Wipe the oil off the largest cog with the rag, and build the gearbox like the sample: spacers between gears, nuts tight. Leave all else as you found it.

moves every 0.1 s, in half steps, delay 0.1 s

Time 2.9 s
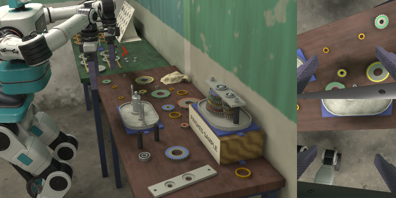C525 R441637601500600500507500400128e408580534 L452643671500600500493500600128e425591739

hold
B500500497
B500500491
B500500482
B500500472
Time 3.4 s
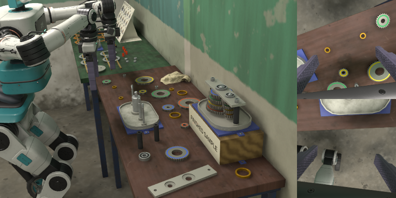C525 R439637598500600500504500400128e405580532 L453643668500600500496500600128e428591737

R499500499 B500500463
L500500497 B500500456
B500500449
B500500442
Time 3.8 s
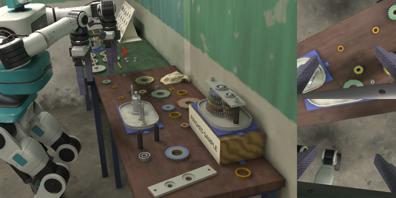C525 R431637586500600500490500400128e388580525 L454643653500600500509500600128e438591725

R500500497 B500500436
B500500431
B500500427
B500500424
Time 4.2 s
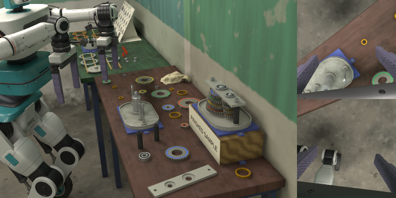C525 R415637568500600500470500405128e359580518 L451643630500600500530500595128e451591703

B500500422
B500500421
B500500422
B500500423
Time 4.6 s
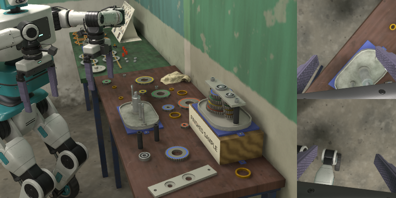C525 R392637553500600500447500415128e326580518 L442643604500600500553500585128e460591675

B500500426
B500500429
B500500433
B500500439
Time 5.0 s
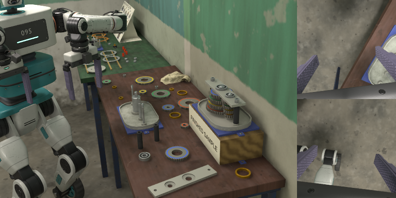C525 R369637545500600500430500429128e297580525 L429643583500600500570500571128e463591649

B500500445
R501500501 B500500452
B500500460
B500500468
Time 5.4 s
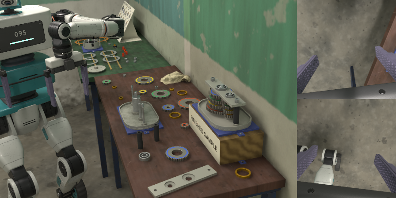C525 R352637543500600500420500440128e278580534 L417643571500600500580500560128e461590630

B500500476
L501500501 B500500486
R503500500 B501500495
B506500499
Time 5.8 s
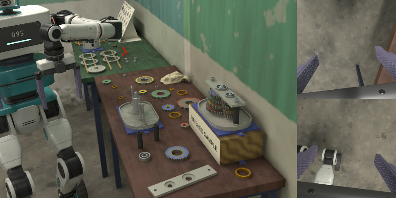C525 R347637542500600500417500445128e272580537 L414643568500600500583500556128e460591625

B517500500
B530500499
B541500499
B549500499
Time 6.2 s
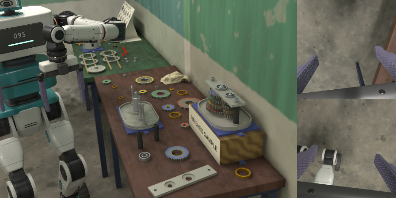C525 R353637533500600500417500445128e279580527 L420643557500600500583500555128e466591615

B556500498
B560500498
B562500498
B562500498
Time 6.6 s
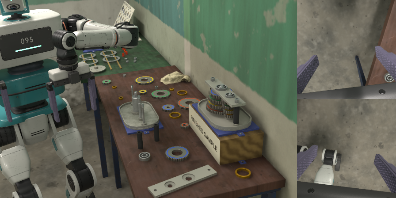C525 R367637510500600500416500445128e293580506 L434643535500600500584500555128e481591592

B559500498
B553500499
B545500499
B535500499
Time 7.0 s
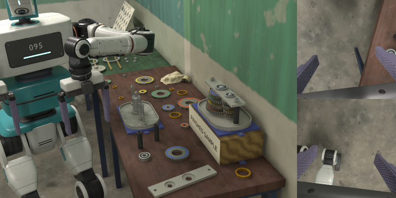C525 R380637490500600500416500446128e306580486 L447643514500600500584500555128e494591571

B524500499
B513500500
B503500502
B500500507
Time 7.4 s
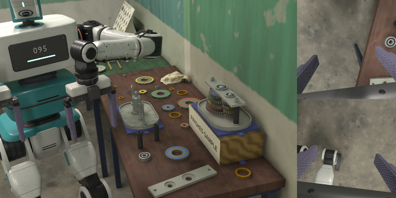C525 R384638484500600500416500445128e310580480 L451643508500600500584500555128e498591565

B500500515
B502500524
L503500500 B503500532
B504500539
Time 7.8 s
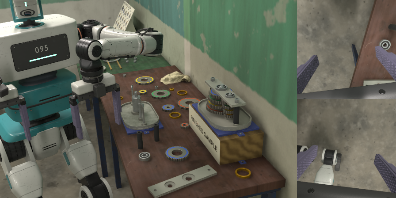C525 R392637484500600500420500440128e318580475 L457643513500600500580500560128e500591573

L501500501 B504500546
R503500500 B505500552
B505500558
B506500563
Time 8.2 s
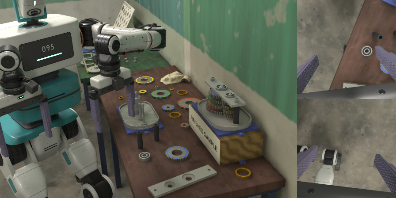C525 R411637486500600500431500428128e340580464 L471643525500600500569500572128e503591591

B506500568
B506501572
L501500501 B506501575
B506500578
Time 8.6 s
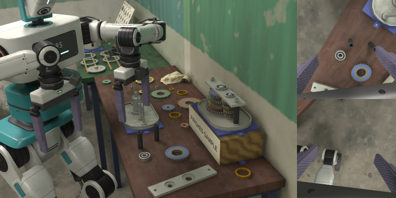C525 R436637493500600500449500414128e371580456 L486643544500600500551500586128e503591616

B506500579
B507501580
B507501580
B507500579
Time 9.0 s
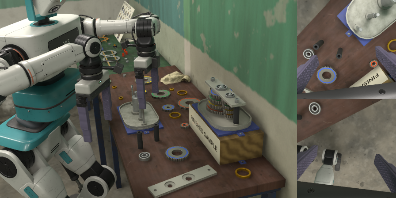C525 R462637507500600500471500404128e408580456 L497643569500600500528500596128e495591643

B506500577
B506501575
B506501572
B506500568
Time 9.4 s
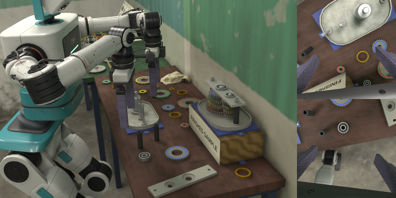C525 R482637526500600500495500400128e442580463 L501643595500600500505500600128e483591666

B505500563
L499500499 B505500557
B504500551
B504500545
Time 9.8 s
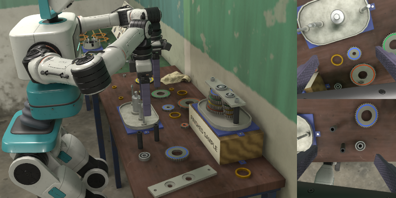C525 R494637544500600500513500401128e466580475 L501643615500600500487500599128e469591681

R499500499 B503500538
L501500499 B502500531
B502500523
B502500515
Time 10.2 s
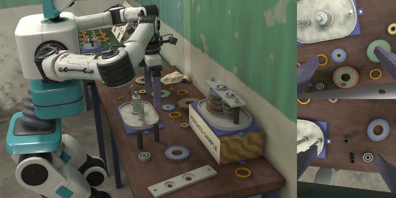C525 R499637554500600500523500403128e478580482 L499643625500600500477500597128e461591688

R500500497 L501500499 B501500507
hold
hold
hold
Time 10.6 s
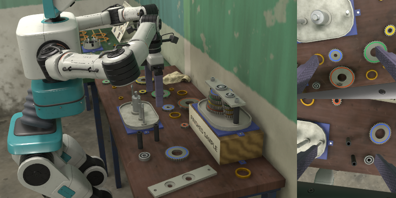C525 R500637555500600500524500403128e479580483 L499643626500600500476500597128e460591689

hold
L505498513500498500460e493484510
L510496528500494500460e488478519
L519500553500482500460e481488529
L527510574500466500460e474502541
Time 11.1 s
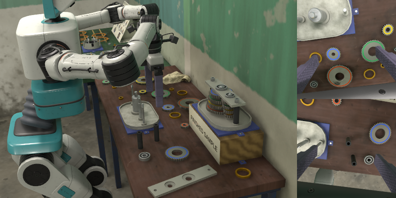C525 R500637555500600500524500403128e479580483 L500642631500600500472500596115e458588693

L531518588500452500465e471510544
Re500500500 L532522592500442500500e473510538
L532524589500436500500
L534522588500432500500
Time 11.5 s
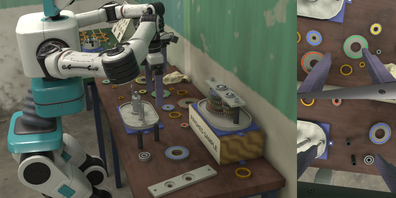C525 R499638555500600500524500403128e479580483 L507647650500600500437500578070e452590701

L532520589501430499500
L531524588501430499500
L531524588500432500500
L532524589500434500500
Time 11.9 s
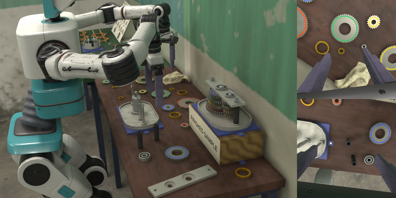C525 R500637555500600500524500403128e479580483 L514652670500600500406500534070e448592705

L534524591501438499500
L534524588501442499500
L530524579501454499500
L526526567501468499500
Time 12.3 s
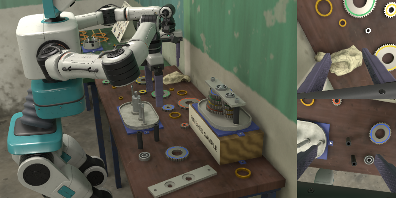C525 R500637555500600500524500403128e479580483 L521657690500600499401500488070e448594705

L516524545501484499500
L508520524
L505510510
hold
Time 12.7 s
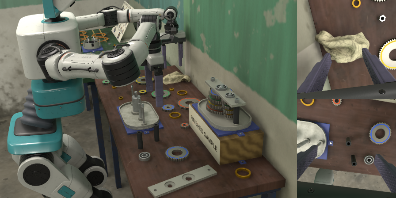C525 R500637555500600500524500403128e479580483 L524662699500600500403500477070e449596704

L501500499
hold
hold
hold
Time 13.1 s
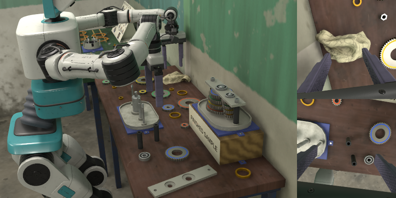C525 R500637555500600500524500403128e479580483 L525662699501600500403500477070e449596704

L500510500
L500524500
L500540500
L500552500500500503500
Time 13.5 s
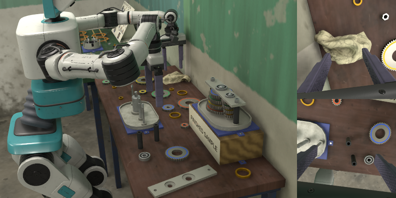C525 R500637555500600500524500403128e479580483 L525667699500600500403500477070e449598704

L500556500
L500552500
L500538500
L500524500
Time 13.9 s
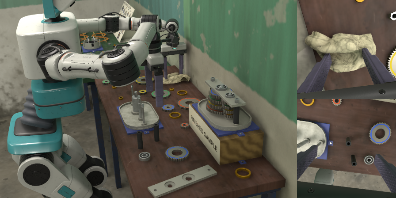C525 R500637555500600500524500403128e479580483 L524678699499600500403499477070e450603702

L500512500
hold
hold
hold
L500500500500500500490
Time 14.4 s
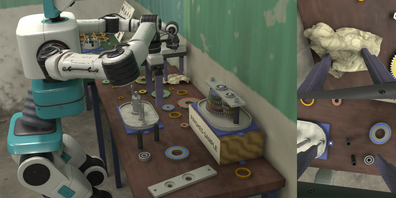C525 R500637555500600500524500403128e479580483 L525679699500600500403500477070e450604702

L500500500500500500490
L500500500500500500490
hold
L500500500500500500490
L500500500500500500490
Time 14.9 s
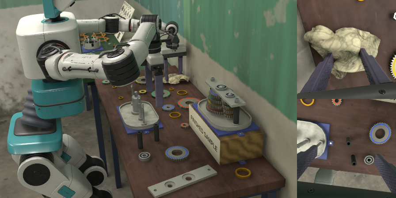C525 R500637555500600500524500403128e479580483 L525679699500600500403500478050e450603702

L500500500500500500490
L500502500500500500490
L500502500500500500490
hold
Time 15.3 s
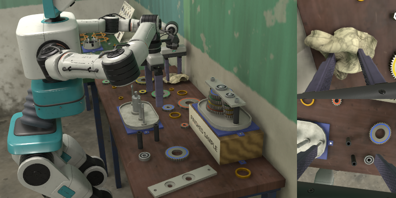C525 R500637555500600500524500403128e479580483 L525679699500600500403500478040e450604702

L500500500500500500490
L500500500500500500490
L500500500500500500490
L500500500499500501490
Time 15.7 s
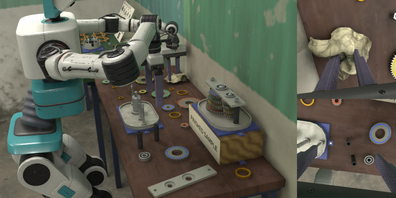C525 R500637555500600500524500403128e479580483 L525679699500600500403500478024e450604702

L500500500499500501490
L500500500500500500490
L500502500500500500493
L500502500500500500495
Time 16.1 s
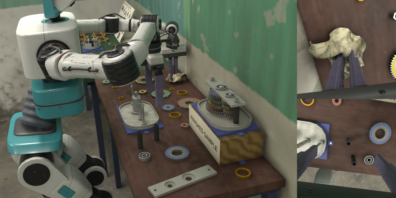C525 R500637555500600500524500403128e479580483 L525679699500600500403500477006e450603702

hold
hold
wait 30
L500500500
L499488499
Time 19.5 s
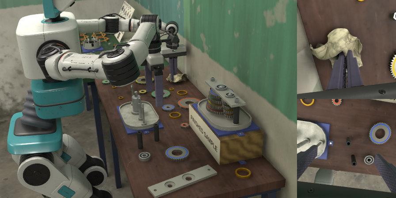C525 R500637555500600500524500403128e479580483 L525679699500600500403500478004e450603702

L500468497
L501440487
L502422472
L502428448500502500500
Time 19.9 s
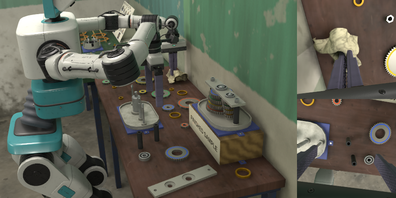C525 R500637555500600500524500403128e479580483 L525667696500600500403500477004e450598703

L501444425501510501500
L503466411504532501500
L506484405506552500500
L509492410506564500500
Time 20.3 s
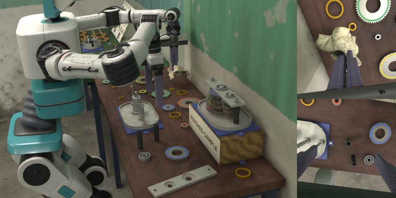C525 R500637555500600500524500403128e479580483 L526659677500600503400500500004e454594698

L513492417506570500500
L518492421504572498500
L519494426506570497500
L524494427506570497500
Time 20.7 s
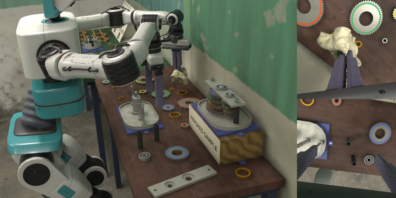C525 R500637555500600500524500403128e479580483 L529657659504600507415500552003e460593689

L529494426504572496500
L535492423503570494500
L539492419503568494500
L543492415503562494500
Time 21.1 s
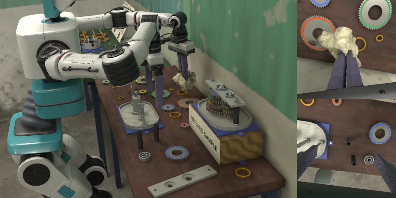C525 R500637555500600500524500403128e479580483 L537655642511599505454500589003e466592677

L547496413501550493500
L543514423501528496500
L533532440500510497500
L520536467
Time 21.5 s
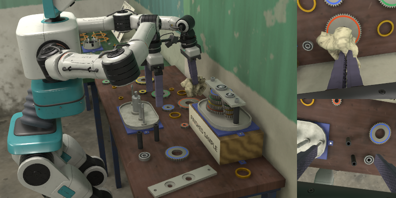C525 R500637555500600500524500403128e479580483 L546658625514599503477500597003e470593658

L509528490
L501516499
hold
hold
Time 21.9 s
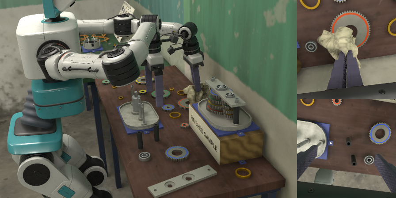C525 R500637555500600500524500403128e479580483 L547662623515599503477500597003e470595656

hold
L501514501
L500530500
L500544500
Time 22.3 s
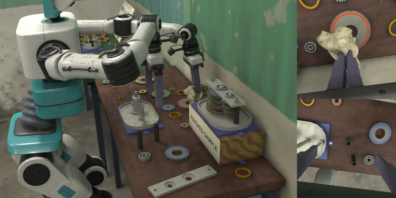C525 R500637555500600500524500403128e479580483 L547665623515599503477501597003e470596656

L500548500
L500542500
L500532500
L500516500
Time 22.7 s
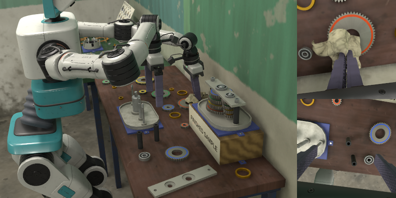C525 R500637555500600500524500403128e479580483 L547675623515599503477501597003e470601655

hold
hold
hold
L500502500501500501500
L500506503
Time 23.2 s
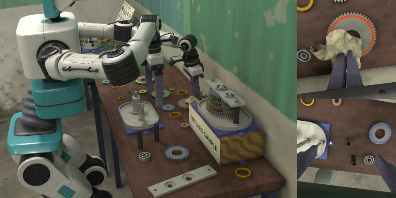C525 R500637555500600500524500403128e479580483 L547675623515599503477500597003e470601654

L501508517
L502508534
L504508528
L503508508
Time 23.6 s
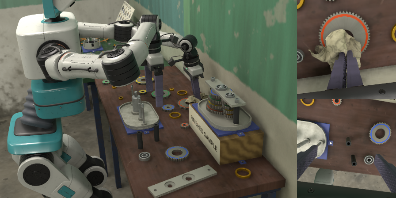C525 R500637555500600500524500403128e479580483 L547677628515599503477500597003e469602657

L502510483
L501508463
L491506451
L480506454
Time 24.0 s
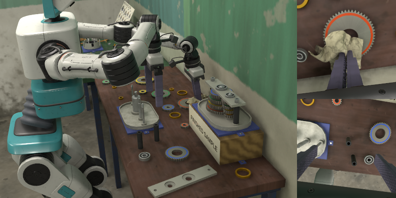C525 R499637555500600500524500403128e479580483 L547677622515599504477500597003e470602651

L482508472
L493508493
L503508514
L511508532
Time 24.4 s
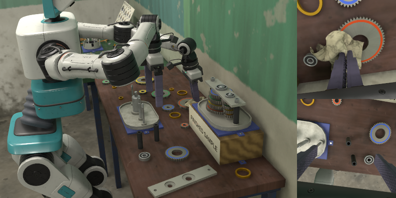C525 R499637555500600500524500403128e479580483 L546677620515599504477500597003e470602652

L509510543
L499510543
L494508530
L495510512
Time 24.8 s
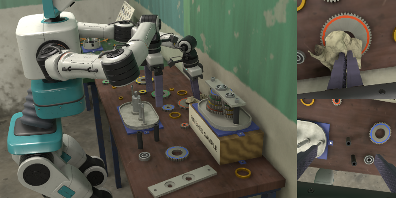C525 R499637555500600500524500403128e479580483 L546677628515599503477500597003e469602658

L497510486
L496508469
L490508461
L484508461
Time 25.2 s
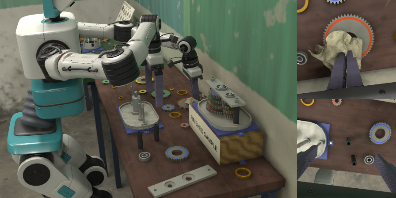C525 R499637555500600500524500403128e479580483 L545677623515599504477500597003e469602655

L487508472
L497508489
L509508508
L518508522
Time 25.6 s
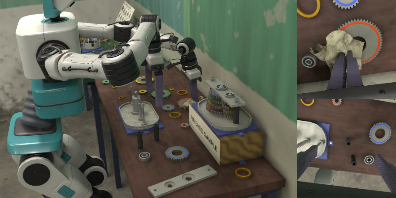C525 R499637555500600500524500403128e479580483 L545677621515599504477500597003e470602654

L515508522
hold
hold
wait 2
L500492500
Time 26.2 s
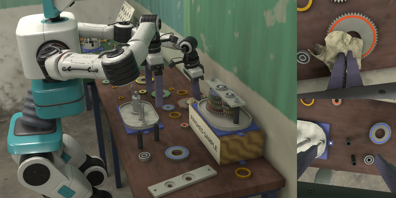C525 R499637555500600500524500403128e479580483 L547677623515599503477500597003e470602653

L499470501
L500434503
L496410507500498500500
L486406528499486501500
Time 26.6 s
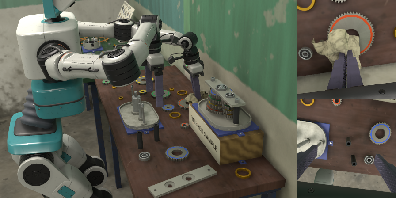C525 R500637555500600500524500403128e479580483 L547667624515599504477500597003e470595656

L475418551497472503500
L465446574499458504500
L457476588497446506500
L453500596496438507500
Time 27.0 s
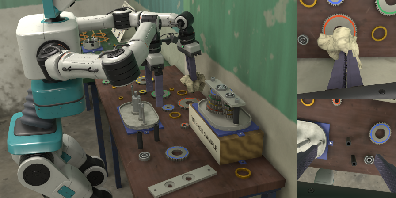C525 R500637555500600500524500403128e479580483 L540652637512599506453500588003e467589673

L453514598496432507500
L455520597495428506500
L456522595495424506500
L460522597493426505500
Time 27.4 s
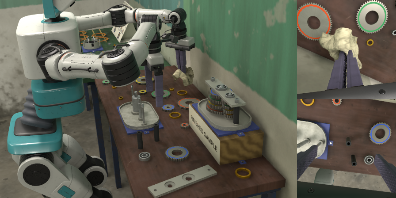C525 R500637555500600500524500403128e479580483 L530655659504600506415501552003e459591691

L468520598493428505500
L473520600494434503500
L482522600496440502500
L496528599494450500500
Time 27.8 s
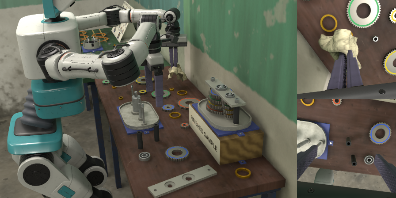C525 R500637555500600500524500403128e479580483 L523659681500600502400500501003e451594702

L508538592497462500500
L510560563500480500500
L507574534501494499500
L505562515
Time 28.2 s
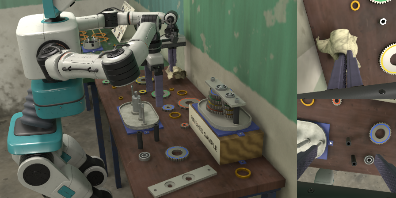C525 R500637555500600500524500403128e479580483 L524670697499600499403499477003e450600703

L503538506
L501516501
L500506500
hold
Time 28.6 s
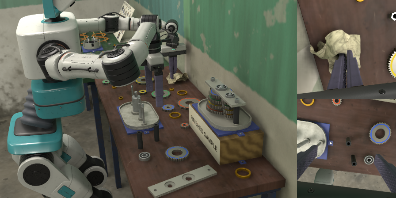C525 R500637555500600500524500403128e479580483 L524677699500600500403500477003e450602702

hold
hold
R500500500500500500460 L500498500500500500540
R500500500500500500460 L500498500500500500540
R500500500500500500460 L500500500500500500540
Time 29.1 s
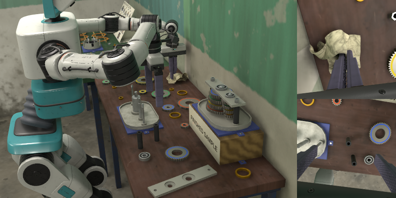C525 R500637555500600500524500403128e479580483 L524677699500600500403500477003e450602702

L500500500500500500540
R500500500500500500460 L500500500500500500540
R500500500500500500460 L500500500500500500540
R500500500500500500478 L500500500500500500540
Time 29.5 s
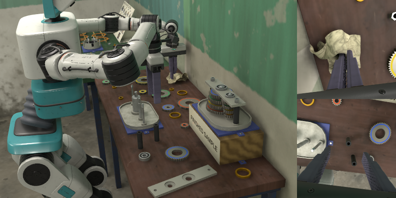C525 R500637555500600500524500403051e479580483 L524677699500600500403500477014e450602702

L500500500500500500540
L500500500500500500520
hold
hold
R504506504 L499492499
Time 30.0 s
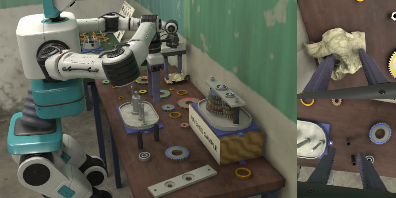C525 R500637555500600500524500403049e479580483 L524677699500600500403500477055e450602702

R515516511500502500500 L496476499
R529532521500504500500 L481456497
R545550533500506500500 L459440492
R556560540500510500500 L432448489499506501500
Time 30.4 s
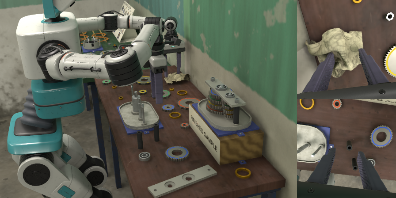C525 R504643558500600500522500402049e484582488 L521670698500600501403500477055e445598708

R560564544500512500500 L410468486499514501500
R561566545501512499500 L400488482499522501500
R560566544500512497500 L397502482499528501500
R556566540500510497500 L397508482499532501500
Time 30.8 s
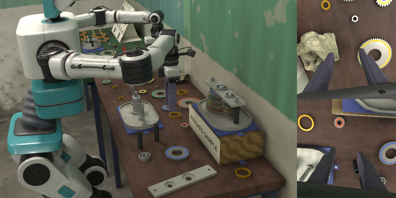C525 R517657568499600500513500401049e491588500 L501664695501600501401501490055e428597720

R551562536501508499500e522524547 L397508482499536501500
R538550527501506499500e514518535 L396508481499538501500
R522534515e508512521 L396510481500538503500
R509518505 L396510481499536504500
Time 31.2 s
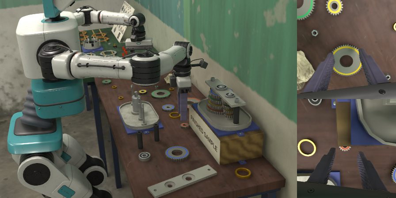C525 R527670575499600499508500400049e495593509 L479666690501600501401501517055e410597727

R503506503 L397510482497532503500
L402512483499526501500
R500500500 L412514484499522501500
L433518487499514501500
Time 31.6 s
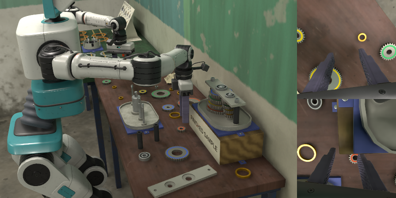C525 R528671576500600500508500400049e495593509 L457668686501600500408501539055e392596729

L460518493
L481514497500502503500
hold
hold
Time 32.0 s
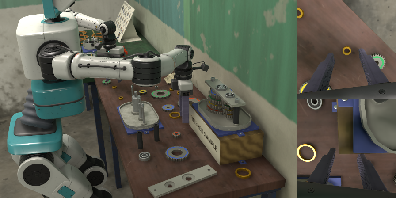C525 R528671575500600500508500400049e495593509 L449671685500600500410500543055e388595728

R499498499
R495492493
R489488482
R477488460
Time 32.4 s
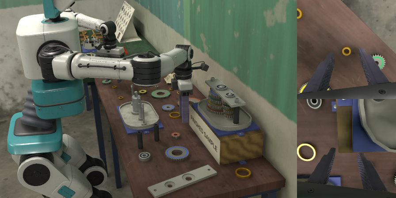C525 R527670574500600500508500400049e494592506 L449671685500600500410500543055e388595728

R466490439
R463496434
R466504442
R477512463
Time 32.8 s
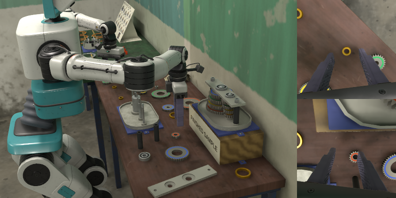C525 R520669562500600500508500400049e487592492 L449671685500600500410500543055e388595728

R489516482
R497510494 L500500500
hold
R500500500
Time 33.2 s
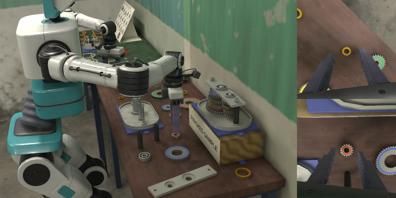C525 R517671558500600500508500400049e486593491 L449671685500600500410500543055e388595728

hold
R500504500
R500520500
R501536499
R501540499
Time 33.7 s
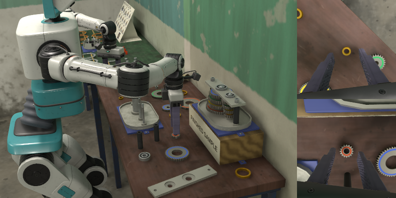C525 R518675558500600500508500400049e486594491 L449671685500600500410500543055e388595728

R500534500
R500520500
R500506500
hold
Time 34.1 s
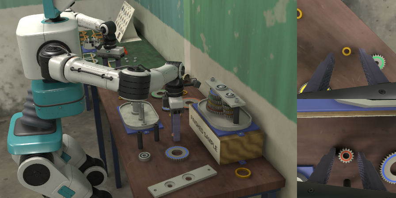C525 R518680558500600500508500400049e486596491 L449671685500600500410500543055e388595728

hold
R500500500500500500460
R500500500500500500460
R500500500500500500460
hold
R500500500500500500460
hold
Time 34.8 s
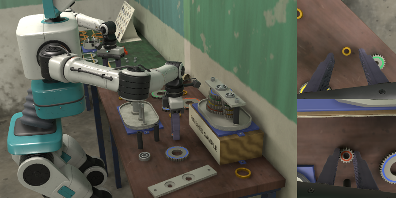C525 R518680558500600500508500400029e486596491 L449671685500600500410500543055e388595728

R499490501
R497476503
R491454510500494500500
R477432522500486500500
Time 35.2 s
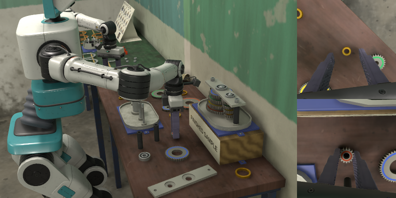C525 R517676558500600500508500400029e486594491 L449671685500600500410500543055e388595728

R461424537500472500500e508464512
R448428550500458500500e514464523
R440438556499446501500e518468533
R438446559499440501500
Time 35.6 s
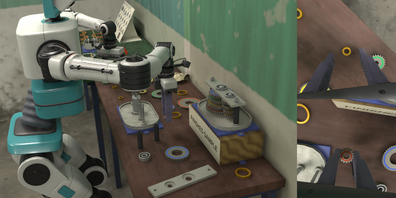C525 R507660567500600500534500406029e489587496 L449671685500600500410500543055e388596728

R435448562501442501500
R433452564500444503500
R435460562499450501500
R440476559500462500500
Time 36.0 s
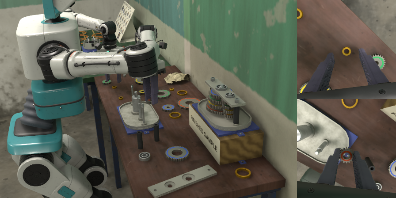C525 R493649581500600499571500430029e494582508 L449671685500600500410500543055e388596728

R454496545501476501500
R476514524501490501500
R492518509
R499510501
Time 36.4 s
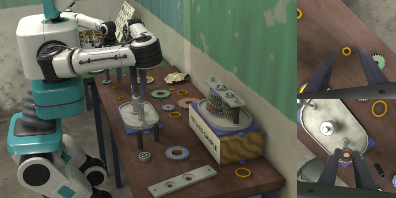C525 R484649589500600499581500442029e496582515 L449671685500600500410500543055e388596728

hold
hold
R500512500 L499520501500500500481
R500528500 L499538501
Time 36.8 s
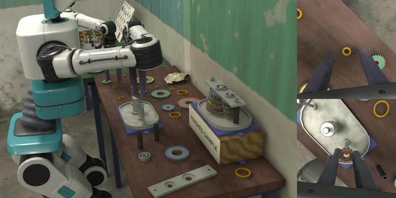C525 R484650589500600500581500441029e496583515 L449672685500600500410500543055e388596728

R500542500 L500540500
R500548500e503518497 L500532500
R500552500 L500520500
R499552499
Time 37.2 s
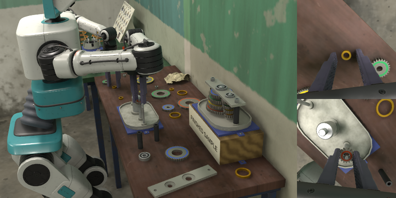C525 R484660589500600499581500441029e497588516 L449680685500600500410500543036e389597728

R500552500
R500548500
R500538500
R500524500
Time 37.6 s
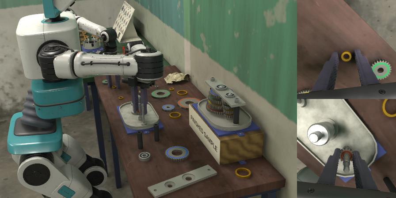C525 R484671589500600500581500441029e497593516 L449680685500600500410500543036e389597728

R500512500
hold
hold
R500500500500500500540 L500500500500498500464
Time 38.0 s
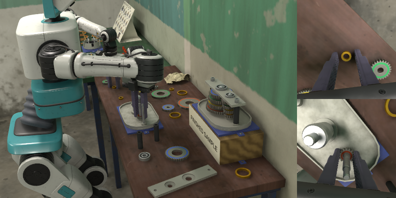C525 R484673589500600500581500441029e497594516 L449680685500600500410500543036e389597728

R500500500500500500540
R500500500500500500540
R500500500500500500540
R500500500500500500540
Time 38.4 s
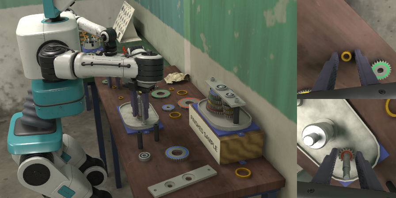C525 R484674589500600499581500441063e497594516 L449680685500600500409500542022e389597728

R500500500500500500540
R500500500500500500540
R500500500500500500540
R500500500500500500540
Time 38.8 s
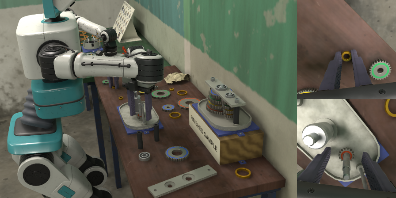C525 R484674589500600499581500441092e497594516 L449680685500600500409500542021e389597728

R500500500500500500530
hold
hold
R500490500 L501492496
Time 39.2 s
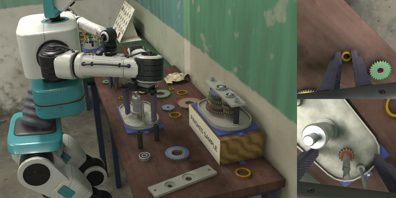C525 R484674589500600499581500441122e497594516 L449680685500600500409500542021e389597728

R500472500 L504480487
R501446499 L508468464
R504418496 L514460434
R515402487500504500500 L520458413e593504493
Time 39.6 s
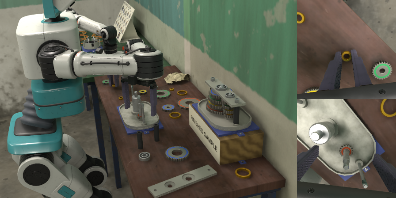C525 R485662589500600500581500441122e497588515 L451673677500600500409500542021e396598728

R528404472500510500500e484446464 L523462404
R546420455500518500500 L522464401
R562442441500526500500 L520466399
R573466432499532501500 L522468398497502500500
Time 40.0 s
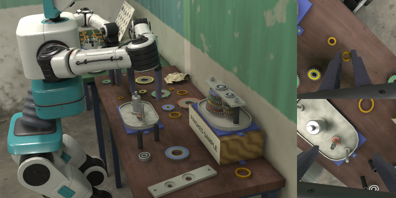C525 R495644580500600500572500431122e492580504 L455665655500600501409500542021e423599722

R579484426499534501500 L524468400
R580492424500532500500 L524468400
R580496421499532499500 L525470398
R579500426499528499500 L529468400
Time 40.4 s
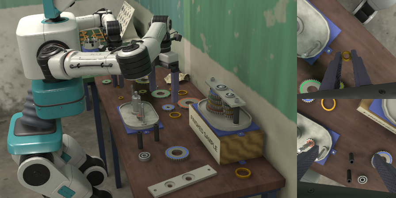C525 R512641563499600500552501415122e486582493 L461658632500600500410500543021e447597706

R573504432499522499500e483504474 L532468402
R557508446499516499500e489500485 L534468404
R535512467 L538468405
R518512484 L544468407
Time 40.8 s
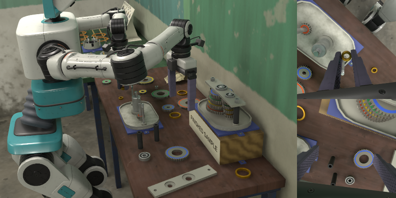C525 R525643551499600500542500409122e484583489 L469651611499600500410499543021e462593685

L551468411
R501500499 L556478418
L558496428
L546512450
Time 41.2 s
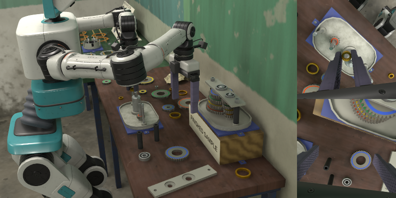C525 R526643550500600500542500409122e484583488 L481646593499600500410499543021e469589666

L524524476
L508522494
L503512500
hold
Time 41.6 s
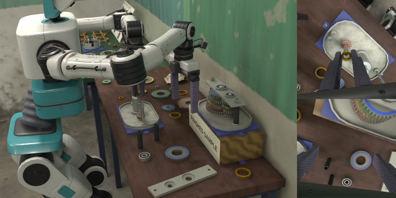C525 R526643550500600500542500409122e484583489 L484650589500600499410500543021e469591663

hold
hold
L500512500
L500524500
L501536501
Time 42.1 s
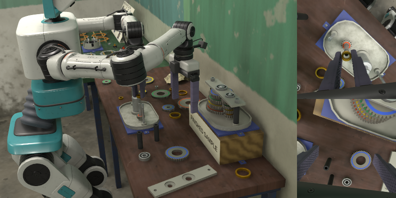C525 R526643550500600500542500409122e484583488 L484652589500600499410500543021e469593663

L501544501503500500500
L500548500
L500548500
L500544500
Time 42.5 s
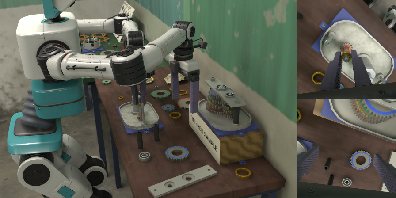C525 R526643550500600500542500409122e484583488 L484662589500600501410500543021e469598662

L500542500
L500532500
L500520500
L500510500
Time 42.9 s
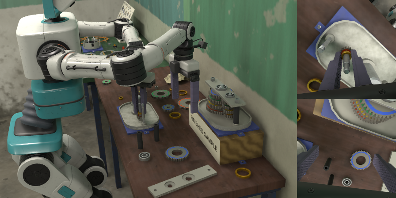C525 R526643550500600500542500409122e484583488 L484670589500600501410500543021e469601662

hold
hold
L500502500500500500535
hold
hold
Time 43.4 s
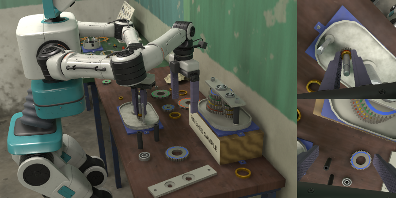C525 R526643550500600500542500409122e484583488 L484671589500600501410500543027e469601662

L500500500
hold
hold
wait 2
R500498508 L500492500
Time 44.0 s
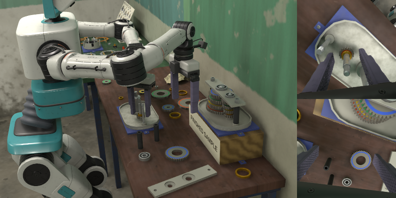C525 R526643550500600500542500409122e484583488 L484671589500600501410500543056e469601662

R498494523 L500476500
R495494550 L500452500
R492502580501500499500 L501422501
R492512601501500496500 L498412517499494501500
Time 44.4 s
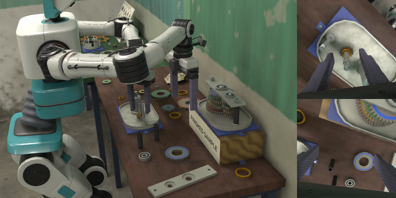C525 R525642558500600500542500409122e488582496 L484663589500600501410500543056e469596663

R495518606501500496500 L496416543499484501500
R501518609503500497500e533496582 L495438568500476500500
R509518609503500497500 L494468589500470500500
R516518607503500494500 L493486602501466501500
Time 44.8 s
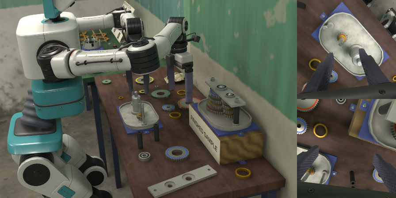C525 R525646582502600501542500409122e496582515 L483647600500600500405500530056e466589676

R522520607503500494500 L493490605501462501500
R529518605504500496500 L492492604500460500500
R536518603504500496500 L492492604500460500500
R538524597503500494500 L492492604501462501500
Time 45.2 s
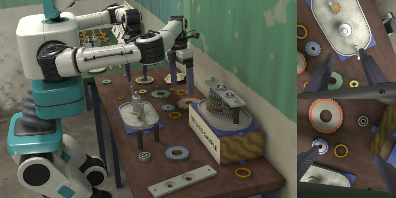C525 R530650606505600502542500409122e499584538 L482644624501600499400501501056e455590697

R539538590503500494500 L493490605501462501500
R534556572 L493490605501464501500
R522576544503500494500 L493492602501468501500
R514574521 L494494598501472501500e430498555
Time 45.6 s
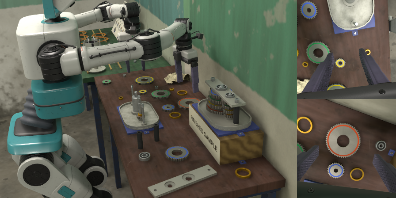C525 R537661624507600503542500409122e496592557 L480642648500600500404500473056e440590713

R509552505 L494498592501476501500e431496546
R503528500 L495506574500484500500
R499514499 L496510545
L498508520
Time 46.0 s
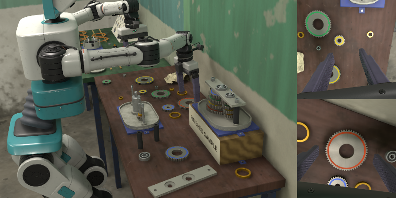C525 R538671626509600504541500409122e496596557 L478643666500600499409500458056e427590720

R501500499
L501502501
R500500500
L500500500
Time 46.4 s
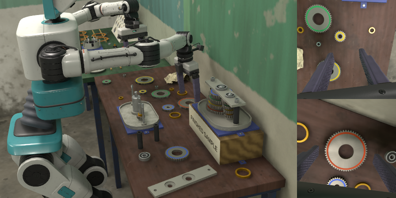C525 R538671625509600504541500409122e496596557 L478644667500600499409500458056e427591721

R500510500
R501528501
R500538503
R500538500
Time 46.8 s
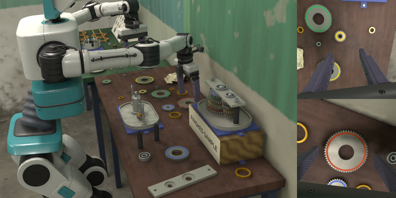C525 R538675626509600504542500409122e495599558 L478644667500600500409500458056e427591721

R500528500
R500512500
hold
hold
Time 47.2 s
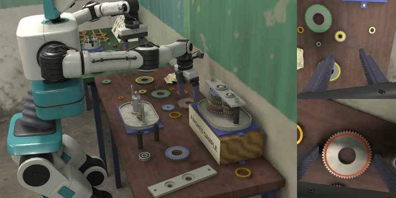C525 R538680626509600504542500409122e495601559 L478644667500600500409500458056e427591721

R501500499500500500460
R500500500500500500460
R500500500500500500460
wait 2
R500500500500500500460
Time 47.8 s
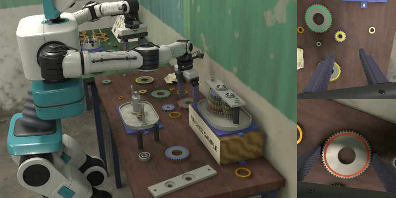C525 R538680626509600504542500409104e495601559 L478644667500600500409500458056e427591721

R500500500500500500490
R500500500500500500490
R500490500500500500490
R497474500
R489444498500498500500
R474414493501496499500
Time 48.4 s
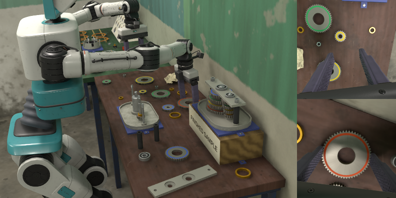C525 R537677625509600504542500409104e496598557 L479644667500600499409500458056e427591721

R454402485501492499500
R431410478501484501500
R417430473500478503500e509456440
R407448469499476501500e504462442
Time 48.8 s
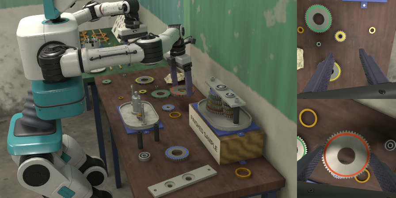C525 R525659621509599505550500413104e498587544 L478644667500600499409500458056e427590721

R401458469500474500500e502470448
R399462468499472501500e499476453
R401462466499474501500e498480460
R399462468499476501500e497478465
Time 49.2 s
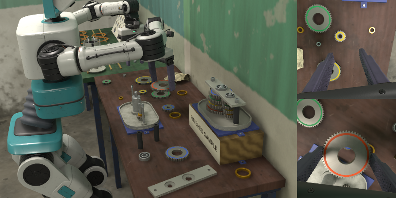C525 R504650614508599506566500425104e499582533 L478644667500600499409500458056e427590721

R402470468499478501500e496480475
R408484470500482503500e496488483
R430500479501488501500e498496490
R461514489e500504497
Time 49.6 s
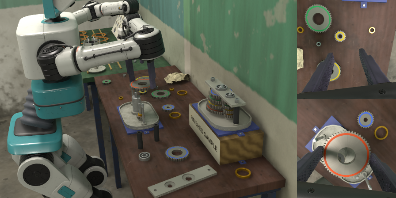C525 R483646607506600508577500436104e498579529 L478644667500600499409500458056e427590721

R484516496e501508501
Re500502503
hold
hold
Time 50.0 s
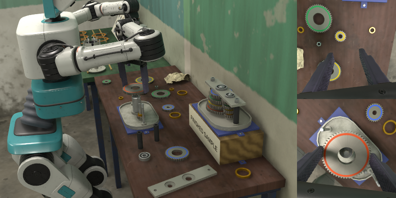C525 R480650606506600508578500437104e498580529 L478644667500600500409500458056e427590721

R500494500
R500502500 L506504497
R500514500 L512512492
R499528499 L521538489
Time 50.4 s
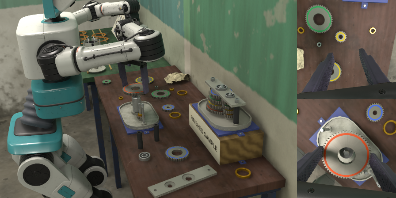C525 R480652606506600508578500437104e498581529 L480645666500600500409500458056e428591720

R499540499 L528572485
R500546500 L525592488
R500548500 L514596491
R500548500 L506580497
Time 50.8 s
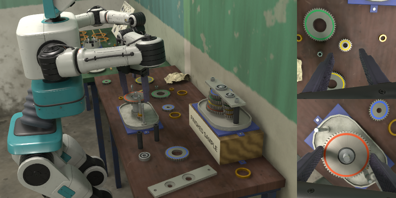C525 R480663606506600508578500437104e499587530 L485664664499600500409499458056e432598717

R499546499 L501552499
R499536499 L500528500
R497524500
R500512500
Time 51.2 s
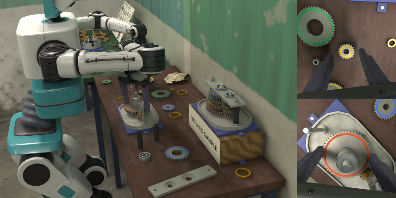C525 R480672606506600508578500437104e499593530 L485671664500600500409500458056e432602717

hold
hold
hold
L499518499
L499536499
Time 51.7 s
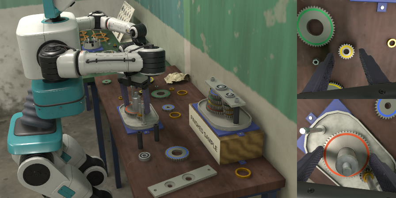C525 R480673606506600508578500437104e499593530 L485672664500600499409500458056e432602717

L500540500
L500532500
L500518500501500499500
hold
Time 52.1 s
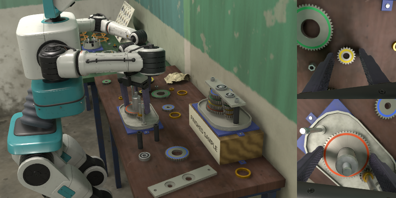C525 R480673606506600508578500437104e499593530 L485680664500600500409500458056e432605717

hold
hold
R497500500500500500510 L500500500500500500460
L500500500500500500460
L500500500500500500460
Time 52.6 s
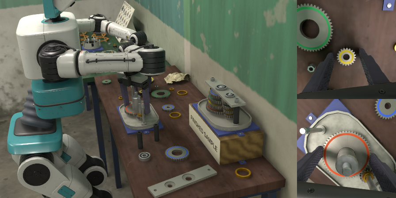C525 R480673606506599508578500437104e499593530 L485680664500600500409500458056e432605717

hold
L500500500500500500460
L500500500500500500490
R501492499 L500492500500500500490
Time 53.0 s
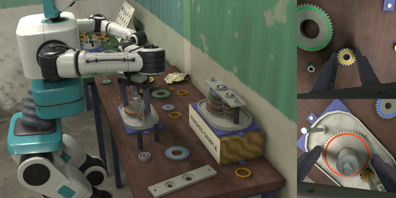C525 R480673606506599508578500437114e499593530 L485680664500600500409500458037e432605717

R501476499 L500476500500500500490
R504448496 L500450497
R509420490 L499424489
R520408475499504501500 L499412475
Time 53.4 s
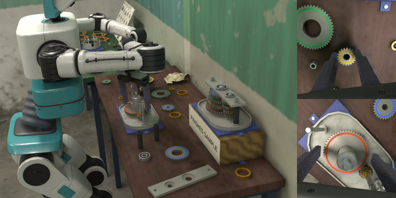C525 R481664605506599508578500437114e499587528 L485672663501600500409501458037e433602717

R535414456497514500500 L498412455
R548432438496522502500e484462437 L500424435e548464468
R558454425496526504500e480474427 L499444418e560468458
R566472419496530504500 L499462407
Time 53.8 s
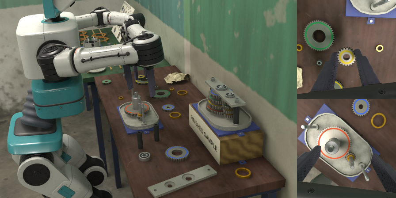C525 R490647595506600506569500428114e495579514 L485654651501600500409501458037e443594710

R568486416496532504500 L498474401
R568490416496532504500 L500482400
R568490416497532503500 L498484398
R568490413497532503500 L498484398
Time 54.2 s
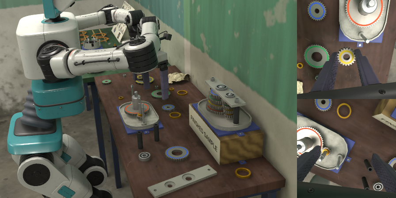C525 R505643576503600502550501413114e490581499 L485649629500600501409500458037e457592695

R568490413496530504500 L498484398
R566492419497526503500e479498467 L498486398499502501500
R560496425499522501500 L498486398
R550502440497514500500 L499494404499500499500
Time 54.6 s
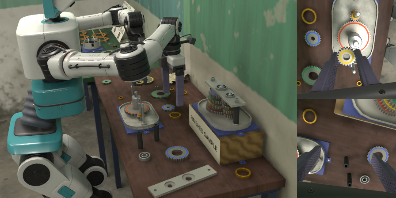C525 R520642557500600501530501405114e485581490 L484646606499600501409499459037e466589675

R531512463497506500500 L499508412
R515512484 L499520436
R505506494 L500524467
R501500499 L501520490
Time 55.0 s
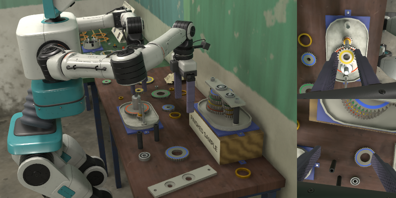C525 R526643550499600500525500403114e484583489 L484648590500600500409500459037e469590662

hold
hold
hold
L501514501
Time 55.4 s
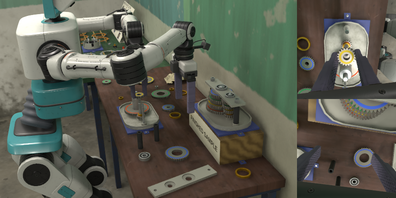C525 R526643550500600500525500403114e484582489 L484650589500600500409500459037e469590662

L501532501
L499544501
L499550501
L500554500
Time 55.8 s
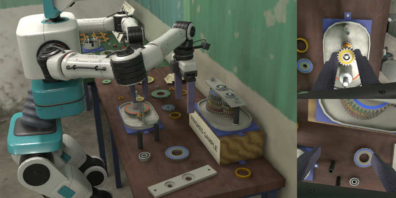C525 R526643550500600500525500403114e484582489 L484658589500600500409500459038e469595663

L500552500
L500540500
L500526500
L500512500
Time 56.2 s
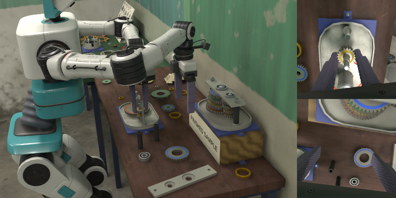C525 R526643550500600500525500403114e484582489 L484668589500600500409500459037e469600663

L500502500
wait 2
R500500500500500500460 L500500500500500500524
R500500500500500500460
R500500500500500500460
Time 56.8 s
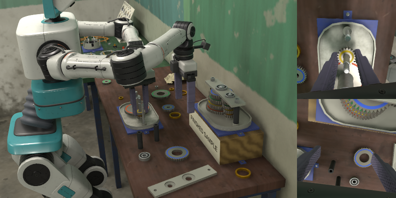C525 R526643550500600500525500403104e484582489 L484669589500600500409500459046e469600663

R500500500500500500460
R500500500500500500460
R500500500500500500460
R500500500500500500460
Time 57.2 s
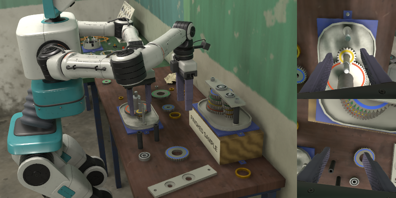C525 R526643550500600500525500403068e484582489 L484669589500600500409500459061e469600663

R500500500500500500465
hold
hold
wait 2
L500490500
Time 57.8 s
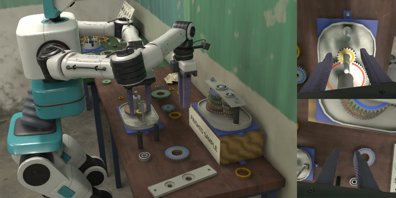C525 R526643550500600500525500403033e484582489 L484669589500600500409500459061e469600663

L500474500
R494500500 L501450501
R483500501 L502422504
R466510504 L515420522
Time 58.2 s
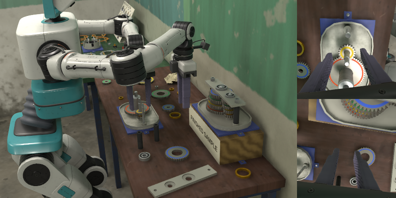C525 R524643550500600500525500403033e483583488 L485658590500600500409500459061e469594663

R444526508 L536448552
R430540509 L554484574500494500500
R424546509 L560512582500486500500
R430546509 L560524585500480500500
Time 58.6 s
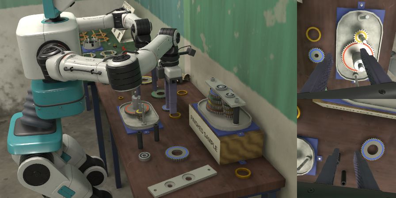C525 R510651552500600500525499403033e480586483 L495652604500600500411500454061e467592674

R439546507e488510484 L560528585500476500500
R455540505 L560528585500472500500
R475528504 L562526584500470500500
R490516502 L563526585501472499500
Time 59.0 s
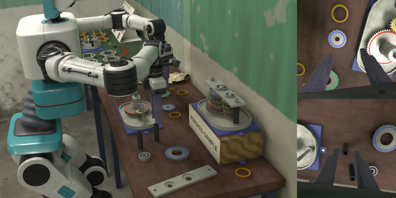C525 R500660553500600500525500403033e479588481 L508658623500600499423499437061e463595683

R497508500 L562526586501472499500
L560526585501472499500
L560526585500476500500
L559528581500482500500
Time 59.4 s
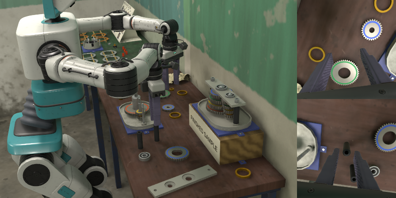C525 R499661553500600500525500403033e479588481 L522664643499600499437499422061e461597687

R500498500 L554530574501488499500
L542528558501494499500
L527524533501498499500
L512518514
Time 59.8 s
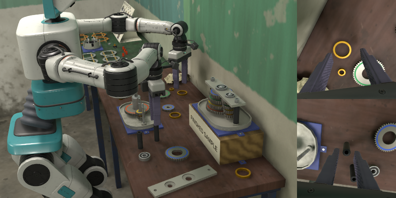C525 R499661553500600500525500403033e479588481 L531670655499600499442499418061e462600684

L504508504
hold
hold
hold
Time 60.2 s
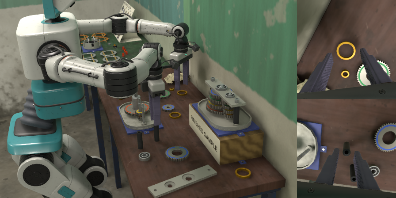C525 R499661553500600500525500403033e479588481 L532671656500600500442500419061e462600684

hold
R500520500
R501538499
R501542499
R500536500501500499500
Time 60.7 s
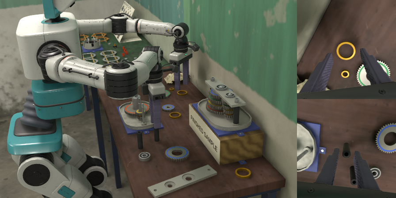C525 R500666553500600500525500403033e479591482 L532671656500600500442500419061e462600684

R500522500
hold
hold
hold
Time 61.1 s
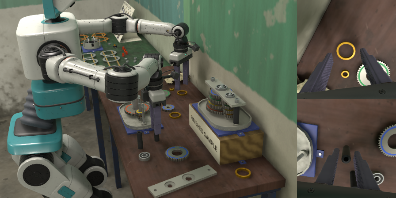C525 R500670553500600500525500403033e479592481 L532671656500600500442500419061e462600684

R500500500500500500467
hold
hold
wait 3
R500492500
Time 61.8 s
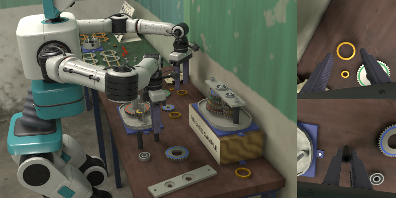C525 R500670553500600500525500403019e479592481 L532671656500600500442500419061e462600684

R499478501
R499454504
R496428510
R490414520e509460514
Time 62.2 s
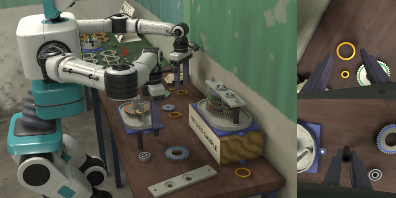C525 R499660554500600500525500403019e479589482 L532671656500600500442500419061e462600684

R483414533
R475422548
R469436561499502501500
R466452569
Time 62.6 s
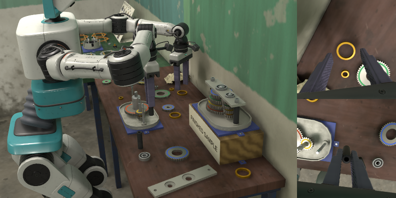C525 R494643564500600500525500403019e484580490 L532671656500600500442500419061e462600684

R466468569
R471484555
R483502533
R494508516
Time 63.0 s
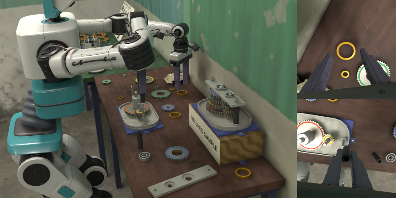C525 R488639576500600499524499403019e490576502 L532671656500600500442500419061e462600684

hold
hold
hold
R500508500501500499500 L501518501
R499516501e498498496 L501536501
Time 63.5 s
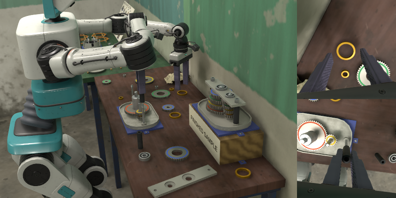C525 R488640577500600500525500403019e491577502 L532672656500600500442500419061e462601684

R499516501 L500540500
R500510500 L500534500
R500506500 L500520500
hold
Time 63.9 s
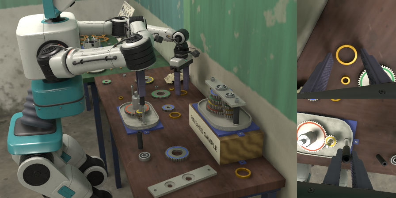C525 R487643577500600500524500403019e491577502 L532680656500600500442500419061e462604683

hold
hold
R500512500
R500526500
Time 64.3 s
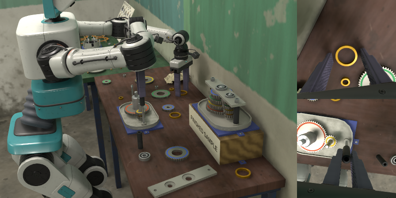C525 R487645577500600500524500403019e491578502 L532680656500600500442500419061e462604683

R500534500
R500540500
R500542500
R500542500
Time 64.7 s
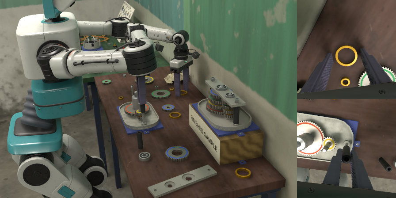C525 R487653577500600500524500403019e492582502 L532680656500600500442500419061e462604683

R500542500
R499540499
R500532500
R500520500
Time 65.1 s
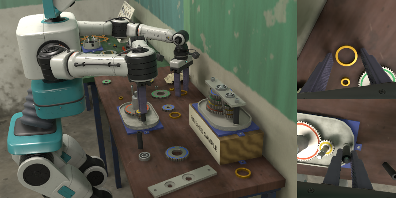C525 R487662577500600500524500403019e492587502 L532680656500600500442500419061e462604683

R500510500
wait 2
R500502500500500500514 L500500500500500500460
L500500500500500500460
L500500500500500500460
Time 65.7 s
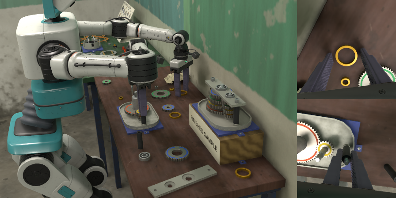C525 R487663577501600500524500403019e492588502 L532680656500600500442500419061e462604683

L500500500500500500460
L500500500500500500490
L500500500500500500490
R500496500 L500498500500500500490
R500482500 L496488496
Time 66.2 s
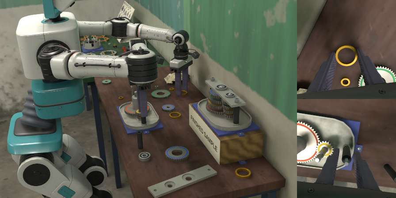C525 R487664577500600500524500403033e492588502 L532680656500600500442500419046e462604683

R500464500 L487472488
R498436496500504500500 L468458470
R498422485500510500500e486460482 L451450453
R495456449499518501500e471478449 L441450443
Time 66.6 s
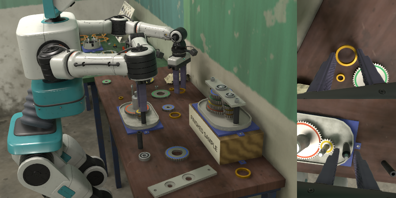C525 R487653576501600500522500403033e491581500 L527673651501600500442500419046e460600688

R492502414499524501500e451506414 L435454438
R491526397499528501500e435522400 L432456435
R488530397500530500500e422526404 L431458434
R489532406499526501500 L432460435
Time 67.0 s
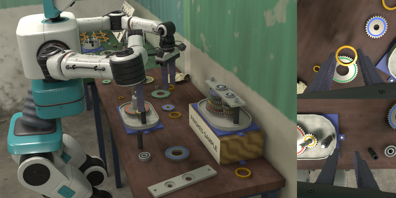C525 R486653557500600500503500400033e476585479 L512663637501600500442501419046e459596691

R492532420499520501500 L432460435
R496530445 L432460435
R497524470497504500500 L433458436
R498512487 L433460436
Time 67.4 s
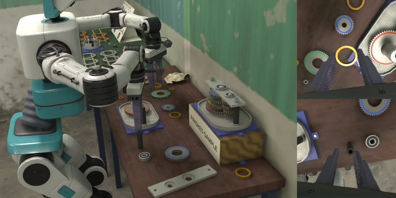C525 R484660542500600500491500400033e464589469 L497654623501600500442500419046e461592688

L433462436
R500500500 L436476439
L444494449
L466510466499502501500
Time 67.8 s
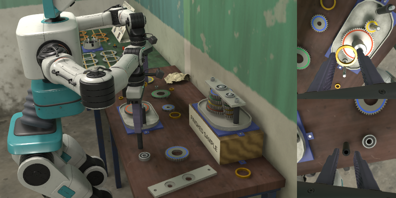C525 R484661541500600500490500400033e464590469 L483647609500600500442500419046e464590680

L485518484
L496514496
hold
hold
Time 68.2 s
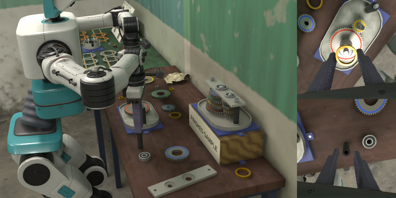C525 R484661541500600500490499400033e464589469 L480650606500600500441500419046e465591679

hold
R500520500 L501512501
R500538500501498499500 L503524500
R500542500 L501536499
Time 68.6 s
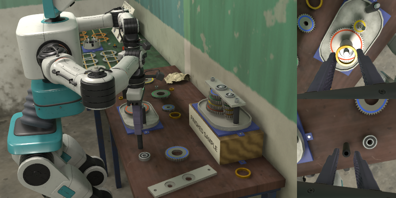C525 R484665541500600500491500400033e464591469 L480653606500600500441499419046e465593679

R500534500 L500544500501500499500
R500520500 L500548500
L500546500
L500546500
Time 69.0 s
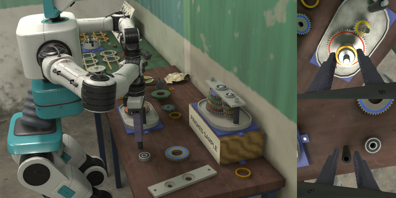C525 R484670541500600500491500400033e465592469 L480663606500600500441500419046e465598679

L500544500
R500500500 L500532500
L500520500
L500510500
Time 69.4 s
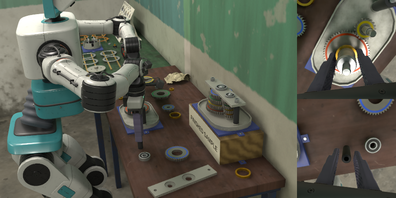C525 R484670541500600500491500400033e465592469 L480671606500600500441500419046e464602679

hold
hold
R500500500500500500468 L500502500500500500540
L500502500500500500540
L500502500500500500540
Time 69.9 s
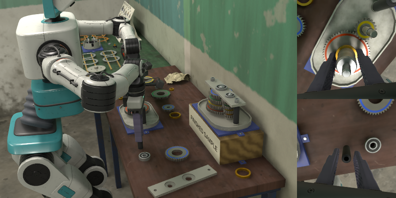C525 R484670541500600500491500400020e465592469 L480671606500600500441500419046e464602679

L500502500500500500540
L500502500500500500540
L500500500500500500540
L500498500500500500528
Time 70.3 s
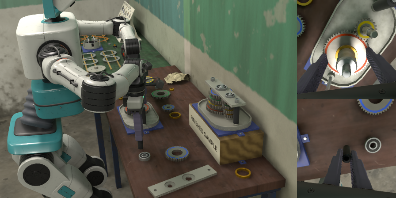C525 R484670541500600500491500400017e465592469 L480671606500600500441500419086e464602679

hold
hold
L500500500
R500498500 L500498500
R499488507 L500484500
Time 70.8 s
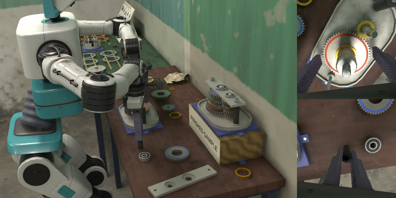C525 R484670541500600500491500400017e465592469 L480671606500600500441500419114e464602679

R497474519 L500464500
R489462544 L500438506
R482456567e563472552 L502416515500498500500
R478458583 L502414540500488500500
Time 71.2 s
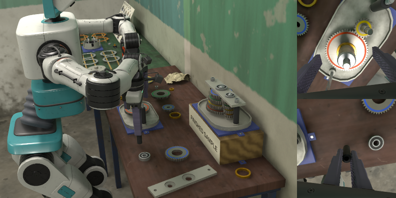C525 R482663548500600500491500400017e473589476 L480660607500600500442500419114e464595681

R476462589 L504426564501476501500
R476466592501502501500 L507456585501464501500
R477468593 L506486597500456500500
R479466594 L506506603499450501500
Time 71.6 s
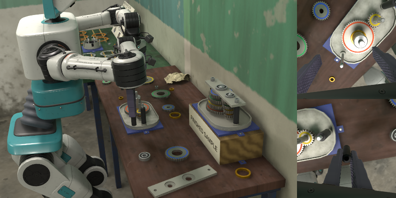C525 R477655568500600500490500400017e489583497 L481647622500600500460500408114e456590695

R479466594e540466607 L509518603500444503500
R480468593 L509522603501442501500
R483468593 L507522602501440499500
R487468594 L507520602501438499500
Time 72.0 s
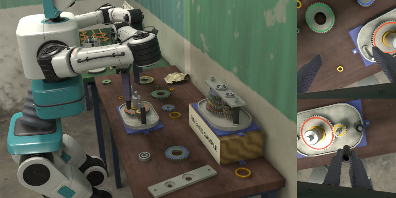C525 R472648589500600500490500400017e496576521 L483651645500600499503499400114e442593711

R494468595 L509520603501436501500
R501468593 L509520603501436501500e438502541
R508468592 L509520603500438500500e442500534
R517474586501500499500e488484576 L509520603501442499500e442504528
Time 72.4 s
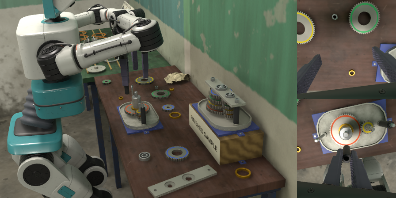C525 R471641610500600500490499400017e496573542 L485655668500600499551500414114e428594720

R522484574 L509520603501444499500e449502524
R518498549 L507520602500450500500e457500517
R511510524 L506524597501456501500e464510513
R506510508 L506538576503462500500e476512508
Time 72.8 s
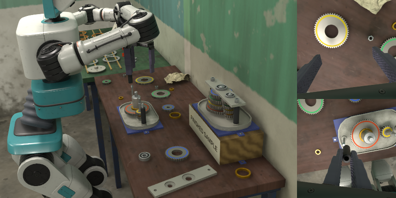C525 R475639624500600500490500400017e494572552 L486660691500600499581500442114e418595724

L504554549501472499500
L502548524501484499500
L502534507
L501516499
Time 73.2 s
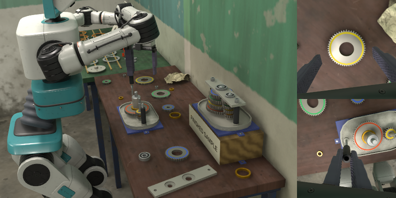C525 R475640625500600500490500400017e494572552 L487670701500600500591500458114e416598725

hold
hold
hold
R500506500 L500518503
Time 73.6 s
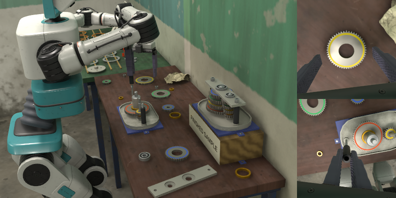C525 R475640625500600500490500400017e494572552 L487671701500600500590500457114e416598725

R501512501 L500536503
R501514501 L500540500
R500512500 L500534500
L501518499
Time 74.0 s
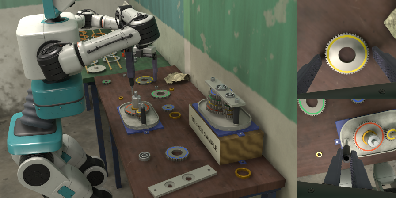C525 R475643625500600500490500400017e495574552 L487679701500600500590500457114e416601724

R500502500 L501506499
hold
hold
R500510500
R500524500
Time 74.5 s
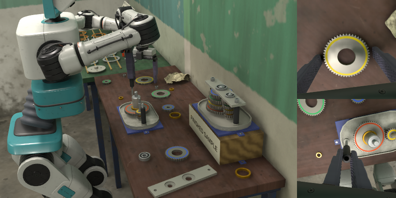C525 R475643625500600500490500400017e495575552 L487680701500600500590500457114e416601724

R500536500
R500540500
R500542500
R500542500
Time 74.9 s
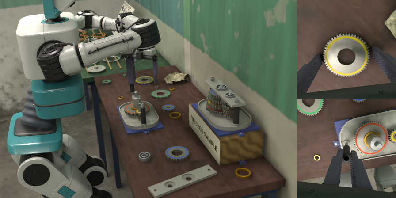C525 R475652625500600500490500400017e496579553 L487680701500600500590500457114e416601724

R500542500
R500540500
R500532500
R500520500
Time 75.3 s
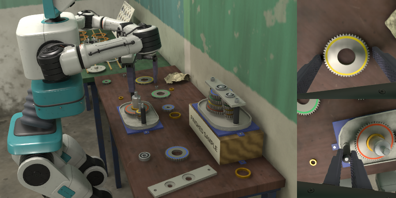C525 R475661625500600500490500400017e496584553 L487680701500600500590500457114e416601724

R500510500
hold
hold
R500500500500500500519 L500500500500500500460
L500500500500500500460
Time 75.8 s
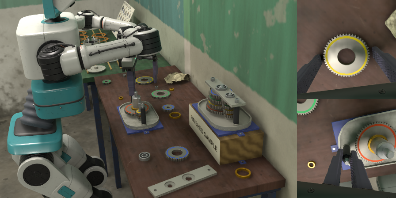C525 R475663625500600500490500400017e496585554 L487680701500600500590500457114e416601724

L500500500500500500460
hold
L500500500500500500460
L500500500500500500490
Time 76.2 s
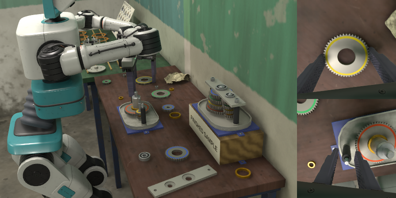C525 R475663625500600500490500400036e496585554 L487680701500600500590500457096e416601724

R500492500 L500490500500500500490
R500476500 L499476499500500500490
R500452497500502500500 L501448487
R500424494500504500500 L500420470
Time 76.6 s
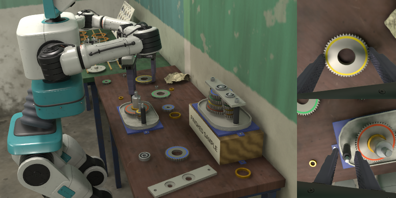C525 R475658625500600500490500401036e496582553 L487675700500600500590500457096e416600725

R504426471500508500500 L498408449
R511454434499514501500 L494420427
R517476407499520501500 L493442410
R520486399500522500500e503486399 L493460401e546486482
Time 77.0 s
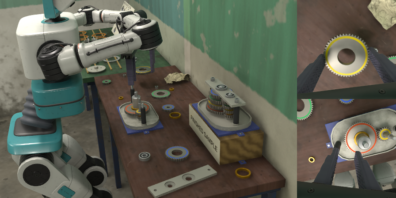C525 R478646612500600500479500402036e497576539 L486659685500600500590500457096e421596723

R517490399500524500500e495488395 L491470400e550486478
R515492397499526501500 L491474397499498501500e554492474
R518490397499526501500 L493476396e561492466
R520490399497524500500 L491476394e563490460
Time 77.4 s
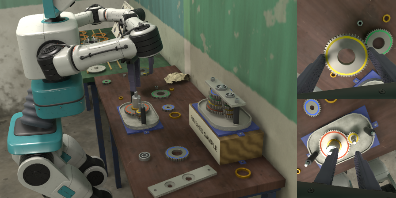C525 R482644589500600501461501408036e495575515 L484654662500600500591500458096e434594717

R518490397497524500500 L490476396e566488455
R518490397499522501500 L491476397500498500500e563488449
R517492404499518501500 L491476397e565484438
R516498412499516499500 L493474396
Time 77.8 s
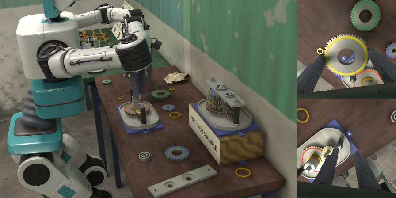C525 R486642567499600501446500416036e485577492 L482649638500600501591500459096e449591705

R512504430499510499500 L491476397
R508510456 L493476396499498499500
R503510479 L493484401
L493500410
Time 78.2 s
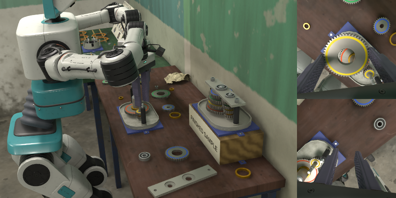C525 R488643556500600500442500418036e478580482 L481646615500600501592500460096e461588687

L494512432
L497520465
L499516489
L499506499
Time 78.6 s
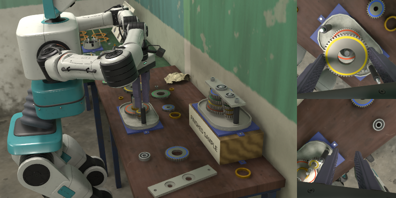C525 R488643556500600500442500418036e478580482 L480650606500600500592500460096e465590679

R500500500
hold
hold
L501510501
L501526501
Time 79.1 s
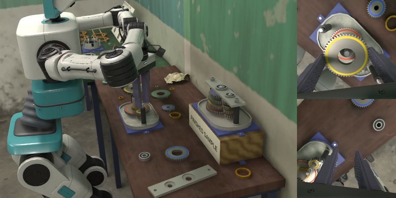C525 R488643556500600500442500418036e478580482 L480651606500600500592500460096e465590679

L501540501
L500546500
L500550500
L500548500
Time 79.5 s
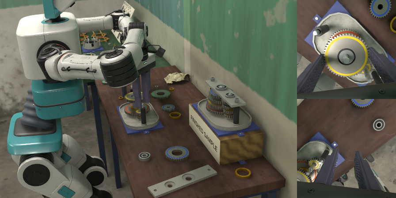C525 R488643556500600500442500418036e478580482 L480662606500600500592500460096e465596679

L500536500
L499522501
hold
L500498500
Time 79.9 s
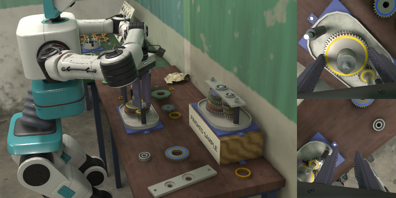C525 R488643556500600500442500418036e478580482 L480669606500600500592500460096e464600680

hold
hold
L500500500500500500510
hold
hold
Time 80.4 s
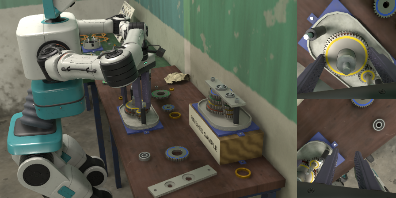C525 R488643556500600500442500418036e478580482 L480669606500600500592500460096e464600679

hold
hold
hold
hold
hold
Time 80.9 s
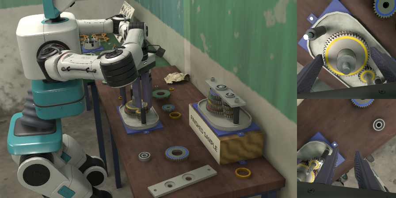C525 R488643556500600500442500418036e478580482 L480669606500600500592500460106e464600679

R499500501 L499498501
R492498515 L499484501
R484496532 L499466504
R470504559 L492440517
R455516581501502501500e552482577 L486422533500498500500
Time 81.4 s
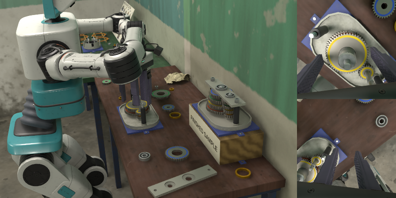C525 R485643564500600500442500418036e483579489 L479661608500600500592500460106e464596681

R450524593502500504500e554484592 L476434559500490500500
R452528594503500503500e550492600 L464456581500484500500
R455530597503500503500e544504606 L459482592499482501500
R458528600504500504500e535506610 L459502595500478503500
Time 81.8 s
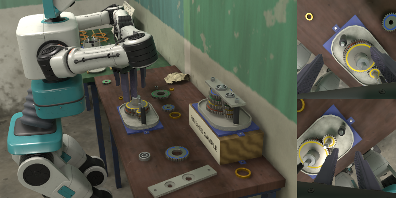C525 R474649584498600501442499418036e494577512 L472650624501600499595499470106e455590697

R464528602 L458512597501474501500
R466528602504500504500 L458514597501474501500
R471528603 L458514597501474501500
R476528603503500503500 L458514597501472501500
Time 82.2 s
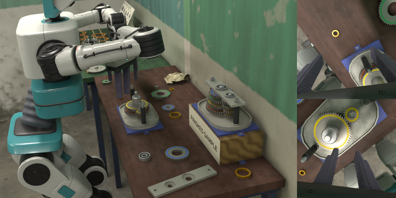C525 R466656607495600502442499418036e498580537 L463653646501600499599499490106e435593716

R478528604504500504500 L456514595501470501500
R482528606 L458514597501470501500
R488528605504500501500 L458514597501470501500
R489528604504500501500 L458514597501472501500
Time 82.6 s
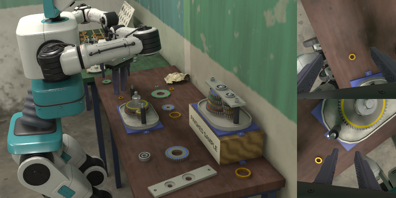C525 R461662631493600504442499418036e495585560 L453656667500600500599500513106e407594727

R492530598504500501500 L458514597501474501500
R495530588 L458514597500474500500
R498528561503500500500 L459516595500476500500
R501524531 L460522594501478501500
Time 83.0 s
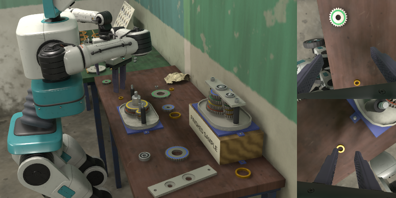C525 R459669649492600505442499418036e487591575 L443660689500600499595500532106e378592727

R503512511 L465536579501482501500
R503502503 L474550561503488500500e449498488
R503500500e501494499 L485546535503494500500
L496532513500498500500
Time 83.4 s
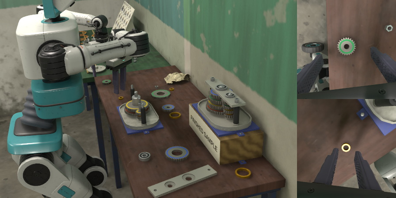C525 R459671651492600505442500418036e487592576 L437669702500600500591500541106e366591724

L499516501
hold
L500500500
hold
R500504500
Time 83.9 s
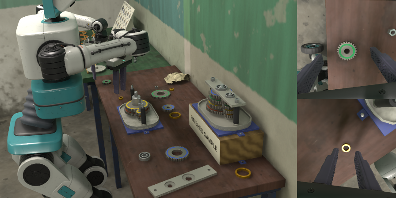C525 R459671651492600506442500418036e487592576 L437671702500600500591500541106e366591724

R501518501
R501534501
R501540501
R499536501
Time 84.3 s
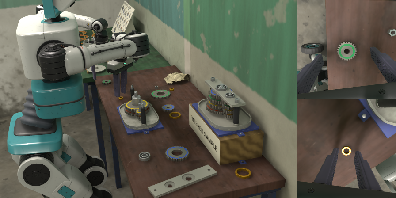C525 R459677651492600505442500418036e486595577 L437671702500600500591500541106e366591724

R499520501
R500506500
hold
hold
R500500500500500500464
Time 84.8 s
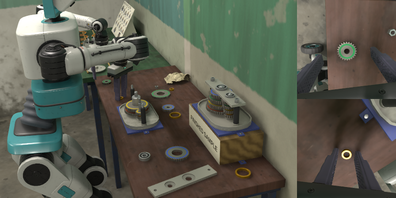C525 R459680651492600506442500418036e486596577 L437671702500600500591500541106e366591724

hold
hold
hold
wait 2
R500496500
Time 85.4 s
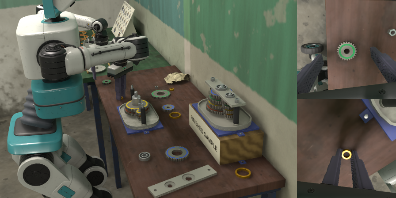C525 R459680651492600506442500418020e486596577 L437671702500600500591500541106e366591724

R500482500
R501464499
R504436493
R506414484
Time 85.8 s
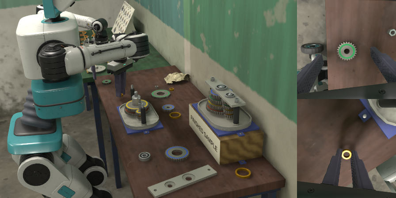C525 R460671651492600506442500418020e487592576 L437671702500600500591500541106e366591724

R514408464
R522418444
R529436426
R533454414
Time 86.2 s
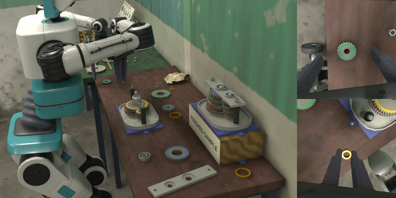C525 R464653639492599506442501418020e493582563 L437671702500600499591500541106e366591724

R535470405
R538480402
R539484401
R539484401499502501500
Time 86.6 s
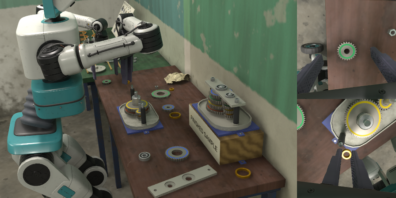C525 R473647618492599507442501418020e498580541 L437671702500600499591500541106e366591724

R538484399
R538488402497500500500e491496400
R536500411e486502409
R531512422e484510420
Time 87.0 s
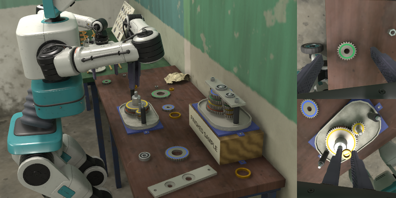C525 R481645596492599507442501419020e496580517 L437671702500600499591500541106e366591724

R519522450
R509526478
R503518494
hold
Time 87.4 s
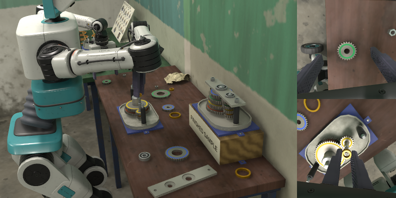C525 R484650589492600506442500419020e495582510 L437671702500600500591500541106e366591724

hold
hold
R501512501 L500518500500498500460
R503526503 L501536501501498499460
R500538503 L501540501500500500460
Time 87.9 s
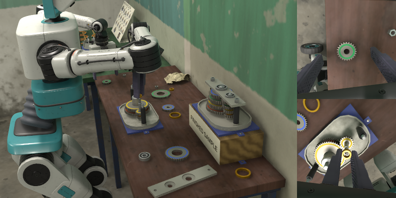C525 R484651589492600506442500419020e495584511 L437674702500600500591500542106e367591724

R499546501 L500534500
R500548500 L500518500500500500460
R500546500 L500504500501500499481
R500536500 L500500500
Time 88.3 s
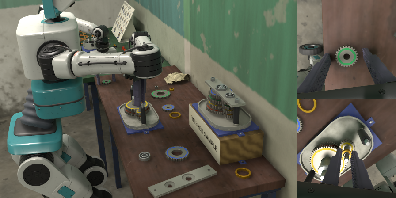C525 R484662590492600505442500419020e496589511 L437680703500600500591500542066e369591725

R500524500
R500510500
hold
hold
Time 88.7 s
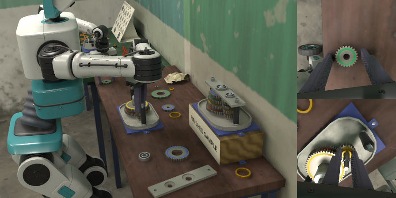C525 R484666590492600506442500419020e496591511 L437680703500600500591499542064e368591725

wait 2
R500500500500500500540 L500500500500500500460
R500500500500500500540 L500500500500500500460
R500500500500500500540 L500500500500500500460
R500500500500500500540
R500500500500500500530
L500500500500500500460
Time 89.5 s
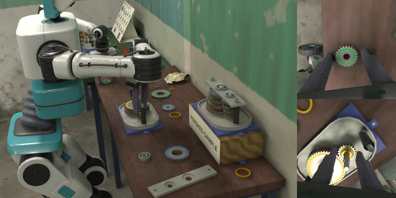C525 R484666590492600506442500419060e496591511 L437680703500600500591499542049e368591725

L500500500500500500490
L500500500500500500490
R500492500 L501490499500500500490
R501476499 L501474496
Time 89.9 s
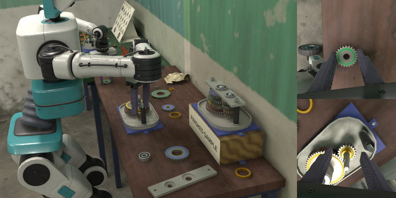C525 R484666590492600506442500419063e496591511 L437680703500600500591500542045e368591725

R507454490 L508454480500502500500
R512430475e487458472 L519436455500506500500
R522424458 L528436431500510503500
R534434439500498500500 L534448415499514501500
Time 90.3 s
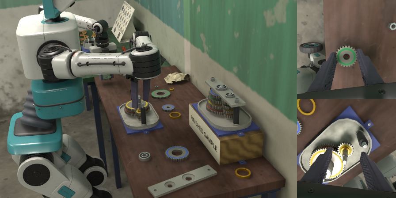C525 R486654586492600506442500419063e493584505 L440669696501600500592499539045e374593726

R545452422497490497500 L540460406500518500500
R548468411494480495500 L538468402500520500500e621502510
R551480411494474492500 L539472401499522499500
R551486409495472490500 L541474402497524500500
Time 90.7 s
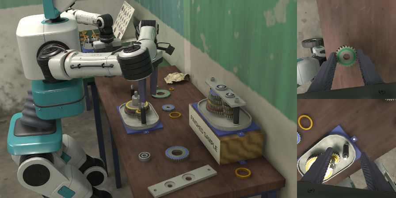C525 R496644568495600503451500413063e485582491 L449660675500600501597500526045e401594728

R548490411494476492500 L541474402499524501500
R547494419496484496500 L541472402499526499500
R537500436497492497500 L539472401499526499500e624486445
R519508461 L539474401499526499500e613484435
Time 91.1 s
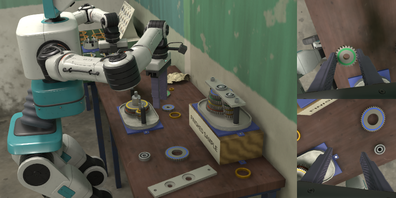C525 R507642550499600501464500407063e477584480 L458654653500600500600500506045e430592719

R510510480 L538474402500526500500e604484427
L541472402499526499500e593484419
R500502500 L539472401497526500500e581484414
L539472401497526500500e570478412
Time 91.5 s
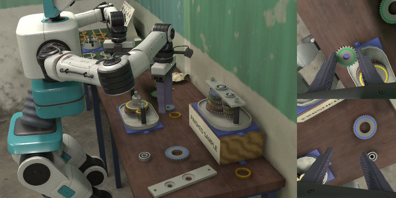C525 R509643546500600500465500406063e476585479 L467648631500600501599500486045e452589701

L541472402499524499500e560476411
L541474402499522499500e551482409
L541476402499522499500
L541478402499520499500
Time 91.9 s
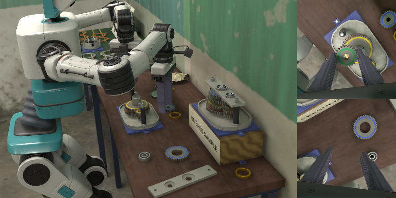C525 R509643546500600500465500406063e476585479 L476642609499600500595501468045e465584679

L536498411499516499500
L531532428497514497500
L522548452497510497500
L510542480
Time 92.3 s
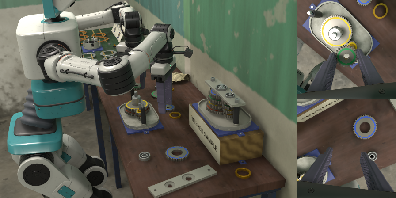C525 R509643546500600500465500406063e476585479 L483645591499600500590501457045e469586663

L504526496
hold
hold
hold
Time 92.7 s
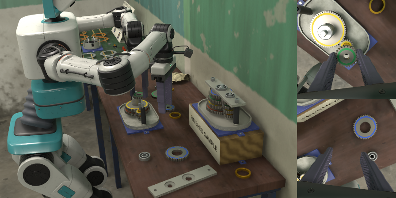C525 R509643546500600500465500406063e476585479 L484650589500600499590500456045e469588663

L500510503
L500522503501500499500
L501534501
L500540500
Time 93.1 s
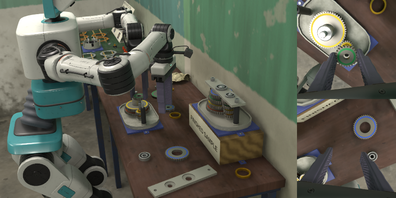C525 R509643546500600500465500406063e476585479 L484653589501600500590499456045e469590663

L500542500
L500540500
L500530500
L500518500
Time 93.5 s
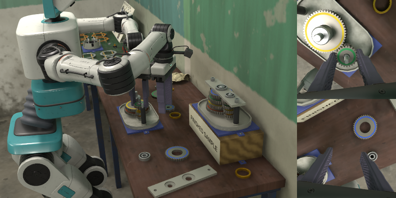C525 R509643546500600500465500406063e476585479 L484663589500600500590500456045e469594663

L500508500
hold
hold
L500502500501500501540
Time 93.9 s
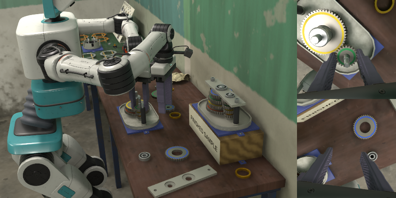C525 R509643546500600500465500406063e476585479 L484664589500600500590500456045e469595663

L500502500501500501540
L500502500500500500540
L500502500500500500540
L500500500500500500540
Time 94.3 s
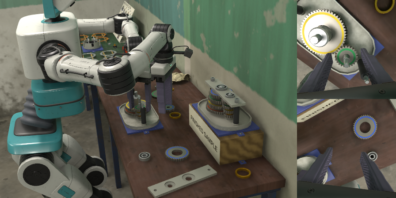C525 R509643546500600500465500406063e476585479 L484665589500600500590500456085e469595663

L500500500500500500522
hold
hold
hold
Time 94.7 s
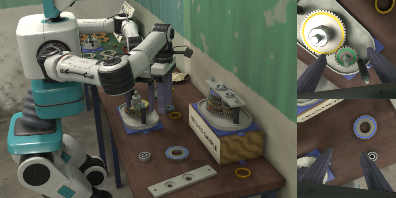C525 R509643546500600500465500406063e476585479 L484665589500600500590500456107e469595663

hold
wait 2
L500490500
L500476500
R503500508 L502456504
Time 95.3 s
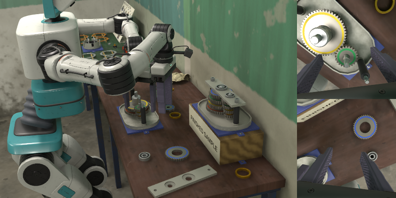C525 R509643546500600500465500406063e476585479 L484663589500600500590500456107e469594663

R505500521 L503432511500498500500
R509510543500506500500 L511432535500494500500
R513526569500516500500e543496550 L521458566500488500500
R518538587500526500500e551498566 L529484586500484500500
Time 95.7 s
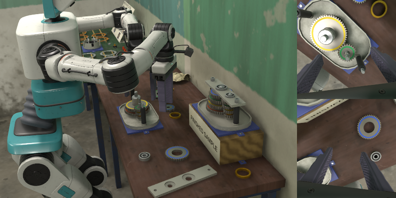C525 R510645553500600500461500408063e482584486 L486650595501600500591500460107e468587670

R520542591501532499500 L533500595500482500500
R518544593501536499500 L533508595500480500500
R520544591501540499500 L534510593501476501500
R518546593500538500500 L533510595501476501500
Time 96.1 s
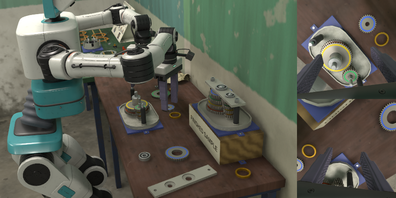C525 R514654573500600500439499421063e493586504 L493650616501600500596499474107e462588686

R520548591501536499500 L533510595500478500500
R518546587501532499500 L533512595500478500500
R516544577501526499500 L533512595500478500500
R511540559501516499500 L531522591500478500500
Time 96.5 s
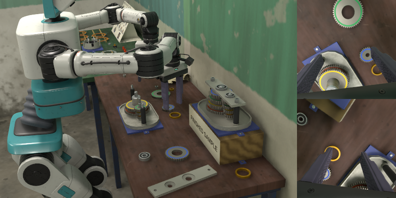C525 R518665593499600499421499439063e499592524 L500652637500600499600500491107e454590698

R507532534 L528540582501480501500
R503520514 L523556561503484500500
L514568538501488499500
R501500501 L507564520501492499500
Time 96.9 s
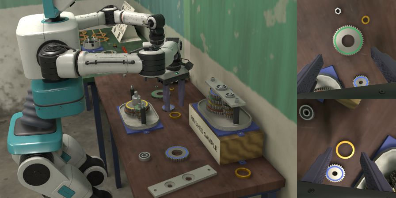C525 R519671600500600500418499443063e499594528 L506662653500600500600500505107e450596703

L502546507
R500500500 L501524499
hold
hold
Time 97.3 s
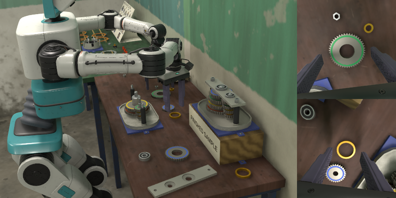C525 R520671600500600500418500443063e499594528 L506671655500600500600500508107e449599703

hold
L500500500
R500502500
R500518500
R501536501500502500500
R501542501
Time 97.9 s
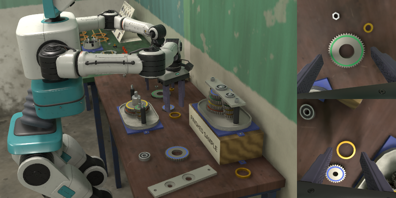C525 R520674600500600500418500443063e499596529 L506671655500600500600500508107e449599703

R500534500
R501520499
R501506499
hold
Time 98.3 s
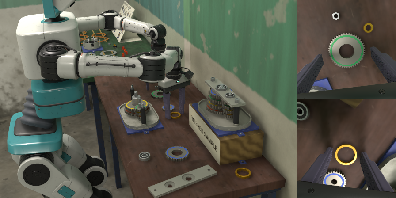C525 R520680600500600500417500444063e499599529 L506671655500600500600500508107e449599703

hold
R500500500500500500460
R500500500500500500460
R500500500500500500460
hold
R500500500500500500460
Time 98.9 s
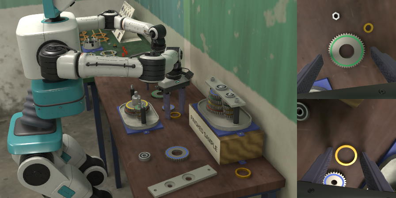C525 R520680600500600500417500444049e499599529 L506671655500600500600500508107e449599703

R500500500500500500490
R500498500500500500490
R499486501500500500490
R494468503e501478499
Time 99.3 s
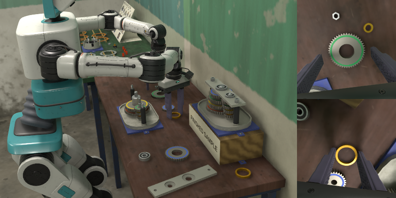C525 R520679600500600500417500444047e499598529 L506671655500600500600500508107e449599703

R482446502e501468493
R465430503e502462491
R448426509
R434432510
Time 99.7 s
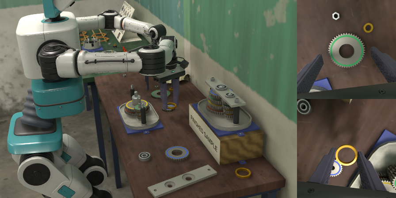C525 R512665601500600500417500444047e499590527 L506671655500600500600500508107e449599703

R427438509
R423444511
R418448512
R417452514
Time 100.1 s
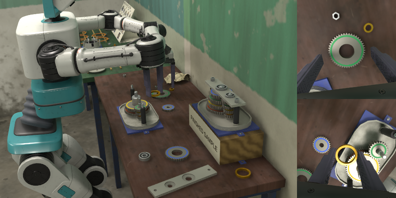C525 R495652603501600500417501444047e499583528 L506671655500600500600500508107e449599703

R421468512
R431486510
R458506508
R483516504
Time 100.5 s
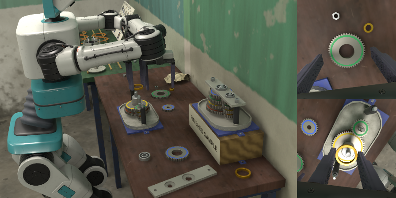C525 R481648606501600500417500444047e498581533 L506671655500600500600500508107e449599703

R494514500
hold
hold
hold
R503512500 L500518500500498500500
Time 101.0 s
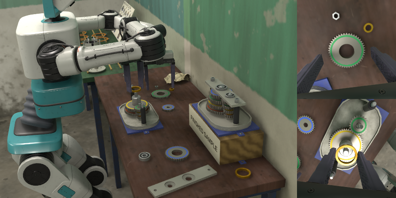C525 R480650606500600500417500444047e499582533 L506671655500600500600500508107e449599703

R504524501e500506503 L500536500
R503538500e501512499 L501540501
R500546500 L501534501
R500548500 L500520500
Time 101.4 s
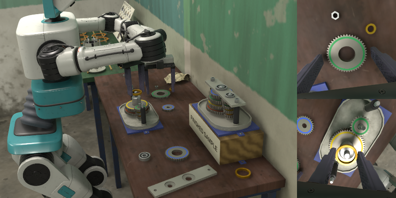C525 R481656606500600500417500444047e499585533 L507678655500600500600500509107e449603703

R500546500
R501536501
R500524500
R500510500
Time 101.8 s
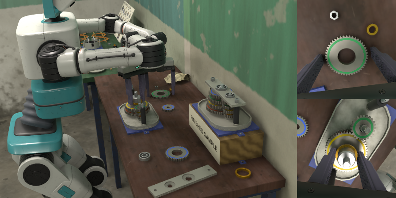C525 R480666606500600500417500444047e499590534 L507680655500600500600500508107e449603703

hold
hold
R500502500500500500515 L500500500500500500460
L500500500500500500460
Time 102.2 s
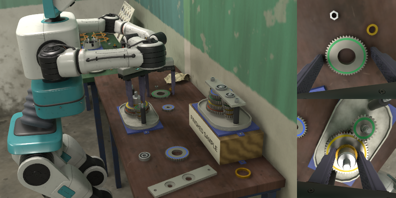C525 R480666606500600500417500444047e499590534 L507680655500600500600500509107e449603703

L500500500500500500460
hold
R500500500
L500500500500500500460
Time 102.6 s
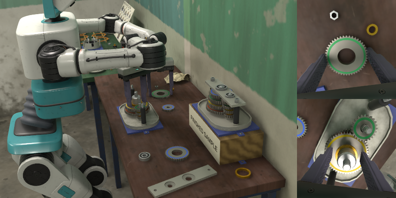C525 R480666606500600500417500444062e499590534 L507680655500600500600500509088e449603703

L500500500500500500490
L500500500500500500490
R501492499 L500490500500500500490
R501476499 L500476500
R507452490500502500500 L500446497
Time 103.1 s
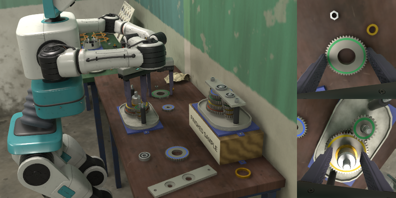C525 R481665606500600500417500444062e499588533 L506679655500600500600500508088e449602703

R514430475500504500500 L495416490
R526428454500510500500 L488400475499506499500
R539442433500516500500 L475406456500516500500
R549464420501522501500 L467422438500524500500
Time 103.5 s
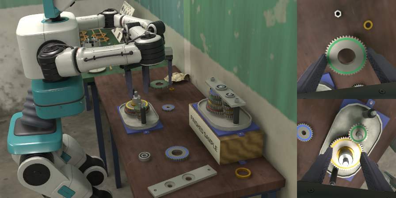C525 R485651598500600500414500448062e497582521 L504661651500600500600500505088e450594703

R553484416501528501500 L460444423500530500500
R554494411500530500500 L454462414500534500500
R554498411500532500500e465500417 L449474410499536501500
R554500411501534501500 L451482409499536501500
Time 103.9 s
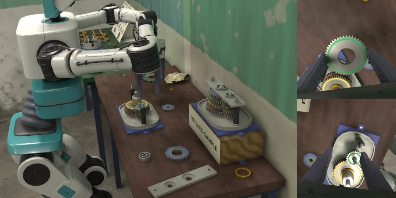C525 R497647579500600502405500468062e491582500 L495651634501600500598499481088e456590696

R557500411501536501500 L451484409500534500500
R557502411500538500500 L451486412500530500500
R554502411500540500500 L454492417500524500500
R554500411501540499500 L466500436500514500500
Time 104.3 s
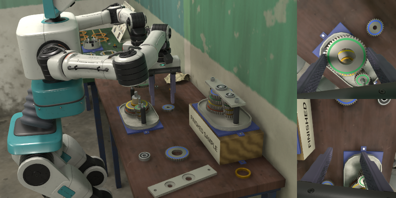C525 R510647559499600504400499496062e482585485 L484648613500600500590500457088e463588683

R557500411501540499500 L478508461
R558500412501542499500 L489508482499500501500
R559500415501542499500e472498474
R561498415501542499500 L500498500e499494504
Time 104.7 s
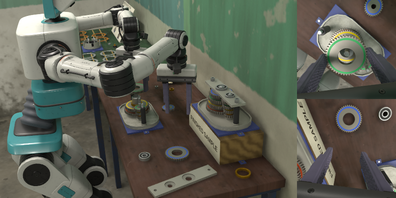C525 R523647539501600506404499528062e474586477 L480650606500600500589500454088e465590679

R563498417500542497500e488502489 Le500492503
R566500419500540497500
R570502420501540499500
R573500423500538497500
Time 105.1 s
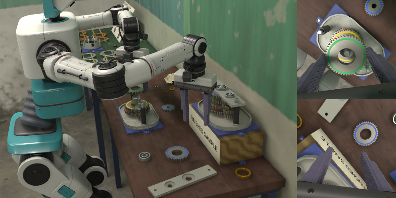C525 R538647521503600506418499557062e473587476 L480650606500600500589500454088e465589679

R573500426500536497500
R578502430500534497500
R583504435500534497500
R577524446498530496500
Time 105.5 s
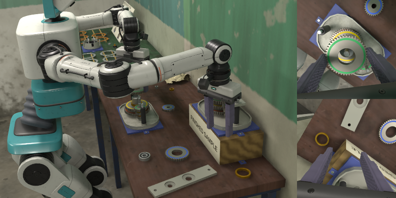C525 R554648504505600506437499578062e480587483 L480650606500600500589500454088e465589679

R559556459498528496500
R538580473500524497500
R521588489500520497500
R508574500498512496500
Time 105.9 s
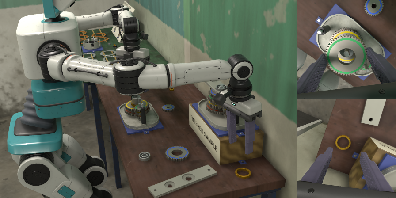C525 R566661496507600505455499589062e486593490 L480650606500600500589500454088e465589679

R501550501
R499526501499502499500
R500510503
hold
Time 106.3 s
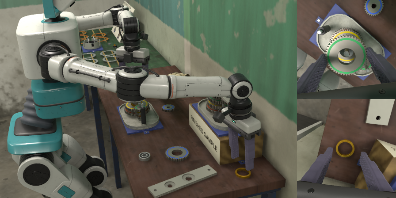C525 R566671496509600504459500591062e485596490 L480650606500600500589500454088e465589679

R500500500
hold
R501508499 L500502500
R506526497 L499512499
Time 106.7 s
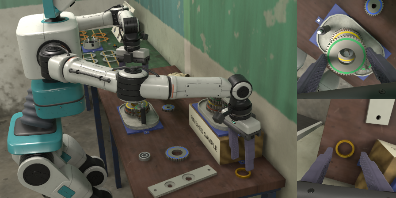C525 R566671496509600504459500591062e485596490 L480651606500600500589500454088e465589679

R507538495 L499524499
R503540497 L500534500
R501528499 L500538500500502500500
L500538500
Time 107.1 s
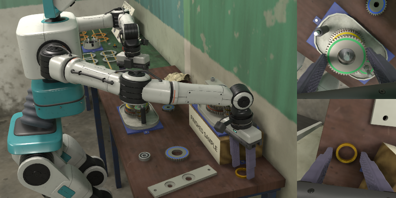C525 R567679495509600504459500591062e487600493 L480658606500600500588500453088e465593679

R500502500 L499532501
L500520500
L500510500
hold
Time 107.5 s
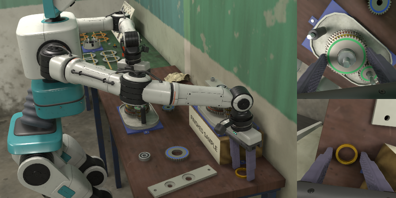C525 R567680495509600504459500591062e487600493 L480664606500600500588500453088e465596679

hold
R500500500500498500460 L499500499500500500510
R500498500500498500460 L500500500500500500509
R500500500501500501460
R500500500
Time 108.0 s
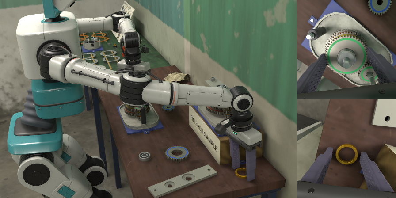C525 R567679495509600504458500591061e487600493 L480664606500600500588500453098e465596679

R499500501500500500460
R500500500500500500490
R500498500500500500490 L499498501
R500484500500500500490 L501484501
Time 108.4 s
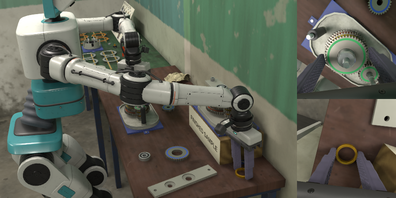C525 R567679495509600504458500591047e487600493 L480664606500600500588500453097e465596679

R500464500 L507468504500498500500
R500434500 L533458517500492500500
R497412503 L558458534500484500500
R489400509e486450479 L570478553500474500500e498488511
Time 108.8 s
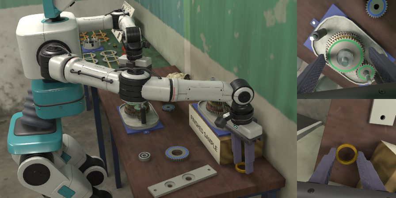C525 R567669495509600504458500591047e486594490 L485657609500600500590500457097e464592681

R478402515 L574500567500468500500e487496532
R458420532 L566510582499464499500
R438444547 L558510588500460497500
R426468557 L552510591501458499500
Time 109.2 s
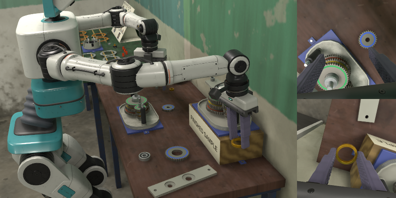C525 R560650501509599504458500591047e479587482 L500657625500600499598500481097e460592690

R422490564 L548512593500456500500
R424500571 L545512596500456500500
R426500576 L544512597501458499500
R428500578 L541514597501462499500
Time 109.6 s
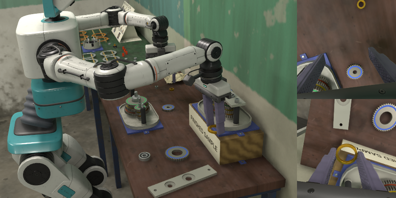C525 R543647515510599504458501591047e471587475 L511659646500600499599501515097e455593697

R431500581501502501500 L540518593501466499500
R434500584e503494503 L535534578500472500500
R437500586e512490511 L525548561500480500500
R440500589e522490520 L516546536501488499500
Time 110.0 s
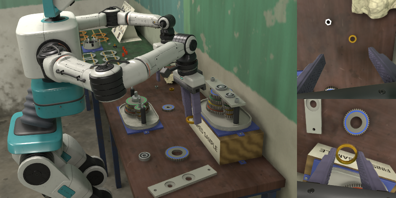C525 R528647533510599504459501591047e472586475 L519665665499600499592501539097e452597700

R440500589e530490530 L506532514
R442500588 L501514501
R443498589 L500504500
R445498590
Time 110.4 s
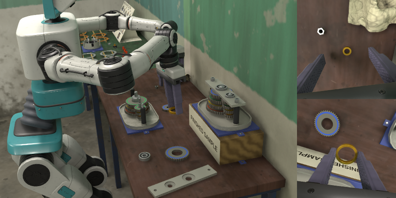C525 R515647552510599504459501591047e479584483 L520671668500600500591500542097e452599700

R444500587
R444500587
R446498589e543482575
R443498589e540480580
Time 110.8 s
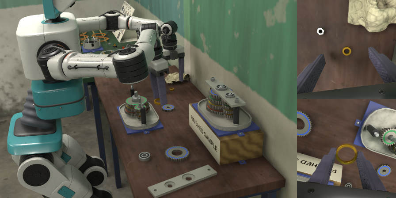C525 R502647572509600504459500591047e489581497 L520671668500600500591500542097e452599700

R443498589e536484588
R444500587e531486591
R446500586
R450502582
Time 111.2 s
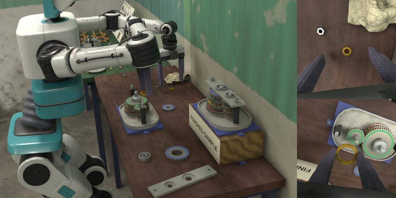C525 R489646592509600504459501591047e496577518 L520671668500600500591500542097e452599700

R454508571
R470514548
R486516525
R495510509
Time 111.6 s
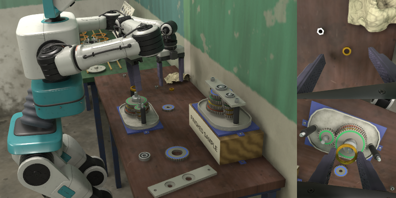C525 R481649605509600504459500591047e498577532 L520671668500600500591500542097e452599700

R499504501
hold
hold
R500512500 L500520500500500500460
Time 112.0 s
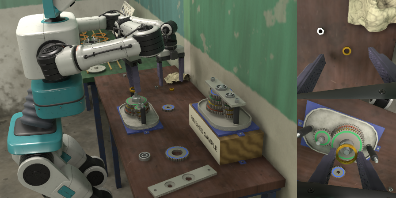C525 R480650606509599504459500591047e498578532 L520671668500600500591500542097e452599700

R500528500499500501500 L500538500501500501460
R501542501 L503540500501500501460
R503546500 L501534499
R499538499 L500520500500500500460
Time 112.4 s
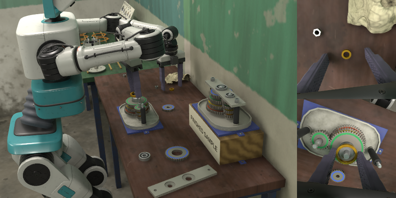C525 R481658606508600504459500591047e499582533 L520679668499600500591500542059e453603699

R499526499 L499506501499500499477
R500512500 L500500500
hold
hold
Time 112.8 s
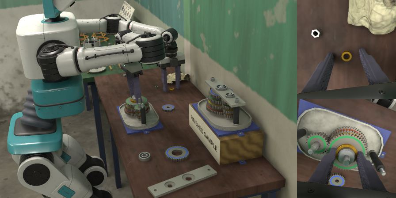C525 R480661606508600504459500591047e499584533 L520680668500600500591500542057e452603699

hold
hold
hold
hold
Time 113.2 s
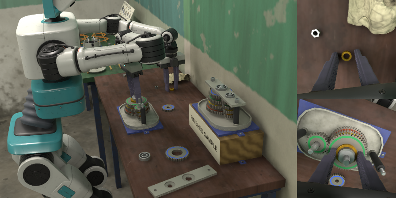C525 R480661606508600504459500591047e499584533 L520680668500600500591500542036e452603699

R500500500500500500510 L500500500501500501464
hold
hold
hold
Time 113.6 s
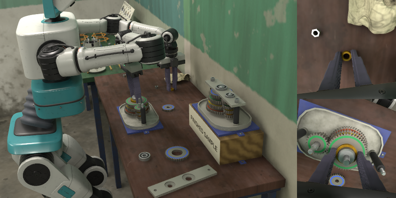C525 R480661606508600504459500591056e499584533 L520680668499600500591500542021e453603699

hold
hold
R501492499 L497494497
R501474499 L495482490
R506452487500502500500 L487468472499504499500
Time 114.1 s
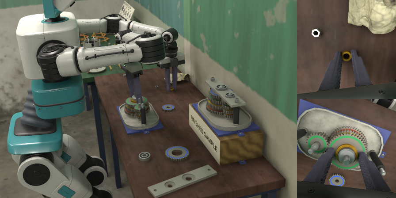C525 R481660606508600504459500591057e499583532 L520679668499600500591500542021e453602699

R515432465500506500500 L474460446500510500500
R527438438500514500500 L467458426500518500500
R539466416499522501500e482482410 L464460415500524500500
R544494405497530503500e477500401 L459466414499528501500
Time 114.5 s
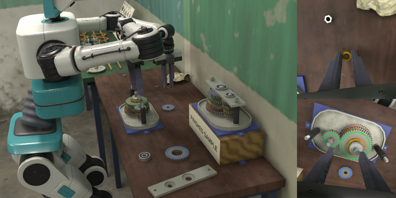C525 R485647596509600504466500594057e496577517 L514670655501600500595499532021e454599698

R544512402499536504500e470512402 L458468413499532501500e519480477
R544522402499540504500 L459468411499534501500
R544522402499542504500 L461468413499536501500
R544522402499544504500 L459470414499536501500
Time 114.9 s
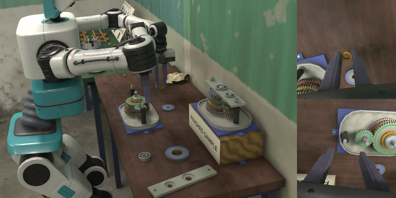C525 R495650574506600501494499600057e488581495 L505663635500600500600500508021e458595692

R544524402499546504500 L459470414500536500500
R544524402499544504500 L461470413500536500500
R544524402497542503500 L461468413499534501500
R544524405499540501500e453510451 L458468413499532501500
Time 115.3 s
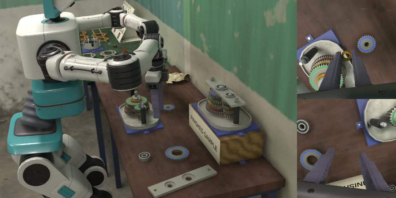C525 R505655552502600500528500596057e477587480 L496656615500600500598500480021e464591681

R544526405500538503500 L458470413500530500500
R540536415501532501500 L462474417500524500500
R532552429500526500500 L464480424499518501500
R522552452500518500500 L472490439499512501500
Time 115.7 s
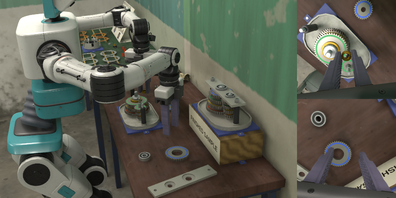C525 R514663532500600500553500585057e468590472 L487650596500600500592500460021e468588667

R510542477 L483502463
R504526493 L492508482
hold
L500502500
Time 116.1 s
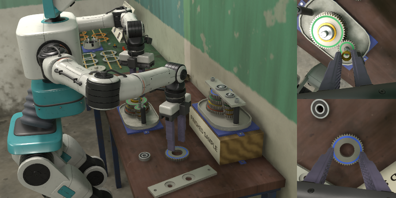C525 R517671527500600500558500582057e467592471 L484650589499600500590500456021e469588663

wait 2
R500500500500500500540
R500500500500500500540
R500500500500500500540
R500500500500500500540
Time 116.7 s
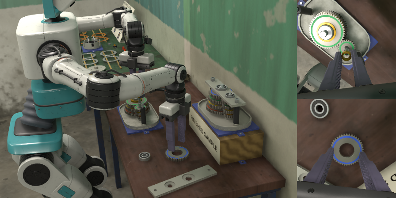C525 R517671527500600500558500582067e467592471 L484650589499600500590500456021e469588663

R500500500500500500532
hold
hold
hold
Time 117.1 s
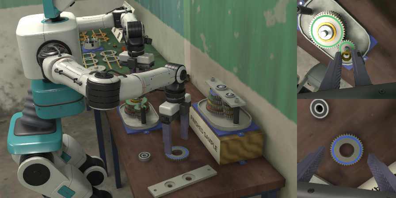C525 R517671527500600500558500582097e467592471 L484650589499600500590500456021e469588663

R501510501 L500508500
R501530501 L500520500
R501540501 L501534501500500497500
R500540500 L501546501
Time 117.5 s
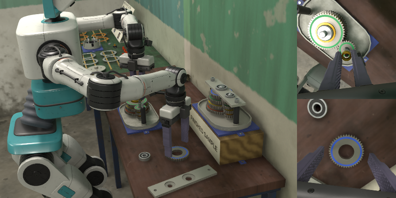C525 R517676527500600500558500582099e468593472 L484655589500600500590500456021e469590663

R500528500 L500542500
R500512500 L499532499
L500518500
hold
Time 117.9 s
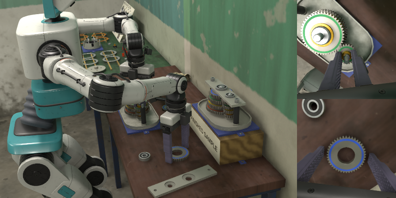C525 R517680527500600500558500582099e469594472 L484662589501600500590499456021e469594663

R500500500 L500502500
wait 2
R500500500500500500460 L500502500500500500540
R500500500500500500460 L500502500500500500540
R500500500500500500460 L500502500500500500540
L500502500500500500540
R500500500500500500460 L500500500500500500532
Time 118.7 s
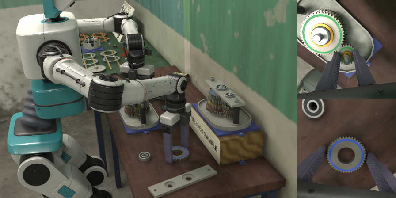C525 R517680527500600500558500582080e469594472 L484662589501600500590499457051e469594663

R500500500500500500490
R500500500500500500490
R500500500500500500490
hold
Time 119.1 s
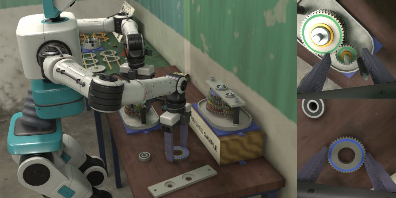C525 R517680527500600500558500582080e469594472 L484662589501600500590499457072e469594663

hold
L500492500
L500474500
L499454507500510500500
L501436520500530500500
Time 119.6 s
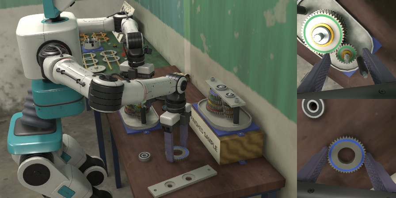C525 R517680527500600500558500582080e469594472 L484658589501600500590499456072e469591664

L499438534500550500500
L499458545500564500500
R500492500 L499480551501572501500
R500476500 L498490550501576501500
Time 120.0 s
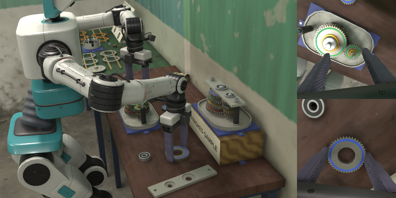C525 R517680527500600500558500582080e469594472 L484647598501600499564499423072e467587672

R500448506 L498494547500578500500
R496420510e499474499 L499496545500578500500e491504522
R490404523 L499496543500576500500
R482406540 L498496541500576500500
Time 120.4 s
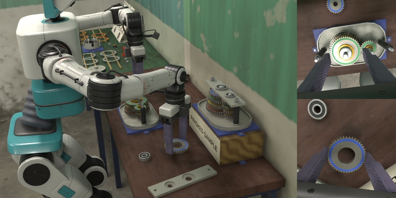C525 R516667529500600500558500582080e468589472 L484645608500600500510500400072e464588681

R473424559 L499496543500576500500
R465444577 L498496541500576500500
R461462587 L498496541500576500500
R457474591e546478547 L499496540501576499500
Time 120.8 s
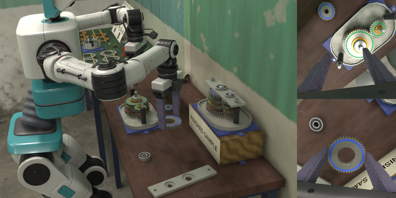C525 R509652543500600500558500582080e475585478 L483644617500600499453499412072e460589689

R457482594e549476559 L499496540501576499500
R457484594500502500500e550478564 L499496540500576500500
R457484594e548480571 L499496540501578501500
R457484594e544478576 L498496541501578501500
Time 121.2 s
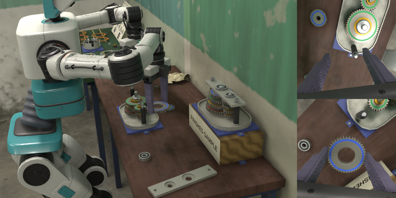C525 R500648564500600499559500581080e486580493 L483644626500600500412500453072e456590696

R456484593501500501500 L499494543500576500500e472482537
R456484593 L499496545500576500500e470478535
R457484594 L498494547500576500500e472490531
R457486594 L498494550500576500500
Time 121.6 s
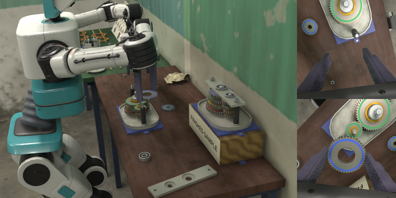C525 R490645585500600499559501581080e494576513 L483643636500600500401500510072e449588704

R460494588 L498496555500574500500
R464508578 L498500561500572500500
R471520558 L498504555500554500500
R486524530 L497510538500526500500
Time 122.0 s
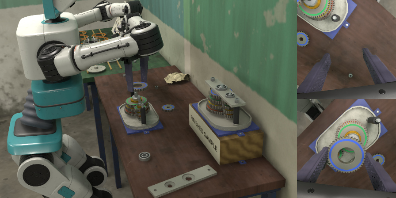C525 R481646603500600499558501581080e497575532 L482642649500600499420500561072e441590711

R498518509 L498510520501508499500
R500508500 L500506508503502500500
hold
hold
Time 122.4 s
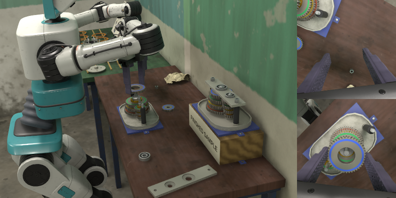C525 R480650606500600500559500581080e498577533 L482644653500600500425500566072e439591713

hold
R500508500
R501520501
R500532500
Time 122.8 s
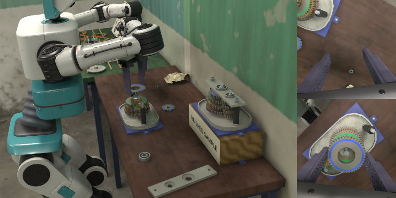C525 R480652606500600500559500581080e498578533 L482644653500600500425500566072e439591713

R501536499
R500530500
R500518500
hold
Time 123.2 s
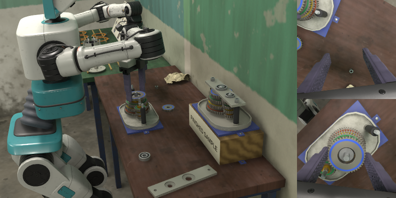C525 R480659606500600500558500581080e498582534 L482644653500600500425500566072e439591713

hold
hold
R500500500500500500511
hold
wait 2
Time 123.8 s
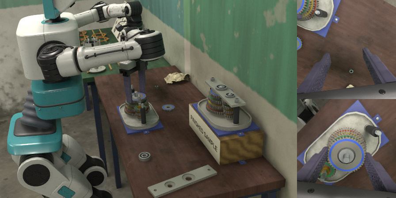C525 R480660606500600500559500581080e498582534 L482644653500600500425500566072e439591713

hold
hold
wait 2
R501492499 L505500494500498500500
R503476497 L512502484500494500500
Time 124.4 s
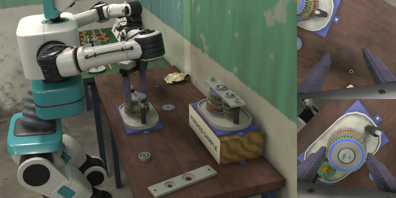C525 R480659606500600500558500581091e498581534 L482644653500600500425500566072e440591712

R507462477500498500500 L523508472500478500500
R516454447500494500500 L532518462500452500500
R525462422500488500500 L535524459500434500500
R530482408500482500500 L534524463499428499500
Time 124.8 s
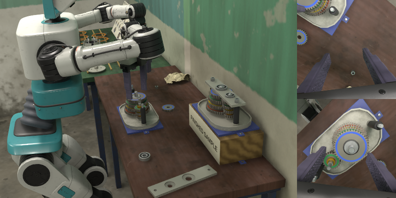C525 R483651598500600500556500583091e497578521 L488647646499600500410499544072e447592706

R531498404500478500500e474504395 L528524469499426499500
R531508401499476501500 L524522471500426500500
R532512399499474501500 L524520471500426500500
R531514398499470499500 L526520472501426499500
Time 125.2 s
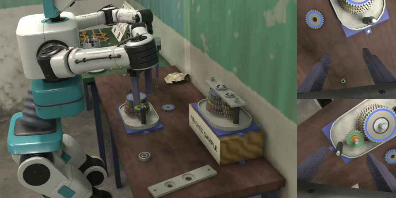C525 R490651576499600501540500591091e489581498 L494652639499600500401499489072e453594700

R531512401499468499500 L524520473501428499500
R531512401497468500500 L523520475499428499500
R532512399497468500500 L523520475499426499500
R534510401500466500500 L523520472500426500500
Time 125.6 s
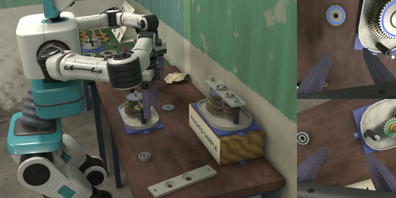C525 R497654554500600500517500598091e476586479 L500656633500600500422500437072e457596694

R532510402500466500500 L524520471500428500500
R531512401499466499500 L526520472501428499500
R532512399499468499500 L526522472501428499500
R534512401499468499500 L526524469499428499500
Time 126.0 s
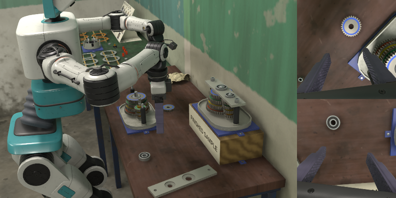C525 R504656531500600501492499600091e461590467 L505661627500600500468500405072e462598686

R532512402499470499500 L528530466499430499500
R531512401500472500500 L532534465500432500500
R532514399500472500500 L528532469500450500500
R532516402497474500500 L518528481501478499500
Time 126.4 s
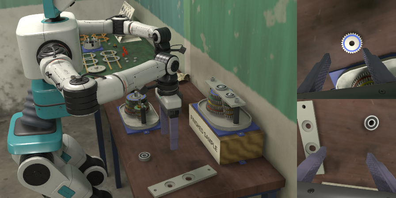C525 R512659509500600501470499595091e452592462 L512668619499600500520500402072e465602677

R529526412497478500500 L508518491500494497500
R524542427499484499500 L503508497
R515548451499488499500
R507540477
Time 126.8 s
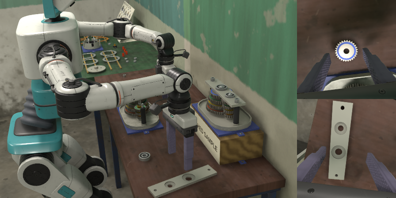C525 R518666491499600500456499590091e449593461 L513671617500600500526500403072e465603675

R504524496
L500500500
R500502500
R500500500
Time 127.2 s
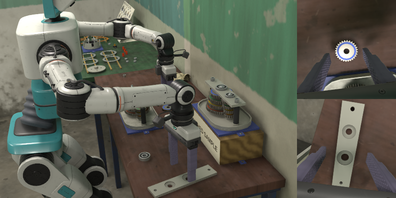C525 R518671489500600500454500589091e450593462 L513671617500600500525500403072e465603675

hold
L500510500
L503528500
L503538500
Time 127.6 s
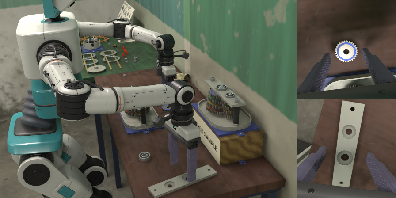C525 R518671489500600500454500589091e450593462 L513674617500600500525500403072e465605675

L500538500
L500526500
L500512500
hold
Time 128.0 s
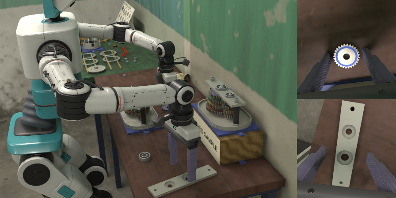C525 R518671489500600500454500589091e450593462 L514680617500600500525500403072e465608675

hold
hold
L500500500501500501460
L500500500501500501460
L500498500500500500460
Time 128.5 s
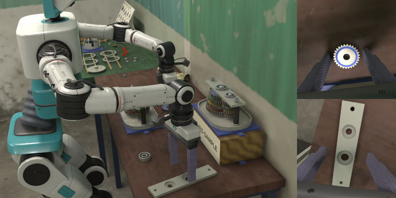C525 R518671489500600500454500589091e450593462 L514680617500600500525500403072e465608674

hold
L500500500500500500460
L501500499500500500490
L501492499500500500490
L499476499500500500490
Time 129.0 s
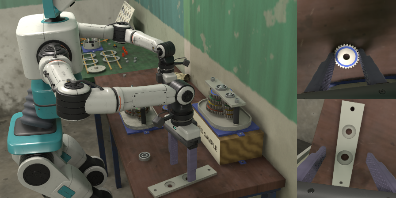C525 R518671489500600500454500589091e450593462 L514680617500600500525500403052e465607674

L493450493500506500500
L484424485500514500500
L475416474500530500500
L465424468500554500500
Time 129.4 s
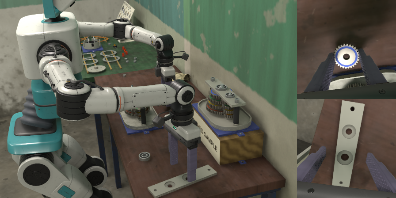C525 R518671489499600500454500589091e450593462 L511667615500600500517500402052e466600675

L459438462500570500500
L457450461500574500500
L459460459499572501500
L457468461499572501500
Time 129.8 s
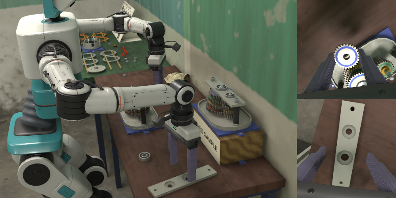C525 R518671489499600500454500589091e450593462 L502654606501600500465500406052e467594672

L454470458500574500500
L451470455500574500500
L450476451500568500500
L448486450500558500500
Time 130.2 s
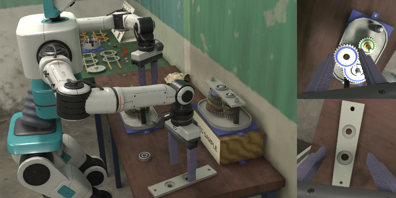C525 R518671489500600500454500589091e450593462 L492648597501600500420500440052e469591667

L456502460500540503500
L476516478
L491518492499502501500
L497508497
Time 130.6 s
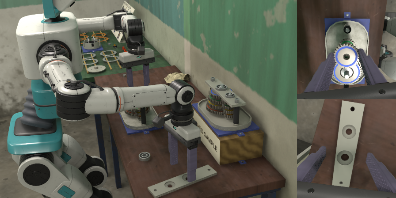C525 R518671489500600500454500589091e450593462 L484650589500600500408500461052e469592662

hold
hold
R501520499501500499474 L501510501501500499500
R501538499 L503522503
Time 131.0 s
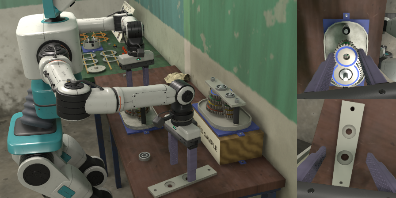C525 R519671489500600500454500589091e450593462 L484650589500600500408500461052e469593662

R500542500 L501534501
R500534500 L500538500
R500520500 L500530500
L501520501
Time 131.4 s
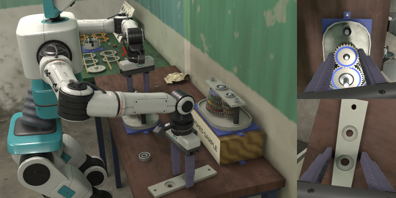C525 R519680489500600500454500589065e451594462 L484658589500600500408500461052e469597663

hold
L500502500
hold
hold
L500498500
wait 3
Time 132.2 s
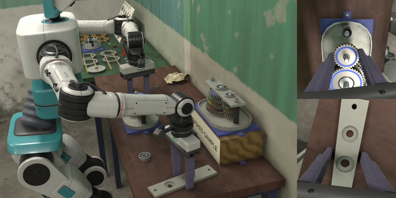C525 R519680489500600500454500589065e451594462 L484660589500600500408500461052e469597663

R500500500500500500460 L500500500500500500511
R500500500500500500460
R500500500500500500460
R500500500500500500460
R500500500500500500490
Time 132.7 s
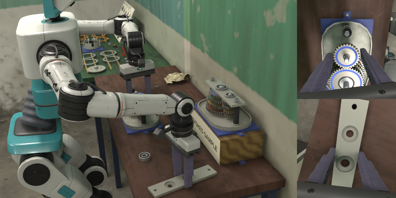C525 R519680489500600500454500589050e451594462 L484660589500600500408500461063e469597663

R500500500500500500490
R499496501500500500490 L500494500
R496484510 L500480500
R493468526500498500500 L499458507500498500500
R484458553500490500500 L495430523500496500500
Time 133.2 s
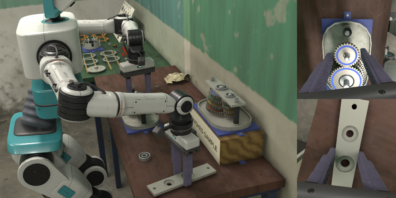C525 R518677492500600500454500589050e450594462 L484655590500600500408500460063e469595663

R476452576500482500500 L492420544500488500500
R471456590500478500500 L488440573500474500500e482452570
R469462593500474500500 L483470596500458500500e471462590
R470464595500470500500 L481498604500448500500e462490601
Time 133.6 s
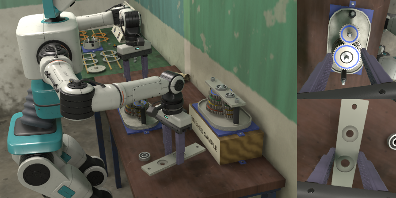C525 R511667510501600500440501580050e453593463 L482642605501600500418501443063e465585678

R470466595501468501500 L479516606500442503500e456506595
R469468593501464501500 L479524606500436503500
R469468593501462501500 L481526604501432501500
R469468593501462501500 L482526606501428501500
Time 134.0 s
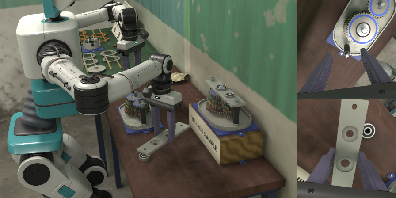C525 R504660531500600500420500560050e463592468 L477646628501600500454500411063e453588699

R472466593500462500500 L482524603501426501500
R469466593500460500500e563482552 L480524601501424501500
R469466593501460501500e562480557 L482524603501424501500
R469466593501462501500e562480568 L483524601501424501500
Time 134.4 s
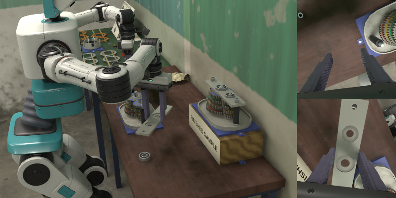C525 R497653552500600500406500533050e477589480 L473652652500600500512500401063e435591716

R470468595501462501500e560476574 L482524600500424500500
R470468595501462501500e556476581 L482524600500424500500
R470466592501464499500 L480522601501424501500
R470466592501466499500 L482524603501426501500
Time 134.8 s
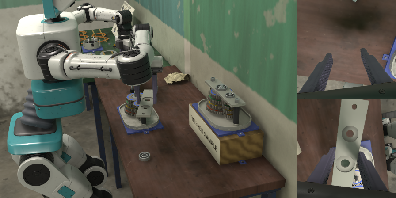C525 R490646573500600500400500505050e490583498 L469657674500600499566500425063e414593726

R469468593501468501500 L481524604503428500500
R469474596501470501500 L481524604501432501500
R471490588500476500500 L482524606500436500500
R478522572501480499500 L482524606501442499500
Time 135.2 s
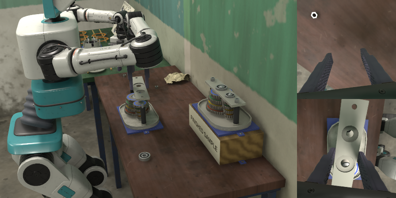C525 R483641594500600499402500482050e497580521 L464663698500600499595500469063e396594729

R485542549503486500500 L482524600503450500500
R493540523 L484526591501458501500
R499528504 L486528577500470500500
R501512499500500500500 L491526549501486499500
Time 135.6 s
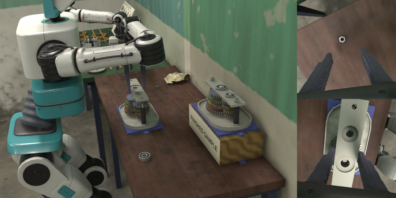C525 R481650601500600500403500476050e499584527 L460669718500600499600500501063e386594728

L497518524503496500500
L500508508
hold
hold
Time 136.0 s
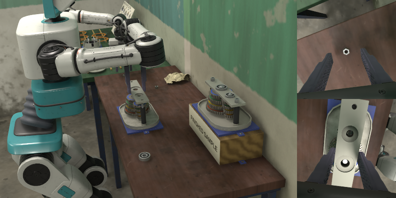C525 R481650600500600500403500476050e499584527 L460671721500600500600500503063e386594728

hold
L500500500
R499500501
R499508501
R499514501
R500512500
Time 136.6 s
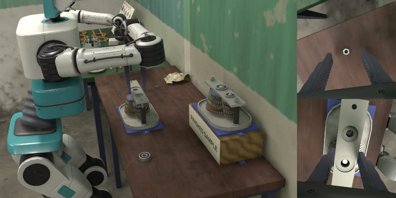C525 R481651601500600500403500476050e499585528 L460671721500600500600500503063e386594728

R500508500
hold
R500500500
hold
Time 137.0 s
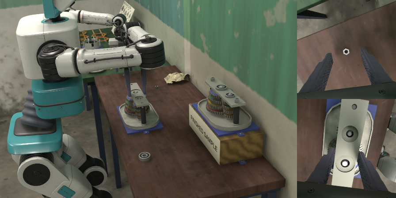C525 R481653601500600500403500476050e499586528 L460671721500600500600500503063e386594728

hold
R500504500
R500512500
R500514500
R500510500
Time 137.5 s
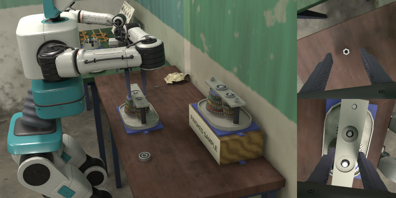C525 R481655601500600500403500476050e499588528 L460671721500600500600500503063e386594728

R500506500
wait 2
R500500500500500500510
R500500500500500500509
hold
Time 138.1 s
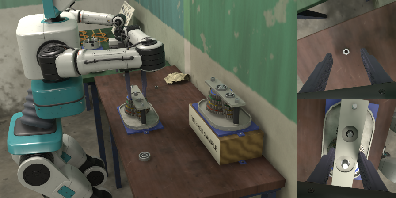C525 R481656601500600500403500476050e499588527 L460671721500600500600500503063e386594728

hold
hold
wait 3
R500498500
R500486500
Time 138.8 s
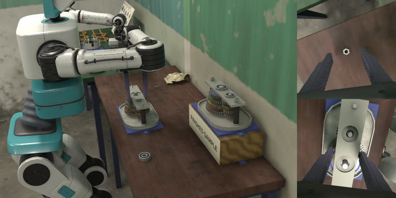C525 R481656601500600500403500476059e499588527 L460671721500600500600500503063e386594728

R503472500
R525466499
R552468496500500497500
R576488497e498490485
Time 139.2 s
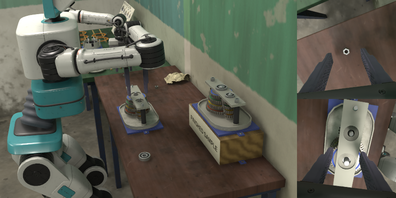C525 R486650601500600500403500476059e498585526 L460671721500600500600500503063e386594728

R592510497e499504489
R599520496500498497500e500508492
R599522496501498496500
R600520497501500496500
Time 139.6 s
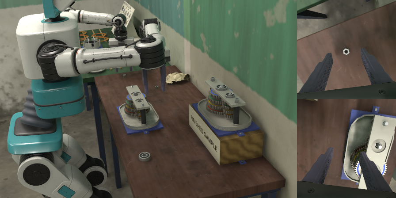C525 R506652600501600500403501475059e498586525 L460671721500600500600500503063e386594728

R599520496501500496500
R599520496501500493500
R599522496
R598524497501500496500
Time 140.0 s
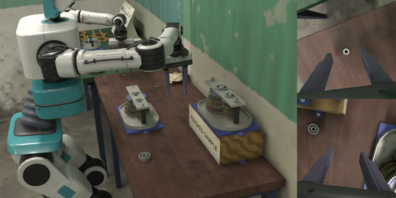C525 R528657599504600501403504475059e499589529 L460671721500600500600500503063e386594728

R595528497
R581538498501500496500
R562546500
R537542501
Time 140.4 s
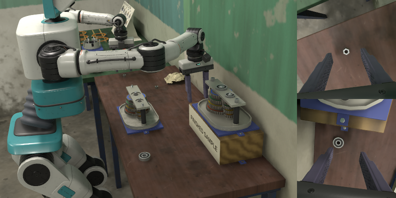C525 R547664598505600502403505475059e499594537 L460671721500600500600500503063e386594728

R514530502
R503516503
hold
hold
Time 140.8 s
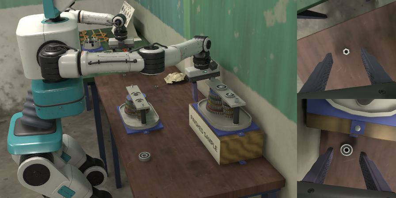C525 R551670598506600502403506475059e499596539 L460671721500600500600500503063e386594728

hold
R500518500499500499487
R501538501
R501542501
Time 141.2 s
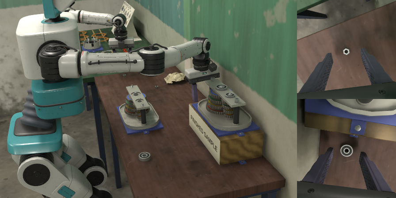C525 R551674598507600501403507475059e499598540 L460671721500600500600500503063e386594728

R500536500
R500520500501498499500
hold
hold
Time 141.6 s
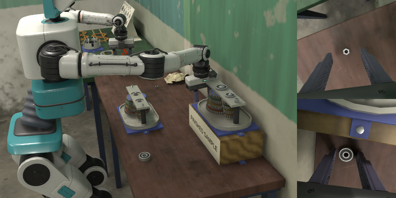C525 R551679598507600502404507474046e499601540 L460671721500600500600500503063e386594728

hold
hold
R500500500
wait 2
R500500500500500500460
R500500500500500500460
R500500500500500500460
hold
R500500500500500500466
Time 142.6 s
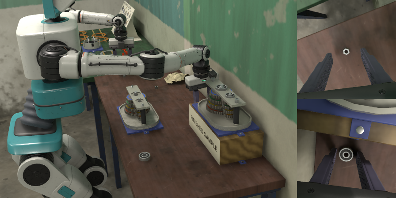C525 R551678598507600502404507474031e499600540 L460671721500600500600500503063e386594728

hold
R497492500
R496476499
R479454497
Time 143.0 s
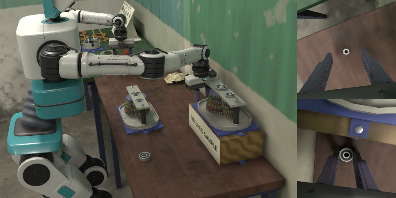C525 R550676598507600502404508474031e499599539 L460671721500600500600500503063e386594728

R452438494500502503500
R430434490
R413444488499500504500
R402454486497500506500
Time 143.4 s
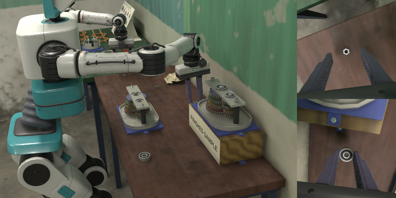C525 R536663596507600502403507475031e499592527 L460671721500600500600500503063e386594728

R396462486497500506500
R396464486499500507500
R396466486499502507500
R396466486497502506500e493474475
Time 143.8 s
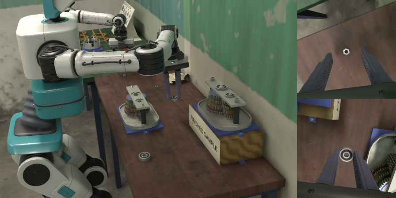C525 R513655593503600501403504475031e498588518 L460671721500600500600500503063e386594728

R396466486497500506500
R399468486
R405474489499500504500
R425488491
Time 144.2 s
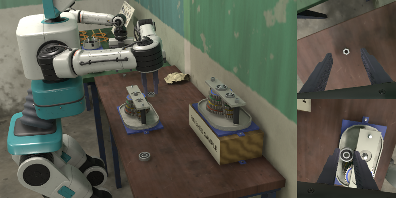C525 R491648590502600500403502475031e496583515 L460671721500600500600500503063e386595728

R452502494499500504500
R476508497
R490506499
hold
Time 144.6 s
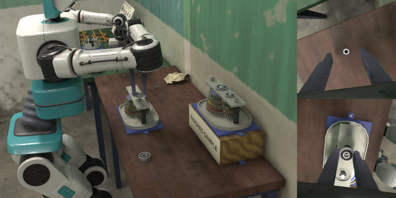C525 R484648589500600500403500475031e496584515 L460671721500600500600500503063e386595728

hold
hold
R501506501
R503514503
R501516501
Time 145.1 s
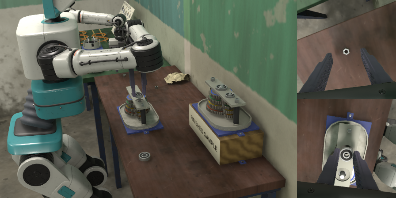C525 R484650589500600499403500475031e497585515 L460671721500600500600500503063e386595728

R500516500
R500518500
R499526499500500500500
R500530500
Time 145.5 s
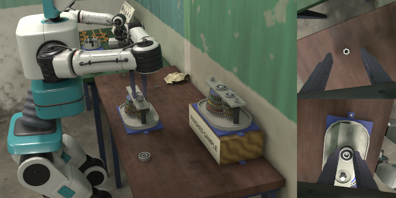C525 R484652589500600500403500475031e497586515 L460671721500600500600500503063e386594728

R501532499
R501532499
R501530499
R501524499
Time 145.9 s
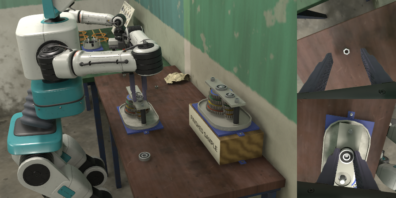C525 R484655589500600500403500475031e497587515 L460671721500600500600500503063e386594728

R501522499
R501512499
R501500499
R501498499
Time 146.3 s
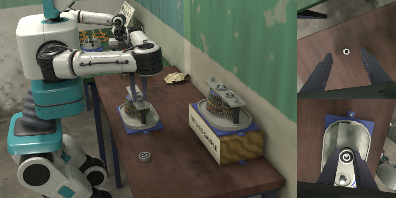C525 R484655589500600500403500475030e497587515 L460671721500600500600500503063e386595728

hold
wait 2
R501498499500500500510
hold
hold
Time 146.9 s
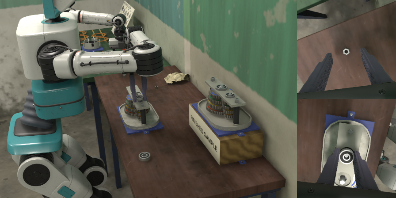C525 R484655589500600500403500475030e497587515 L460671721500600500600500503063e386595728

hold
R500498500
R499488499
R499478499
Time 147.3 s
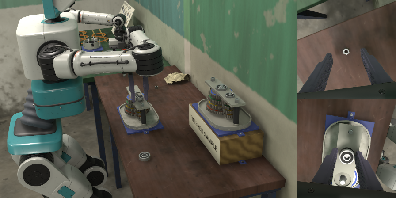C525 R485654589500600500403500475040e497586515 L460671721500600500600500503063e386595728

R497474500
R497476500
R500486500
hold
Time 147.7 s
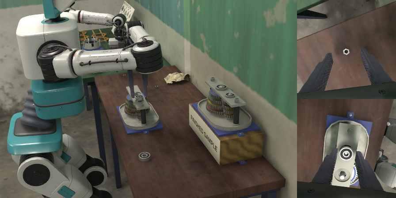C525 R484649589500600500403500475040e496584515 L460671721500600500600500503063e386595728

hold
hold
R500500500500500500474
hold
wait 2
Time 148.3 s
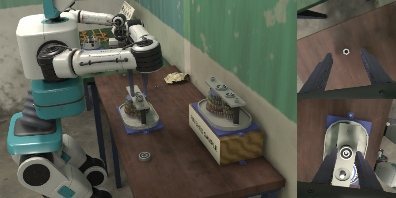C525 R484648589500600500403500475024e496584515 L460671721500600500600500503063e386595728

hold
hold
R500504500
R500510500
R500516500
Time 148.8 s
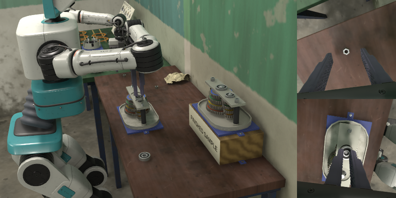C525 R484649589500600500403500475014e496585515 L460671721500600500600500503063e386595728

R500518500
R499518499
R499526499
R500534500
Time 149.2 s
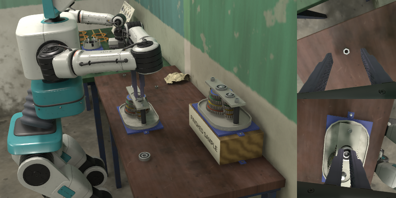C525 R484650589501600500403501475014e497585515 L460671721500600500600500503063e386594728

R500538500
R500540500
R500538500
R500536500e501510499
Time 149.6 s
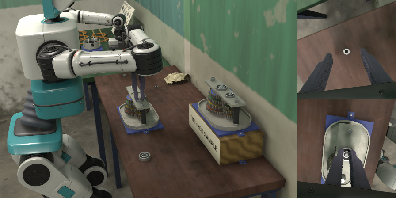C525 R484653589501600500403501475014e497587515 L460671721500600500600500503063e386594728

hold
hold
hold
hold
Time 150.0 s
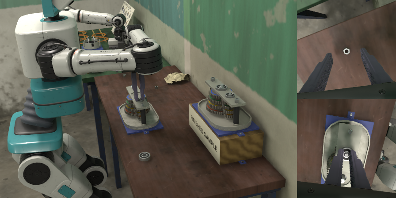C525 R484653589500600500403500475014e497586515 L460671721500600500600500503063e386593728

R503502500
hold
hold
hold
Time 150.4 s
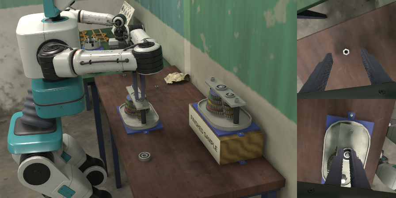C525 R485653589500600500403500475014e497586515 L460671721500600500600500503063e386594728

hold
hold
R500500500
hold
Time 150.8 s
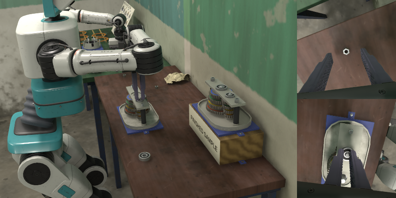C525 R485653589500600500403500475014e497586515 L460671721500600500600500503063e386593728

hold
hold
R500500500500500500527
hold
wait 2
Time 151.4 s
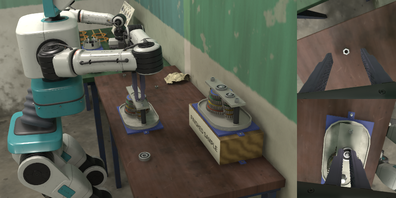C525 R485653589500600500403500475033e497586515 L460671721500600500600500503063e386593728

hold
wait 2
R498502496
R498496482500504500500
R501482452500510500500
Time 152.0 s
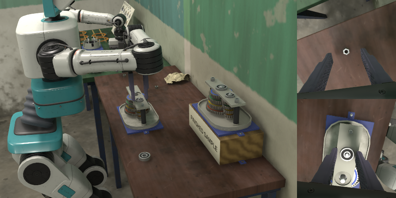C525 R484653588500600500403500476041e496586513 L460671721500600500600500503063e386593728

R504478422500518500500
R504496404500526500500
R504516398499530501500
R505524396499534501500
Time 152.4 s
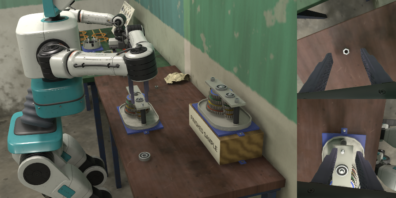C525 R485651571500600500400500492041e487587492 L460671721500600500600500503063e386593728

R505524396499538501500
R504522395499538499500
R505522396499536499500
R505526396499536501500
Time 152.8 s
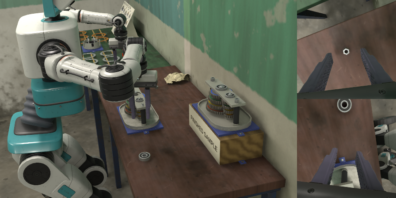C525 R487656547500600501402500520041e467590471 L460671721500600500600500503063e386593728

R506532402499532501500
R506544416497524500500
R504550439499516499500
R501542469499508499500
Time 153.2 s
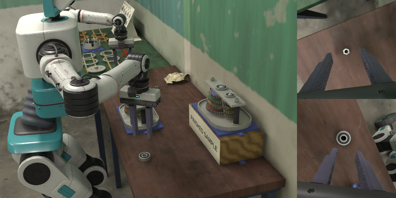C525 R488665527500600500409499541041e450592461 L460671721500600500600500503063e386593728

R499528489
hold
R500502500
hold
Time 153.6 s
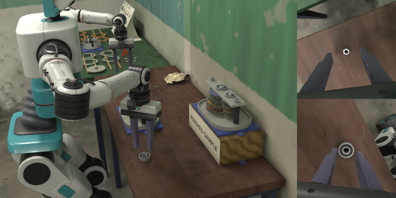C525 R488670524500600500410500543041e449593461 L460671721500600500600500503063e386593728

hold
R500500500500500500514
hold
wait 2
R501508501
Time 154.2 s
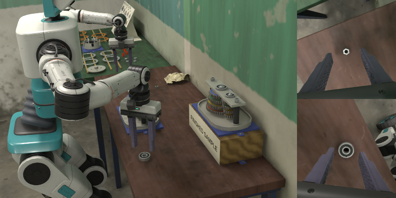C525 R488670524500600500410500543055e449593461 L460671721500600500600500503063e386593728

R501526501
R501538501
R500538503
R499532501
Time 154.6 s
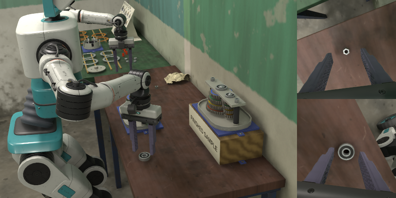C525 R488676525500600500410500543055e451594462 L460671721500600500600500503063e386593728

R500516500
hold
hold
hold
hold
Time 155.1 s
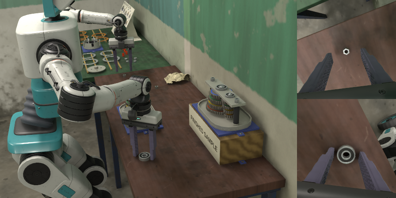C525 R488679525500600500410500543055e451594462 L460671721500600500600500503063e386593728

R500500500500500500460
R500500500500502500460
R500500500500502500460
R500500500500500500460
R500500500500500500490
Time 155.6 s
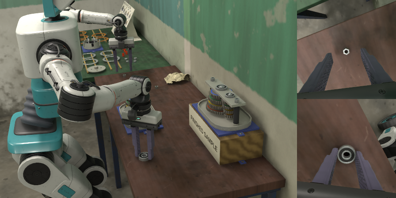C525 R488679525500600500410500543039e451594462 L460671721500600500600500503063e386593728

R500500500500500500490
R500494500500500500490
R500478500
R502454504
R499426513
R497410527
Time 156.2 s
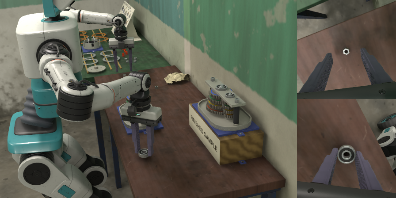C525 R488671526500600500410500543039e450593462 L460671721500600500600500503063e386593728

R495412550e545484519 Le500502500
R493426570e570478537
R493446588
R490466600
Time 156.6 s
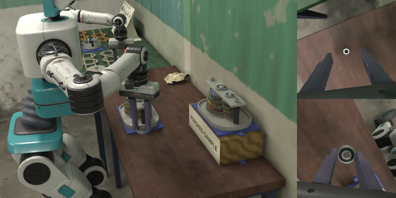C525 R487653538500600499410501543039e465589470 L460671721500600500600500503063e386594728

R491478605
R491484605
R489486607e578480593
R491486608e568476603
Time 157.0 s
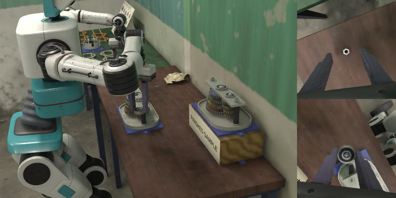C525 R484649561500600499410500543039e485585490 L460671721500600500600500503063e386594728

R491486608
R489484607
R489484607
R492490604
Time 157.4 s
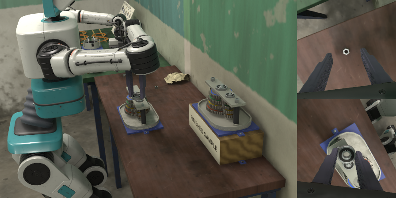C525 R482645585500600499410500543039e496581515 L460671721500600500600500503063e386594728

R493502597
R494514578
R496522545
R498522517
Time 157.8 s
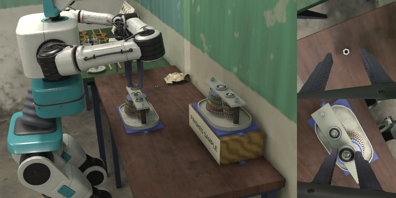C525 R480647605500600499410500543039e499581533 L460671721500600500600500503063e386594728

R499512504
hold
hold
hold
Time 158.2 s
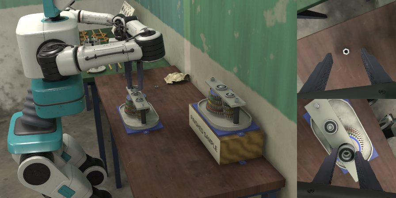C525 R480649606500600500410500543039e499582533 L460671721500600500600500503063e386594728

R501506499 L499518501499500499466
R503514500 L499536501
R501516501 L500540500
R500516500 L501532499
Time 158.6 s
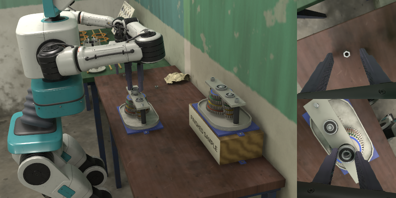C525 R480651606500600500410500543039e499584533 L460677721500600499600500503037e386595728

R500518500 L499518499
R500526497499500501500
R500532497
R500534497
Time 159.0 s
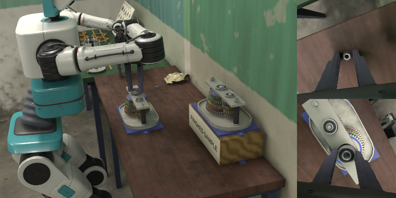C525 R480653606500600500410500543039e499584533 L460680721500600500600500503029e387595728

R500536497
R500536497
R498532496e500508503
R498524496
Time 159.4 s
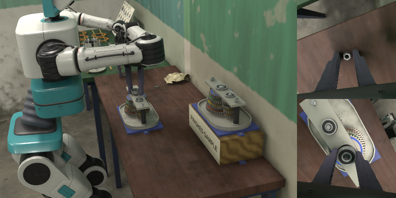C525 R480655606500600500410500543039e499585533 L459679721500600500600500503029e387595728

R498514496 L501502501
R498504496
R498500496
hold
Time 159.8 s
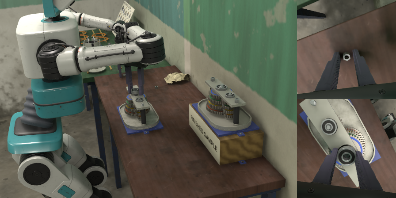C525 R480655606500600500410500543039e499585533 L460680721500600499600500503029e386595728

hold
hold
R500502497500500500510
hold
hold
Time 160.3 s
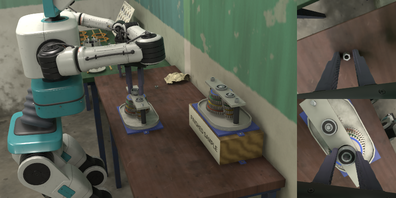C525 R480655606500600500410500543039e499585533 L460680721500600499600500503029e386595728

hold
R500500500
R500488500
R500474500
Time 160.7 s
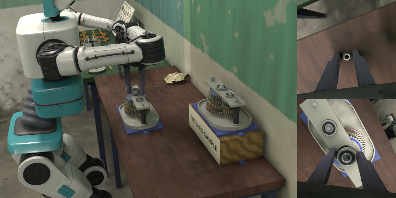C525 R480654606500600500410500543049e499584533 L460680721500600499600500503029e386595728

R499470499
R497472500
R499484499
R500496500
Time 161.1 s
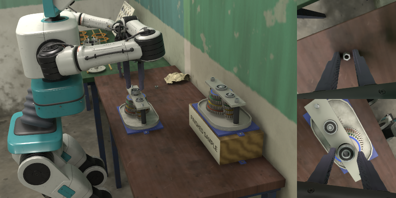C525 R480648606500600500410500543049e499581533 L460680721500600499600500503029e386595728

hold
hold
R500500500500500500470
hold
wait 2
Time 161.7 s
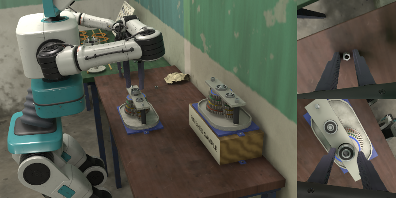C525 R480648606500600500410500543032e499581533 L460680721500600499600500503029e386595728

hold
hold
R500502500
R500506500
R500512500
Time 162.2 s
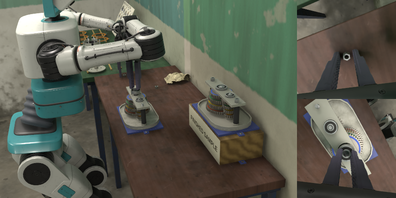C525 R480649606500600500410500543019e499582533 L460680721500600499600500503029e386595728

R500516500
R500518500
R500522500
R500530500
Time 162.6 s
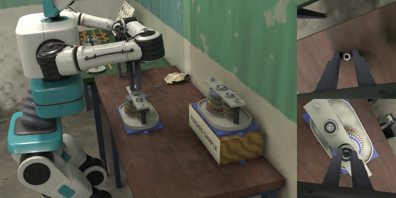C525 R480650606500600500410500543019e499582533 L459679721500600500600500503029e386595728

R500536500
R500542500
R500548500
R500548500
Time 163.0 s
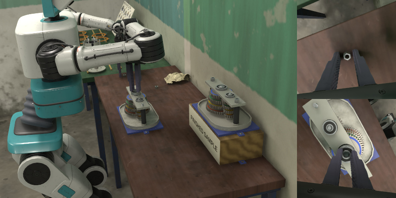C525 R480652606501600500410501543019e499583533 L459680721500600500600500503029e387595728

hold
hold
R501502501500500500500
hold
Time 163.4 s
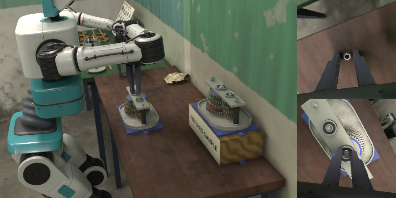C525 R480653606501600500410501543019e499584533 L459680721500600500600500503029e386595728

R501502501
hold
R500502500
R500500500
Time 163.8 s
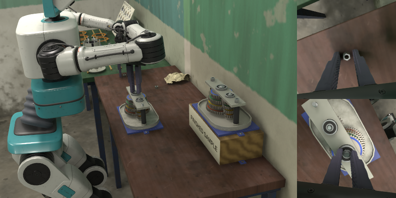C525 R480653606501600500410500543019e499584533 L460680721500600500600500503029e386595728

hold
hold
hold
R500500500500500500531 L500500500500500500471
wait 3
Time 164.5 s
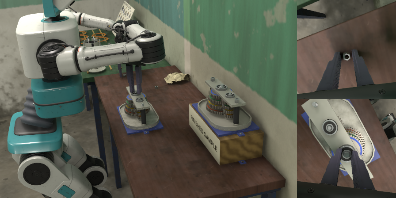C525 R480653606501600500410500543044e499584533 L460680721500600499600500503014e386595728

hold
hold
L500498500
R501502496 L500484497
R499498486 L502466489
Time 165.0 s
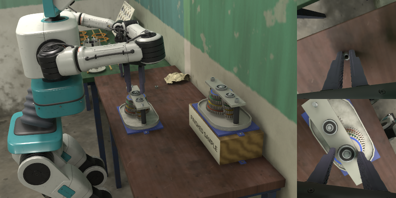C525 R480653606501600500410500543050e499584533 L460678721500600500600500503014e386595728

R507480457499488501500 L507448463
R515462427499474501500 L511438437500504500500
R518466406500462500500 L516446414501506501500
R518478397500452500500 L518460403500506503500
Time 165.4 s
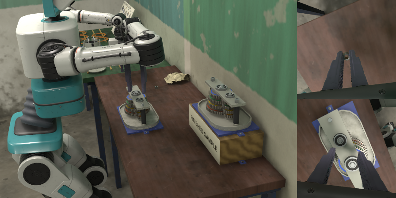C525 R483647591500600500404500526050e497582517 L462666708501600500600499501014e389594728

R519488396499444501500 L520470399499508501500
R519492396499438501500 L519478396497510500500
R521494394499434501500 L519478393499510499500
R521494394500432500500 L518478394500510500500e583500486
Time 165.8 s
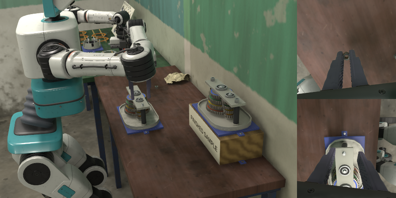C525 R488644568500600501402500480050e487585492 L467660685500600500600500494014e404597728

R521494394499432499500 L519478396499512501500
R519492396497430500500 L519478396499512501500
R519492396497432500500e420502427 L519480396499512499500
R521492394497436500500 L519478396499512499500
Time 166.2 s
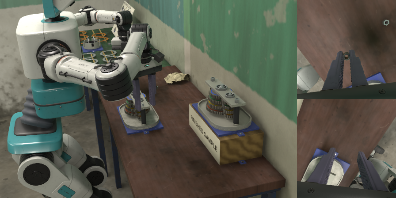C525 R492643544500600501425500434050e470587473 L471655662500600500599500485014e426597721

R521492394497440500500 L518478394499512501500
R521494397500446500500 L519478396499512501500
R520496401500456500500 L522478396499512499500
R517502413497466500500 L519478396499512499500
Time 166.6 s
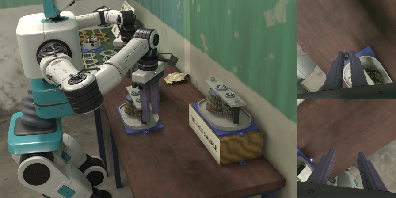C525 R497641521500600501457501410050e452590462 L476650638500600500597500476014e447595706

R513510441497480500500 L519478396499512499500
R506512467 L519478396499512499500e564476412
R502508486 L519478396497512500500e553454410
L519478396497512500500e544456407
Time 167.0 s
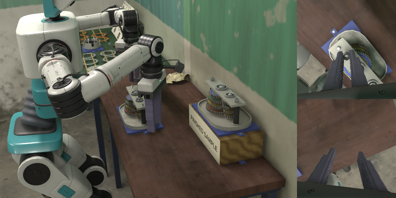C525 R499643512499600500465500406050e447590460 L480645615499600500594500467014e462589687

L519478396499510499500
L519480396499508499500
L521482394499508499500
L521492397499508499500
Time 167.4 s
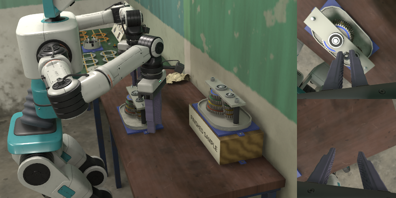C525 R499643512500600500465499406050e447590460 L484641591499600500592501460014e469584664

L516520414499508499500
L513548439
L508550467499502499500
L505536488
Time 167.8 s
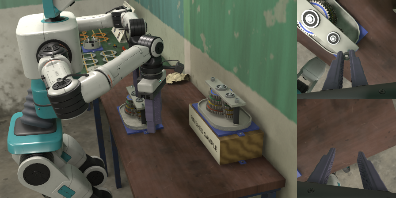C525 R499643512500600500465499406050e447590460 L487648577499600500590501457014e470586649

L501520499
hold
hold
hold
L500506503
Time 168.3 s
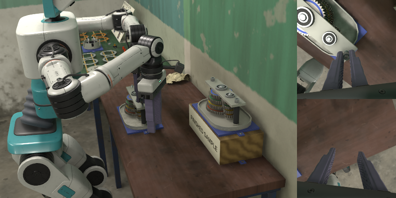C525 R499643512500600500465500406050e447590460 L487650576500600500590500457014e470588650

L500512503
L500514500
L500512500
hold
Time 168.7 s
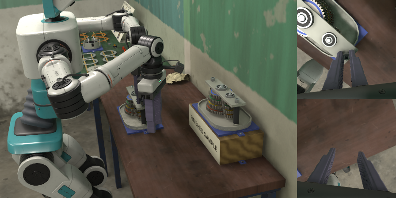C525 R499643512500600500465500406050e447590460 L487653577500600500590500457014e470589650

hold
L500504500500546500500
L500504500499592499500
L500504500499606499500
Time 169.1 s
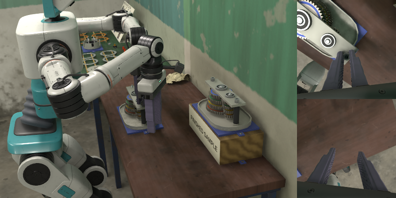C525 R499643512500600500465500406050e447590460 L487653577500600500577500436014e470589650

L500504500500608500500
L500502500500608500500
L500502500499608499500
L500502500499608499500
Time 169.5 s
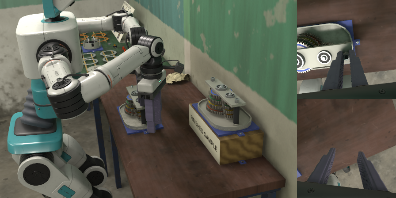C525 R499643512500600500465500406050e447590460 L487653577500600499506499400014e470589650

L500502500500600500500
L500502500500562500500
L500502500500522500500
hold
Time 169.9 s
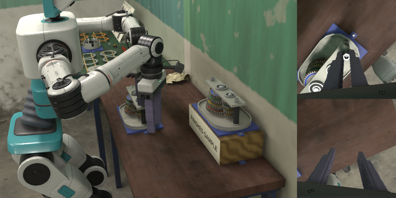C525 R499643512500600500465500406050e447590460 L487653577500600499450499414014e470589650

hold
R500500500500500500475 L500502500500498500515
hold
hold
hold
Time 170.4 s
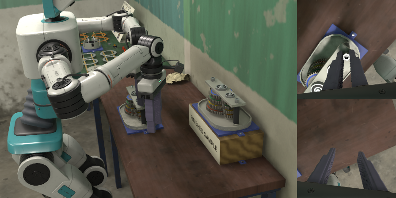C525 R499643512500600500465500406033e447590460 L487653577500600500449499414017e470589650

L500500500
hold
R500500503
R498494514500498500500
R494490533500494500500 L500496500
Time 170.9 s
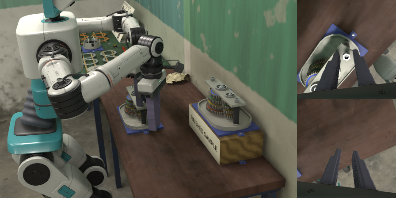C525 R498643513499600500466500406025e448590461 L487653577500600500450499414029e470589650

R490490564500482500500 L500484506
R484494591500470500500 L502474515500498500500
R482500606500460500500e575486539 L508472545500488500500
R482502608500452500500 L512478576500474500500
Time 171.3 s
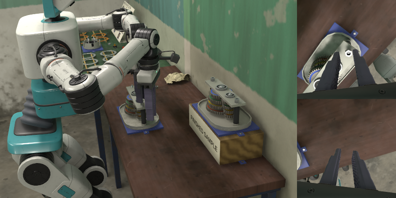C525 R495641532500600499486499401025e461589467 L488648582500600500453500412029e470587655

R482500608501446501500 L514494594500460500500
R481502607501446501500 L514512600500448500500
R482504608503448500500 L514522600500440500500
R482504608503452500500 L517526600501434501500
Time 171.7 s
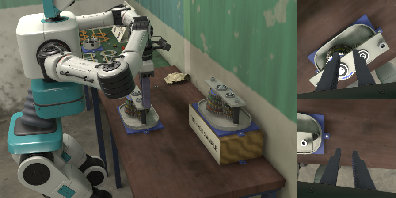C525 R491642556500600499527499404025e480587483 L491650603501600499490499401029e466588675

R483506598501462501500e563494588 L516526598501430501500
R485510587500470500500e550492581 L514526597501428501500e468520574
R490514561501484499500 L514524594501428501500
R496516534503494500500 L514524594500428500500
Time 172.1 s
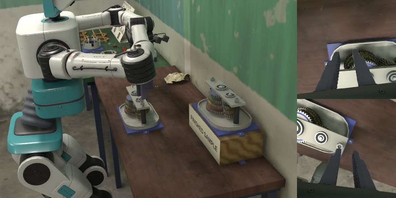C525 R488644575500600499549499413025e492586501 L494655625500600499544499410029e459592692

R498510511 L514522594500426500500
R499502504 L514524594501426501500
L514526597501430501500
L516524598501432501500
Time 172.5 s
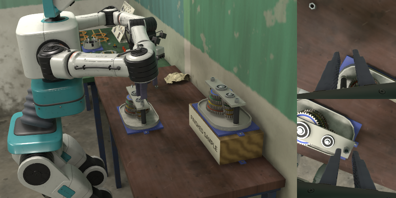C525 R487645577500600500549500413025e492586502 L497661647500600499585500447029e449595704

L517524600500436500500
L516526598501444499500
L514528591503456500500
L512528576501466501500
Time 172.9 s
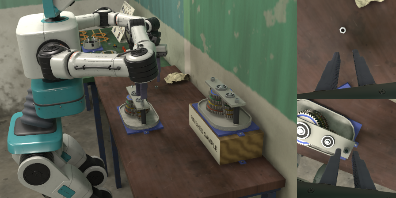C525 R487645577500600500549500413025e492586502 L501667668500600500599500488029e440597712

L508526551500480500500
L504520528
L502512510
L501504501
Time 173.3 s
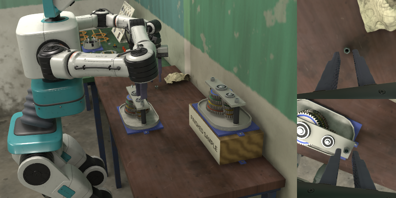C525 R487645577500600500549500413025e492586502 L502671676500600499600500497029e437599714

hold
hold
R500518500 L500518500500502500500
R500534500 L500534500
R500536500 L500540500503502500500
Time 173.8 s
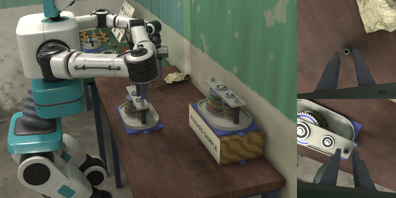C525 R487648577500600500549500413025e492588502 L502674676500600500600500496029e437601714

R501528499 L501534501
R500516500 L500518500500500500500
R500504500
L500500500
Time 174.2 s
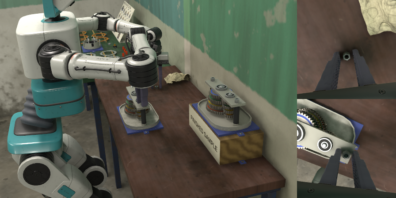C525 R487653577500600500549500413025e492590502 L502680676500600501600500496029e438603713

R500500500
R500500500500500500475 L500500500500500500471
hold
hold
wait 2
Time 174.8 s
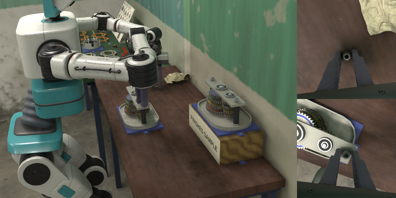C525 R487653577500600500549500413014e492590502 L502680676500600500600500496014e438603713

hold
R501500499500508500500 L500498500
R501500499500544500500 L500486497
R501500499499582499500 L498470493
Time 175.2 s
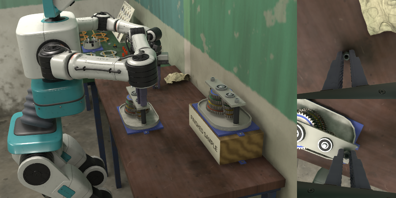C525 R487653577500600500543500410014e492591502 L502679676500600500600500496014e438602713

R501500499499598499500 L488450478500504500500
R501500499500602500500e500492500 L477436460500508500500e504468501
R501500499500602500500 L469438442500512500500
R501500499499602499500 L463448428499518501500
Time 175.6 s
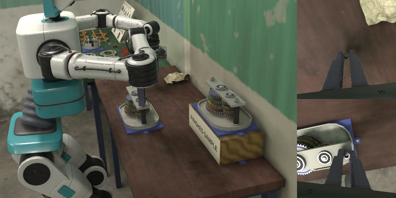C525 R487653577500600500471500404014e492590502 L499667669501600501600499492014e438596714

R501500499499602499500 L458456421499522501500
R501500499500602500500 L457462420500522503500
R500500497500602500500e499492501 L457466417500522503500
R500500497500602500500 L457468417499524501500
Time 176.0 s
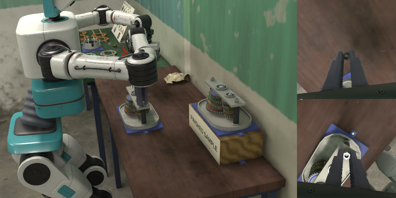C525 R487653577500600500412500453014e492589502 L489658652500600501597500476014e444593709

R500500497500602500500 L457466417500524500500
R500500497499602499500 L455468418500520500500
R500500497500602500500e499490499 L461474424499514501500
R500500497499602501500 L465484435499510501500
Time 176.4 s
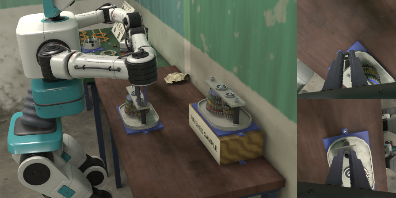C525 R488653577500600500404500529014e492588502 L480651633501600501592500460014e452590701

R500500497499602501500 L475496453
R500500497500600500500 L486506474499502501500
R499500499499600499500 L494508489
R499500499499602501500
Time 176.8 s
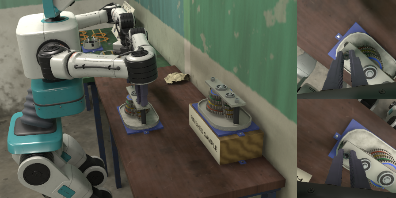C525 R488653577500600500452500587014e492587502 L475650625500600500590500456014e455590696

R499500499499602501500e500490500
R499500499500602500500
R499500499500600500500
R499500499499600501500
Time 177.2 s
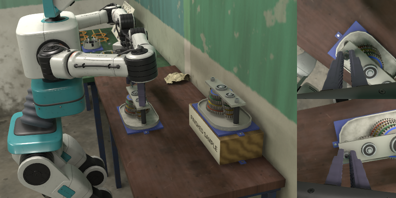C525 R488653577500600500528499596014e492586501 L475650624500600500590500457014e455590696

R499500499499600501500
R499500499500594500500
R499500499500558500500
R499500499499520501500
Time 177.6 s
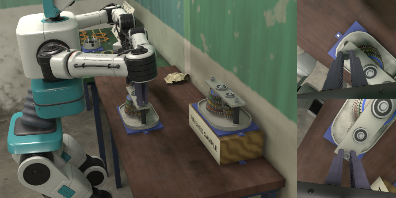C525 R488653577500600500583500555014e492586501 L475650625500600500590500457014e455590697

hold
hold
R500500500500500500510
hold
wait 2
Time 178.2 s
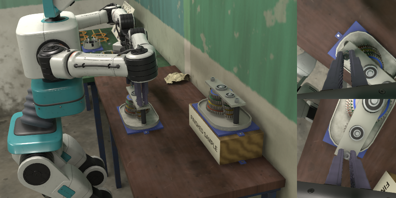C525 R488653577500600500586500552014e492586502 L475650625500600500590500457014e455590697

hold
hold
R500500500500492500500
R500500500500454500500e500498500 L501506501500500497500
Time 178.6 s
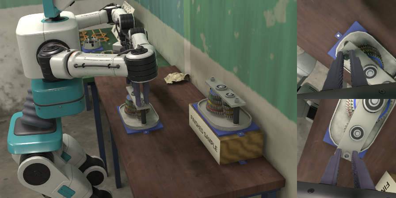C525 R487653577500600500585500552024e492586502 L475650625500600500590500457014e455590697

R500500500500416500500 L503512500
R500500500500400500500 L503512500
R500500500500396500500 L500510500
R500500500500394500500e500498503 L500506500
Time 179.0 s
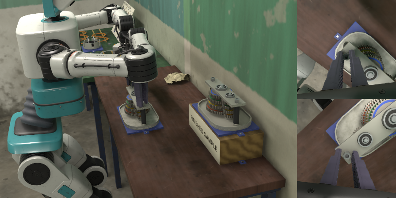C525 R487653577500600500538500593024e492587502 L475653625501600500590500457014e455591697

R500500500500396500500
R500500500500396500500
R500500500500396500500
R501500501500396500500
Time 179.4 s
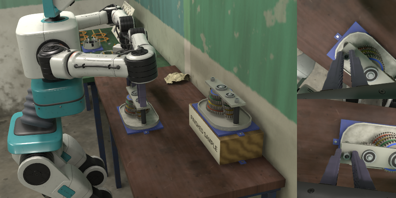C525 R487653576500600500459500591024e492588502 L475653625501600500590500457014e455591697

R500500500500396500500
R500500500500396500500e500500500
R500500500500396500500
R500502500499394501500
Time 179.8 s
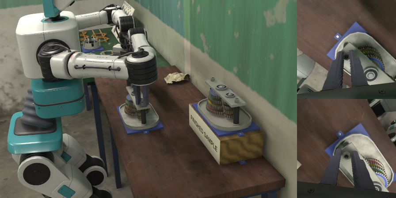C525 R487653577501600500406501534024e492588502 L475653625501600500590499457014e455591697

R500502500499394501500
R501500501501396501500
R500498500501396501500e499500499
R501500499500396500500
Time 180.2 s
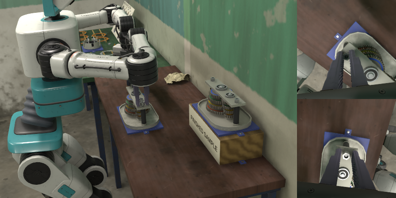C525 R487653577500600500410500455024e492589502 L475653625501600500590499457014e455591697

R500500500500396500500
R500500500500396500500
R500500500500396500500
R500500500500396500500e500496500 Le501502501
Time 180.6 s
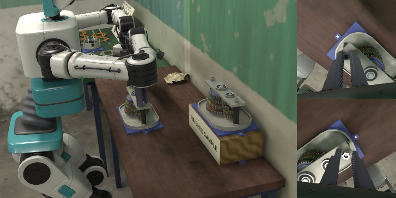C525 R487653577500600500470500405024e492590502 L475653625501600500590499457014e455591697

R500500500500396500500
R500500500500396500500
R501500499500396500500
R501500499500396500500
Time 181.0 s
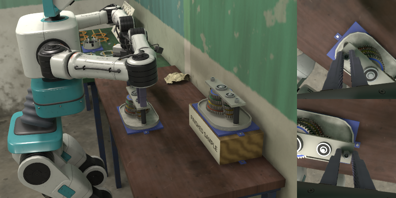C525 R487653577500600500548500412024e492591502 L475653625501600500590499457014e455591697

R501500501500402500500
R501500501500440500500
R500500500499480499500
hold
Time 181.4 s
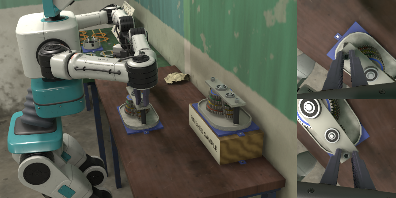C525 R487653577500600500588500452024e492591502 L475653625501600500590499457014e455591697

hold
R500500500500500500476
hold
hold
hold
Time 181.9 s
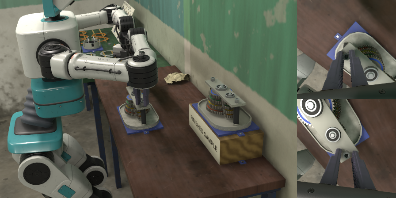C525 R487653577500600500588499452018e492591502 L475653625501600500590499457014e455591697

hold
hold
L500504500500508500500
L500504500500544500500
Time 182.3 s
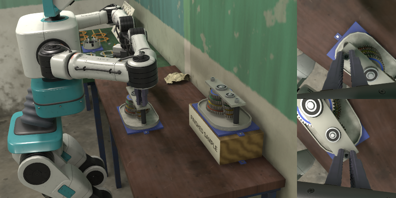C525 R487653577500600500588499452014e492591502 L475653625501600500589499454014e455591697

L500504500500584500500
L500502500501602501500
L500502500501604501500
L500502500500604500500
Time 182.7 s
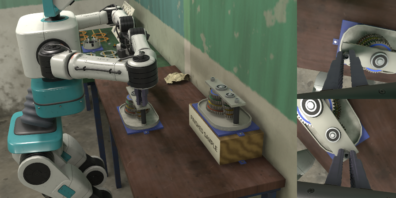C525 R487653577500600500588499452014e492591502 L475653625500600501538500407014e455592697

L500502500500604500500
L500502500500606500500
L500502500500606500500
L501502499501604501500
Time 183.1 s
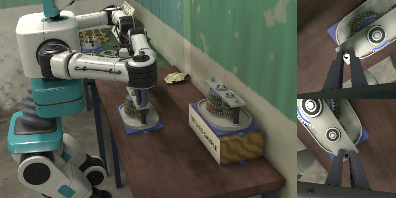C525 R487653577500600500588499452014e492591502 L475653625501600500459500409014e455592697

L501502499501604501500e503494500
Re500496500 L501502499500604500500
R500502500500508500500 L500502500500604500500
R500502500500546500500 L500502500500604500500
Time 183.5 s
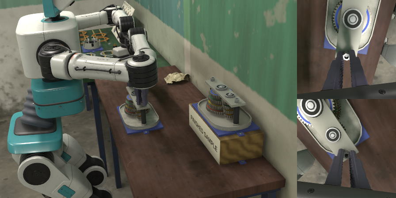C525 R487653577501600500587499450014e492591502 L475653625500600500406501465014e455592697

R500502500500584500500 L501502499500604500500
R500502500500600500500e500496500 L501502499500604500500
R500502500500604500500 L500502500500604500500
R501502499500604500500 L500502500500604500500
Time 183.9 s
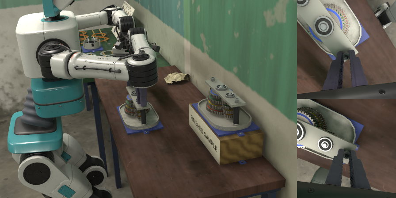C525 R487653577500600500533500405014e492590502 L475653625501600500410501543014e455592697

R501502499500604500500e498496496 L500502500501604501500
R501502499500606500500 L500500500503604500500
R501502499500604500500 L500500500501604499500
R501502499500604500500 L500500500500604500500
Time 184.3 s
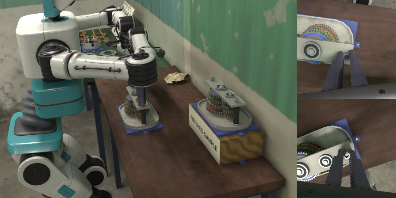C525 R487653577500600500455500411014e492590502 L475653625501600500468500595014e455593697

R501502499500604500500 L500500500501604501500
R501502499500604500500e499492499 L500500500501604501500
R501502496499606499500 L500500500501604501500
R500502497499606499500 L500500500501604501500
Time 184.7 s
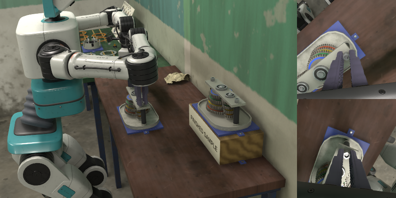C525 R487653577500600500404500471014e492589502 L475653625501600500546500589014e455594697

R500502497500604500500 L500500500503596500500
R500502497500604500500 L500500500503560500500
R500502497499604499500e500490500
R500502497500604500500
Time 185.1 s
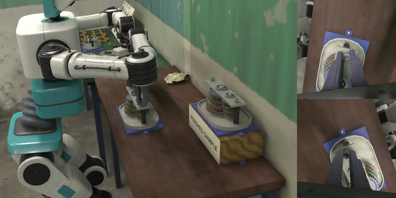C525 R488653577500600500413500549014e492588502 L475653625500600501581499558014e456594696

R498502496500604500500 L500500500500500500500
R498502496499604501500
R497502497499604501500
R497502497499604501500
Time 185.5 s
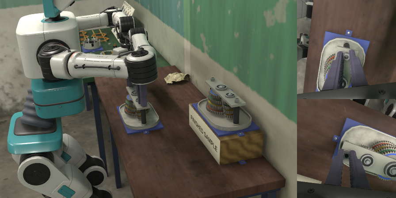C525 R488653577500600500475500597014e492588501 L475653625500600501581499558014e456594696

R499502499499604501500e500490503
R499502499499604501500 Le500494500
R499502499500604500500
R499502499500604500500
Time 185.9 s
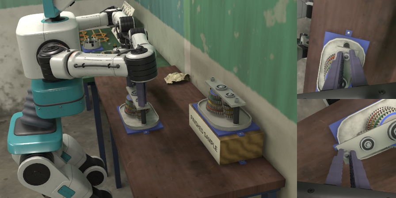C525 R488653577500600500552499585014e492586501 L475653625500600501581499558014e456593696

R499502499499598501500
R497502500499560501500
R497502500500520500500
hold
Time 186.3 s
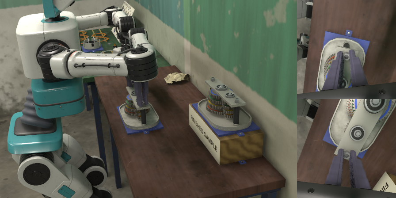C525 R488653577500600500585500552014e492586502 L475653625500600501581499558014e456593696

hold
R500500500500500500500
hold
hold
hold
R500500500500500500510 L500500500500500500510
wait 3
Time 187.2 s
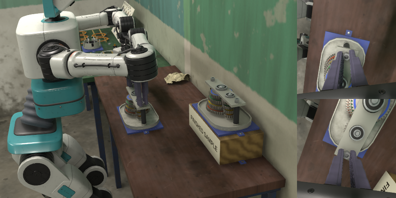C525 R488653577500600500586500552014e492586502 L475653625500600501581499558023e456593696

hold
hold
L500500500500498500500
L500500500499464499500
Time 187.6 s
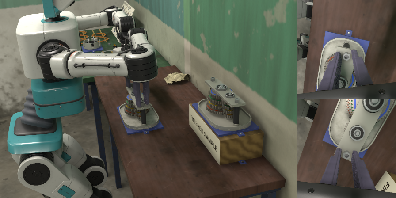C525 R488653577500600500585500552024e492586502 L475653625500600501581499558024e456593696

L500500500499422499500
L500500500500400500500
L500500500500396500500
L500500500500396500500
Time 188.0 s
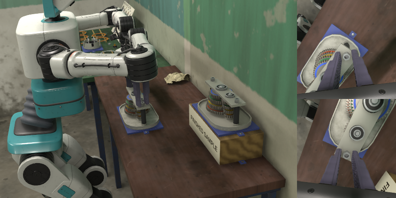C525 R488653577500600500585500552024e492586502 L475653625501600501534499594024e456593696

L500500500499396499500
L500500500499396499500
L500500500497396500500
L500500500499396501500
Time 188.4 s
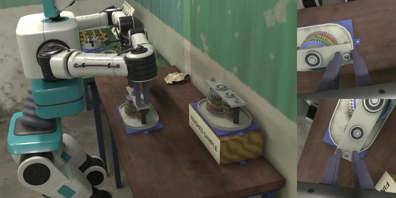C525 R488653577500600500585500552024e492586502 L475653625501600501456500590024e455594697

L500500500500396500500e501490499
L500500500500396500500
L500500500499394499500
L500500500499394499500
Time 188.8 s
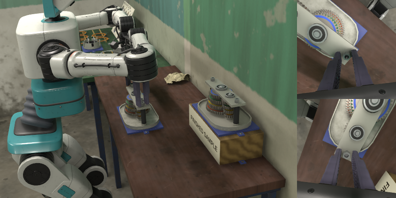C525 R488653577500600500585500552024e492586502 L475653625500600500405500531024e455592697

R500500500500496500500 L500500500500396500500
R500500500500462500500 L500500500500396500500
R499500501499420501500 L500500500500396500500
R499502501499400501500 L500500500499396499500
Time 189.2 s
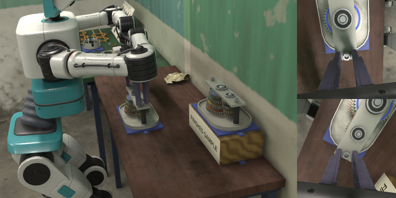C525 R488653577500600500573500569024e492586502 L475653625500600501412501452024e456592696

R500502500500396500500 L500500500499396499500
R500500500500396500500e500500497 L500500500500396500500
R500500500501396501500 L500500500500396500500
R500500500501396501500 L500500500499396499500e500494503
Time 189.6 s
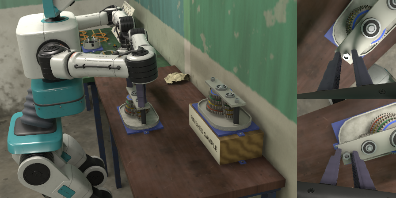C525 R487654577500600499501501600024e492587502 L475653625500600501473501404024e455592696

R500500500500396500500 L500500500499396499500
R500500500500396500500 L500500500500396500500
R500500500500396500500 L500500500500396500500
R501500499500396500500e500500500 L500500500500394500500
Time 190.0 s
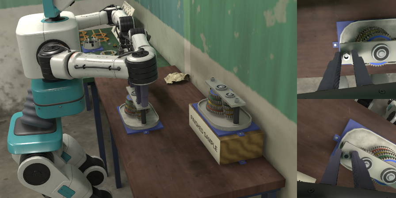C525 R487654577500600500429500571024e492589502 L475653625501600500551500414024e455591697

R500500500500394500500 L500500500500398500500
R500500500500396500500 L500502500500432500500
R500500500500396500500 L500502500500474500500
R500500500501396501500
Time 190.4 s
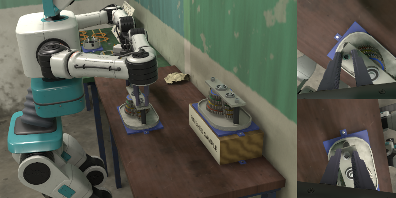C525 R487654577500600500400500498024e492589502 L475653625500600501591500458024e455591696

R500500500500396500500e499496499
R500500500500396500500 Le500496500
R499498501500396500500
R500500500500396500500
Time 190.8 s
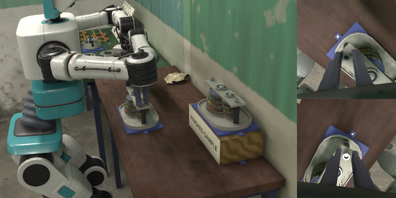C525 R488653577500600500432500426024e492589502 L476653625500600501591500459024e455590696

R500502500499394501500
R500500500499396501500 L500500500
R500500500500396500500
R500500500500396500500
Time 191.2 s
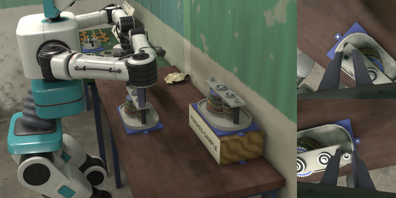C525 R487654577500600500506500400024e492591502 L475653625500600501591500459024e455591697

R500500500500396500500
R500500500500396500500e500498500
R500500500500398500500
R500500500500432500500
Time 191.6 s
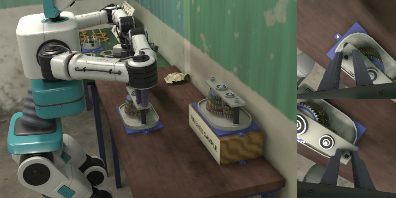C525 R487653577500600500576500435024e492591502 L476653625501600501591500459024e455590696

R500500500500474500500
hold
hold
R500500500500500500476 L500500500500500500476
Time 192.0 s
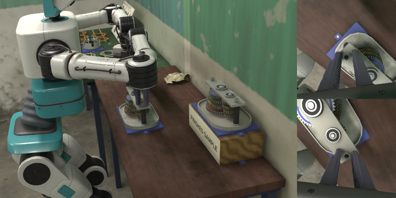C525 R487653577500600500588500453024e492591502 L475653625500600501591500459024e455590696

hold
hold
hold
hold
hold
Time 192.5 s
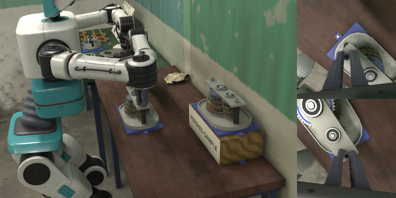C525 R487653577500600500588500453014e492591502 L475653625500600501591500459014e455590697

L500500500500516500500
L500500500500558500500
L500500500500592500500
L500500500500602500500
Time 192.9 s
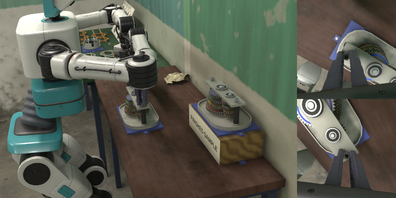C525 R487653577500600500588500453014e492591502 L475653625501600501568500426014e455591697

L500500500500604500500
L500500500500604500500
L500500500501604501500
L500500500501604501500
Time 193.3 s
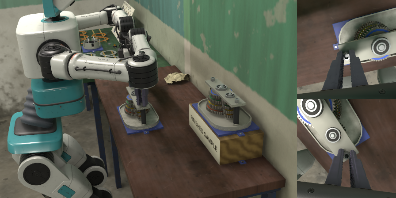C525 R487653577500600500588500453014e492591502 L475653625501600500494500400014e455592697

L500500500500604500500
L500500500500604500500
L500500500501604501500
L500500500501606501500
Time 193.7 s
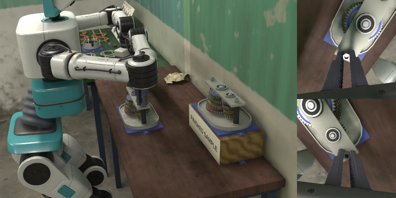C525 R487653577500600500588500453014e492591502 L475653625501600500424501435014e455593697

L500500500500606500500
L500500500500604500500
R500500500500518500500 L500500500500604500500
R500500500500558500500 L500500500500604500500e500492500
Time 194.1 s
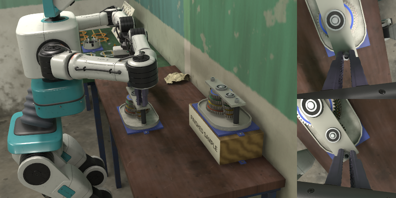C525 R487653577500600500585500448014e492591502 L475653625501600500400501510014e455593697

R500500500500590500500 L500500500503604500500
R500500500500602500500e500494500 L500500500503604500500
R500500500500604500500 L500500500500604500500
R500500500500606500500 L500500500500604500500
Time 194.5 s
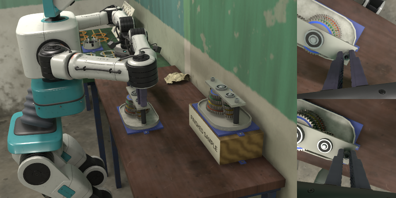C525 R487654577500600500528500404014e492591502 L475653625501600500438500578014e455592697

R500500500500606500500 L500500500501604501500
R501500499500604500500e499492501 L500500500501606501500
R501500499500604500500 L500500500501606501500
R501500499500604500500 L500500500501604501500
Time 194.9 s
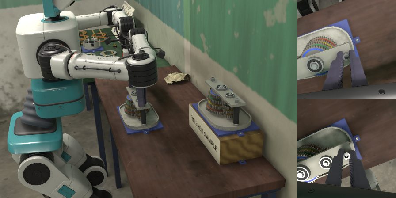C525 R487654577500600500450500414014e492590502 L475653625500600500514500599014e455593697

R501500499500604500500 L500500500501604499500
R501500499499606499500 L500500500501604499500
R501500499499606499500e500490500 L500500500501588501500
R501500499500604500500 L500500500501546501500
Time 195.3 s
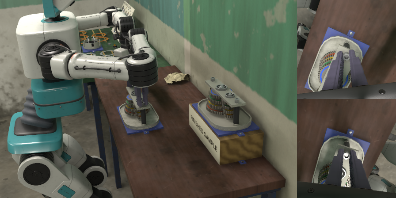C525 R487654577500600500403500477014e492589502 L475653625500600500578500563014e455594697

R500500497500604500500
R500500497500604500500 L500500500500502500500
R499500499500604500500
R499500499500604500500
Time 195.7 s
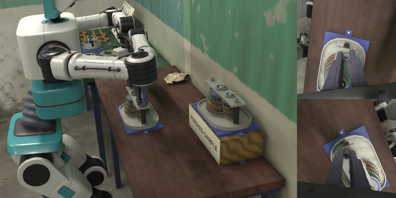C525 R487654577500600500416500554014e492589502 L475653625500600500581500558014e455594697

R499500499499604501500
R499500499499606501500e500488500
R499500499500606500500
R499500499500604500500
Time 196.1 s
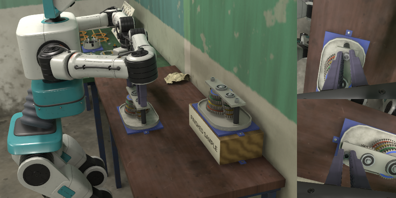C525 R488654577500600500481500598014e492587502 L475653625500600500581500558014e455594697

R499500499500604500500
R499500499499604501500
R499500499499604501500
R499500499500604500500
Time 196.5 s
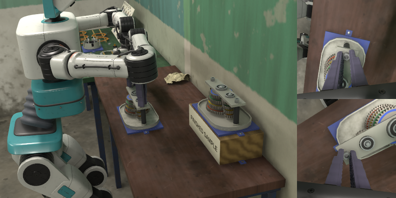C525 R488654577500600500557500582014e492587502 L475653625500600500581500558014e455594697

R500500500500588500500
R500500500500546500500
hold
R500500500500502500500
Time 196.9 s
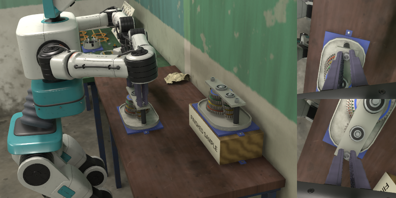C525 R487654577500600500585500553014e492587502 L475653625500600500581500558014e455594697

hold
hold
R500500500500500500510 L500500500500500500510
hold
hold
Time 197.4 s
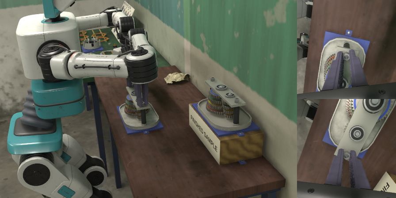C525 R487654577500600500585500552015e492587502 L475653625500600500581500558014e455594697

hold
hold
hold
L500500500500482500500
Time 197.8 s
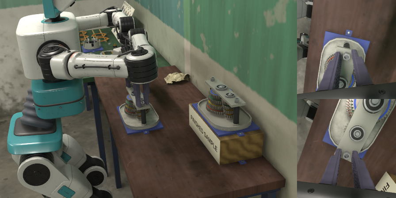C525 R487654577500600500585500552024e492587502 L475653625500600500581500558024e455594697

L500500500500442500500
L500500500500410500500
L500500500500398500500
L500500500500396500500
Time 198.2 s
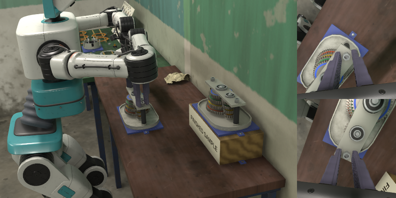C525 R487654577500600500585500552024e492587502 L475653625500600500535500594024e455594697

L500500500499396499500e499490501
L500500500499394499500
L500500500500394500500
L500500500500396500500
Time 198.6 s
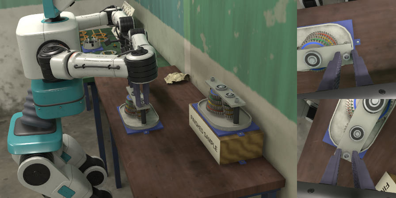C525 R487654577500600500585500552024e492587502 L475653625501600500456500590024e455593697

L500500500500396500500
L500500500499396499500
L500500500499396499500
L500500500500396500500
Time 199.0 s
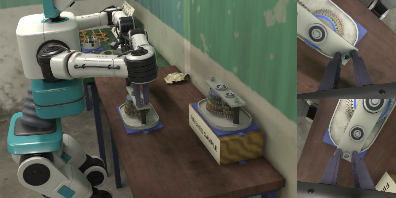C525 R487654577500600500585500552024e492587502 L475653625501600501405501531024e455593697

L500500500500396500500
R500500500500482500500 L500500500499396499500
R500500500500442500500e500498500 L500500500499396499500
R500500500500410500500 L500500500499396499500
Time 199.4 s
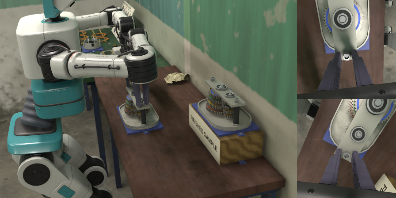C525 R487654577500600500573500569024e492587502 L475653625501600501412501453024e455593697

R500500500500398500500 L500500500500396500500
R500500500500396500500 L500500500499396501500
R500500500500394500500e500498503 L500500500499394499500
R500500500500394500500 L500500500499394499500
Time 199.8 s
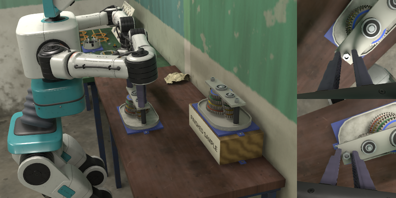C525 R488654577500600500502500600024e492587502 L475653625501600500474500404024e455593697

R500500500500396500500 L500500500500396500500
R500502500500396500500 L500500500500396500500e503492500
R500500500500396500500 L500500500500396500500
R499498499500396500500 L500500500500396500500
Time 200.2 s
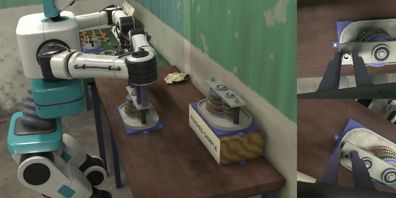C525 R488654577500600500429500571024e492589502 L475653625501600501551500414024e455592697

R500500500500396500500 L500500500499396499500
R500502500500396500500e500498503 L500500500499412499500
R500500500500396500500 L500500500500454500500
R500500500500396500500 L500500500
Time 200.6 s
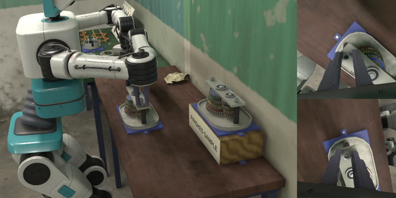C525 R487654577500600500400500498024e492589502 L475653625501600500591499458024e455591697

R500500500500396500500 L500500500500498500500
R500500500500394500500
R500500500500394500500
R500500500499396501500e501500501
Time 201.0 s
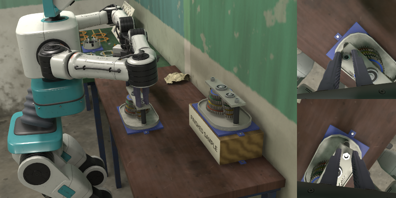C525 R487654577500600500433500426024e492590502 L475653625501600500591499459024e455591697

R500500500499396501500
R500500500500396500500 L500500500
R500500500500396500500
R500500500500396500500
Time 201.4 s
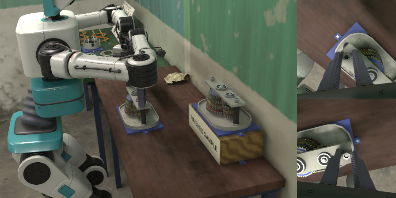C525 R487654577500600500506500400024e492591502 L475653625501600500591499459024e455591697

R500500500500396500500e500496500 Le501500501
R500500500500396500500
R500500500500396500500
R500500500500412500500
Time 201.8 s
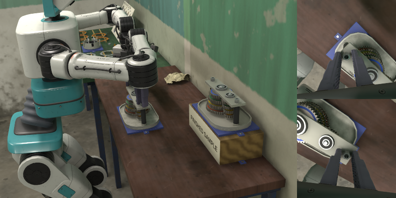C525 R487654577500600500576500435024e492591502 L475653625501600500591499459024e455591697

R500500500500454500500
R500500500500488500500
hold
R500500500500500500500
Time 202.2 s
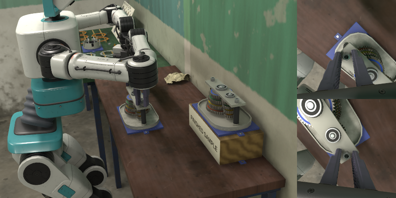C525 R487654577500600500588500453024e492591502 L475653625501600500591499459024e455591697

hold
R500500500500500500476 L500500500500500500476
hold
hold
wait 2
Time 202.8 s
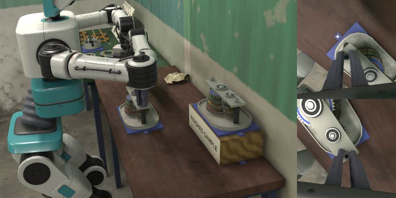C525 R487654577500600500588500453014e492591502 L475653625501600500591499459014e455591697

hold
L500500500500518500500
L500500500500558500500
L500500500501590501500
L500500500501602501500
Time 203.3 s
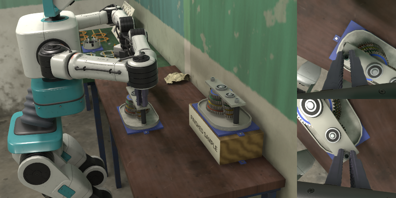C525 R487654577500600500588500453014e492591502 L475653625501600500568500427014e455591697

L500500500500604500500
L500500500500604500500
L500500500500606500500
L500500500500606500500
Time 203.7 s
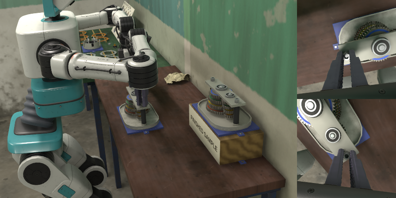C525 R487654577500600500588500453014e492591502 L475653625501600500494500400014e455592697

L500500500501604501500
L500500500501604501500
L500500500500604500500
L500500500500604500500
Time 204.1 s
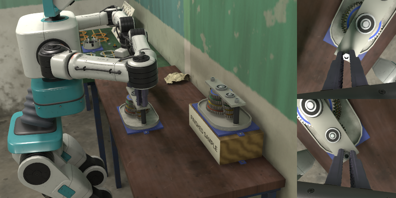C525 R487654577500600500588500453014e492591502 L475653625500600500424500435014e455593697

L500500500500604500500
L500500500500606500500
R500500500500516500500 L500500500501606499500
R500500500500558500500 L500500500501604499500
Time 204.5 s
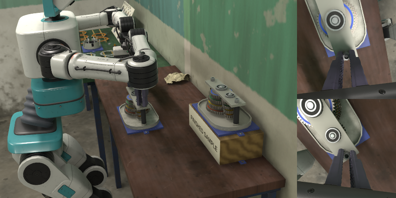C525 R487654577500600500586500448014e492591502 L475653625501600500401501510014e455593697

R500500500500592500500e500494500 L500500500501604501500e501500499
R500500500500602500500 L500500500501604501500
R500500500500604500500 L500500500500604500500
R500500500500604500500 L500500500500604500500
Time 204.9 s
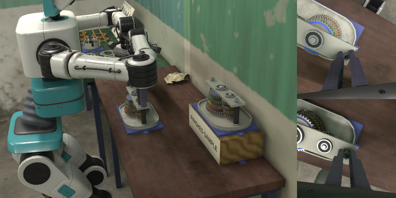C525 R487654577500600500527500404014e492591502 L475653625501600500438500579014e455594697

R500500500500604500500e499494499 L500500500503604500500
R501500499500604500500 L500500500503606500500e503494497
R501500499500606500500 L500500500500606500500
R501500499500606500500 L500500500500604500500
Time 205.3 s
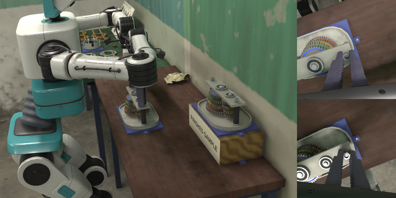C525 R487654577500600500449500414014e492590502 L475653625501600500514500599014e455593697

R501500499500604500500 L500500500501604501500
R501500499500604500500 L500500500501604501500
R501500499500604500500 L500500500501588499500
R500500497500604500500e499494499 L500500500501546499500
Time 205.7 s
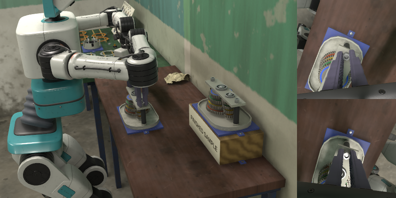C525 R487654577500600500403500476014e492590502 L475654625501600500578499562014e455594697

R500500497500604500500
R500500497500604500500 L500500500500502500500
R500500497499606501500
R500500497499606501500e500494503
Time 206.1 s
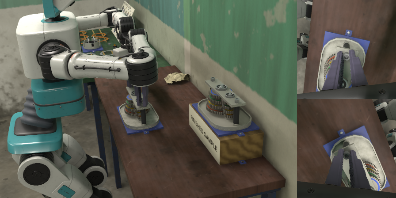C525 R488654577500600500416500554014e492589502 L475654625501600500582499558014e455594697

R499500499499604499500
R499500499499604499500
R499500499500604500500
R499500499500604500500e500494500
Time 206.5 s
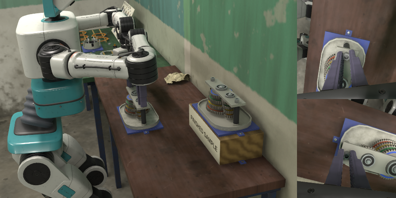C525 R488654577500600500480500598014e492588502 L475654625501600500582499558014e455594697

R499500499500604500500
R499500499500604500500
R499500499500604500500e499492499
R499500499500604500500 Le500500500
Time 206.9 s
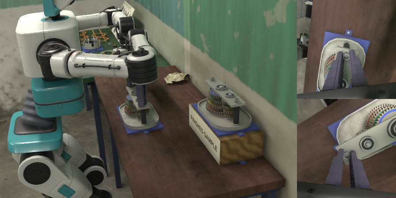C525 R488654577501600500557500582014e492587502 L475654625501600500582499558014e455594697

R500500500500588500500
R500500500500546500500
hold
R500500500500502500500
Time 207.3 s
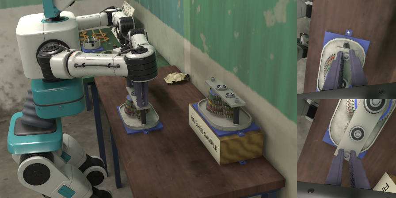C525 R488654577500600500585500553014e492586502 L475654625501600500582499558014e455594697

hold
hold
R500500500500500500510 L500500500500500500510
hold
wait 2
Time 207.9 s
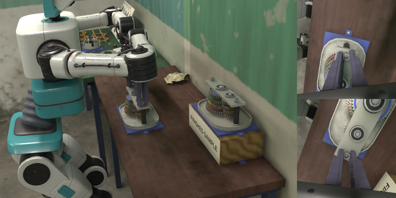C525 R488654577500600500585500552018e492586502 L475654625501600500582499558024e455594697

hold
hold
L500500500500484500500
L500500500500442500500
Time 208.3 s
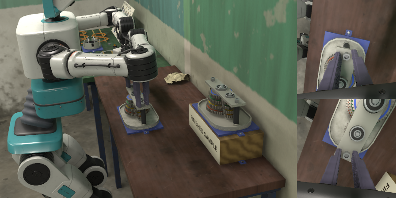C525 R488654577500600500585500552024e492586502 L475654625501600500579499562024e455594697

L500500500500408500500
L500500500500398500500
L500500500500396500500
L500500500499394499500
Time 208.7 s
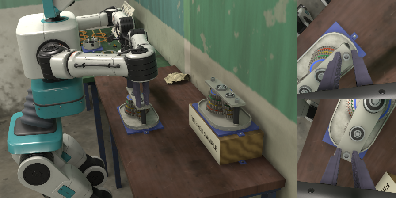C525 R488654577500600500585500552024e492586502 L475654625501600501515499599024e455594696

L500500500499396499500
L500500500499396501500e500494500
L500500500499396501500
L501500499499396499500
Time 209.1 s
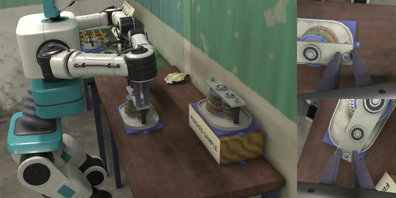C525 R488654577500600500585500552024e492586502 L475654625500600500439500580024e455593697

L500500500499396499500
L500500500500396500500
R500500500500484500500 L500500500500396500500
R500500500500444500500 L500500500500394500500
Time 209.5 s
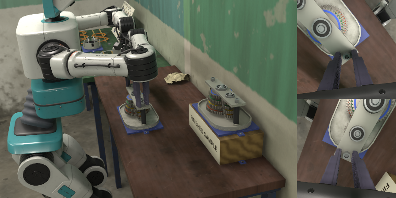C525 R488654577500600500582500557024e492586502 L475654625501600501401501512024e455593697

R500500500500414500500 L500500500499394499500
R500500500500404500500 L500500500499396499500
R500500500499402501500 L500500500500396500500
R499500499499400501500 L500500500500396500500e501492499
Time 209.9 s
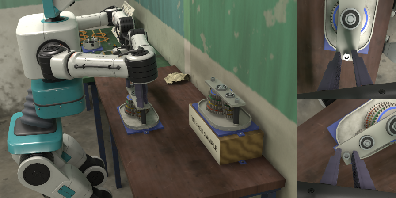C525 R488654577500600499526500597024e492588502 L475653625501600501423501436024e455593696

R500500500501400501500 L500500500499396499500
R500500500501402501500 L500500500499396499500
R500500500500402500500e500498500 L500500500500396500500
R500500500500402500500 L500500500500396500500
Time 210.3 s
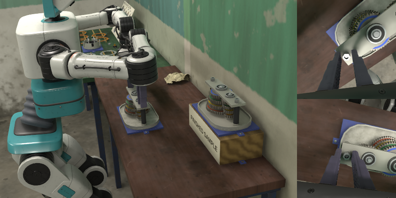C525 R487654577500600500452500588024e492588502 L475654625501600501493501400024e455592697

R500500500500402500500 L500500500499396499500
R500500500500402500500 L500500500499396499500
R500500500500400500500 L500500500500396500500
R500500500500400500500e500500497 L500500500500396500500
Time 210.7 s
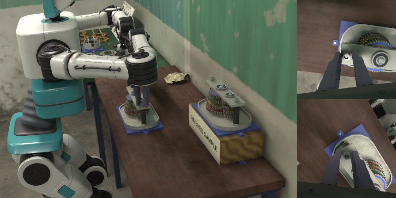C525 R487654577500600499405500530024e492589502 L475653625501600501567500426024e455592697

R500500500501402501500 L500500500500412500500
R500500500500402500500 L500500500500452500500
R500500500500402500500
R500500500500402500500
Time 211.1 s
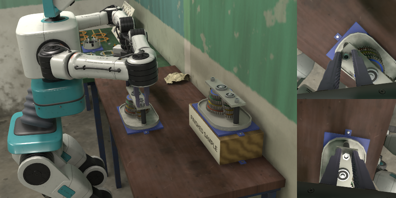C525 R487654577500600500410500456024e492590502 L476654625501600501591500459024e456592696

R500500500500402500500e500500500
R500500500500402500500
R500500500500400500500
R500500500500400500500
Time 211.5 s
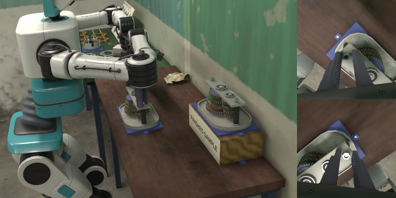C525 R487654577500600500465500406024e492591502 L476653625501600501591500458024e456592696

R500500500500418500500
R500500500499456501500e500494500
hold
hold
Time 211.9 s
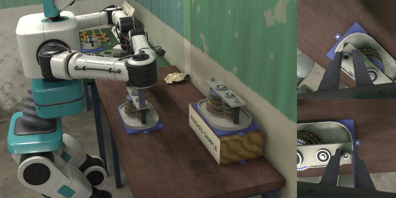C525 R487654577500600500504500400024e492590502 L475654625501600501591500458024e456592696

hold
R500500500500500500476 L500500500500500500476
hold
hold
hold
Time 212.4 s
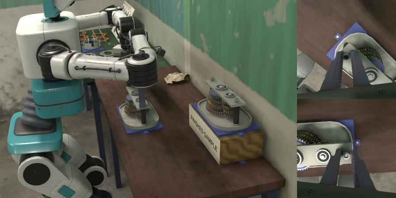C525 R487654577500600500504500400014e492590502 L475653625501600501591500458014e456592696

hold
hold
R500500500500518500500
R500500500500558500500
R501500499500592500500
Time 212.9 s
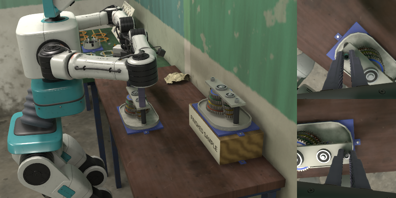C525 R487654577500600500491500400014e492590502 L475653625501600501591500458014e456592696

R501500499500604500500
R501500499499604499500
R501500499499604499500e500492497
R501500499500604500500 Le500494503
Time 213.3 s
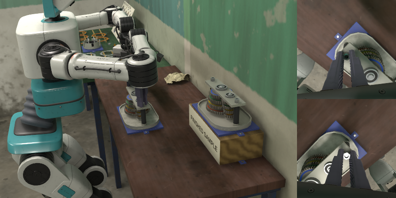C525 R487654577500600500424500435014e492590502 L475653625501600501591500458014e456592696

R501500499500604500500
R500500497499604499500 L500500500500516500500
R500500497499606499500 L500500500500558500500
R500500497500606500500 L500500500500592500500
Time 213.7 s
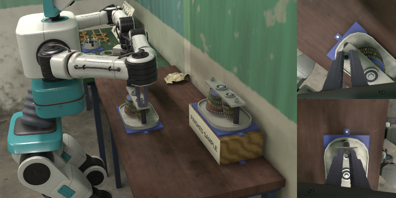C525 R487654577500600500401500510014e492589502 L475653625501600501586500448014e455592697

R500500497500604500500 L500500500500602500500
R499500499499604499500 L500500500500604500500
R499500499497604500500e501490501 L500500500501604501500
R499500499499604501500 L500500500501604501500
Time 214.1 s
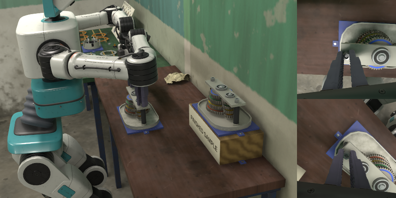C525 R488654577500600500439500579014e492588502 L475654625501600500524500403014e455593697

R499500499500604500500 L500500500500604500500
R499500499500598500500 L500500500500604500500e499496501
R499500499500580500500 L500500500500604500500
R500500500499562501500 L500500500501604501500
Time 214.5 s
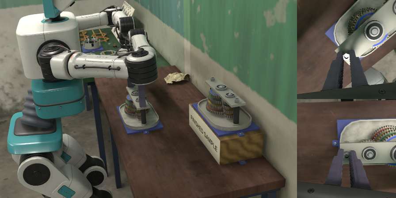C525 R487654577500600500509500600015e492588502 L475654625501600500447500415014e455592697

R501500499499548501500 L500500500501604501500
R501500499500534500500 L500500500500606500500
R500500500500518500500 L500500500500606500500
L500500500500604500500
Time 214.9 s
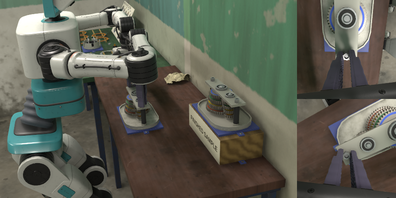C525 R488654577500600500539500592016e492588502 L475654625500600500402500480014e455593697

L500500500500604500500
L500500500501604499500
L500500500503604500500
L500500500501604501500e501494499
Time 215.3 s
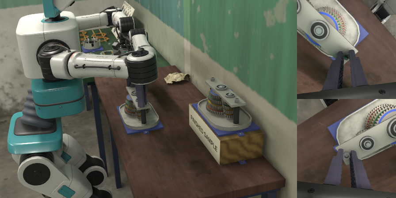C525 R488654577500600500540500592016e492588502 L475654625501600500418501557014e455594697

L500500500501604501500
L500500500500604500500
L500500500500604500500
L500500500501606501500
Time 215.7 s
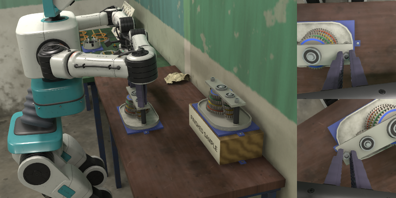C525 R488654577500600500540500592016e492588502 L475654625501600500483500599014e455593697

L500500500501606501500
L500500500500604500500
L500500500501604499500
L500500500501588499500
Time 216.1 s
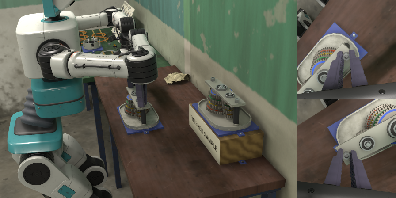C525 R488654577500600500540500592016e492588502 L475654625500600500560500580014e455594697

L500500500500546500500
hold
hold
R500500500500500500510 L500500500500500500510
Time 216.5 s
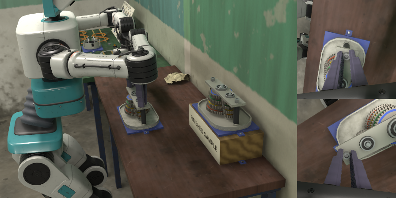C525 R488654577500600500540500592016e492588502 L475654625501600500581499558014e455594697

R500500500500500500508
hold
hold
L500500500500498500500
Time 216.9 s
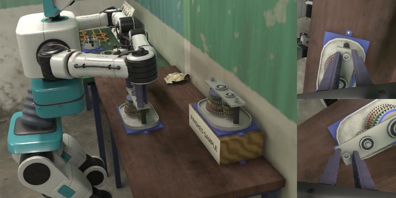C525 R487654577500600500540500592024e492588502 L475654625501600500581499558024e455594697

R499486499 L500500500500464500500
R501470496 L500500500500422500500
R504460469 L500500500500400500500
R508460432 L500500500500396500500e501492499
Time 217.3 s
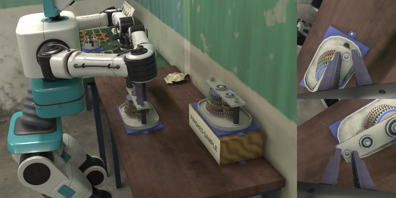C525 R488649574500600500540500592024e491585499 L475654625501600500544499590024e455594697

R511468407 L499500499500396500500
R512474398 L500500500499396499500
R511482399 L500500500499396499500
R510490406 L500500500500396500500
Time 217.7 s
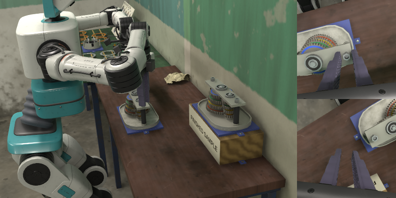C525 R491642552500600501540499592024e476586479 L475654625501600500466500594024e455593697

R510498430 L500500500500396500500
R505508459 L500500500500394500500
R503508481 L500500500497396500500
R501504496 L500500500499396499500
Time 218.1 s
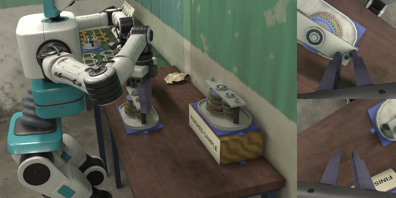C525 R492643542500600500540500592024e467588471 L475654625501600500408500540024e455594697

L500500500500396500500
L500500500500396500500e501490499
Re499492499 L500500500499396499500
L500500500499396499500
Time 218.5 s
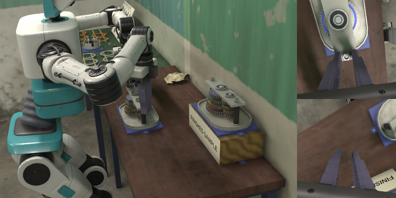C525 R492643541500600500540500592024e468587471 L475654625501600501408501462024e455592697

L500500500500394500500
L500500500500394500500
L500500500499396499500
L500500500499396499500
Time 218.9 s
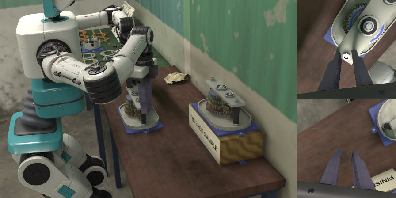C525 R492643542500600500540500592024e468587471 L475654625501600500464501407024e455592697

R500500500 L500500500500396500500
L500500500500396500500
L500500500500396500500
L500500500499396499500
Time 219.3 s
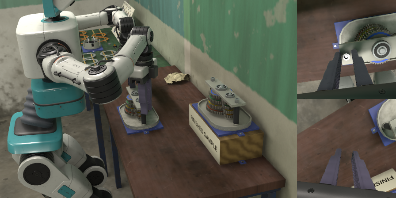C525 R492643542500600500540500592024e467587471 L475654625500600501542500409024e455592697

L500500500499396499500
L500500500500398500500
L500500500500432500500
L500500500500474500500
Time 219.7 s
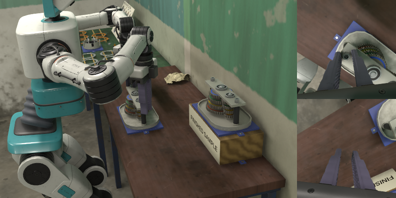C525 R492643542500600500540500592024e467587471 L475654625501600500590499457024e455592697

hold
hold
L500502500500502500476
hold
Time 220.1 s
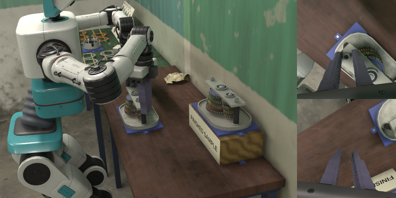C525 R492643542500600500540500592024e467587471 L475654625501600500591499459024e455593697

L500500500
hold
hold
hold
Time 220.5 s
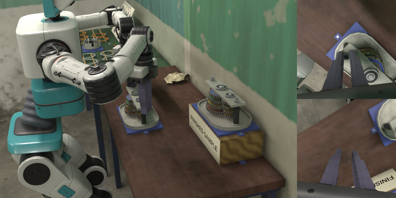C525 R492643542500600500540500592024e467587471 L475654625501600500591499458014e455593697

L500500500500516500500
L500500500500556500500
L500500500500588500500
L500500500501600501500e500494503
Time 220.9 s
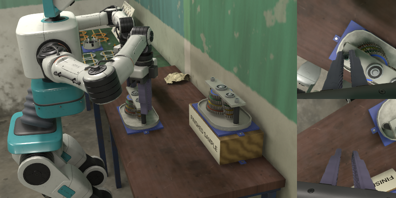C525 R492643542500600500540500592024e467587471 L475654625501600500569500427014e455593697

L500500500501602501500
L500500500501602501500
L500500500500602500500
L500500500500602500500
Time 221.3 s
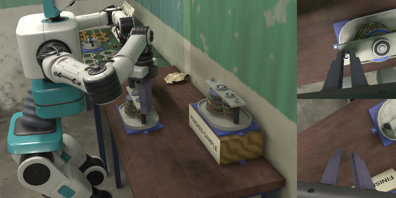C525 R492643542500600500540500592024e467587471 L475654625500600500497500400014e455593697

L500500500500602500500
L500500500500602500500
L500500500500602500500
L500500500500602500500
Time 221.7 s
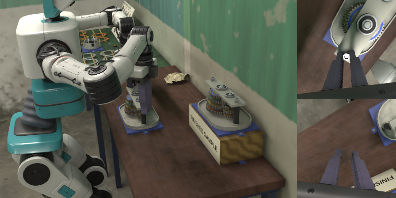C525 R492643542500600500540500592024e467587471 L475654625501600500427500432014e455593697

L500500500503602500500
L500500500503602500500
L500500500500602500500
L500500500500602500500e499494501
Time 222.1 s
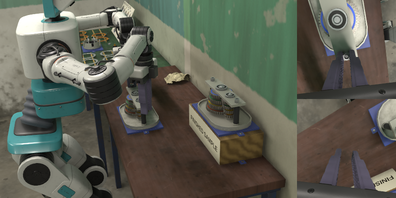C525 R492643542500600500540500592024e467587471 L475654625501600500400501503014e455594697

L500500500501602501500
L500500500501602501500
L500500500501602501500
L500500500500602500500
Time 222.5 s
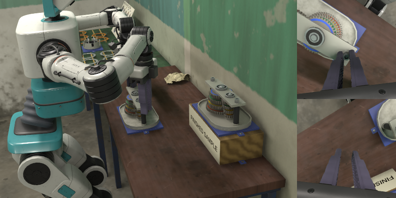C525 R492643542500600500540500592024e467586471 L475654625501600500432500573014e455593697

L500500500500602500500
L500500500501602501500
L500500500501596501500
L500500500500578500500
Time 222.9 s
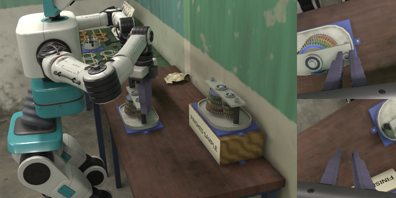C525 R492643542500600500540500592024e467586471 L475654625500600500501500600014e455594697

L500500500500562500500
L500500500501550499500
L500500500501534499500
L500500500500518500500
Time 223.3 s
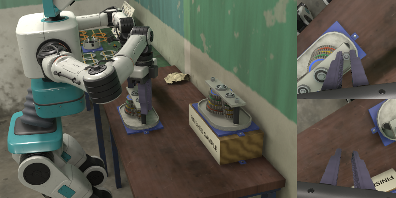C525 R492643542500600500540500592024e467586471 L475654625501600500537499593016e455594697

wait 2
L500500500500500500540
L500500500500500500540
L500500500500500500540
L500500500500500500540
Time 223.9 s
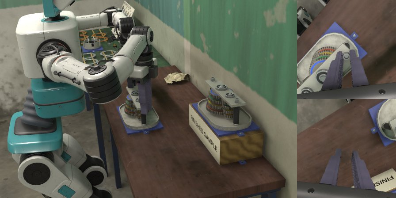C525 R492643542500600500540500592024e467586471 L475654625501600500540500592017e455594697

L500500500500500500540
L500500500500500500521
hold
hold
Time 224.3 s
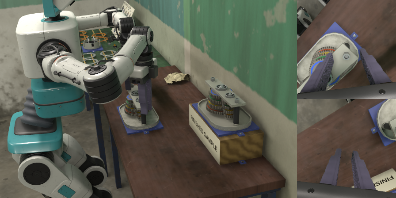C525 R492643542500600500540500592024e467586471 L475654625501600500540500592060e455594697

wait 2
L500498500
L500488500
L497474503
L490466529
L482466562
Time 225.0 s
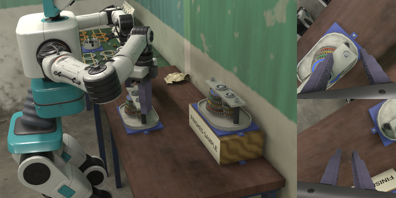C525 R492643541500600500540500592024e467586471 L475649627501600500540500592060e454592699

L473474583
L469484593
L469488596
L468488598e407496564
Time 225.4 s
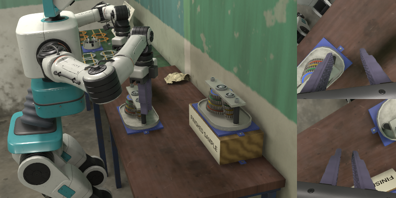C525 R492643542500600500540500592024e467586471 L468645647501600500540500592060e437591715

L468488598e401490555
L467488595500500503500
L470492589
L474498582
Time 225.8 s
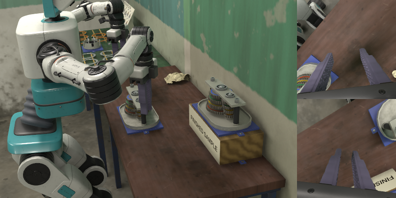C525 R492643542500600500540500592024e467587471 L461642668500600499540501592060e414590726

L480506560
L490510534
L496508516
hold
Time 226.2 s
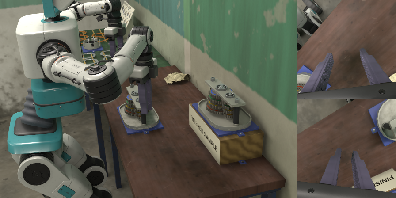C525 R492643542500600500540500592024e467587471 L458644677500600499540501592060e404591728

hold
hold
hold
hold
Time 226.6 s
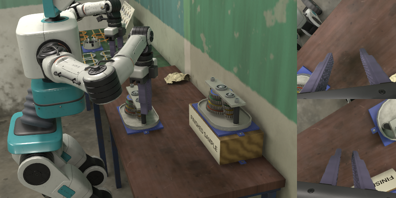C525 R492643542500600500540500592024e467587471 L458644677500600500540500592060e404591728

hold
hold
hold
hold
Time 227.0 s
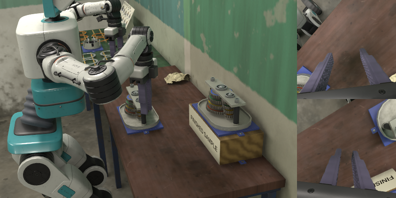C525 R492643542500600500540500592024e467587471 L458644677500600500540500592060e404591728

hold
hold
hold
hold
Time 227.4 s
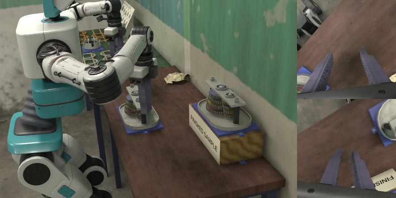C525 R492643542500600500540500592024e467587471 L458644677500600500540500592060e404591728

done
